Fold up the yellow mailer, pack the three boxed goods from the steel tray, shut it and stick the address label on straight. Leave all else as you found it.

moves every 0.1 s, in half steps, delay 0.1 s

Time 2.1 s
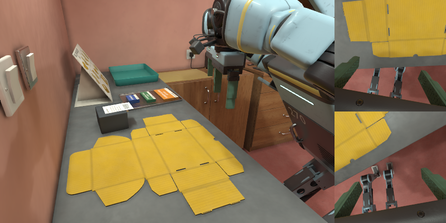C524 R543561453499600501495499600110e564526524 L536555385500600500495500600110e559517314

hold
R500496500e494506498 L500496500
R500486500e484516496 L500486500e490508502
R500472500e478514492 L502472500e484508504
R500460500500500502500e478504490 L500460500e486496506
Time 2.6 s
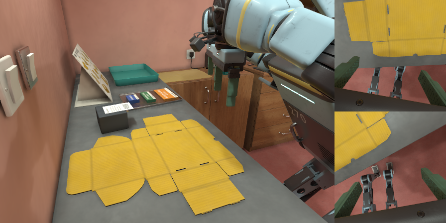C524 R543559453499600500495500600110e563527524 L536553385499600500495500600110e558518314

R502450500e482494488 L500450500500500502500e492482508
R502450500e486486486 L502448502e496478508
R500458500e492482490 L502458500e498478506
R500462500e494480492 L500462500e500476504
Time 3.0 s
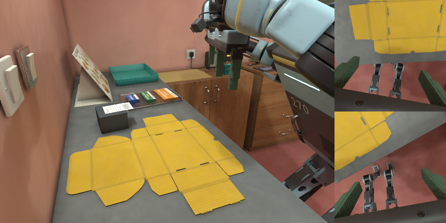C524 R543548453498600500495500600110e559526521 L536542385498600500495500600110e556515315

R500460500e496478492 L500460500e502470504
R502458500e498472492 L502458500500500502500e504468504
R502462500500500502500e502470494 L502462500e504470504
R502462500e506466496 L502462500e504470506
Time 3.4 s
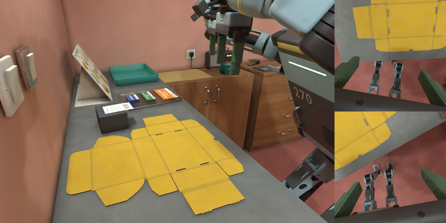C524 R543539453498600500495500600110e558521520 L537533385498600500495500600110e557508316

R500460500e510460498 L500460502e506468506
R500458500e512458498 L500458500e508466506
R500458500e514458498 L500458500e510464506
R500460500e516458498 L500460500e512466508
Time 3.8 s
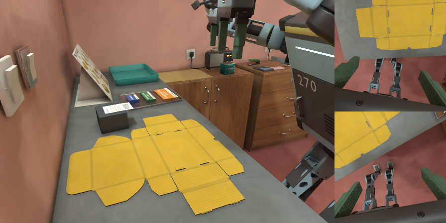C524 R544529453497600500495500600110e560513519 L537523385498600500495500600110e558501318

R500466500e516460498 L500466500e512472508
R498474500e516468496 L498476500500500498500e510482510
R496490500500500498500e516476498 L496490500e510494510
R494500500500500496500 L494500500500500498500e504504508
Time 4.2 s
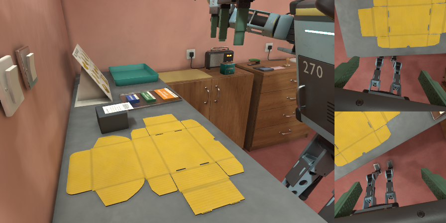C524 R543522453498600500495500600110e563504518 L536517385499600500495500600110e561495319

hold
hold
L502492500
hold
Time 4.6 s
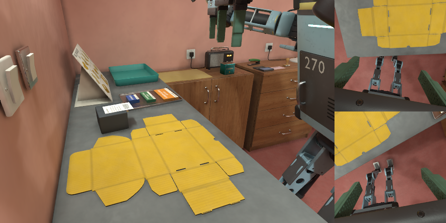C524 R543524453500600500495500600110e565503518 L536518385500600500495500600110e561496320

R502498500
B501497504
B504490510
B506483518
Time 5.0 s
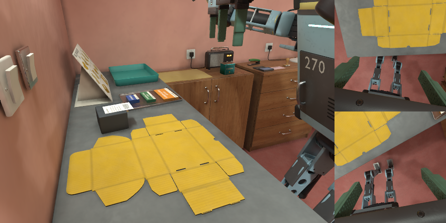C524 R542523452500600501494499600110e564503519 L536517384499600500494500600110e561496320

B509478524
B511473529
B512470533
B513468536
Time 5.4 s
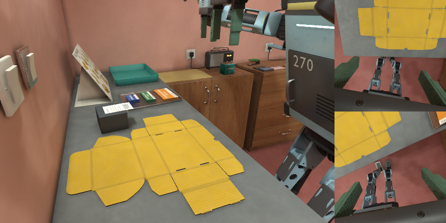C524 R534523455500600500486500599110e552503522 L533517387499600500486500599110e563496324

B513467536
B513467535
B512469534
B511473530
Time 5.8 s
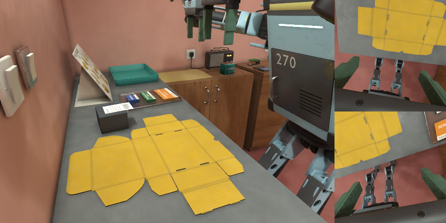C524 R523523457500600500475500597110e534503525 L529517389499600500475500597110e566496330

B509478525
B507483519
B504489513
B502495505
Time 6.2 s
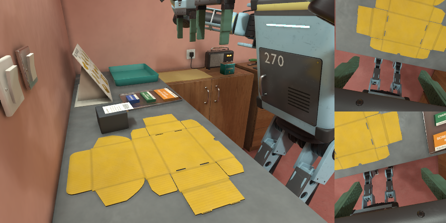C524 R515523458500600500468500595110e520503526 L526517390500600500468500595110e568496334

hold
hold
hold
hold
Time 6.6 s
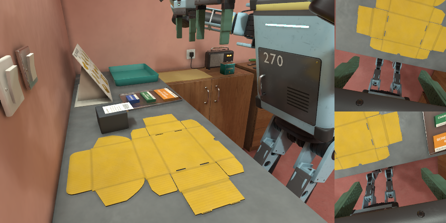C524 R515523457500600500468500595110e518503527 L527517390499600500468500595110e568496335

hold
E502505
E509519
E516532
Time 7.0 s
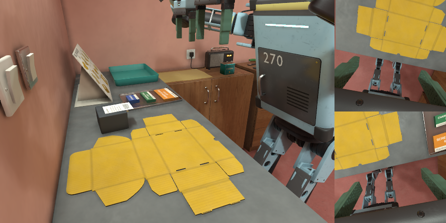C524 R515523458500600500468500595110e518503527 L526517390499600500468500595110e568496335

E516532
hold
hold
hold
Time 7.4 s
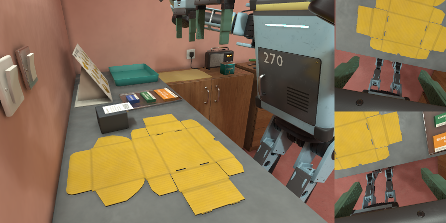C524 R515523458500600500468500595110e518503527 L526517390499600500468500595110e568496335

hold
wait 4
R503502499499502497500
R506502494497504497500
R510502491496506494500
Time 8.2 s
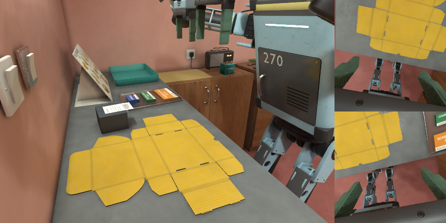C524 R515523457501600500469501595110e518503527 L526517390499600500468500595110e568496335

R513504486492508491500
R517504482489512488500e502502507
R522504480489516484500e502500507
R527504475487518481500e501502503
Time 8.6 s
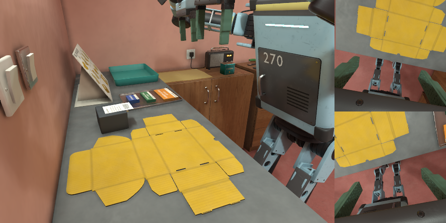C524 R518524454508599493477509597110e518504527 L526517390499600500468500595110e568496335

R531502470486522478500e501504503
R534498469486524474500e503504505
R537496466487528468500e500508506
R539490465487532464500e501508504
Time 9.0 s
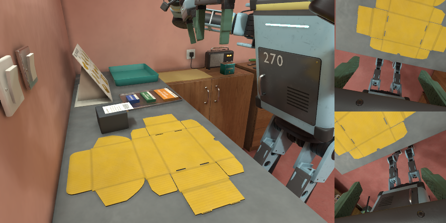C524 R525524447523595480497521598110e518504528 L526517390499600500468500595110e568496335

R541486461486534459500e501510509
R541478459488538456500e503508510
R542472457491540451500e502510507
R538462456493542445500e503508510
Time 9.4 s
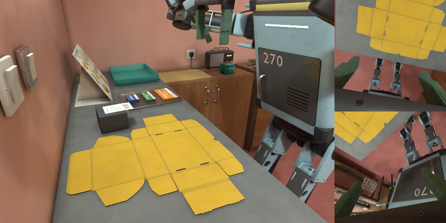C524 R534521438544582462531525592110e519506530 L526517390499600500468500595110e568496335

R532458456496544437500e503512510
R525450456498546432500e502514511
R517442457502546427500e502512511
R506438458506546420500e502512511
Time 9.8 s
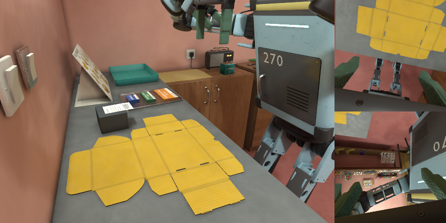C524 R541511429561554442568502574110e519508531 L526517390499600500468500595110e568496335

R493430459507546416500e504510512
R477432461509544410500e505512510
R462434464513542405500
R445438469515540400500
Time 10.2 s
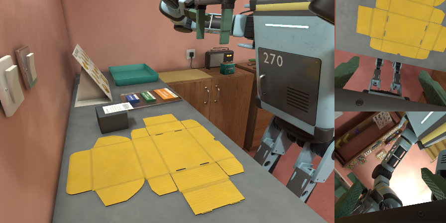C524 R539496420561517423572449547110e520510534 L526517390499600500468500595110e568496335

R431448472514538395500
R417458476514536391500
R405470482513532388500
R394488489511530386500
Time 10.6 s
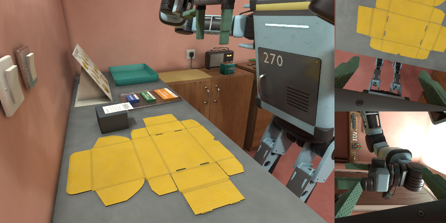C524 R522484414537485408519405524110e521513536 L526517390499600500468500595110e568496335

R387506496512530384500
R384524501508530382500
R384544507506532382500
R391566512506532384500
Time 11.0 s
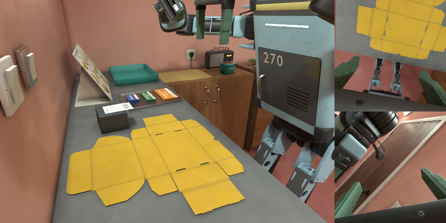C524 R497487413496476403440423521110e522516538 L526517390499600500468500595110e568496335

R404580514504534394500
R419590515507536405500e499504497
R439594513511536417500e496494494
R455596514515534429500e495492490
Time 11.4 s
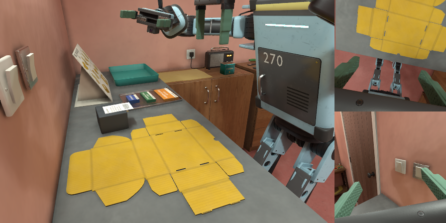C524 R477505416460499409410485540110e523517539 L526517390499600500468500595110e568496335

R471600516521532437500
R483598520525530445500
R494602523528528448500
R505596529529528451500
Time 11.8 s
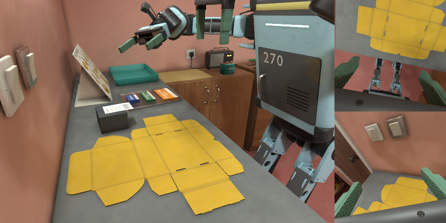C524 R471527420447535423423517561110e521516537 L526517390499600500468500595110e568496335

R516590533531526453500
R525584538532522456500
R533578541531518458500
R538570543532516460500
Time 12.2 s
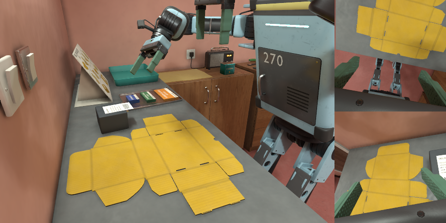C524 R475547427453568444443525578110e520515533 L526517390499600500468500595110e568496335

R542560544531514464500
R545548543531512466500
R547542541530510468500
R546532539529508472500
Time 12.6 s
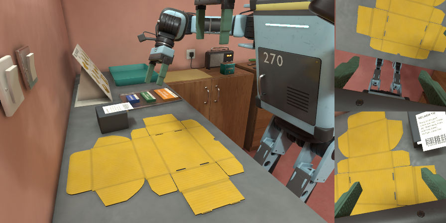C524 R485559437471590467458519589110e519514531 L526517390499600500468500595110e568496335

R542526538525506475500
R539520534523506476500
R536514531522504480500
R531508527518502483500
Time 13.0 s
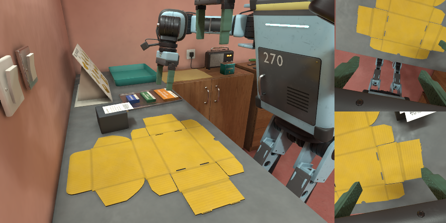C524 R494565445487598486466509594110e518513528 L526517390499600500468500595110e568496335

R526506524516502484500
R521504520515502488500
R518502515511502491500
R514502509506502494500
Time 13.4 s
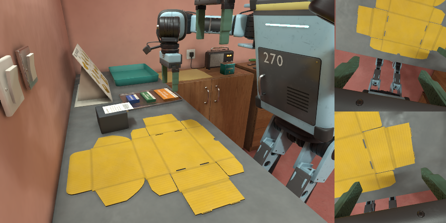C524 R499566450497600498468501595110e517513527 L526517390499600500468500595110e568496335

R507500504503500497500
R501500503
hold
hold
hold
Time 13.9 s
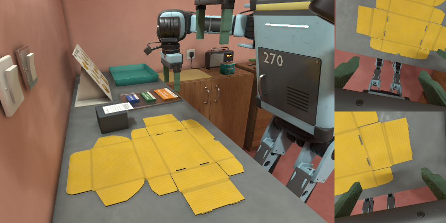C524 R501567451500600500468500595110e517512526 L526517390499600500468500595110e568496335

R505520472500500500482e490500473 L498538487500500500482e513500479
R509540442 L498578474e529498459
R511550424 L497600465e532502456
R512548420500500500500 L496602463e525522462
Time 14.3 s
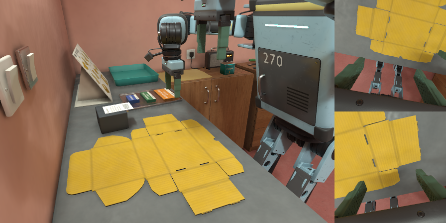C524 R502572442500600500468500595092e515513521 L526529386500600500468500595092e571496330

R513546430 L497606465e519548464
R508536444 L499608466e515556469
R506524470 L497608465e514558471
R501506490 L497604465e515554475
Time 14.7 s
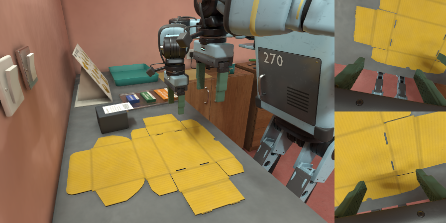C524 R505581428500600500468500595092e512518506 L525552378500600500468500595092e576504323

L499604466e515562480
L498600468500500500500
L497588472
L497568478
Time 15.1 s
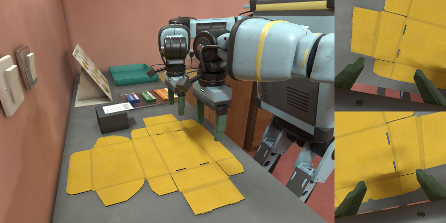C524 R505581428500600500468500595092e512519505 L525575371500600500468500595092e579517318

L498536489
hold
L500500500
hold
R498506499 L496504494500500500460
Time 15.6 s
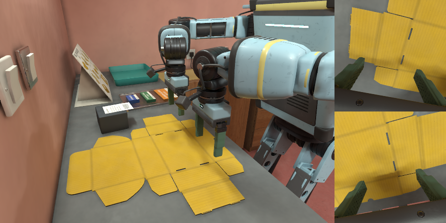C524 R505581428500600500468500595092e512519505 L524582369500600500468500595092e580522317

R491534497 L471518473500500500460
R483566494 L441534450500500500460
R477582494 L421544435500500500460
R475580494 L415548427500500500460
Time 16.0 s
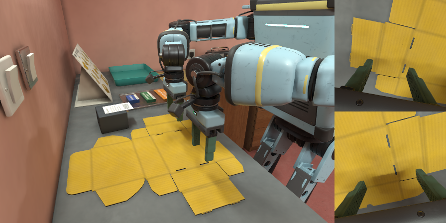C524 R503589427500600500468500595092e512523503 L518586363500600500468500595056e579524318

R481566494 L420554431500500500460e468520538
R487548496 L429558440499500502473
R494532498 L455558464
R498524499 L484558486
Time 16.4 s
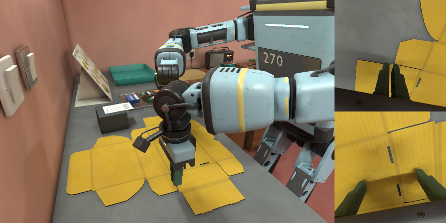C524 R498604426500600500468500595092e513531500 L500597348501600500468500595000e572529326

R500516500 L498542499
R500514500 L500526500
R499520502 L498516499
R499524502503500499500 L498514499
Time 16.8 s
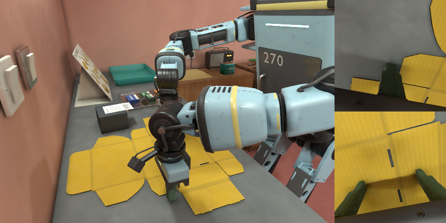C524 R498606426500600499468501595092e514532500 L499607347500600500468500595000e571535329

R499526502
hold
hold
R499524502 L495508509
R499522502 L492504516
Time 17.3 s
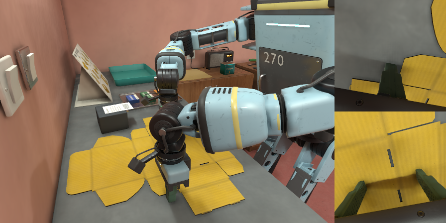C524 R498606426500600499468501595092e514533499 L499607346500600500468500595000e571535330

L490504522
R500522500 L489504526
hold
hold
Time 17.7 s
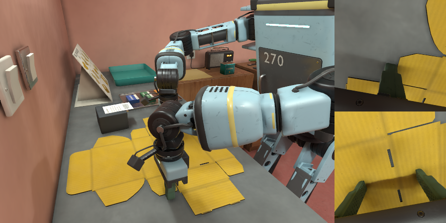C524 R498606426500600499468501595092e514533500 L498607349500600499468501595000e570535331

hold
L494496511
L494488511
L494474513
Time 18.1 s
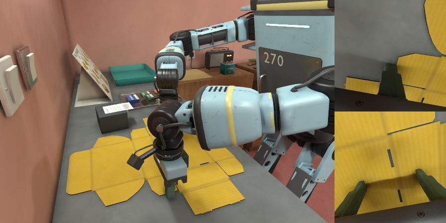C524 R498606426500600499468501595092e514533500 L498606349500600499468501595000e570535331

L492462518
L488454528e490470503
L485450539
L478456558
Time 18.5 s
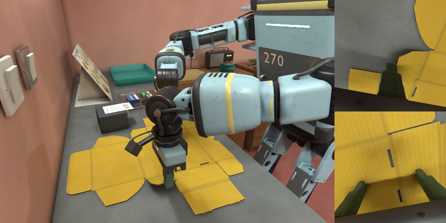C524 R498606426500600499468501595092e514533500 L497598351500600499468501595000e569531331

L472468575
L467494590
L467512586
L474532571
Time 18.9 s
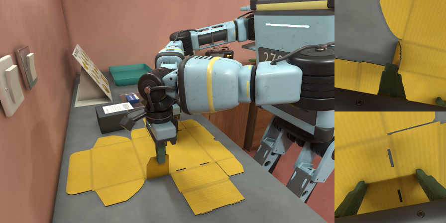C524 R498606426500600499468501595092e514533500 L491593368500600500468500595000e563528339

L480546554
L487548533
L492542518
L496530507
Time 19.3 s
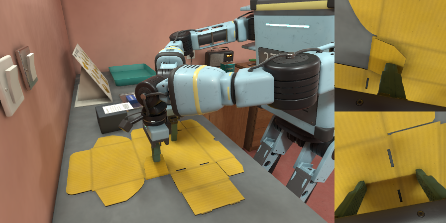C524 R498606426500600499468501595092e514533499 L488601378500600500468500595000e559533351

L497522501
L496514499
hold
L497510497
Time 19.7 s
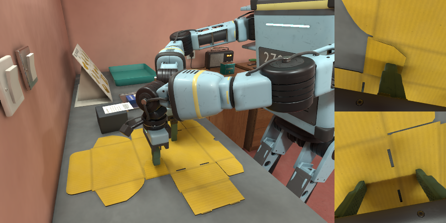C524 R498606426500600499468501595092e514533499 L488604379500600500468500595000e559535354

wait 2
L526496498e512488460
L556482498e526480424
L576476481e540480408
L586478453e554484398
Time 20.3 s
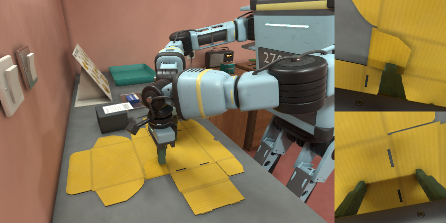C524 R498606426500600499468501595092e514533499 L494603379499600500468500595000e561533345

L584488425e567488396
L574498405e573492404
Re500502494 L567500396e578492414
L564504393e581492424
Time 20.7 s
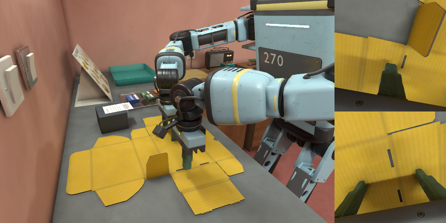C524 R498606426500600499468501595092e514533500 L512599365499600500468500595000e575530324

L561504394e581490435
L562506398e580492445
L548514421
L526532454
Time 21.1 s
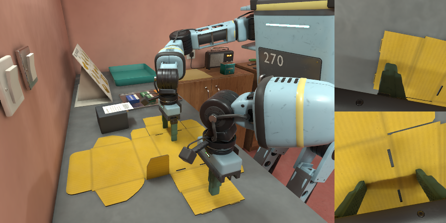C524 R498606426500600499468501595092e514532499 L527600342499600500468500595000e593528308

L511538480
L503532492
L495518503
L491508514
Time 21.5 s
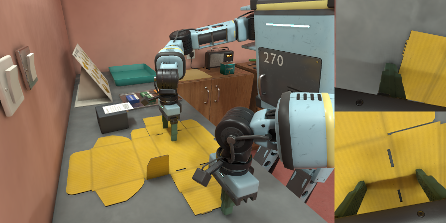C524 R498606426500600499468501595092e514532499 L531606336500600500468500595000e598531306

L490502518
L494502513
L495498509
L495492509
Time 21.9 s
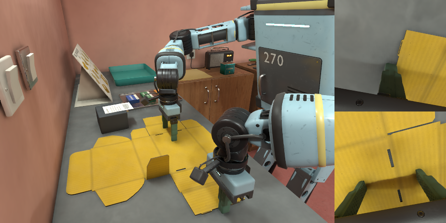C524 R498606426500600499468501595092e514532499 L530607338500600499468500595000e596532307

L495482509
L495474509
L494462513
L492448518
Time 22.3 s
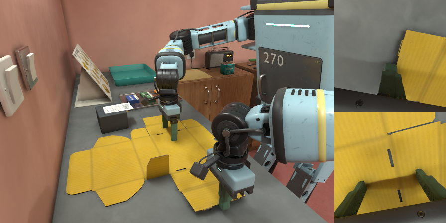C524 R498606426500600499468501595092e514532499 L530603338500600499468501595000e596530307

L487438525e487470502
L484434535e482466504
L481434542
L480436548
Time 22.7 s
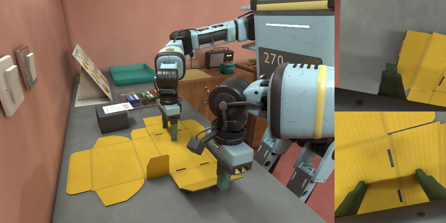C524 R498606426500600499468501595092e513532499 L528590343500600499468501595000e594524307

L485452539
L492478518
hold
hold
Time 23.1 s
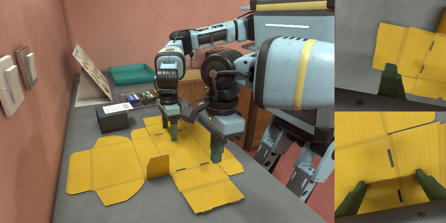C524 R498606426500600499468501595092e513532499 L526580350500600500468500595000e590521309

hold
hold
L494502498
L493504496
hold
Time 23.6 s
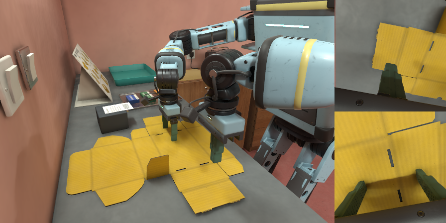C524 R498606426500600499468501595092e513532499 L526580350500600500468500595000e590521309

hold
hold
L508510471
L515522442
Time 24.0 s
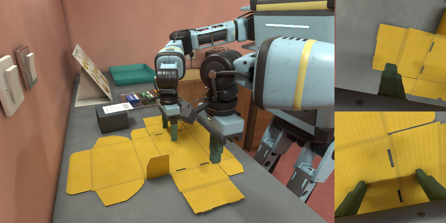C524 R498606426500600499468501595092e513532499 L525581349500600500468500595000e590521309

L519548437
L515572448
L508582463e516526495
L503578478e504524501
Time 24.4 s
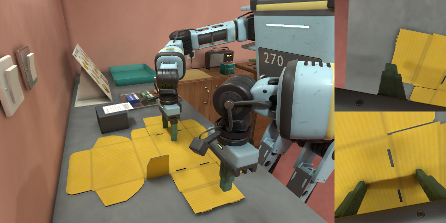C524 R498606426500600499468501595092e513532499 L530592337500600500468500595000e597525305

L501566492
L500554500
L496536501
L496524501
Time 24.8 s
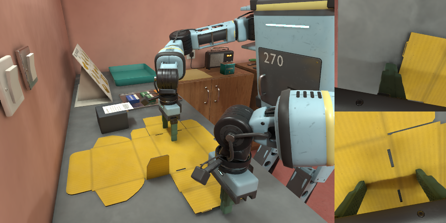C524 R498606426500600499468501595092e513532499 L530605336500600500468500595000e598530306

L494510511
L492504518
L492504518
L494504513
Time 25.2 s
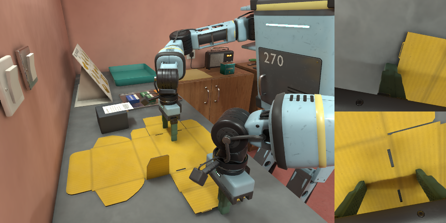C524 R498606426500600499468501595092e513532499 L529607338500600500468500595000e596532307

L494498511
L494490511
L494478511
L494466513
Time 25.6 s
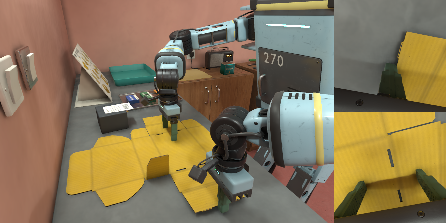C524 R498606426500600499468501595092e513532499 L529605338500600499468501595000e596531307

L493454515
L491444520e492472499
L488436528e486468504
L485432537e480470508
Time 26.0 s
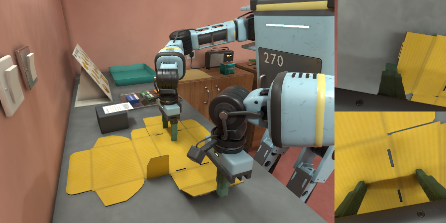C524 R498606426500600499468501595092e513532499 L528595341500600499468500595000e595527307

L483434545
L483444545
L486466529
L492488510
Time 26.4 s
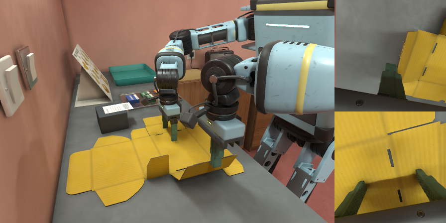C524 R498606426500600499468501595092e513532499 L525581350500600500468500595000e590521309

hold
hold
hold
L527502477
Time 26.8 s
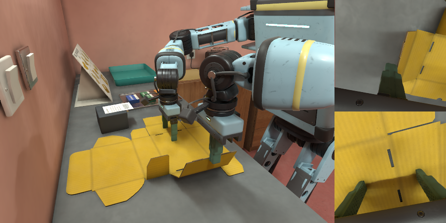C524 R498606426500600499468501595092e513532499 L525581350500600500468500595000e590521310

L560506461
L583518479
L588532513
L576548543e532514487
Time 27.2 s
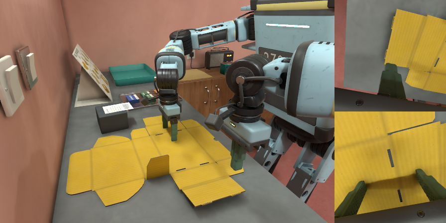C524 R498606426500600499468501595092e513532499 L539583346499600500468500595000e600521304

L556560559
L526568566
L502570562501500498500
L492564544
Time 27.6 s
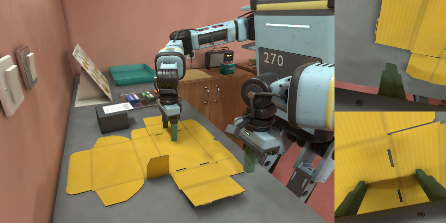C524 R498606426500600499468501595092e514532499 L550596359500600500468500595000e602527303

L493554521
L496540507
L495524503
L493512508
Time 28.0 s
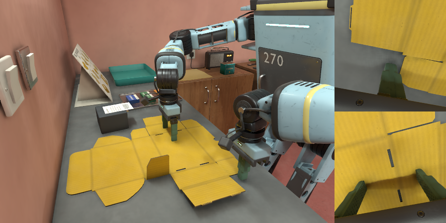C524 R498606426500600499468501595092e513532499 L549607364500600500468500595000e597534307

L492504516
L492504518
L494502513
L495496509e490492503
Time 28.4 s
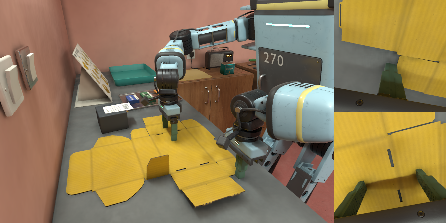C524 R498606426500600499468501595092e514532499 L548607366500600499468501595000e595535309

L496488507
L493474508
L491464514
L488454523
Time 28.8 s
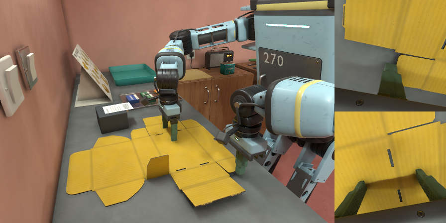C524 R498606426500600499468501595092e513532499 L548603367500600499468501595000e594533309

L484450535
L478456554
L472468571
L469494586e434502552
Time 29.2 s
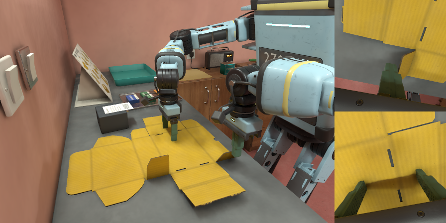C524 R498606426500600499468501595092e514532499 L545593375500600499468501595000e588529311

L467512584
L474530571
L480546554
L487548533
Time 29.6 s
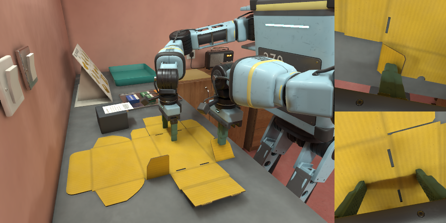C524 R498606426500600499468501595092e513532499 L539597392500600500468500595000e575531324

L492542516
L496530507
L497522501
L496512499
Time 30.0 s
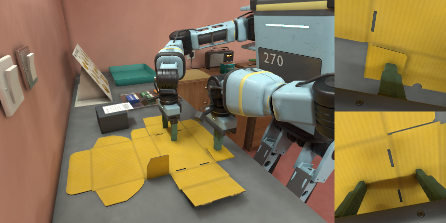C524 R498606426500600499468501595092e513532499 L538604396500600500468500595000e572537329

L497510497
hold
hold
L467492480
L438478464500504500540e494474498
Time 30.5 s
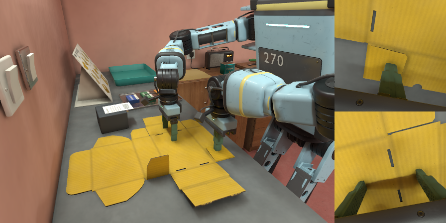C524 R498606426500600499468501595092e513532499 L538605396500600500468500595000e572537329

L437480468500522500540
L455488485500546500540
L468494495500560500540
R501516503503500499460 L472496501500564500540
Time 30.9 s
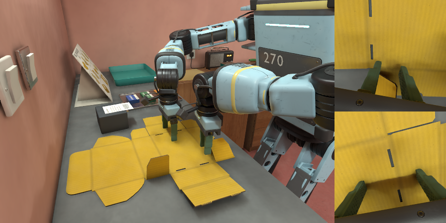C524 R498606426500600499468501595092e513532499 L526601390500600500491500600041e571533329

R504488508503500499460 L474500502500566500538
R509462518503500499460 L474502502500566500500
R524456548502500501460 L475500504499566502500e489486515
R545478581500500500460 L477500505499566502500e489486515
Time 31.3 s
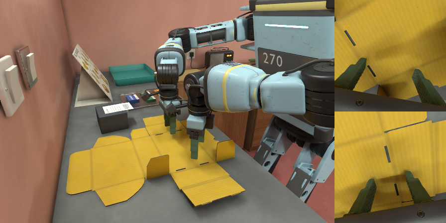C524 R499601428500600500468500595047e513530502 L520600391500600500540500592086e568532332

R552496596500500500460 L479504506500566500500e489494515
R552502596 L477504505501566498500
R548504588 L476502502500566500500
R543508578 L478506503500562500500
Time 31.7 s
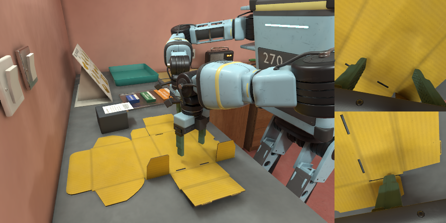C524 R510599449499600500468500595000e516527522 L515600392500600500580500560086e565530336

R529526552e519502544 L484518503500548500500
R513540523 L491530501500530500500
R502536507 L494530498500514500500
R500526500 L498524499
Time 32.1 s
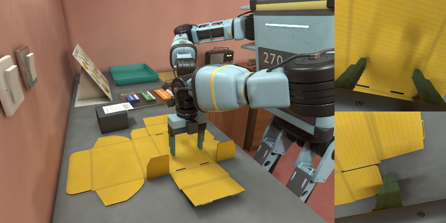C524 R515605459500600500468500595000e520528533 L512604392500600500594500533086e564531339

L502516501
L502514501
R503502492 L502516501
R503504484 L502522501
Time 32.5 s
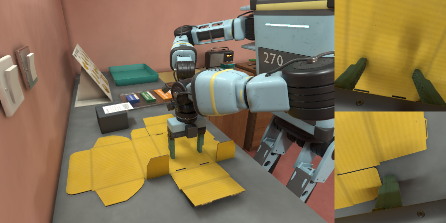C524 R515607458500600500468500595000e520529532 L512606392500600500595500532086e564533340

R504502482
R504502482
hold
hold
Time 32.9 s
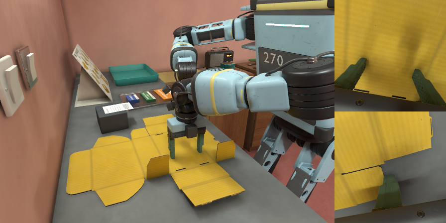C524 R516607457499600501468498595000e519530530 L512606392500600499595500532086e564533340

R502496488
R502488488
R501472485
R502462482
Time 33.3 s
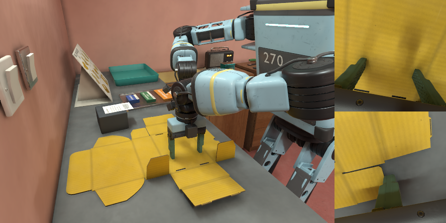C524 R516606456500600502468498595000e519530530 L512606392500600499595500532086e564533340

R505454472
R510450459
R516454440e481478456
R521468425
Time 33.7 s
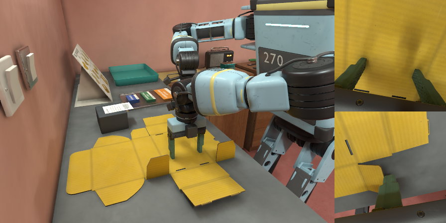C524 R518595452500600502468498595000e518526527 L512606392500600499595500532086e564533340

R526494412
R525510413
R520530429
R514546446
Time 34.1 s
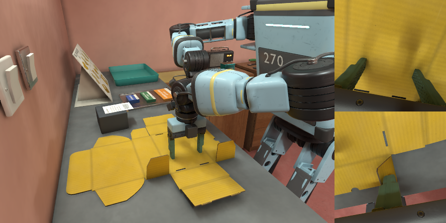C524 R524594433500600500468500595000e513526511 L512606392500600500595500532086e564533340

R510548465
R504540482e503516478
R500530494
R499520497
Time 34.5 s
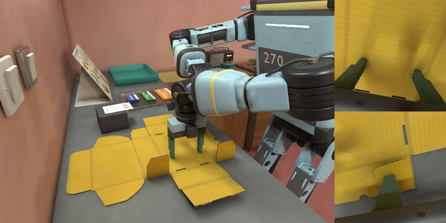C524 R526603427500600500468500595000e513531502 L512606392500600500595500532086e564533340

R498514499
hold
hold
R518488510
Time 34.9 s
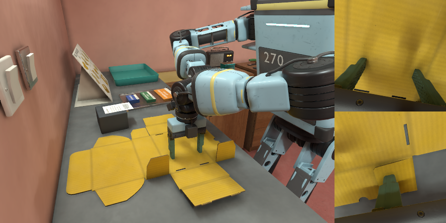C524 R526605427500600500468500595000e514532501 L512606392500600499595500532086e564533340

R538468524
R546450539
R540444551
R512462557
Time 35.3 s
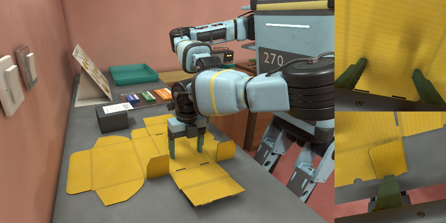C524 R535597433500600500468500595000e513530505 L512606392500600500595500532086e564533340

R483480551
R470490528
R470492502e499484508
R469486492
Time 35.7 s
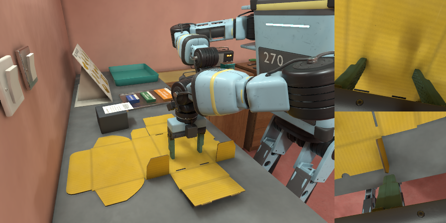C524 R532592442500600500468500595000e515526516 L512606392500600499595500532086e564533340

R466480488
R451478483
R439482479
R430492476
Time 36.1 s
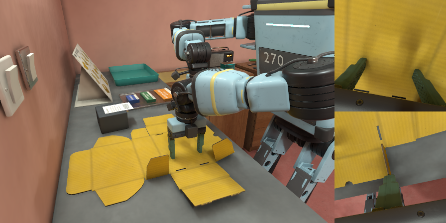C524 R524587439501600500468500595000e514522515 L512606392500600500595500532086e564533340

R426504475
R429514478
R437522481
R449524483e497504478
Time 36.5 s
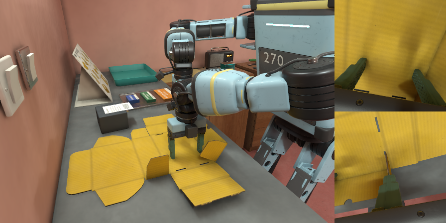C524 R510586434501600500468500595000e513522511 L512606392500600500595500532086e564533340

R460524487
R471524492
R480522495
R490518499
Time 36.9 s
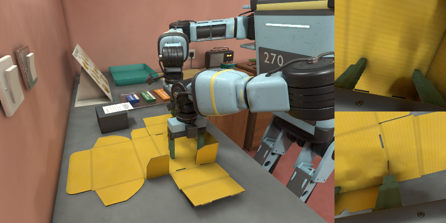C524 R502589431500600500468500595000e513523508 L512606392500600500595500532086e564533340

hold
hold
R494490498
R487472502
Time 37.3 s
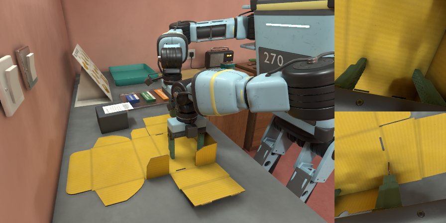C524 R502589431500600500468500595000e513523507 L512606392500600500595500532086e564533340

R471476528
R460496562
R454510586
R453516596e517498573
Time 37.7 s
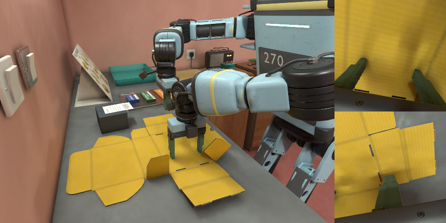C524 R495586440500600500468500595000e513521513 L512606392500600500595500532086e564533340

R455532595e519504570
R461548590e521514562
R469560587501500498500
R471558574
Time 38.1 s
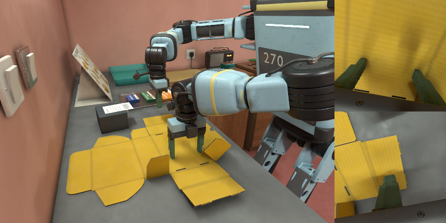C524 R486594461500600500468500595000e518523528 L512606392500600500595500532086e564533340

R482558547
R492552516
R497540503
R499526497
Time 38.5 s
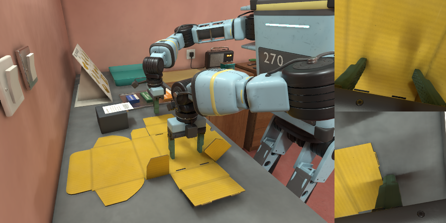C524 R483605470500600500468500595000e521528534 L512606392500600499595500532086e564533340

R501512490
R503504484
R504504482
R503502486
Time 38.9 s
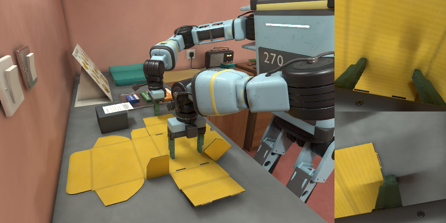C524 R484607468500600500468500595000e520529532 L512606392500600499595500532086e564533340

R501496490
R501488490
R502476488
R503466486e497480501
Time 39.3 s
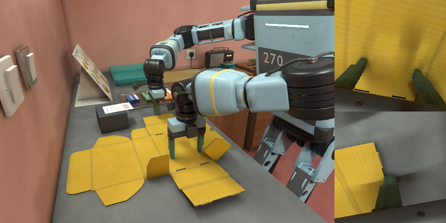C524 R484605468500600501468499595000e520529532 L512606392500600499595500532086e564533340

R504454482e496474499
R506444477
R508436469
R512432460
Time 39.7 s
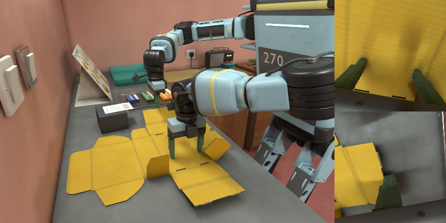C524 R485594465500600501468499595000e519524532 L512606392500600499595500532086e564533340

R512432451
R512442451
R508464469
R501488490
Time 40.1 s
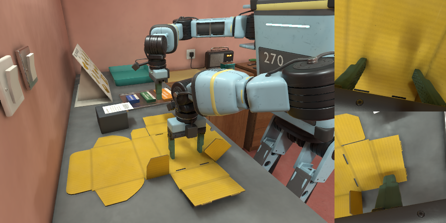C524 R488581456500600500468500595000e517519527 L512606392500600500595500532086e564533340

hold
hold
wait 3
R496504499
hold
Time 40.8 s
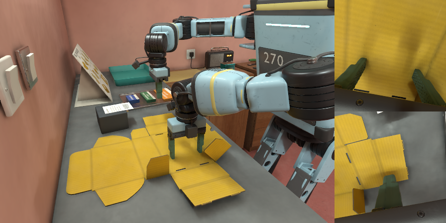C524 R488580455500600500468500595000e517519527 L512606392500600500595500532086e564533340

hold
hold
R488510530e507496522
R478522558
R477548562
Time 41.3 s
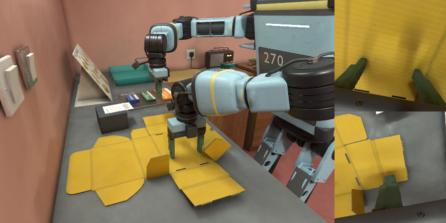C524 R487581458500600500468500595000e518518528 L512606392500600500595500532086e564533340

R481572549
R487582532
R491580520
R495566509e499522496
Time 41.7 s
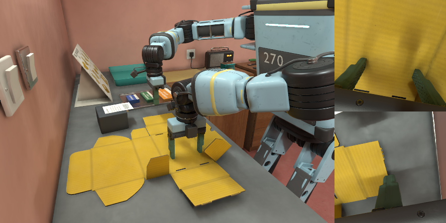C524 R483595469500600500468500595000e520524534 L512606392500600499595500532086e564533340

R498550499e497514490
R497534497
R499522497
R501512490
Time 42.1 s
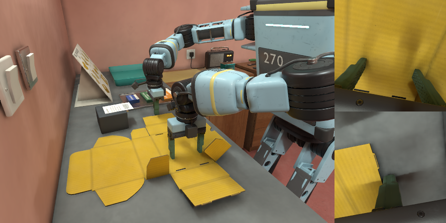C524 R483606470500600500468500595000e520528533 L512606392500600500595500532086e564533340

R504506482
R505506480
R503504484
R503498486
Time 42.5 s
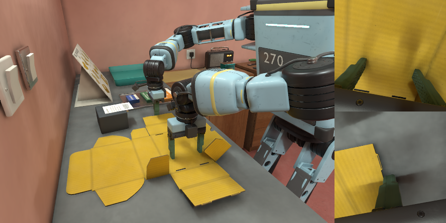C524 R483607468500600501468499595000e520529531 L512606392500600499595500532086e564533340

R502490488
R503478486
R503466484
R504454482
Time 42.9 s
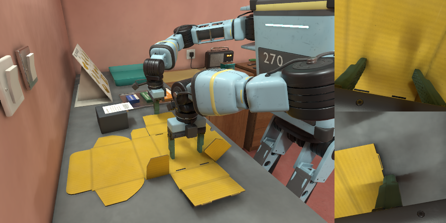C524 R484605467500600501468499595000e520528531 L512606392500600499595500532086e564533340

R506444477
R508436469
R511432461e492466485
R513434456
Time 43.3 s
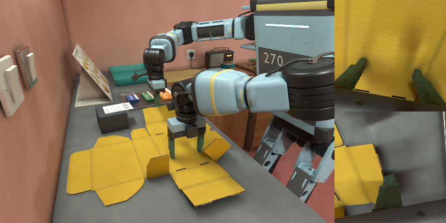C524 R485593463500600501468499595000e519524531 L512606392500600499595500532086e564533340

R514440454
R508466469
R502488488
hold
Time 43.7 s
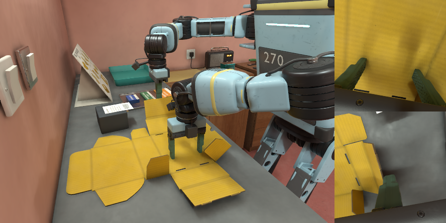C524 R488581455500600500468500595000e517518526 L512606392500600500595500532086e564533340

hold
R461504521
R426506536
R404510508
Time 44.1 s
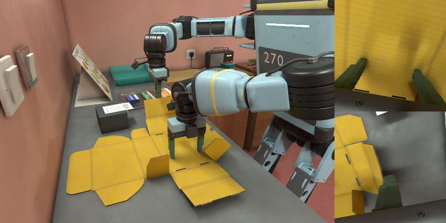C524 R485581457500600500468500595000e517518527 L512606392500600500595500532086e564533340

R401514467
R430524426e476510397
R466538406e483514395
R485566427
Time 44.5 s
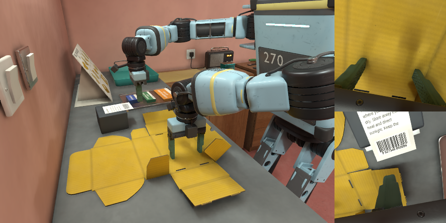C524 R467584452501600500468500595000e513520512 L512606392500600499595500532086e564533340

R489592465
R491592489
R495574496
R497548497
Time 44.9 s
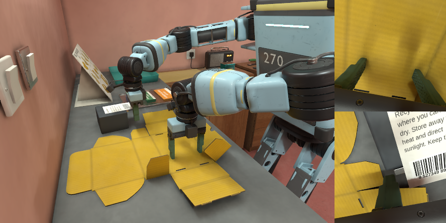C524 R465600442501600500468500595000e513530499 L512606392500600499595500532086e564533340

R499528497
R499514491
R503506484
R505506480
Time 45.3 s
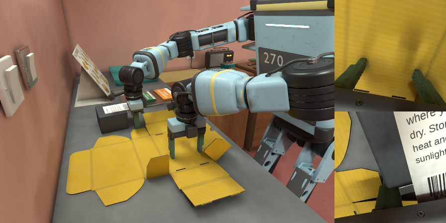C524 R464607441500600500468500595000e514533497 L512606392500600499595500532086e564533340

R504504482
R504498489
R504492489
R504478487e497482501
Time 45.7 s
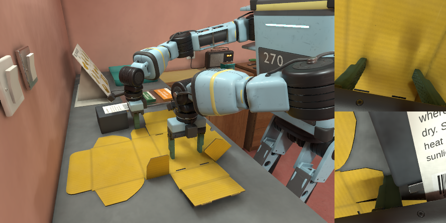C524 R465607439500600501468499595000e514533495 L512606392500600499595500532086e564533340

R506464483e496476501
R507454473e497474495
R511452461
R519456443
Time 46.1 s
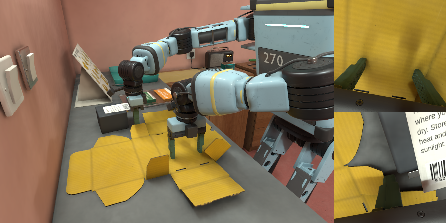C524 R465600438500600501468499595000e513529495 L512606392500600499595500532086e564533340

R525468426
R530492411
R528514412 L502522501
R523530425
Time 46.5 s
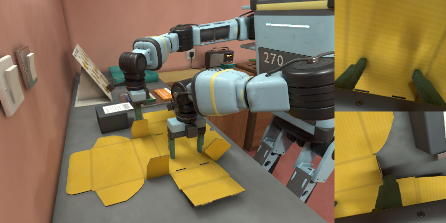C524 R471592423500600501468500595000e514526486 L512606392500600500595500532086e564533340

R517544443
R510548463
R503542480
R499532491e507510485
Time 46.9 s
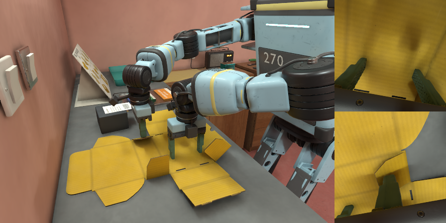C524 R475601411501600500468500595000e518531473 L512606392500600500595500532086e564533340

R499522497e503504492
R498514499
hold
hold
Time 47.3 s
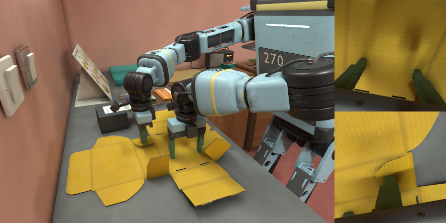C524 R475605409500600500468500595000e519533470 L512606392500600500595500532086e564533340

R474492495497500509500
R448472493494500519500
R430452502492500525500
R432446515492500525500
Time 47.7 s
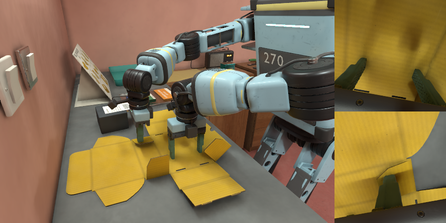C524 R470602409493600498468500595000e518531471 L512606392500600500595500532086e564533340

R453458539494500517500
R481478551497500508500
R502490539e486484552
R517494518
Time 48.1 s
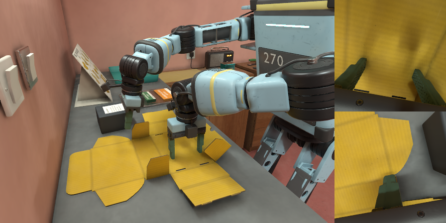C524 R460592416480598493468500595000e514526482 L512606392500600500595500532086e564533340

R527488509
R532482511
R543480517
R556484521
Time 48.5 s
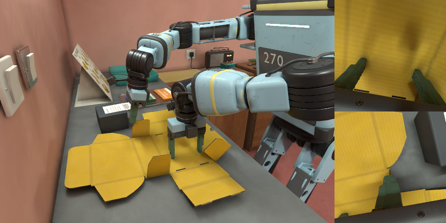C524 R466588419479598493468500595000e513523490 L512606392500600500595500532086e564533340

R566496522e497486546
R570510524e499492542
R568522525e500502536
R560532522
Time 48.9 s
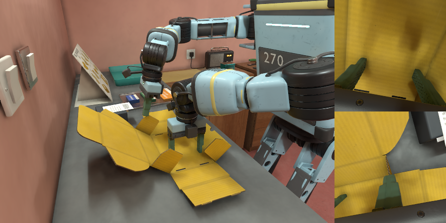C524 R478584423479597492468500595000e512519500 L512606392500600500595500532086e564533340

R547534518
R535532514
R522528510
R515524507
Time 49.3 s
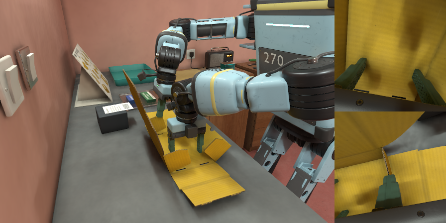C524 R489588427480598493468501595000e513520506 L512606392500600500595500532086e564533340

R507520504
hold
hold
hold
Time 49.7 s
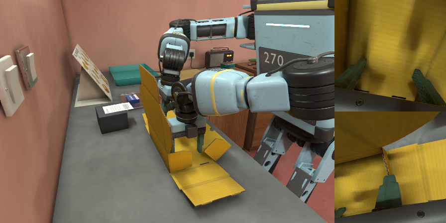C524 R492590428480598493468501595000e513521507 L512606392500600500595500532086e564533340

L505486497500500500524
L510450495e505466479
L522420491e512450466
L546422488e521454456
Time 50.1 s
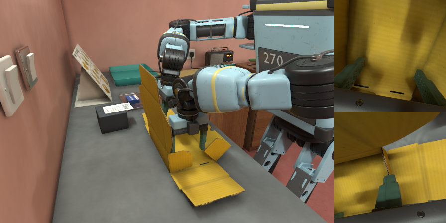C524 R492590428480598493468501595000e513521507 L513601392500600500595500532100e564530338

L573448483501500498500e533470446
L586476476e543484443
L568496462e546494446
L534506448e541498455
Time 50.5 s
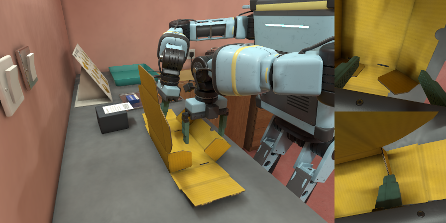C524 R492590428480598492468501595000e513521507 L528589388499600500595501532110e571523326

L497510459
L472508478
L462500487
L461494489500500500496
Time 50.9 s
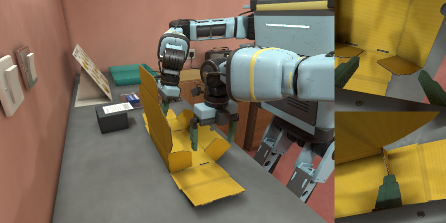C524 R492590428480598493468501595000e513521507 L529590380500600500595500532110e576523321

L462494487500500500500
L465502486500500500490
L470506490
L477512492499500502488
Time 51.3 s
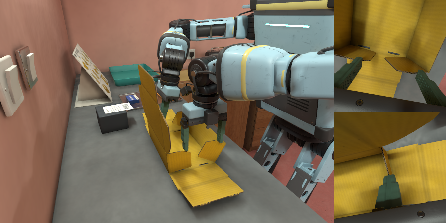C524 R492590428480598493468501595000e513521507 L522588377500600500595500532096e574522323

L481516494
L485518493498500499491
L491522495
L494526498499500502493
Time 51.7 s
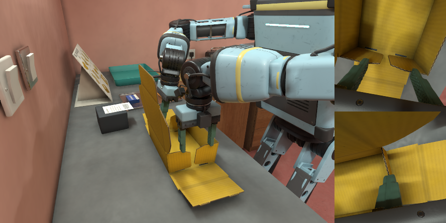C524 R492590428480598493468501595000e513521507 L518589376501600500595499532075e573523325

L497526497
L501524498
hold
hold
R494490525505500491500
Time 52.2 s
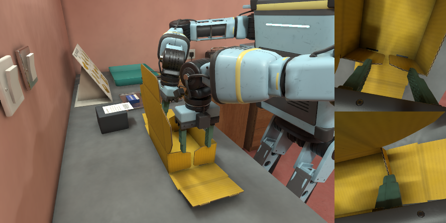C524 R492590428480598493468501595000e513521507 L517589376500600500595500532067e573523325

R492472554508500482500
R487478582508500477500e510482558
R482500604508500477500e514492570
R477522611506500481500e519506574
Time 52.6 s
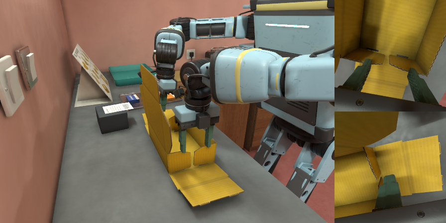C524 R491586439491600497468500595000e514519515 L517589376499600500595501532067e573523325

R474538603504500489500e521516568
R470548593502500494500e522518560
R472554581e519520549
R481556551e513520525
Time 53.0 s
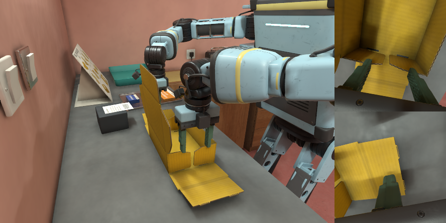C524 R486593462500600500468500595000e518521530 L517589376499600500595501532067e573523325

R489550520
R494538504
R498524499
R501510492
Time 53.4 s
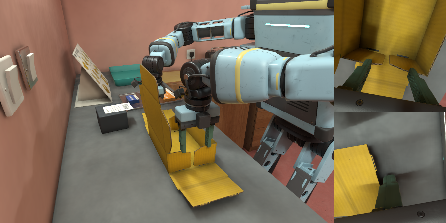C524 R483604469500600500467500595000e520526533 L517589376499600500595501532067e573523325

R503502484
R503496484
R501490490
R501476490
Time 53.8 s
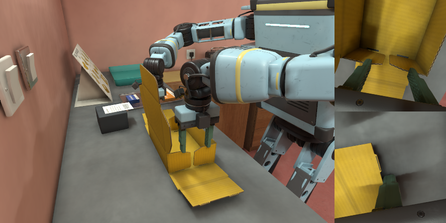C524 R484604467500600500468500595000e519526531 L517589376499600500595501532067e573523325

R503462484
R505444474
R508434465
R510432457e490466480
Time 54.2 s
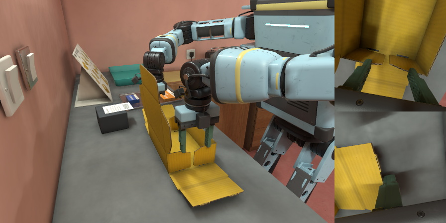C524 R485596465500600501468500595000e519523531 L517589376499600500595501532067e573523325

R513436449e488466473
R515444444e486474466
R516450440e486478459
R520458435e486480453
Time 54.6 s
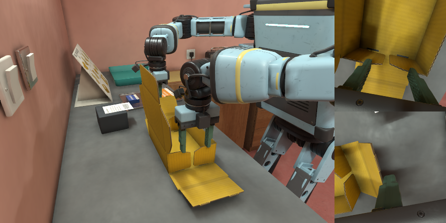C524 R488582454500600500468500595000e516516525 L517589376499600500595501532067e573523325

R519468431
R521484431
R517494438
R510500463
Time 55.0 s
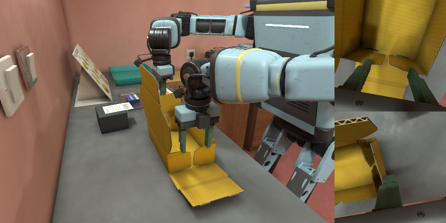C524 R493575440500600500468500595000e513513514 L517589376499600500595501532067e573523325

R502502488
hold
R496504499
R497504497
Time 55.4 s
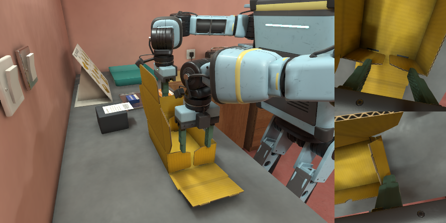C524 R495574435500600500468500595000e513513510 L517589376499600500595501532067e573523325

R501504490
R505506480500500500522
R505512479
R502518482500500500540
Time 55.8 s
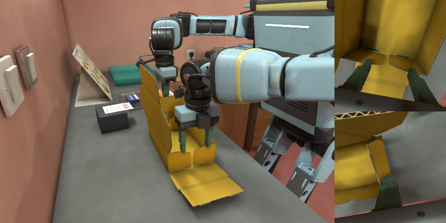C524 R495575433500600500468500595000e513514508 L517589376499600500595501532067e573523325

R500526487500500500532
R501534492500500500540
R499538497e501512496
R497540503501500498533e500512500
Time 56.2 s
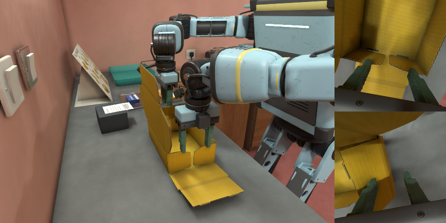C524 R496579430500600500468500595055e512516506 L517589376499600500595501532067e573523325

R496540505
R497538503502500501516
R500528494
R503524484500500500484
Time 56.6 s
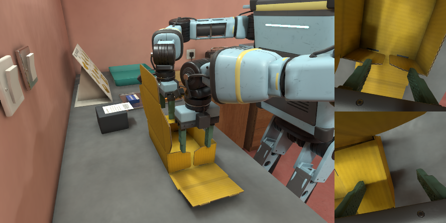C524 R496587431500600500468500595096e512519506 L517589376499600500595501532067e573523324

R505522480
R505520480500500500469
R504516482
R503516486503500499483
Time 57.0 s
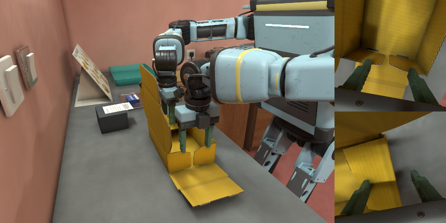C524 R497592427500600499468501595067e512522502 L517589376499600500595501532067e573523325

R500518494
R497522503502500501491
R496526505
R496528507501500498494
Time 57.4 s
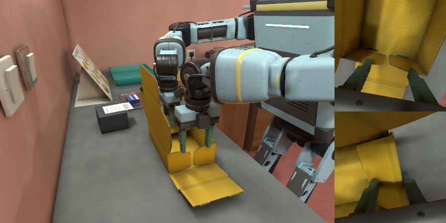C524 R498595426500600500468500595042e512524500 L517589376499600500595501532067e573523325

R496532507
R494532506500500500492
R494526506
R496518507502500501490
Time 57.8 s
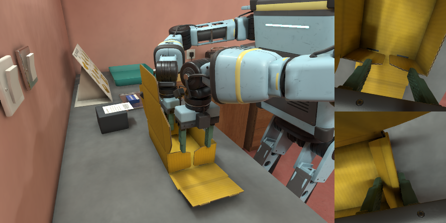C524 R498601427500600499468501595028e513527501 L517589376499600500595501532067e573523325

R495510509
R494508511504500499490
R494506513504500499490
R494506513506500502490e500492500
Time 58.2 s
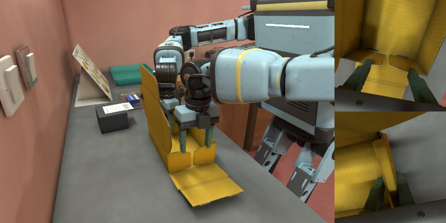C524 R497601427501600498468502595022e513528502 L517589376499600500595501532067e573523325

R494506511506500502491
R495506509506500502492
hold
R497506503504500501497
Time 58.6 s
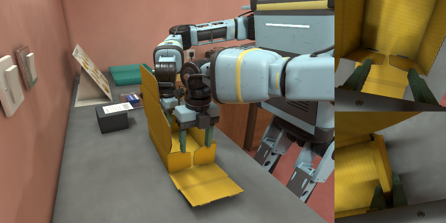C524 R497601429501600498468502595009e513527503 L517589376499600500595501532067e573523325

hold
hold
R497514501
R497522501
R497528503
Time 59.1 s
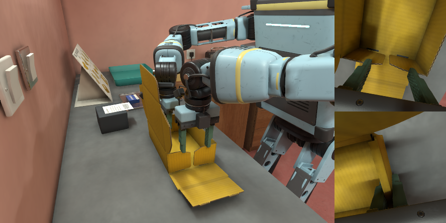C524 R497601429500600499468501595009e513527502 L517589376499600500595501532067e573523325

R497534503
R499534504503500499507
R499532504
hold
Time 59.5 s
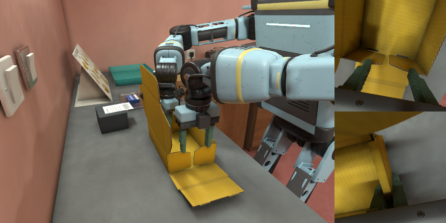C524 R497602429499600500468500595010e513527502 L517589376499600500595501532067e573523325

hold
hold
hold
hold
L510498491499472497460
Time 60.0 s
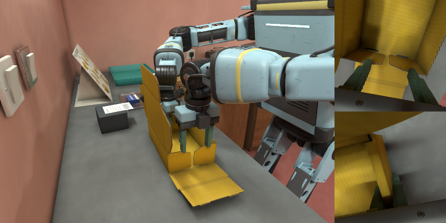C524 R497604429500600500468500595010e513528502 L517589376499600500595501532067e573523325

L518476479499444497460e518482479
L520472460500436500460e530478468
L525486445500434500460e541488461
L526502435500434500470e546498458
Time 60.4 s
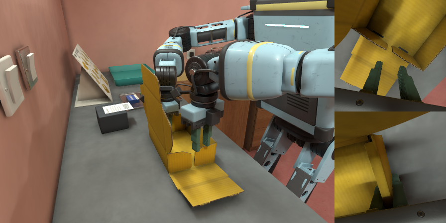C524 R497604429500600500468500595010e513528502 L521585370500600500575500566023e576521320

L525508432500434500500
L523512432501434498500
L521516433501434498500
L516524434501434498500
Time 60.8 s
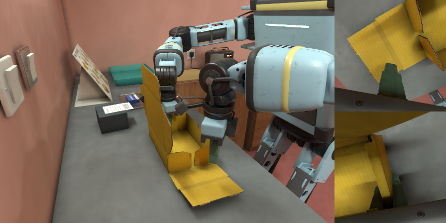C524 R497604429500600500468500595009e513528502 L527586355500600500533500594000e587521311

L512530434499434497500e534508480
L507536435498434499500e529508482
L505538441500438500500e526512486
L505544461501458498500
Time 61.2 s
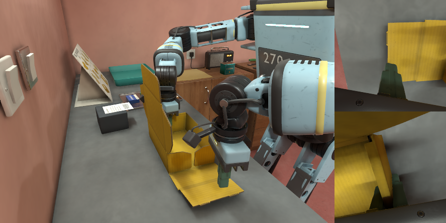C524 R497604429500600500468500595009e513528502 L529593340500600500483500599000e595523306

L499544483500478500500
R497510503500500500500 L499538496500492500500
L497524501
L497512509
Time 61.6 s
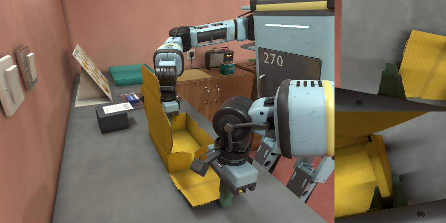C524 R497604429500600499468501595009e513529502 L530600336500600500468500595000e597527306

L493504515
L494496513
L495490509
R499510502 L493476515500500500500
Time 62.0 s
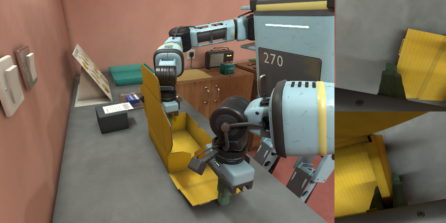C524 R497604429500600499468501595010e513529502 L529601338500600500468500595000e596527307

L491462520
L488450530
L487444538
L485442545e477472513
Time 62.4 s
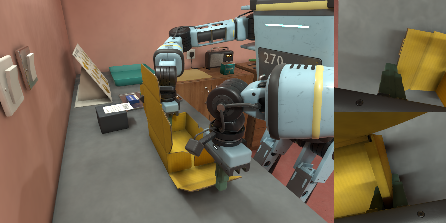C524 R497604429500600500468500595009e513529502 L528591343500600500468501595000e594524307

L483448551e471472518
L480454554
L478460558
L477464562
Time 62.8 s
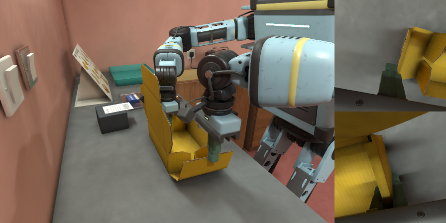C524 R497604429500600500468500595009e513528502 L524580353500600500468500595000e588519311

L476470564
L476484564
L478496560
L487502538
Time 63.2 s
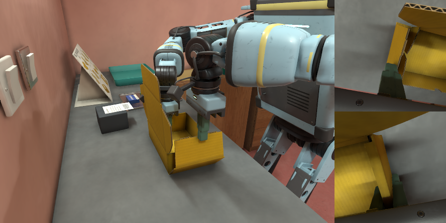C524 R497604429500600500468500595009e513528502 L519574367500600500468500595000e579517318

L496502513
hold
hold
L496504511e494494506
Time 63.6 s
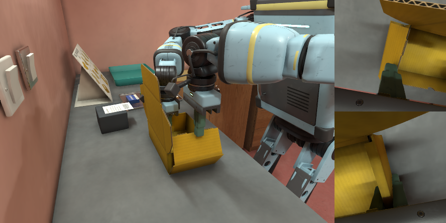C524 R497604429500600500468500595009e513528502 L518574370500600500468500595000e576517321

L492506518500500500522
L491510520
L492518516500500500540
L494526511500500500531
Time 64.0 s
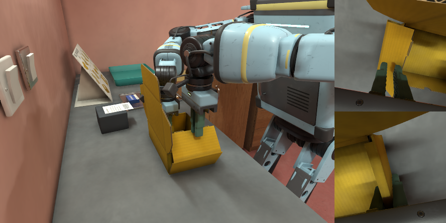C524 R497604429500600500468500595009e513528502 L517576374500600500468500595021e574517323

L496534505500500500538
L498538499
L499538496500500500532
L500536494
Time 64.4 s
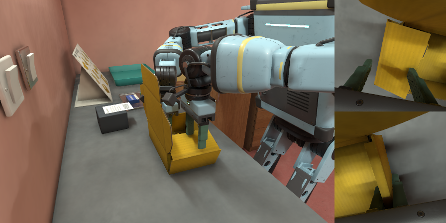C524 R497604429500600500468500595009e513528502 L517583375500600500468500595073e573520324

L501532496501500498516
L498528506
L494524517500500500484
L493522521
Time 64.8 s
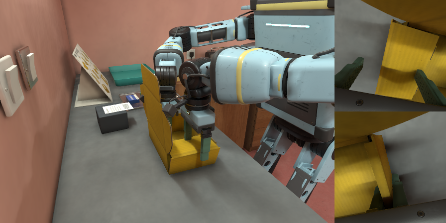C524 R497604429500600500468500595009e513528502 L517589375500600501468499595093e573524324

L494526519498500499479
L494526519
L497528509497500497484
L500528500
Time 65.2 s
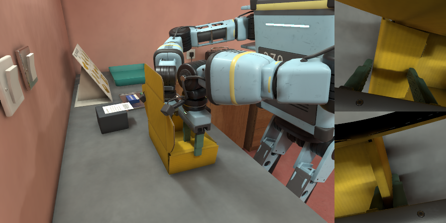C524 R497604429500600499468501595009e513528502 L515591380499600502468498595060e571526327

L503534492497500497488e496508505
L503544491e497510503
L504554487495500496489
L505566485
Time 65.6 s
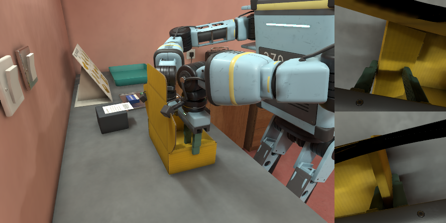C524 R497604429500600499468501595009e513529502 L515592380498600503468497595045e571525328

L506576481493498496484
R495504496 L495504496500500500500
hold
R494500498500500500500 L494506498498500499510
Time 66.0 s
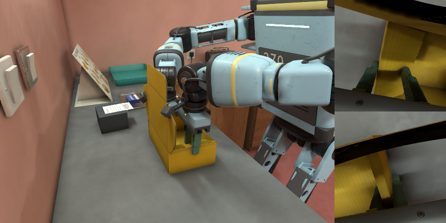C524 R496605429501600500468500595010e513529501 L514592380498600505469494595042e571526327

L497506501494500498503
hold
hold
hold
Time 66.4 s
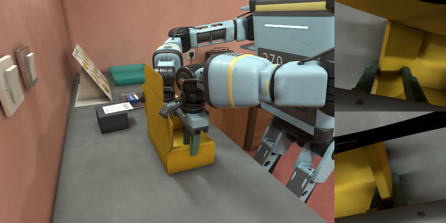C524 R496605429501600500468501595009e513529502 L514592380498600503469496595044e571527327

L503502499500500500500
L500502500500500500508
L500506500496500499500
L503508499491498495500
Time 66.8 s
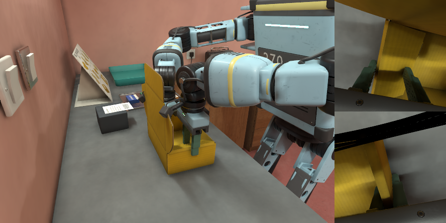C524 R496605429500600500468500595009e513529502 L514592380498600503469497595053e571526327

L503512497493498496500
L503514499
L503516499
L501514498500500500492
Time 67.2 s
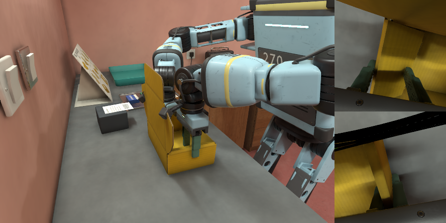C524 R496605429501600500468501595009e513529501 L514594380500600499468501595053e569526329

L501514496
L501514496
L503514497
L501512498500500500497e499498502
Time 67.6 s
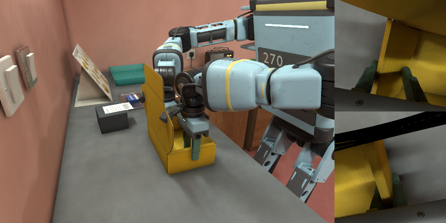C524 R496605429501600500468501595009e513529501 L514596379500600499468501595045e570528329

L501508498500500500509
hold
hold
hold
hold
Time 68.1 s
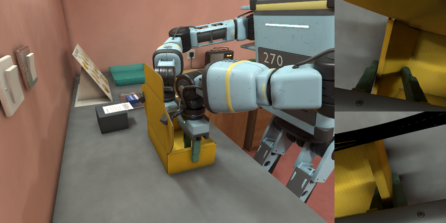C524 R496605429501600499468501595009e513529501 L514598379500600499468501595044e570527329

hold
hold
hold
L504502501
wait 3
L498502499
L496504499501500498492
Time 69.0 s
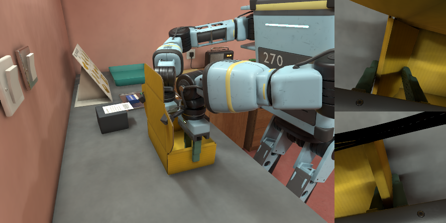C524 R496605429501600499468501595009e513529501 L515598379500600499468501595044e570527329

L497514497
L499524496498500499492
L502524494
L502516494500500500490
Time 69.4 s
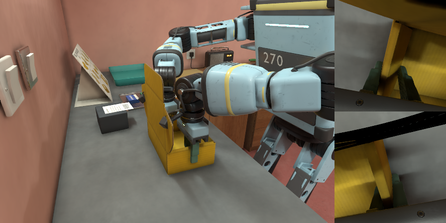C524 R496605429501600500468501595009e513529501 L514600378500600499468501595029e570529329

L503508492
L501502496500500500490
L502498494500500500491
L501496498500500500497
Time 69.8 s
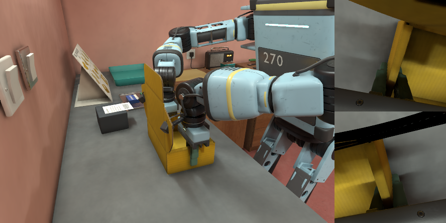C524 R496605429501600500468500595010e513529502 L515602376500600499468501595010e571530328

L501496498
L500496500499500502497
L500498500
hold
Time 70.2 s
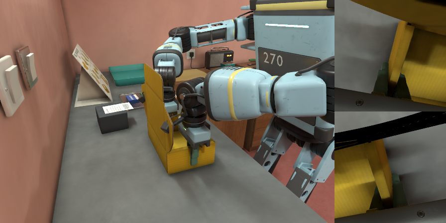C524 R496605429500600499468501595009e513529502 L515601376500600499468501595009e571530328

hold
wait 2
L500508500
L500516500
L500520500
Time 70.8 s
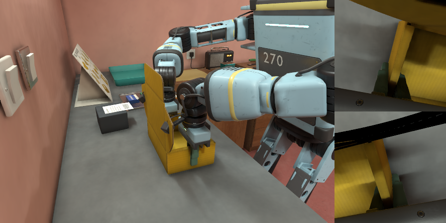C524 R496605429500600500468501595010e513529502 L515602376500600499468501595009e571530328

L500524500
hold
hold
hold
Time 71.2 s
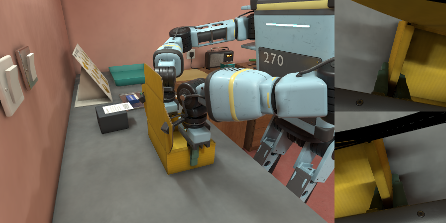C524 R496605429500600500468500595009e513529501 L515602376500600499468501595009e571530328

hold
L501510498
L501496498
L501492498
hold
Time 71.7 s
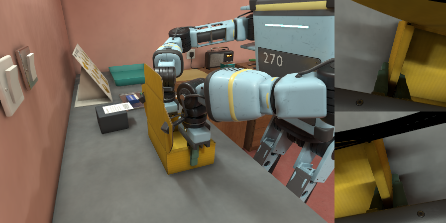C524 R496605429501600499468501595009e513529502 L515602376500600499468501595009e571530327

L500496500
hold
hold
L500510500
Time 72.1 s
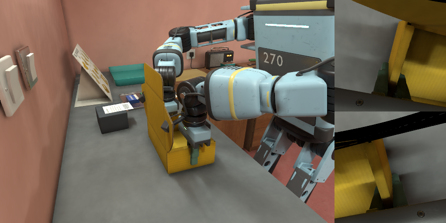C524 R496605429501600499468501595009e513529502 L515601376500600499468501595009e571530327

L500518500
L500522500
L500526500
hold
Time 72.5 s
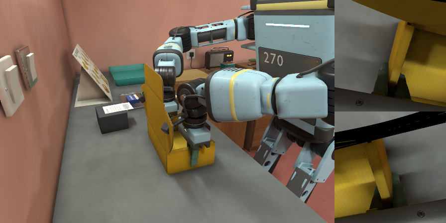C524 R496605429500600500468500595009e513529501 L515602376499600500468500595009e572531328

hold
hold
hold
L501510498
L501494498e498488499
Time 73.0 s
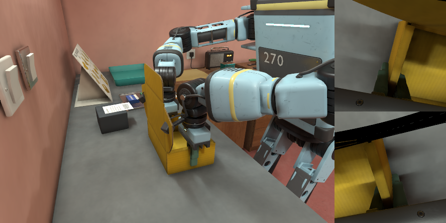C524 R496605429500600500468501595009e513529501 L515602376499600499468501595009e572531328

L501490498
hold
hold
hold
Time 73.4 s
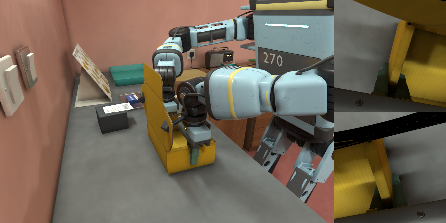C524 R496605429501600499468501595009e513529502 L515601376500600498468501595009e571529328

hold
hold
L500510500
L501520503
L502524501
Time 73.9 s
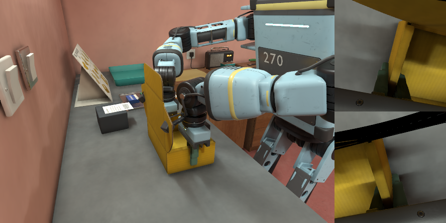C524 R496605429501600499468501595009e513529502 L515602376499600499468501595009e571529328

L502528501
L503530499
hold
L503530499
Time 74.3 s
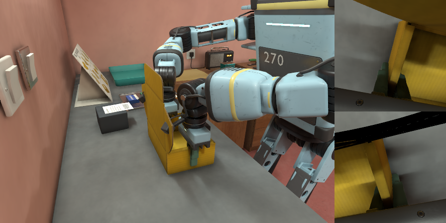C524 R496605429501600500468501595009e513529501 L515602376499600499468500595009e572530328

hold
hold
hold
L504528501
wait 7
L504514501
L504500501499498497506
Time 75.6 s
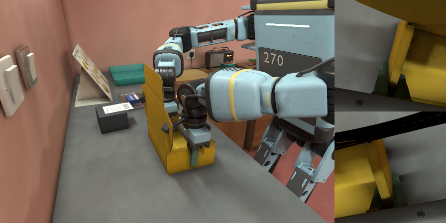C524 R496605429501600500468500595009e513529501 L515602376499600499468501595009e571530328

L504494501
L501490503
L500484500
L500482500
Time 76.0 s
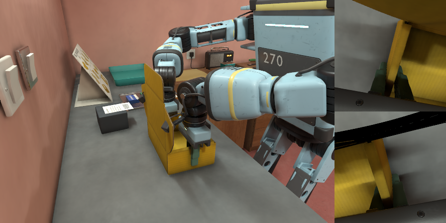C524 R496605429501600499468501595009e513529501 L515601376499600499468501595015e571530328

L501488498
hold
hold
L500502500501500498497
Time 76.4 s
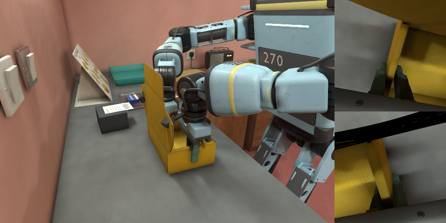C524 R496605429501600499468501595009e513529501 L515598376500600498467501595015e571528327

hold
L502502501500500500497
L502502501
L500502500500500500497
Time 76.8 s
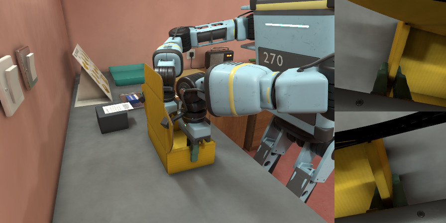C524 R496605429501600500468501595009e513529501 L515598376500600499468501595011e571528327

L500502500
L500504500
L500512500
L501520498
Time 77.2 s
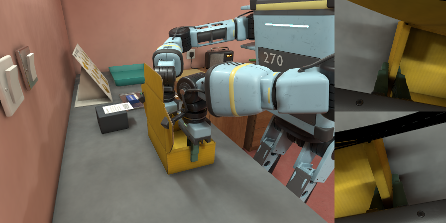C524 R496605429501600500468501595009e513529501 L515599376500600499468501595009e572528327

L503530499498500499500
L503538499
L503542497
L503540497
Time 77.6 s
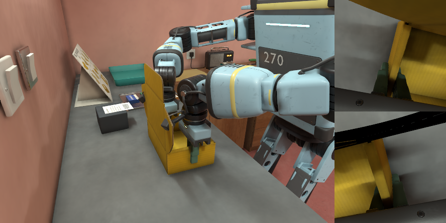C524 R496605429501600500468501595010e513529501 L515600376499600499468500595009e572530327

hold
hold
hold
hold
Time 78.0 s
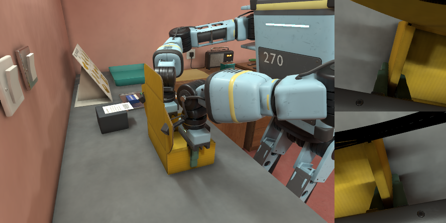C524 R496605429501600500468501595009e513529501 L515603376499600499468501595009e572531328

L504510499499498497503
L502500501497500501500e497492501
L496492501494500513500e503484492
L492486497491498527500e509484486
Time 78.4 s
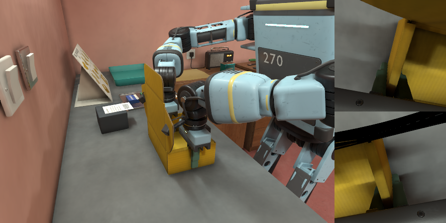C524 R496605429501600499468501595009e513529501 L515603376498600498468501595013e571531328

L492492497490500530500
L491492497489500532500
L492496497489500532500
L492494497489500532500
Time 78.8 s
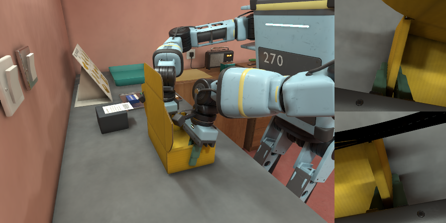C524 R496605429501600499468501595009e513529501 L513601375475596490467501595012e574529324

L491494495489500532500
L492496497490500530496
L496500499494500519500
L498504499
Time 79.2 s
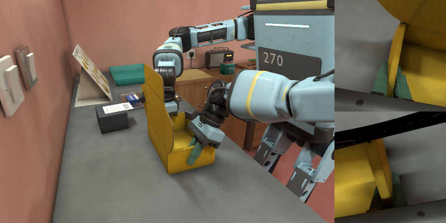C524 R496605429500600500468500595009e513529501 L512600375453587483468501595009e576530322

L500506500
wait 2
L500506500498498499496
Le494496504
hold
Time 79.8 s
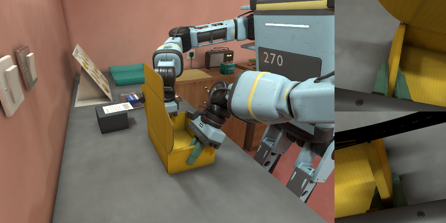C524 R496605429501600500468500595009e513529501 L511600375452586483467501595009e576530322

hold
hold
L500510500
L500516500
L500520500
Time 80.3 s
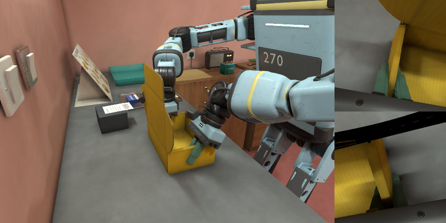C524 R496605429501600500468500595009e513529501 L511600375452586483467501595008e576530322

L501526498
L501530498
L501536498
R498502499 L498502499500500500500
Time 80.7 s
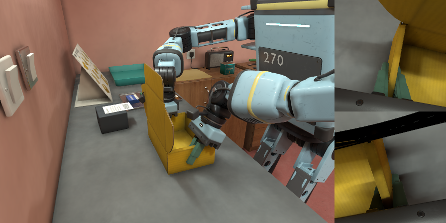C524 R496605429501600500468500595009e513529501 L511600375452586483467500595009e576530322

L500502500501500498509
L498502499501500498490
L498500499501500498497
hold
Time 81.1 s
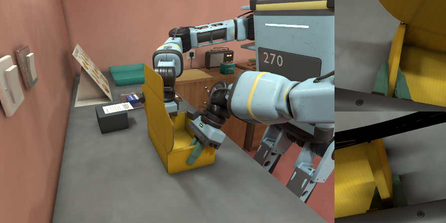C524 R496605429501600500468501595009e513529502 L511600375452586483468501595009e576530322

hold
L500500500500498500509
L502504501
L502510501
L503514499501500498500
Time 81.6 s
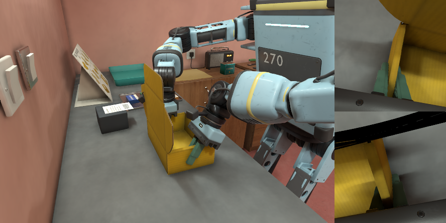C524 R496605429501600500468501595009e513529501 L511600375452586483467500594009e576530322

L503518499
L503520499
L503520499
L503520497
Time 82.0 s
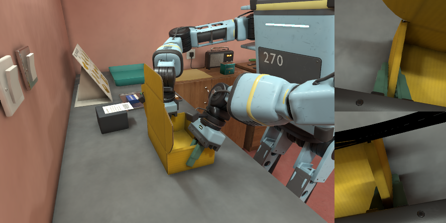C524 R496605429501600499468501595009e513529501 L511602375452586483467501595009e576532322

L501520496
L501522496
L501524496
L501526496
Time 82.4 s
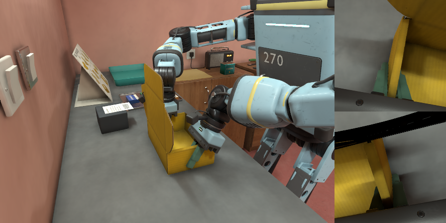C524 R496605429501600499468501595009e513529501 L511603375453587484467500595010e577532323

hold
hold
R498500499500500500523 L501510496497500501522
R498494499 L503496499e498490499
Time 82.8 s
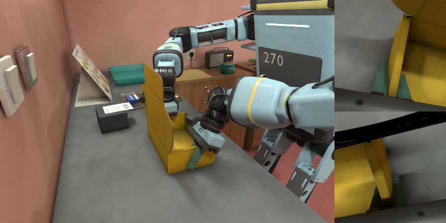C524 R496605429501600499468501595009e513529501 L512604375454587484467500595010e577533323

R496458499502500501500 L506458500500500500500e500470494
R495414503502498501500 L510420501501500498500e504452487
R496398518500492500500 L516400497499504496500e510440484
R497408541500482500500 L520406492496514492500
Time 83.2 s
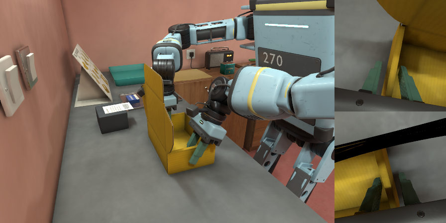C524 R495596429500600500467500595032e513524503 L513595375455588484467500594032e577527321

R495434577500468500500 L521432475487534489500
R498464607501454498540 L526462460479552487500
R499486622499448497540 L527472452475562485500
R498496624499446497540e538492612 L527472450475564487512
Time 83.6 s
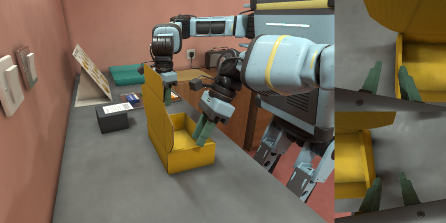C524 R494581445500600500446500584032e515516519 L518580370458590486491511599032e583516315

R498504624501446498540e545494604 L527472450475562487500e548462470
R499508622500446500536e551500598 L523470451475562487500e547464474
R498510624500448500500e559502594 L520466452475562487500e546468477
R498512624501448498500 L520466454475562485500
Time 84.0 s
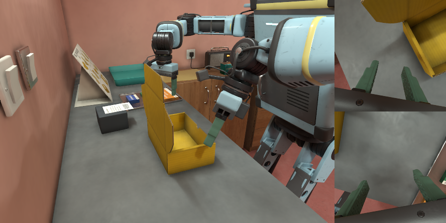C524 R494580473500600500417500556090e525515543 L524573359461591488539528588044e594508308

R496508623501446498500 L517458455475564485500
R498510624501446498500 L517458455475562485500
R499510622500446500500 L514462458479558489500
R499510622500446500500 L512466466482550490500
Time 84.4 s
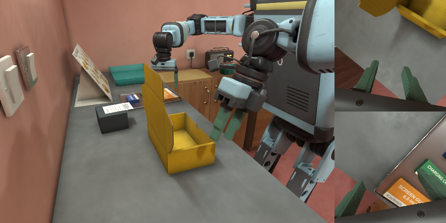C524 R493583500500600500402500519097e540517561 L528564349465593489577535553044e603502304

R497512621500448500500 L506480481487528494500
R498516613498448499500
R497536577500454500500 L500502500498502499500
R498552537500464500500
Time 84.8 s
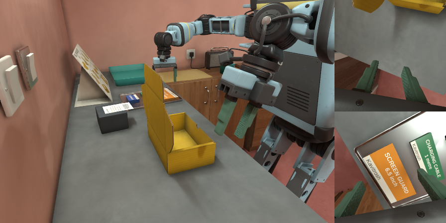C524 R493585527500600500402500479097e555518572 L530559344467594488589535531044e607501303

R501538511501478498500
R500512500
hold
hold
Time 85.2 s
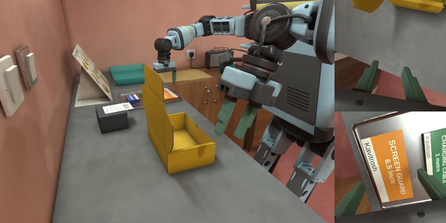C524 R493593532501600500408501462097e556519572 L530559344467594488589535530044e607501302

hold
hold
R501500498
hold
hold
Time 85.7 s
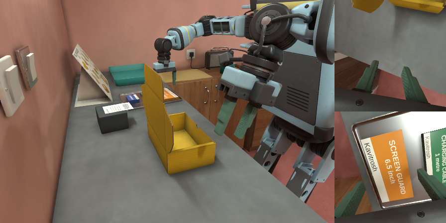C524 R493592532500600500408501462097e556519572 L530559344467594488589535530044e607501302

hold
R499522502500498500497
R498542506
R496544505499498502500
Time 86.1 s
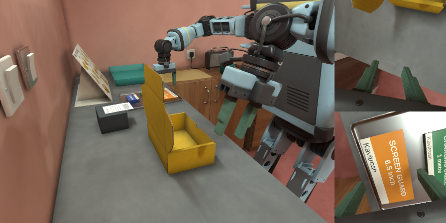C524 R493596532501600500408501461094e556519572 L530559344467594488589535530044e607501302

R497536503
R499528502500498500500
R499520502
R500512500
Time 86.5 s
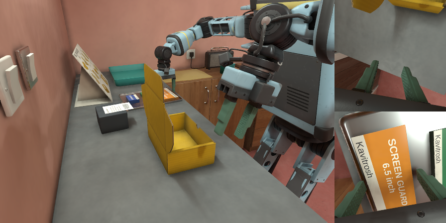C524 R492603533500600500408500460094e554520571 L530559344467594488589535530044e607501302

R500506500
hold
hold
R500500500500500500497
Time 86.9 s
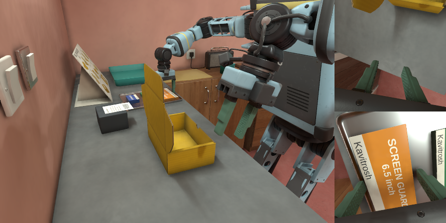C524 R492604533500600500408500460094e553521570 L530559344467594488589535530044e607501302

hold
R500500500500500500497
hold
R500500500500500500497
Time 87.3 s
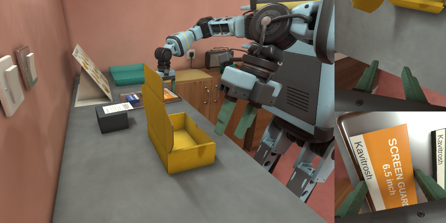C524 R492604533500600500408500460088e553521570 L530559344467594488589535530044e607501302

hold
R500500500500500500497
hold
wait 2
R500460494
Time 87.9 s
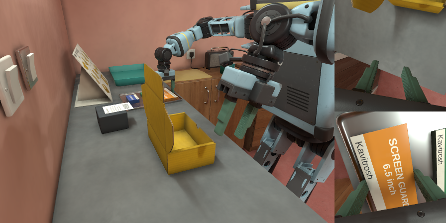C524 R492604533500600500408500460084e553521570 L530559344467594488589535530044e607501302

R501424479
R501430441e485484493
R504458402502502501500 Le499492502
R500470382502504501500
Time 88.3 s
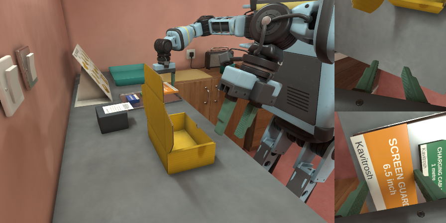C524 R492592524500600500408500460084e553519570 L530559344467594488589535530044e607501302

R501476380
R502480380501502498500
R503478379500502500500 L500500500
R503478379500502500500
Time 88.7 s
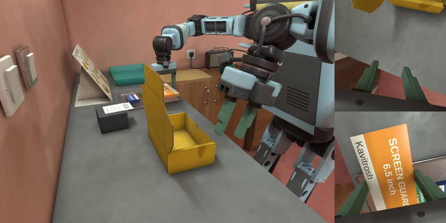C524 R493586497500600501407500462084e539517560 L530559344467594488589535530044e607500303

R502480380500502500500e436488421
R503482379500504500500e440486414
R505484379e444492409
R509490379498502499500e452498406
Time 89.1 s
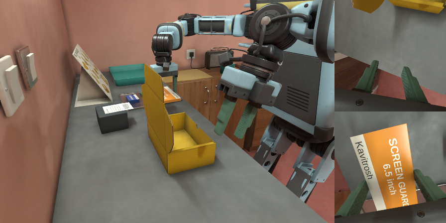C524 R494582470500600501407500465084e525516542 L530559344467594488589535530044e607500303

R511496379e458500399
R514494378499502502500e466498395
R516502379e471504391
R516502379499504502500e481504388
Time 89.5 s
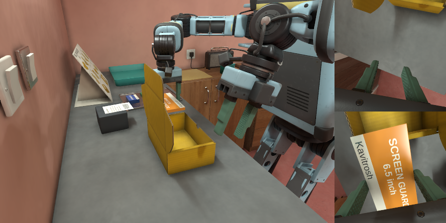C524 R497581443500600501406500466084e515515520 L530559344467594488589535530044e607500303

R516500379e490504387
R519502382e498506387
R523510388e506512390
R524508403e512510407
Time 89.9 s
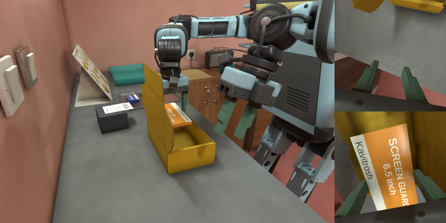C524 R501582416500600501405500467084e512516494 L530560344467594488589535530044e607500303

R522508423e514508427
R514506458
hold
hold
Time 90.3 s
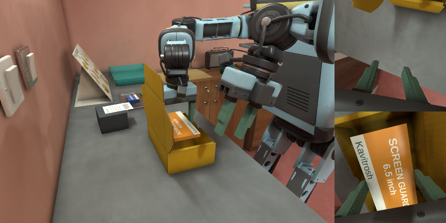C524 R505583402500600501405500467084e515518478 L530560344467594488589535530044e607500303

hold
hold
hold
R499500502500502500500
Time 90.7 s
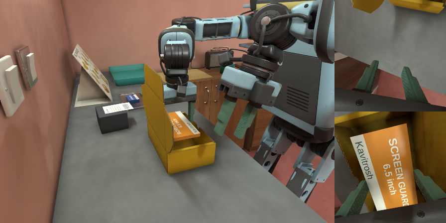C524 R505583402500600500405500467084e515518478 L530559344467594488589535530044e607500303

hold
hold
hold
R500528500
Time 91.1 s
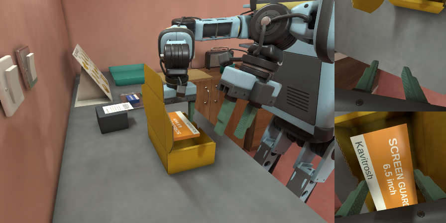C524 R505583403500600500405500468084e515518479 L530559344467594488589535530044e607500303

R500558500
R500572500
R498566499
R502556501
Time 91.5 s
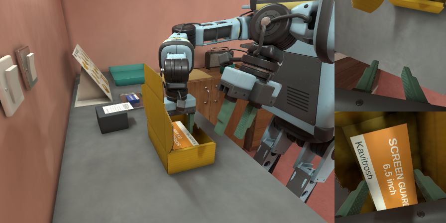C524 R505595403500600500405500468084e515524478 L530559344467594488589535530044e607500303

R500542500e504518493
R500528500e502508494
R500518500
R500510500
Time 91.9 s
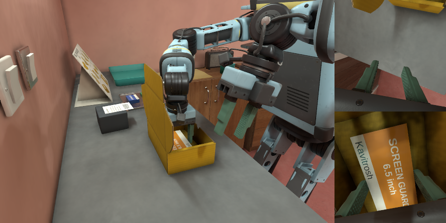C524 R505604403500600500405500468084e516529476 L530559344467594488589535530044e607500303

R500502500
hold
hold
R500502500500500500510
hold
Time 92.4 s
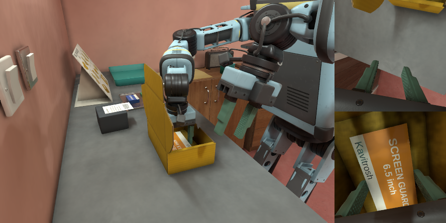C524 R505604403500600500405500468084e516530476 L530559344467594488589535530044e607500303

hold
hold
R500474500
R500432500
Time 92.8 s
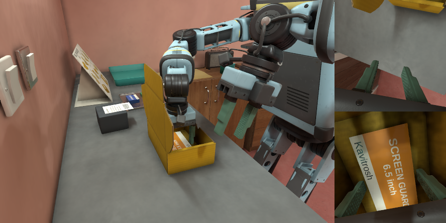C524 R505604403500600500405500468094e516530476 L530559344467594488589535530044e607500303

R494408517500500500468
R487412546
R476436578e484456579
R467466605e488470599
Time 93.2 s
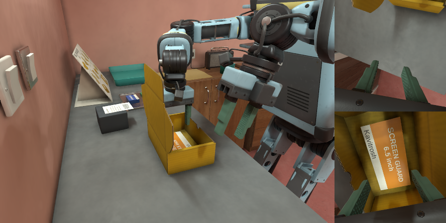C524 R503586409500600500405500468070e514521483 L530559344467594488589535530044e607500303

R464484619e494486612
R463490623e502492613
R463490621e512492608
R463492621e520492604
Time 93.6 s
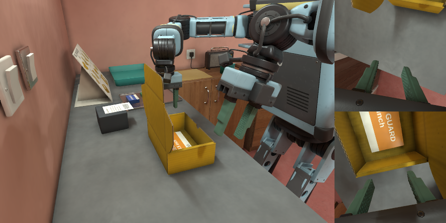C524 R494582436499600500405499468062e513516507 L530559344467594488589535530044e607500303

R463496621501498498500e525496599
R463504623e529500594
R463504621500498500500e536500588
R465504621500498500500e538502580
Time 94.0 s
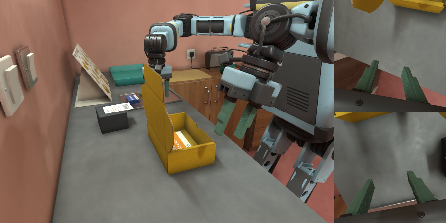C524 R486582463500600500406500467062e518515529 L530560344467594488589535530044e607500303

R465504621500496500500e541502573
R465508621e540504564
R463504621500498500500e540502558
R465508621500496500500e538504551
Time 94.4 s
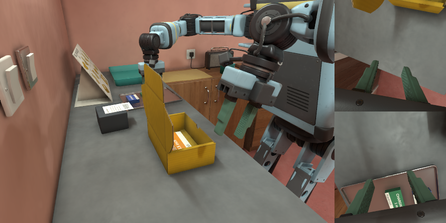C524 R478583490500600500406500465062e527516546 L530559344467594488589535530044e607500303

R463506621e535504541
R463506621500498500500e529502533
R471520598500498500500
R485546558
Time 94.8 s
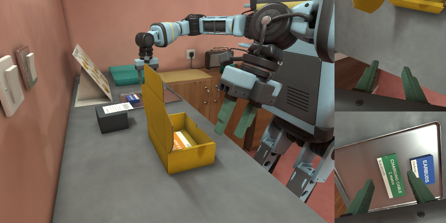C524 R470585517500600500407500463062e535516556 L530559344467594488589535530044e607500303

R492542525502498501500
R497522508
hold
hold
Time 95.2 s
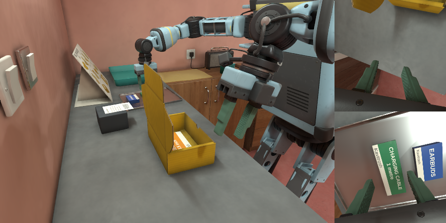C524 R469591522500600500408500462062e536519557 L530559344467594488589535530044e607500303

hold
R497528501
R497552503500498500500
R499556504
R497542501
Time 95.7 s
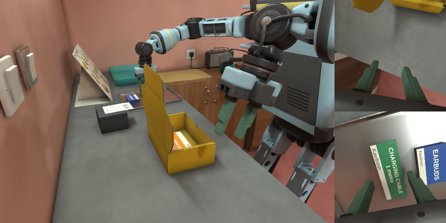C524 R469597522500600500408500461062e535521556 L530559344467594488589535530044e607500303

R499530502
R500520500
R500510500
R500504500
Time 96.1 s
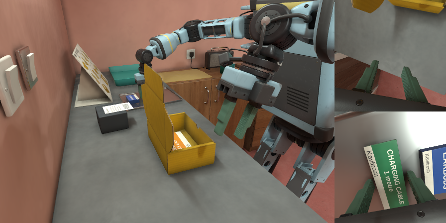C524 R468604523500600500408500461062e534524554 L530559344467594488589535530044e607500303

hold
R500500500500500500497
R500500500500500500496
hold
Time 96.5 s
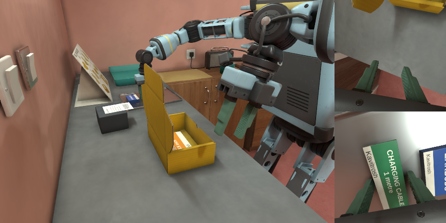C524 R468605523500600500408500461058e534524554 L530559344467594488589535530044e607500303

R500500500500500500497
hold
R500500500500500500497
hold
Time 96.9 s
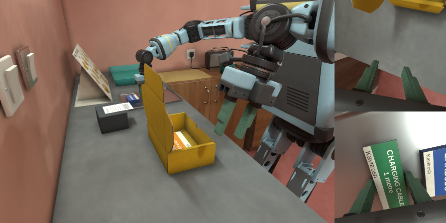C524 R468605523500600500408500461052e534524554 L530559344467594488589535530044e607500303

R500500500500500500497
hold
R500500500500500500497
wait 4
R501460496
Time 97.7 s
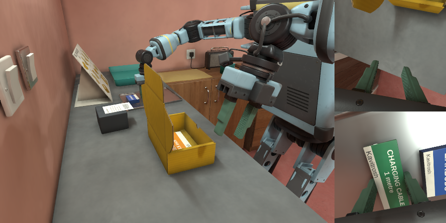C524 R468605523500600500408500461049e534524554 L530559344467594488589535530044e607500303

R505426485e507470511
R515430448e499470502
R528456410500502500500e487484487
R532472393e479492476
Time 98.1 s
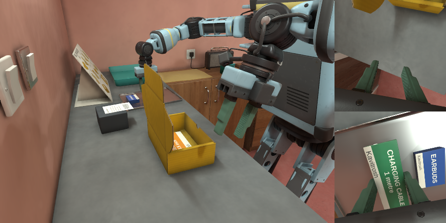C524 R470593517500600500408500461049e535519555 L530559344467594488589535530044e607500303

R531474390500502500500e473492468
R533478389e467492459
R533478389500502500500
R533476389500504500500
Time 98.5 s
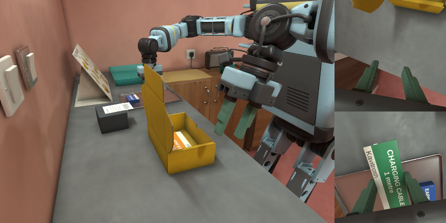C524 R477588493500600500407500462049e529518549 L530559344467594488589535530044e607500303

R533478389
R533482391e464492433
R533486389500502500500e464490425
R534490387e466494419
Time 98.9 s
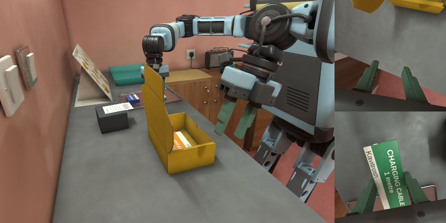C524 R485583469500600500407500464049e521516536 L530559344467594488589535530044e607500303

R534496387500502500500e470500414
R531498388500504500500e474502409
R531500388e481502405
R533502389e487504401
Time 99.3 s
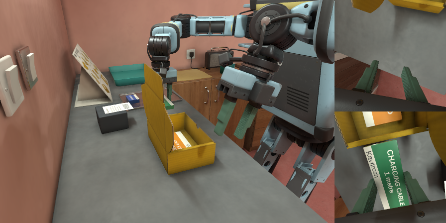C524 R492581443500600501406500466049e514516516 L530559344467594488589535530044e607500303

R532500386498502499500e494504399
R533508389e499508396
R532508393499502502500
R529508408
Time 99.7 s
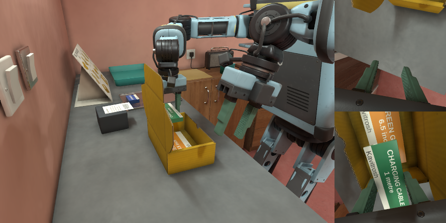C524 R500582418501600500405501468049e512517494 L530559344467594488589535530044e607500303

R522506429
R513506462
R504502489
hold
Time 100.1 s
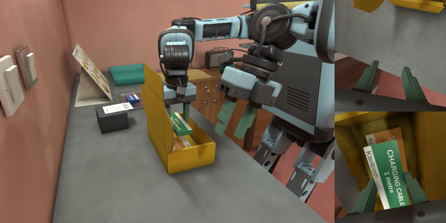C524 R505584403500600501405500468049e515519479 L530559344467594488589535530044e607500303

hold
R499538502
R500576500e504536493
R502580501e505538491
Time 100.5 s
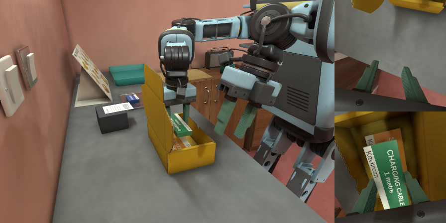C524 R505587403500600500405500468049e515521478 L530559344467594488589535530044e607500303

R498560499e504530493
R500542500
R500522500
R500508500
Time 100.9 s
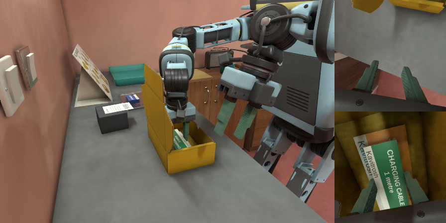C524 R505601403500600500405500468049e516528477 L530560344467594488589535530044e607500303

hold
hold
hold
hold
R500500500500500500510
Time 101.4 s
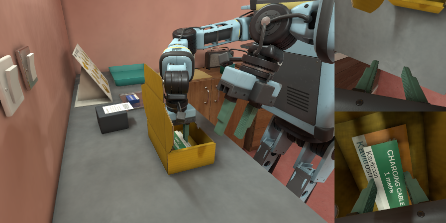C524 R505602403500600500405500468049e516528477 L530559344467594488589535530044e607500303

hold
hold
hold
R499476502
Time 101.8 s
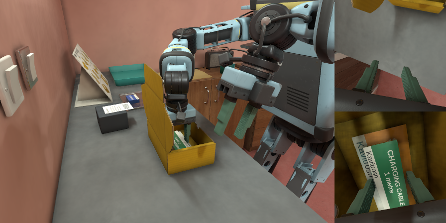C524 R505602403500600500405500468059e516528477 L530559344467594488589535530044e607500303

R501436503
R495414521500500500508
R483424556e484452560
R472448590e485462588
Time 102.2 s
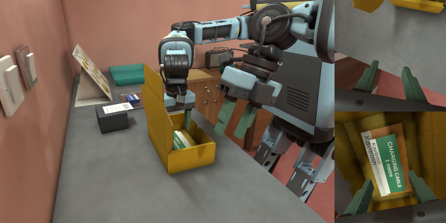C524 R504589406500600500405500468067e514522480 L530559344467594488589535530044e607500303

R465472611e490478604
R464486619e496488611
R463492621e505492609
R460490619e513492606
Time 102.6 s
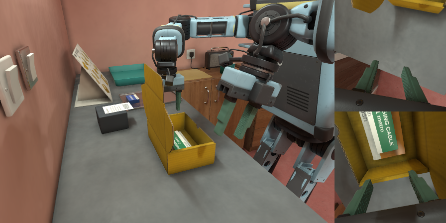C524 R496583431500600500405500468067e512516502 L530560344467594488589535530044e607500303

R458490619501500498500e519494599
R453498615501498498500e523500588
R442500609e524500573
R434504607500498500500e524500561
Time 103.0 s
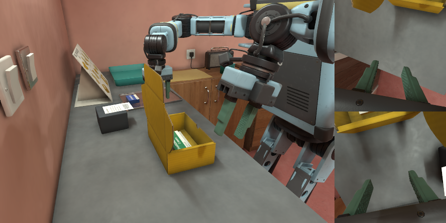C524 R486581456500600500406500467067e516515525 L530559344467594488589535530044e607500303

R432506606e521504549
R431502605500498500500e519502542
R432506606e516504533
R432506606500498500500e513506525
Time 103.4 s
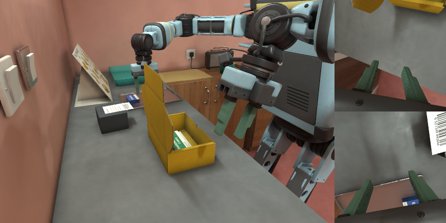C524 R471582480500600500406500466067e521516536 L530560344467594488589535530044e607500303

R432502606500496500500e509504516
R433506604e503506505
R432502602501498503500e497506495
R447518583e492514487
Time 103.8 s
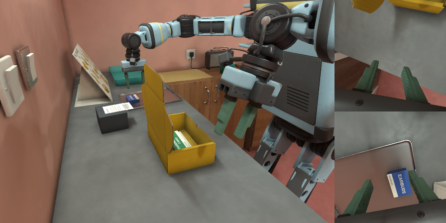C524 R456583504501600500407501464067e523517540 L530559344467594488589535530044e607500303

R466540550499498502500e492520485
R485548520
R494524504502498501500
hold
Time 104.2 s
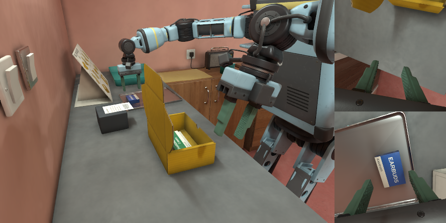C524 R449591514500600500407500463067e522521537 L530560344467594488589535530044e607500303

hold
hold
hold
R500526500
R499550502500498500500
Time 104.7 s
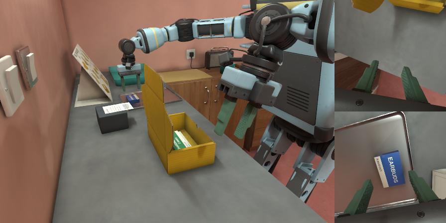C524 R449590514500600500407500463067e522521537 L530559344467594488589535530044e607500303

R499556502
R497544501500498500500
R499530502500498500500
R500520500
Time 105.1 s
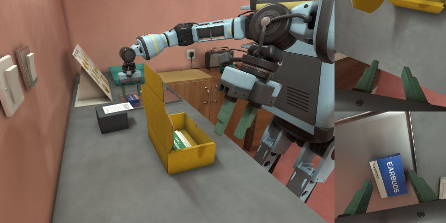C524 R449601514500600501408501461067e521527534 L530559344467594488589535530044e607500303

hold
hold
R498500499
R500500500500500500497
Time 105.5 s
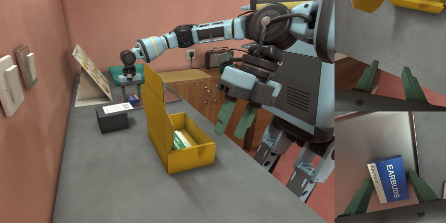C524 R449604514500600500408500461067e521528533 L530559344467594488589535530044e607500303

R500500500500500500496
R500500500500500500497
hold
R500500500500500500497
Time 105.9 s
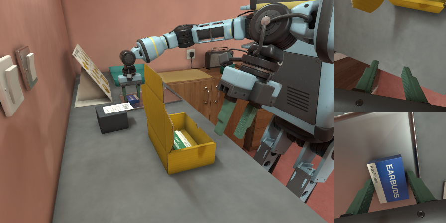C524 R449604514500600500408500461061e521528533 L530559344467594488589535530044e607500303

hold
R500500500500500500497
hold
R500500500500500500497
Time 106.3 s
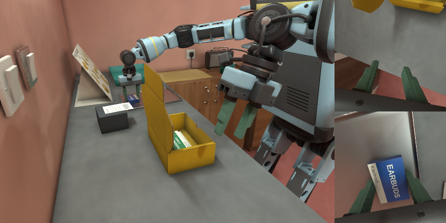C524 R449604514500600500408500461055e521528533 L530559344467594488589535530044e607500303

hold
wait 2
R503460497
R509426486
R530430455e511458529
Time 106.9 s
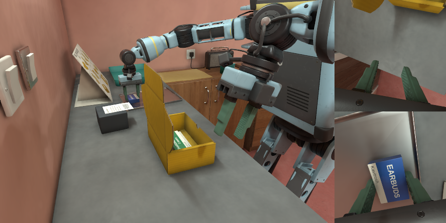C524 R449601514500600500408501461054e521527535 L530560344467594488589535530044e607500303

R555458424500502500500e512468527
R566470410500504500500e508478520
R567476407e502484507
R568478405501502498500e497488495
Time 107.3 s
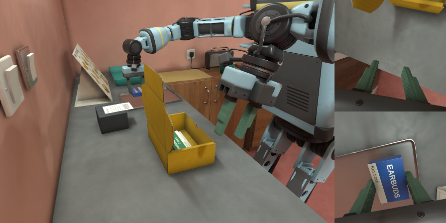C524 R459589500499600500408499462054e524519540 L530559344467594488589535530044e607500303

R569476403e492488485
R567478402500502500500e487488477
R564482404500504500500e483492469
R561482400e479494457
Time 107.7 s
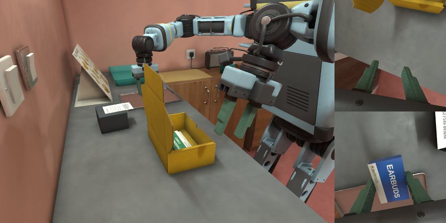C524 R474584478499600501407500463054e522516538 L530559344467594488589535530044e607500303

R555484398e476492446
R550492395501502498500e474496432
R545494391e474498421
R540496389500502500500e476500414
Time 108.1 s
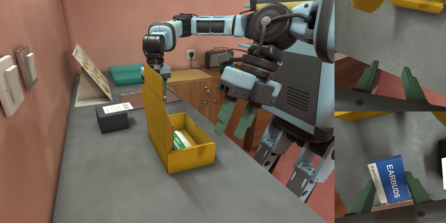C524 R487581456500600501406500465054e517515526 L530559344467594488589535530044e607500303

R536502388500504500500e481502407
R536502388e487502403
R536502388e493504401
R535504389497502501500e500508399
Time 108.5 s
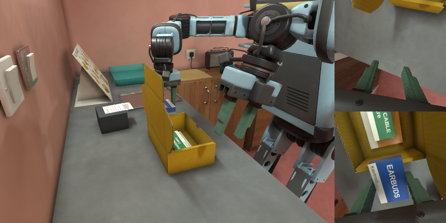C524 R495581431500600501406500467054e512515505 L530559344467594488589535530044e607500303

R534506393e508508401
R531508409e511510413
R524510430500500500500e513510430
R511506461e509506461
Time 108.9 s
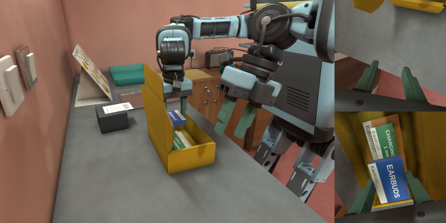C524 R503582408500600500405500468054e514517484 L530559344467594488589535530044e607500303

R502500488e502500488
hold
hold
R500496500
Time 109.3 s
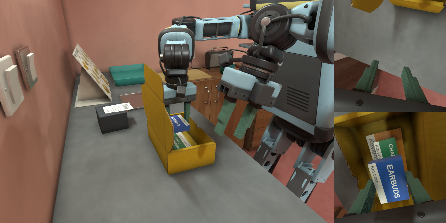C524 R505583403500600501405500468054e515518478 L530560344467594488589535530044e607500303

hold
R500516500
R500544500
R500558500
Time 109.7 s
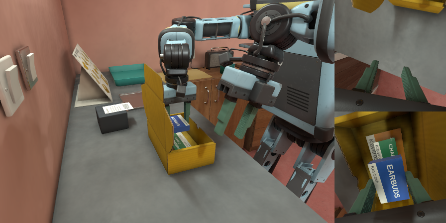C524 R505584403500600500405500468054e515518479 L530559344467594488589535530044e607500303

R500554500
R500540500
R500526500
R500514500
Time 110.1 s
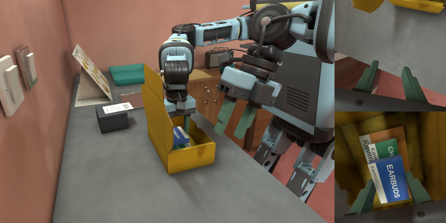C524 R505596403500600500405500468054e515525478 L530559344467594488589535530044e607500303

hold
hold
R500502500500500500510
hold
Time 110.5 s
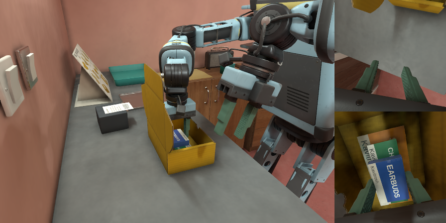C524 R505597403500600500405500468054e516526477 L530559344467594488589535530044e607500303

hold
hold
R500494500 L497494503500500500508
R501464503 L482472521
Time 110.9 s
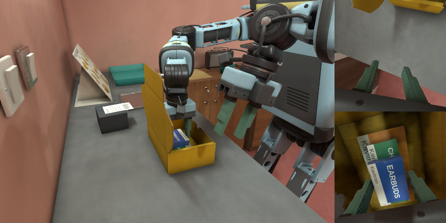C524 R505597403500600500405500468064e516526477 L530559344467594488589535530045e607500303

R501436509498500499486e492458516 L467446542
R495434534491500497500 L458428555
R488452566481500494500 L454424562
R481472587474500489500 L450424567
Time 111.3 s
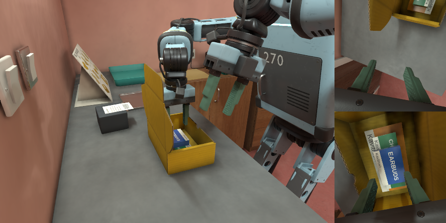C524 R504585408501600495405500468050e514520483 L522547353467594488589535530052e599494308

R479484594472500488500 L447430571
R481492588472500488500 L439448574e435464567
R484498577473500491500 L433468579e432470576
R490516549479500493500 L431486584
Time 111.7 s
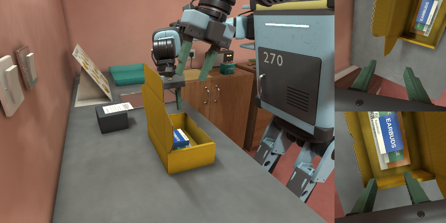C524 R500582427509596474405500468050e514522513 L510534369468594488589534530052e585486321

R495532520483500494500 L431500584
R499534504e506516513 L437526574
R498524499 L449546557
R501516498500500500500 L473556531
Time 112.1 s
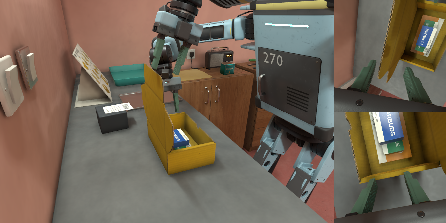C524 R498588432512593465405500468050e517527524 L495536387468594488589534530052e570485339

R503518499 L493560508501500503476
R502516501 L502538501500500506500e501510492
R502516501 L503514499496500511468
L502502501496500513500
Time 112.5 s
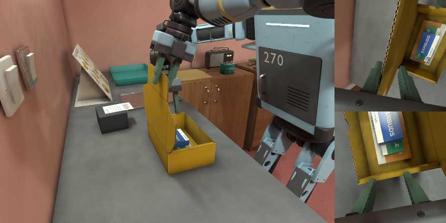C524 R498588432511592464405499468050e517527524 L493545389465593488588537530023e566490342

L502504501496500511500
L500502500
L498502499499500502500
hold
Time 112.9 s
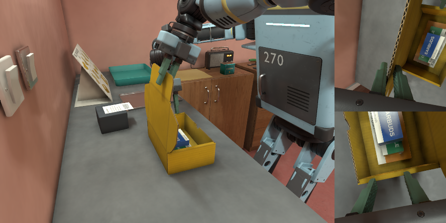C524 R498588432511592463405499468050e517527524 L494546390459590486585544529014e567489341

hold
L496500499500500500496
hold
hold
L498500499499500502497
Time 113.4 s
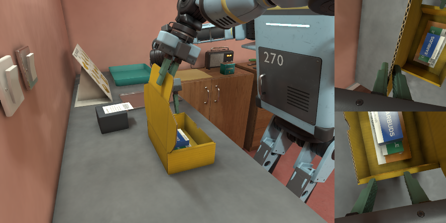C524 R498588432511592463405499468050e517527524 L494546390459590486585544529010e567489341

hold
L496498499499500502497
hold
hold
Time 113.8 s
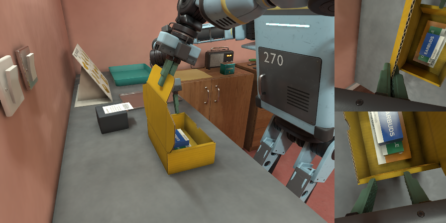C524 R498588432511592463405499468050e517528524 L494546390459590486585543529002e567489341

L498498499496500513500
L503502499490500530500
L506508500484498547506
L508510501480500559500
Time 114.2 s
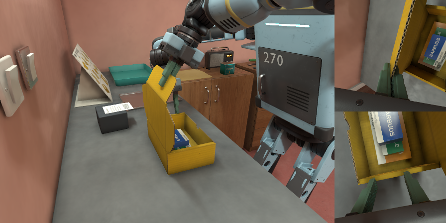C524 R498588432511592463405499468050e517527524 L495547390446582481578557527002e568489339

L508514501477500562500
L506516502476500564500e479516525
L504516501476500564500e468530538
L504518501479500563500e463544547
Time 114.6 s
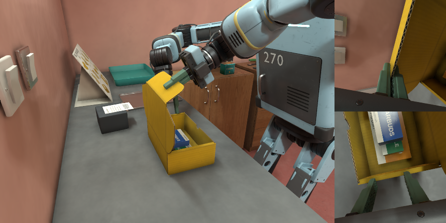C524 R498588432511592463405499468050e517527524 L497549390415544471541590514003e567490341

L502518501479498563500
L500518500478498564500
L498516499481500555500e470576545
L497512501487500538500
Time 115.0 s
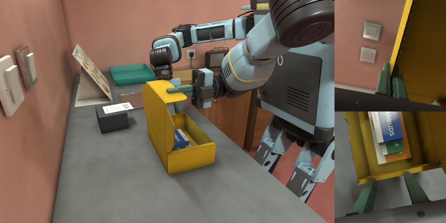C524 R498588432511592463405499468050e517527524 L498553391405494468494600498003e558502352

L496510499490498528500
L496508501492498525500
L497508503492500523500e504574482
L497506501494498517500e514586458
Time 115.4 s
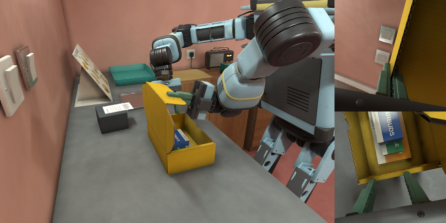C524 R498588432511592463405499468050e517528524 L497554391409471470473596491003e555511358

L499508496499498508500
hold
hold
hold
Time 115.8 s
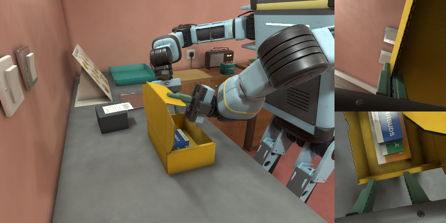C524 R498588432511592463405499468050e517527524 L497555391411466470467594489003e557522352

L498502499500498500518
hold
hold
hold
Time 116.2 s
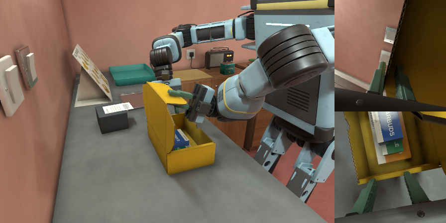C524 R498588432511592463405499468050e517527524 L497554391411465470467594489021e557522352

L515508505501500496500e506518487
L549514517503500491500e522562459
L562512510509502480515e541580434
L542500487515504467500e552552416
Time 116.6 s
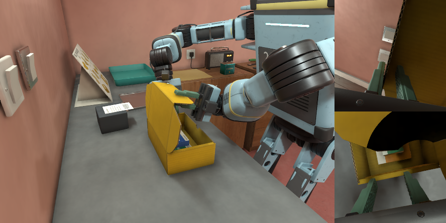C524 R498588432511592463405499468050e517527524 L504557393409472469473596491022e559528348

L520486467520508458500e556516409
L510482459522510453500e557488412
R501498503505500497486 L507480456523510451500e555466419
R501462504 L507478456525510451500e554450428
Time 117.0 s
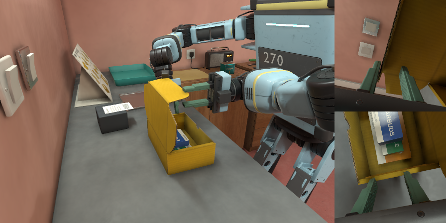C524 R498588432511592463405499468050e517528524 L509553386404507473505600507036e571533330

R493420508 L508482458525508451500e554446434
R482394517 L510480459522508453500e555444443
R473392523502500501500 L507488460523510451500e557448450
R466396525 L501492460525510451500e552454458
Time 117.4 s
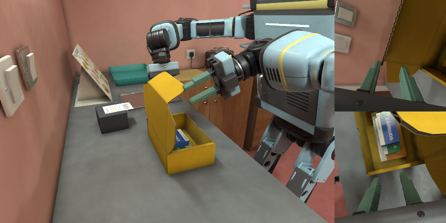C524 R496571435512593465405500468036e517520526 L511549377412545484541588523036e583522315

R452408517504498501500 L496494461525510451500
R426434507 L494500462526510450500
R412458498503500499500 L488502462525508451500
R418482493e487486445 L483510463523508451500
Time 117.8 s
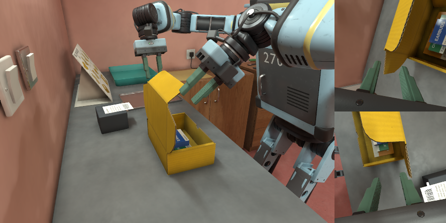C524 R483552438511594467405500468036e516512523 L510547368434575501571562533036e592513308

R439496494502500501500e491488457 L480512466523510451500
R472500497 L477512467525510451500
L477514467525510451500
L479510468522508455500
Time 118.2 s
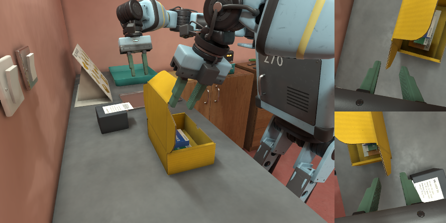C524 R473551437512594468405501468036e514510514 L505550360466592520590525535036e589512310

L482508473519508462500
L491506484511504479500
hold
R500500500
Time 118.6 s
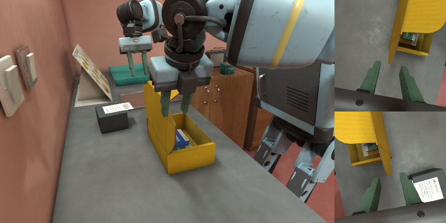C524 R472551437511594468405501468036e514510515 L502551356489594532595500532036e580513317

L500500500
hold
R500502500
L500502500
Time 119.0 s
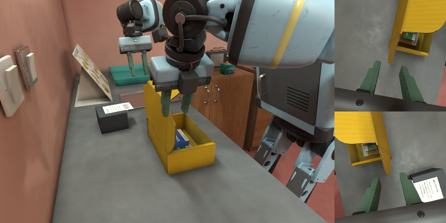C524 R472551437511594468405500468036e514510514 L502551356489594532595500533036e580513317

R508516496498500506500 L504516508498500506500
R517538493495500515488 L509536516496500513488
R518548489496500513500 L508548520496500513500e520518484
R513544487498500506479 L502544518497500508476e508514494
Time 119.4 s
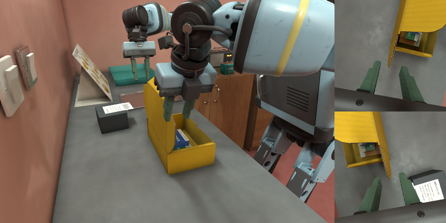C524 R475556436505594466406493468026e515512518 L503556358483594530594507533036e583515315

R504534489 L496534511
R501524492 L496526507
R499510496 L497510503
hold
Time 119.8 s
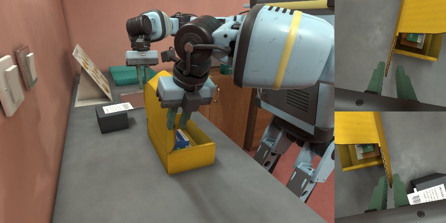C524 R476563433504594466406492468013e515515518 L502563360481594529594509532014e583518315

R500500500
hold
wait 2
R500500500500500500497 L500500500500500500497
hold
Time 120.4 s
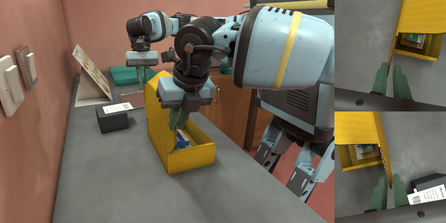C524 R476563433504594466406492468013e515515518 L503563360481594529594509532012e583518315

R500500500500500500497 L500500500500500500497
L500500500500500500497
R500500500500500500497
hold
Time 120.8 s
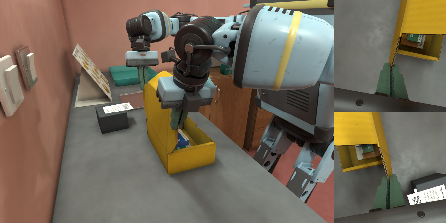C524 R476563433504594466406492468003e515515518 L503563360481594529594509533003e583518315

hold
R506502502498514499506 L506502502502488501497
R513504504498532499500 L513504506502470501500
R521506505496548501500 L520506511504454501500
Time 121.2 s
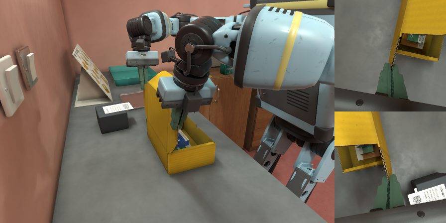C524 R476563433503594465404492472002e515515519 L503563361480594529593509536002e584518314

R527506503496560501500 L523506514505440504506
R530508500494566500500 L525506521505434504500e523492482
R531508496493570502500e506488519 L524508523507430504500e514490490
R532510494493572502500e503488505 L521508526506430506500
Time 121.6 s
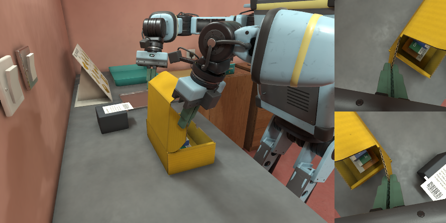C524 R482563434486592463401491514002e517515527 L508563364466592520569510571002e589517310

R531510489490572503500 L519510530506430508500
R530510487490572505500 L517510531508430509500
R529512484488572504500 L514512532509430511500
R525512481485570506500 L510512533509432511500
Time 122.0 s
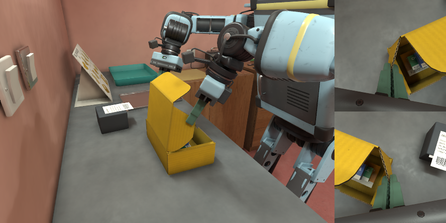C524 R489564432465588469423492563003e517514526 L512564370453588502522509597002e588517311

R522512480485568508500 L508512532510434514500
R520514484484556511500e487514451 L507514528509446518500
R520516492484540516500 L511518523506462521500e473520525
R521524501487522525500 L518526515497478528500e486524516
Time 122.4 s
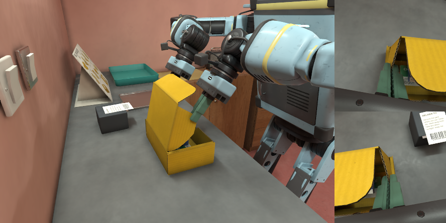C524 R495567427447582479461499592003e514517516 L514567377445582483474502596002e579521318

R523532508486510535500 L524534510490490535500
R524538510486504542500 L527540507488498540500
R524542510487502546500 L525544506485500544500
R518540508486502542500 L521542505486498542500e495554520
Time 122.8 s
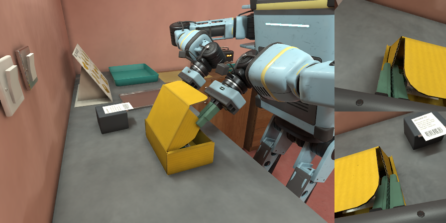C524 R500573428426563475470502595003e514525513 L519573380427562473465499594002e578529321

R513536504488502536500 L518538504490498537500e495548521
R507528504490502528500 L512532502492498529500e499540516
R505522504492502523500 L508526501493500521500e499532515
R501512503496502513500 L506514500496500511500e499516508
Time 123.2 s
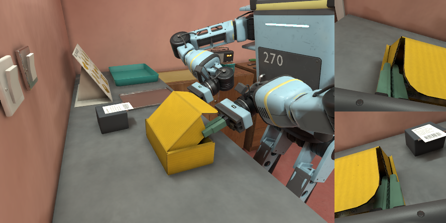C524 R504581429412537471469503595003e515537509 L522581381413537468465498594002e577539325

L503508499
hold
hold
L503502499500500500516
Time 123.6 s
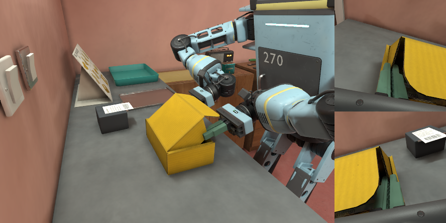C524 R505583430410531470469503595002e516539508 L523582381411531468465498594002e576541326

hold
L501502498
hold
hold
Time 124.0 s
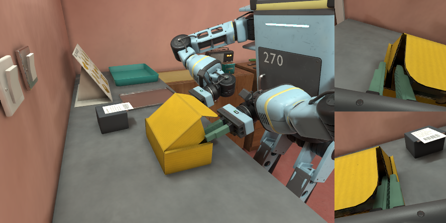C524 R504582430410532471470503595002e516539508 L523583381411531468465498594018e577542326

L515490501499504497500
L534476501494510492500
L527470484490520480500
L503472461485532470500e550408428
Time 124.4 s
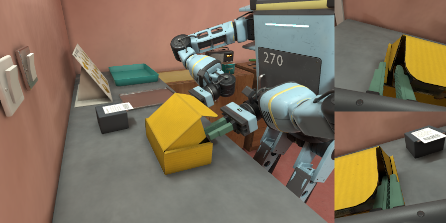C524 R504582430410532471470503595002e516539508 L527580381410533471469500595018e578540324

L488470454482538465500e564388424
L486468459482540465500e569392439
L486460474483540463500
L487450489481540462500
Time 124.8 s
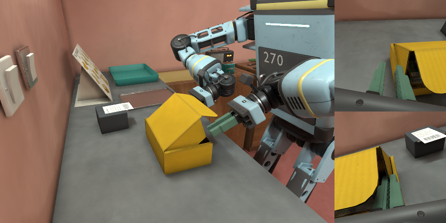C524 R504582430410532471470503595002e516539508 L526573372416553489497517599018e590518309

L487446502482540465500
L487448508482540465540
L486454516482538465540
L487464525483538463540
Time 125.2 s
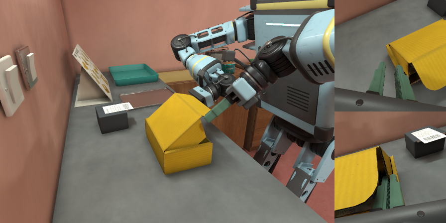C524 R504582430410531471470503595002e516539508 L523562372432573503533526591019e597497308

L489476539483540463536
L490488549481540462500
L489500558481540462500
L491506563483540463500
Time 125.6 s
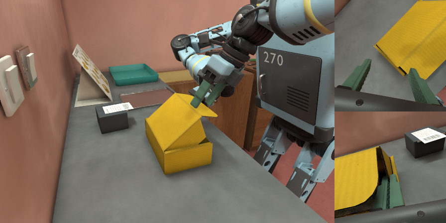C524 R504582430410531471470503595002e516539508 L520556380457590509564524573070e589483318

L493510565482542465500e428498577
L491510564482542465500
L491518564484536467500
L490534560487528475500
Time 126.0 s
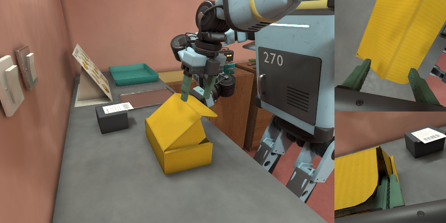C524 R504582430410531471470503595002e516539508 L518557394486599505588510546070e573483335

L492548548492518485500
L493556533
L496544518e484518522
L500520506500500500500
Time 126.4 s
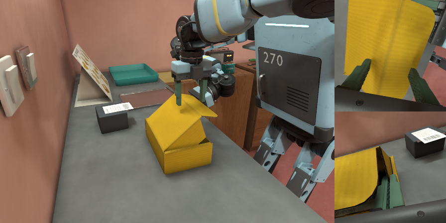C524 R504582430410531471470503595002e516539508 L516567405500600500595500532070e563491348

hold
hold
R500500500500500500516
hold
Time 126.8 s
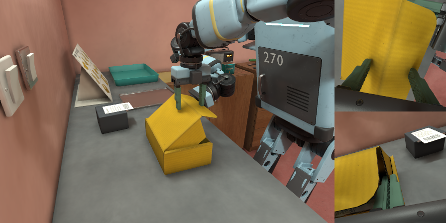C524 R504582430410531471470503595002e516539508 L516569405500600500595500532070e562491350

hold
hold
hold
R513494506502496501500
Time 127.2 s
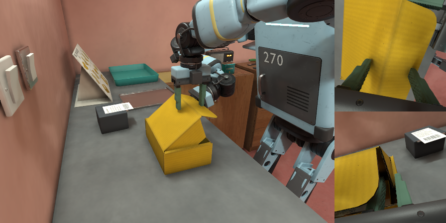C524 R504582430410531471470503595018e516539508 L516569405500600500595500532070e562491350

R531484515505490497500e497484514
R523480520513480494500e495460539
R498486518520466490500e498432569
R482492517525456487500e508416589
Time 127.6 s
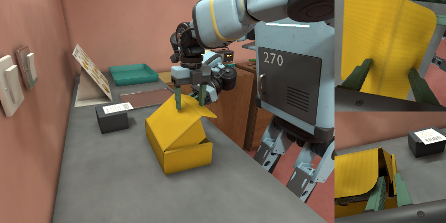C524 R508579433415536462459497591018e515535512 L516569405500600500595500532070e562491350

R477494519526454486500e520418597
R478492520526456486500e532434598
R481492519526456486540e539446585
R478492516526454486540e536450567
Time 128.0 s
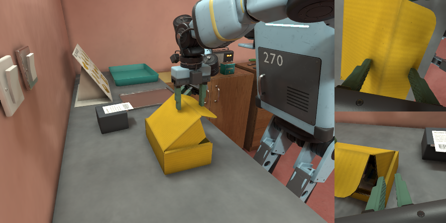C524 R503578437435553446430486570018e519518533 L516569405500600500595500532070e562491349

R477498511526454486540e526452542 L500502500
R477500505525454487540e513446513
R478498497523456487533e500422481
R481500494521462488500
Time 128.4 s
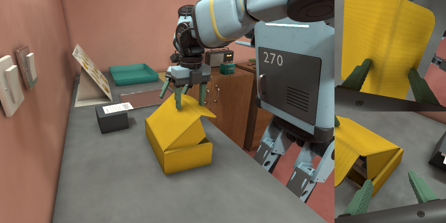C524 R498577440461570440410483539073e525507542 L516569405500600499595500532070e562491350

R485500495515474492500
R492502497513482494500
R495504496511484493500e496446448
R493502496510484495500e496470461
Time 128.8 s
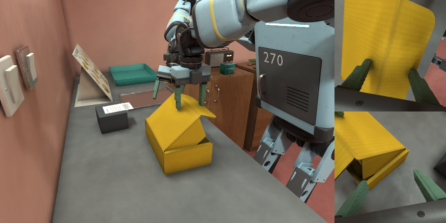C524 R495577438476578442403485519084e524489531 L516569405500600500595500532070e562491350

R493504496510484495500e496486475
R494506492513480494500e490512486
R499510485515472492500e483544501
R503514484516468491500e479560499
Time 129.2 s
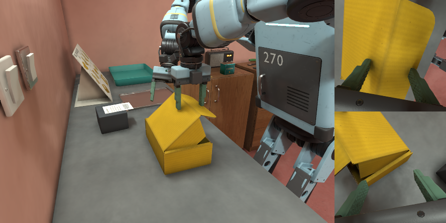C524 R493578437487584447401487504084e523486525 L516569405500600500595500532070e562491350

R505516480520464490500e475562481
R504520476523458489500e472556457
R505528479518464489500e477542450
R503534484513478494500
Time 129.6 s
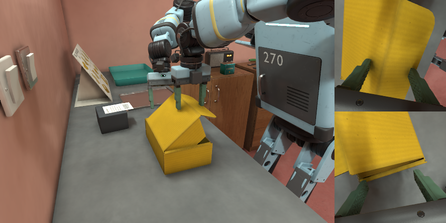C524 R494582432507591460403497475084e517499521 L516569405500600499595500532070e562491350

R503534492507490498500
R501522498502496501500
R499516502
R499512502
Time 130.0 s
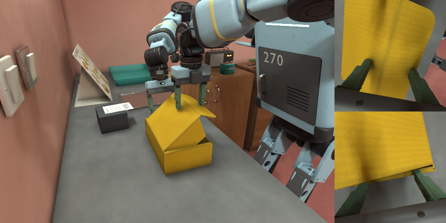C524 R494588430512593465405500468084e515504515 L516569405500600499595501532070e562491350

R499516502
R499520502
R499520502
hold
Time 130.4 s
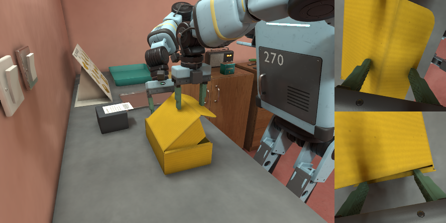C524 R494588430511592463405498468084e515505515 L516569405499600499595501532070e562491350

hold
L480510497498502506500
L462520494496504511500
L460524493495502515500
L468524494494500517500
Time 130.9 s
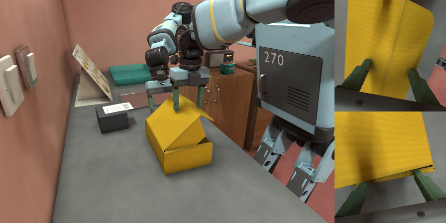C524 R494588430511592463405498468084e515505515 L513572405496600498595505531070e561493351

L475524492494500517500
R499520502 L477526492496500518500
L483526494496500518500
L491528497495500515500
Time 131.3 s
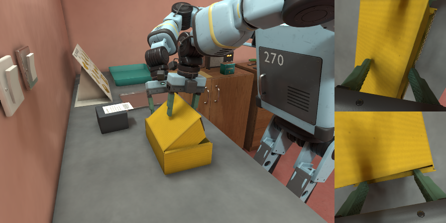C524 R494588430511592463405498468084e515505515 L508577404483598494594518530070e560493352

L498526499496500511500e499492510
L508522503498500506500e499494508
L513520504
L518518504501500496525
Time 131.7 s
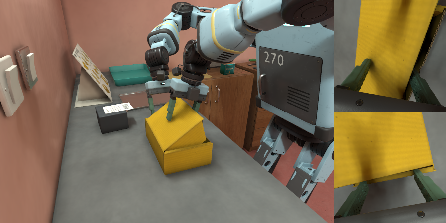C524 R494588430511592463405498468084e515505515 L508581404474596492592527530071e560493353

L514512503503500484500
L504506501507500473500
L509504505510500470500
L521504507510500470500
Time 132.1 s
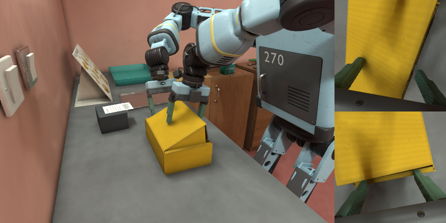C524 R494588430511592463405498468084e515505515 L510583405484599494594517531096e559496353

L525512508508500477500
L517516506504500489500
L511520504
L508524503
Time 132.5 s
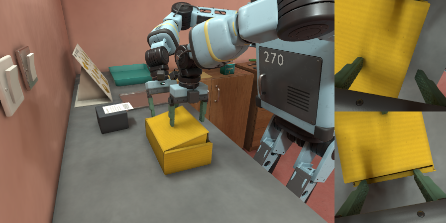C524 R494588430511592463405498468084e515505515 L514585406498600499595502531097e559500352

L504524501e496508505
L502522501e496508507
L500514500e497506503
hold
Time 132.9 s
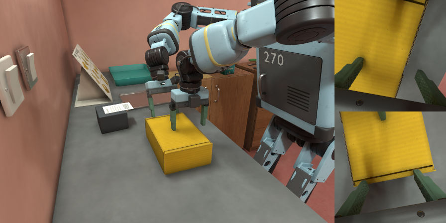C524 R494588430511592463405498468084e515505515 L515589406498600499595502531096e558501352

L500506500
hold
R499516504503502497460 L501500498501500496460
R490490509504504501460 L499468489501500496460
R482464517503506510460 L498436474501502498460
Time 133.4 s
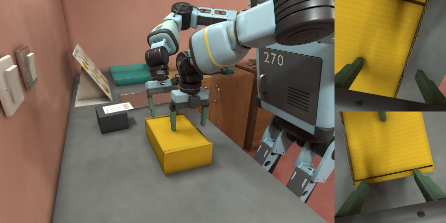C524 R494588430511592463405498468081e515505515 L515589406499600499595502531091e558502352

R473462529499506527463e515466537 L502438437500502500460e531460451
R475486542498506544500e521468545 L507464403500500500460e540474433
R477502543497506546500e518470540 L506482403501498498460e539488435
R477500537497506541500e516478533 L501484416501500498467
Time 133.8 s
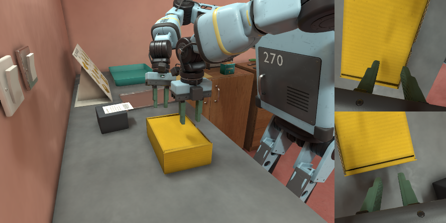C524 R489583437491593463406480472028e518499523 L515577393499600500595501531033e565495341

R479502537497504539500e513510542 L501490429
R481498538497504541500e514544558 L500490443498500499500
R481498538498506544500e516568565 L502492456
R476496540497506546500e522582567 L501496471
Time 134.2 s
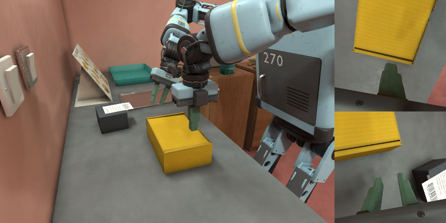C524 R485582445462584462416452476028e521500533 L516574377500600500595500531000e571493331

R472496545495506551500e531588565
R471494549496506556500e534576556 L501502498
R471490549495506558500e530558542
R466498539495506551500
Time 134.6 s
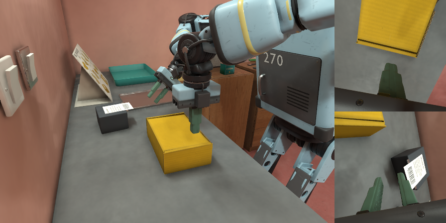C524 R480581455432563462439423482028e528517547 L516573373499600500595501531000e573493329

R452508524497504541500
R439514505499502527500
R437526485
R453522482
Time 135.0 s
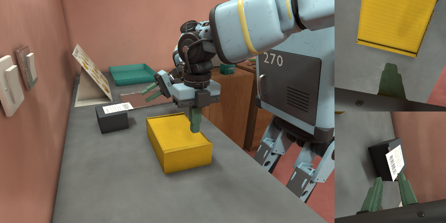C524 R470582461415539464464408485028e529526548 L516573373500600499595501531000e573493329

R480510491500500500500
hold
hold
R500502500
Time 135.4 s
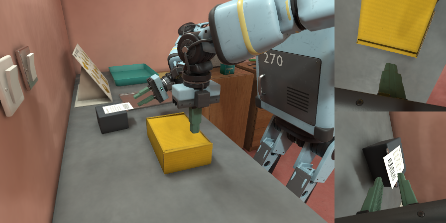C524 R463584458415538464465407485028e527528545 L516573373500600500595500531000e573493329

R489506494
R471510486e487500477
R461512483500498500500e482500471
R461510483e486502474
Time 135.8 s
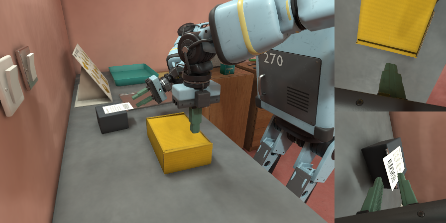C524 R461585457415538464465407485028e526528542 L516573373500600499595500531000e573493329

R474508489500500500472e489504482
R489494496
R498496499
R500496500
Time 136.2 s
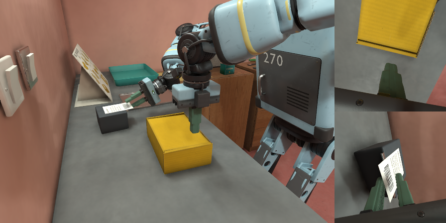C524 R455586454415538463465407485014e523528538 L516573373500600500595500531000e573493329

hold
hold
hold
hold
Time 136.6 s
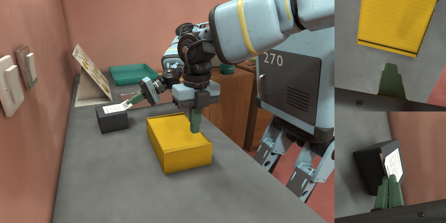C524 R455586454415537463466407485000e523528539 L516573373500600500595500531000e573493329

R502502501
hold
hold
R500494500
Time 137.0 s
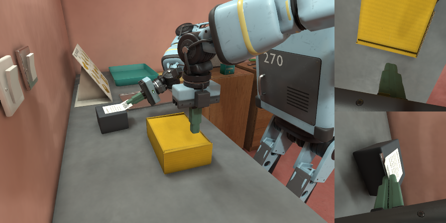C524 R455586454415537463466407485000e523528539 L516573373500600500595500531000e573493329

R499480497
R495446496 L500500500
R497422490
R522426472e496460494
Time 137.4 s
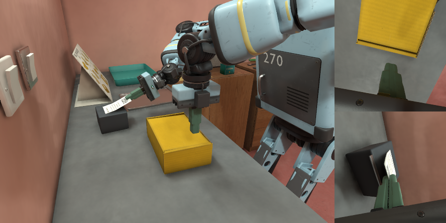C524 R454578454415537463466407485000e523525540 L516573373500600500595500531000e573493329

R553450450500504500500e484472473
R576476433502506501500
R586498426503506499500
R589498425500506500500
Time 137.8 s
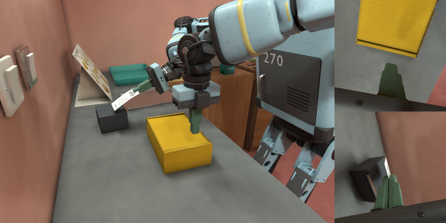C524 R467569442414538466465407486000e520520534 L516574373500600500595500531000e573493329

R591502423500506500500e472518408
R591504423500506500500e476520397
R591504425499506502500e482526391
R588504426499506502500e492530387
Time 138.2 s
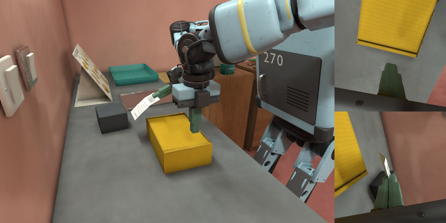C524 R487569425413538470464407488000e514524515 L516573373500600499595500531000e573493329

R583502431500506500500e499530390
R570502443e506526407
R552504458500504500500e509522429
R527500477
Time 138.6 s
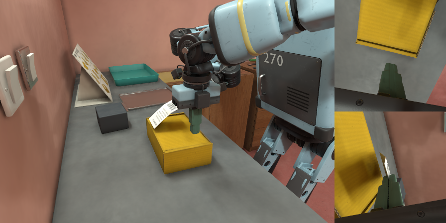C524 R504570411411538473464407489000e514530492 L516574373500600500595500531000e573493329

R509500492
hold
hold
hold
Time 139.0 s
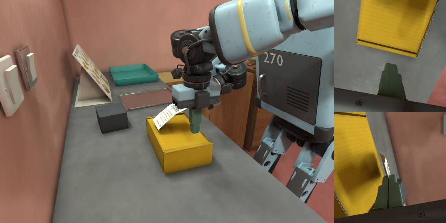C524 R507570409411538474464407490000e515531487 L516574373500600500595500531000e573493329

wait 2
R497500501
hold
R498500499
hold
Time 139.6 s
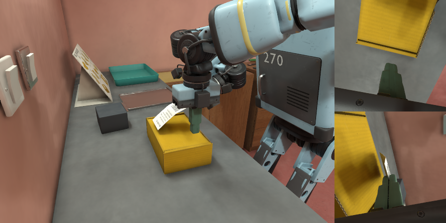C524 R506570409411538473464407490000e514531487 L516574373500600500595500531000e573493329

hold
R500510500
R502520501 L494502504
R504526501 L470508526
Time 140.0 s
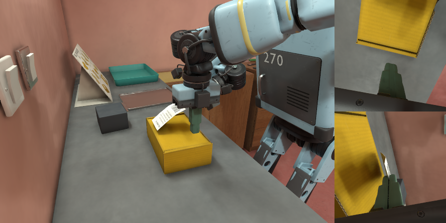C524 R506571409411538474464407490000e515532487 L516574373500600500595500531000e573493329

R504526501 L445514551500502500500
R508526503 L430522569
R511526504 L428526581500502500500e444536591
R513528504 L441532588499502502500e451536595
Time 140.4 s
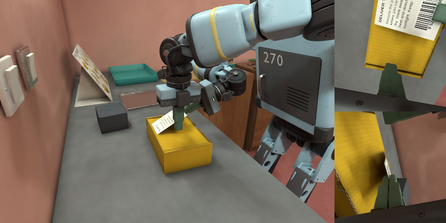C524 R508577410411538474464407490000e515535487 L503577385500600500595500530000e564498340

R513528504 L457536589e462538588
R509526503 L472536577e473536573
R506520502 L481530557e481528555
R503510499 L490522530e492520531
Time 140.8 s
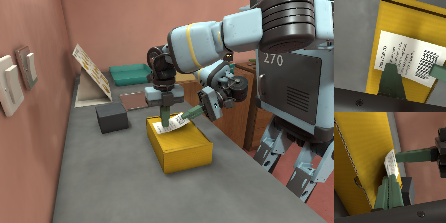C524 R510583411411538474464407490000e517539486 L494585402500600499596500529000e555507360

L499522510e497516509
L500516500e499508502
L501518498e500510500
L500514500e500508500
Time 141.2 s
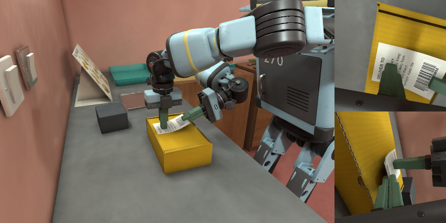C524 R510584410411537474464407490000e517540486 L494588405499600499596501529000e554510364

Le500506500
R502500501
hold
R498500499
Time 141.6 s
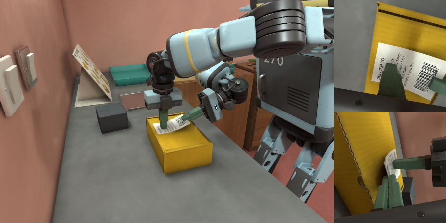C524 R510584410411538474464407490000e517540486 L494588405499600499596501529000e554510364

hold
R498500499
hold
R498500499500500500512
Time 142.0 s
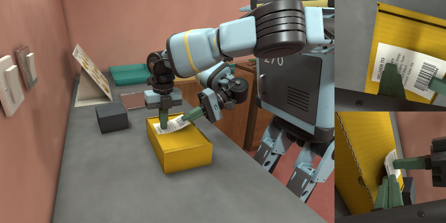C524 R510584410411538474464407490000e517540486 L494588405499600499596501529000e554510364

hold
hold
hold
R500498500
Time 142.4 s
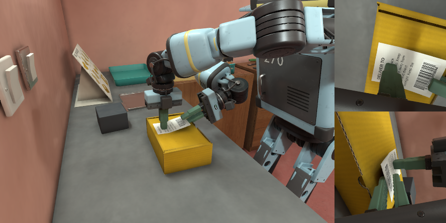C524 R510584410411538474464407490012e517540486 L494588405499600499596501529000e554510364

R511492504
R527484509500500500540
R538472524501500496540
R540462539503500491540
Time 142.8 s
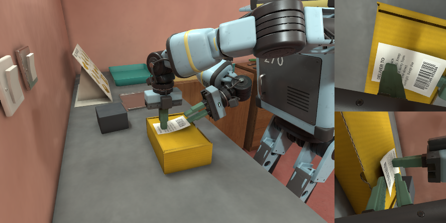C524 R514582412411538474464407489025e517540485 L494588405499600499596501529000e554510364

R505458561508500477538e483464562 L501500498
R459458577512500466500e481440614 L503484499
R436456588513502460500e490428642 L523476508
R436456590512502460500e508430646 L551480517
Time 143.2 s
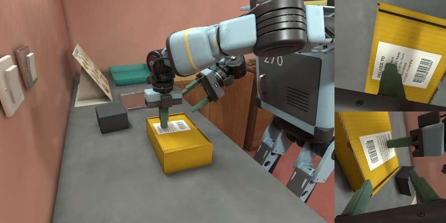C524 R512572426421556477446417483070e514533499 L494586405499600499596501529000e554509363

R444458584511500461500e519438631 L547504512
R449460576510500463500 L520520503
R457470559508500471500 L503528499
R469476542505500479500 L498520499
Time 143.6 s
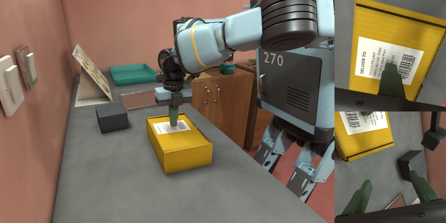C524 R499563444439577482426437478070e518520528 L502587407499600499596501529000e555506359

R486488523 L500502500
R496496507501500496500 L502484501
L527476507
L557482517e513462481
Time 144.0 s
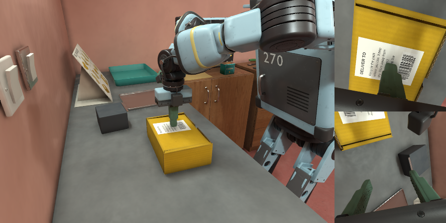C524 R497560448445582483421443476070e520516535 L502586407499600499596501529000e555506359

L550502515
L521520507
L504530501
L498524499
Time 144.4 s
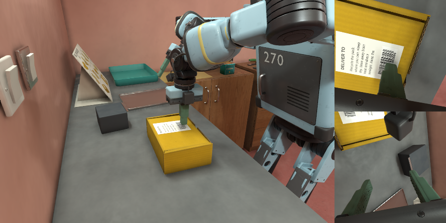C524 R497560448445582483422443476070e521516535 L511588410499600499596501529000e557502357

R500500500 L498512499
hold
hold
hold
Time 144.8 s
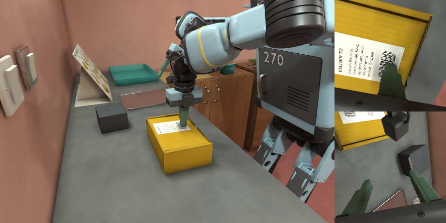C524 R497560448445582483422443476070e521516535 L511589410499600499596501529000e557504357

hold
L499472496
L503438486501500498540
L511426455500500500540e528446455
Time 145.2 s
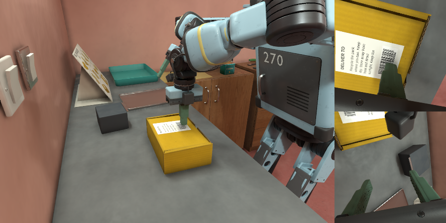C524 R496561448445582483421443476070e520517535 L511585409499600499596501529000e557503356

L523440419500500500540e538452431
L528452400500500500540e550462415
L529460396501500498536e554472415
L529462396e559476421
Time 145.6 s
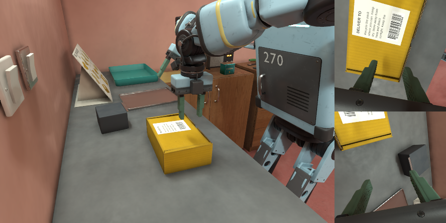C524 R497560448445582483422443476070e520516535 L516572391499600499596501529055e565493342

L530464398e561482426
L528462406e560486436
L524472417e554492446
L517478436e542492464
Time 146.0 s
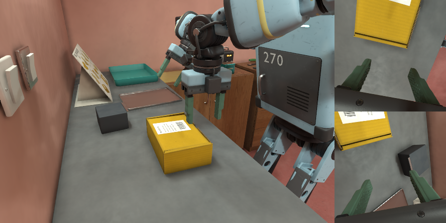C524 R497560448445582483422443476070e520516535 L522564370499600500596501529070e578488326

L511484455
L506492477
hold
hold
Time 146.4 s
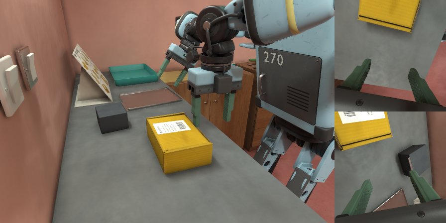C524 R497560448445582483422443476070e521516535 L524561362500600500596500529070e585487320

hold
hold
hold
hold
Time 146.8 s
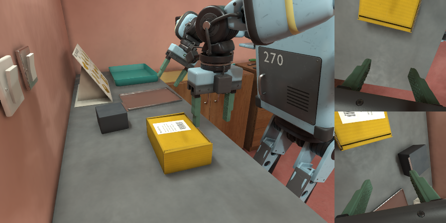C524 R497560448445582483422443476070e521516535 L524561362500600500596500529070e585487320

hold
hold
hold
hold
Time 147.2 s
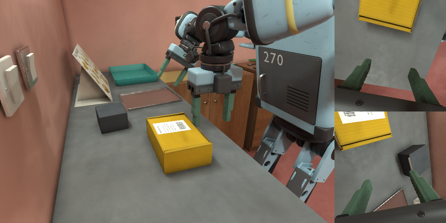C524 R497560448445582483422443476070e521516535 L524561362500600500596500529070e585487320

done
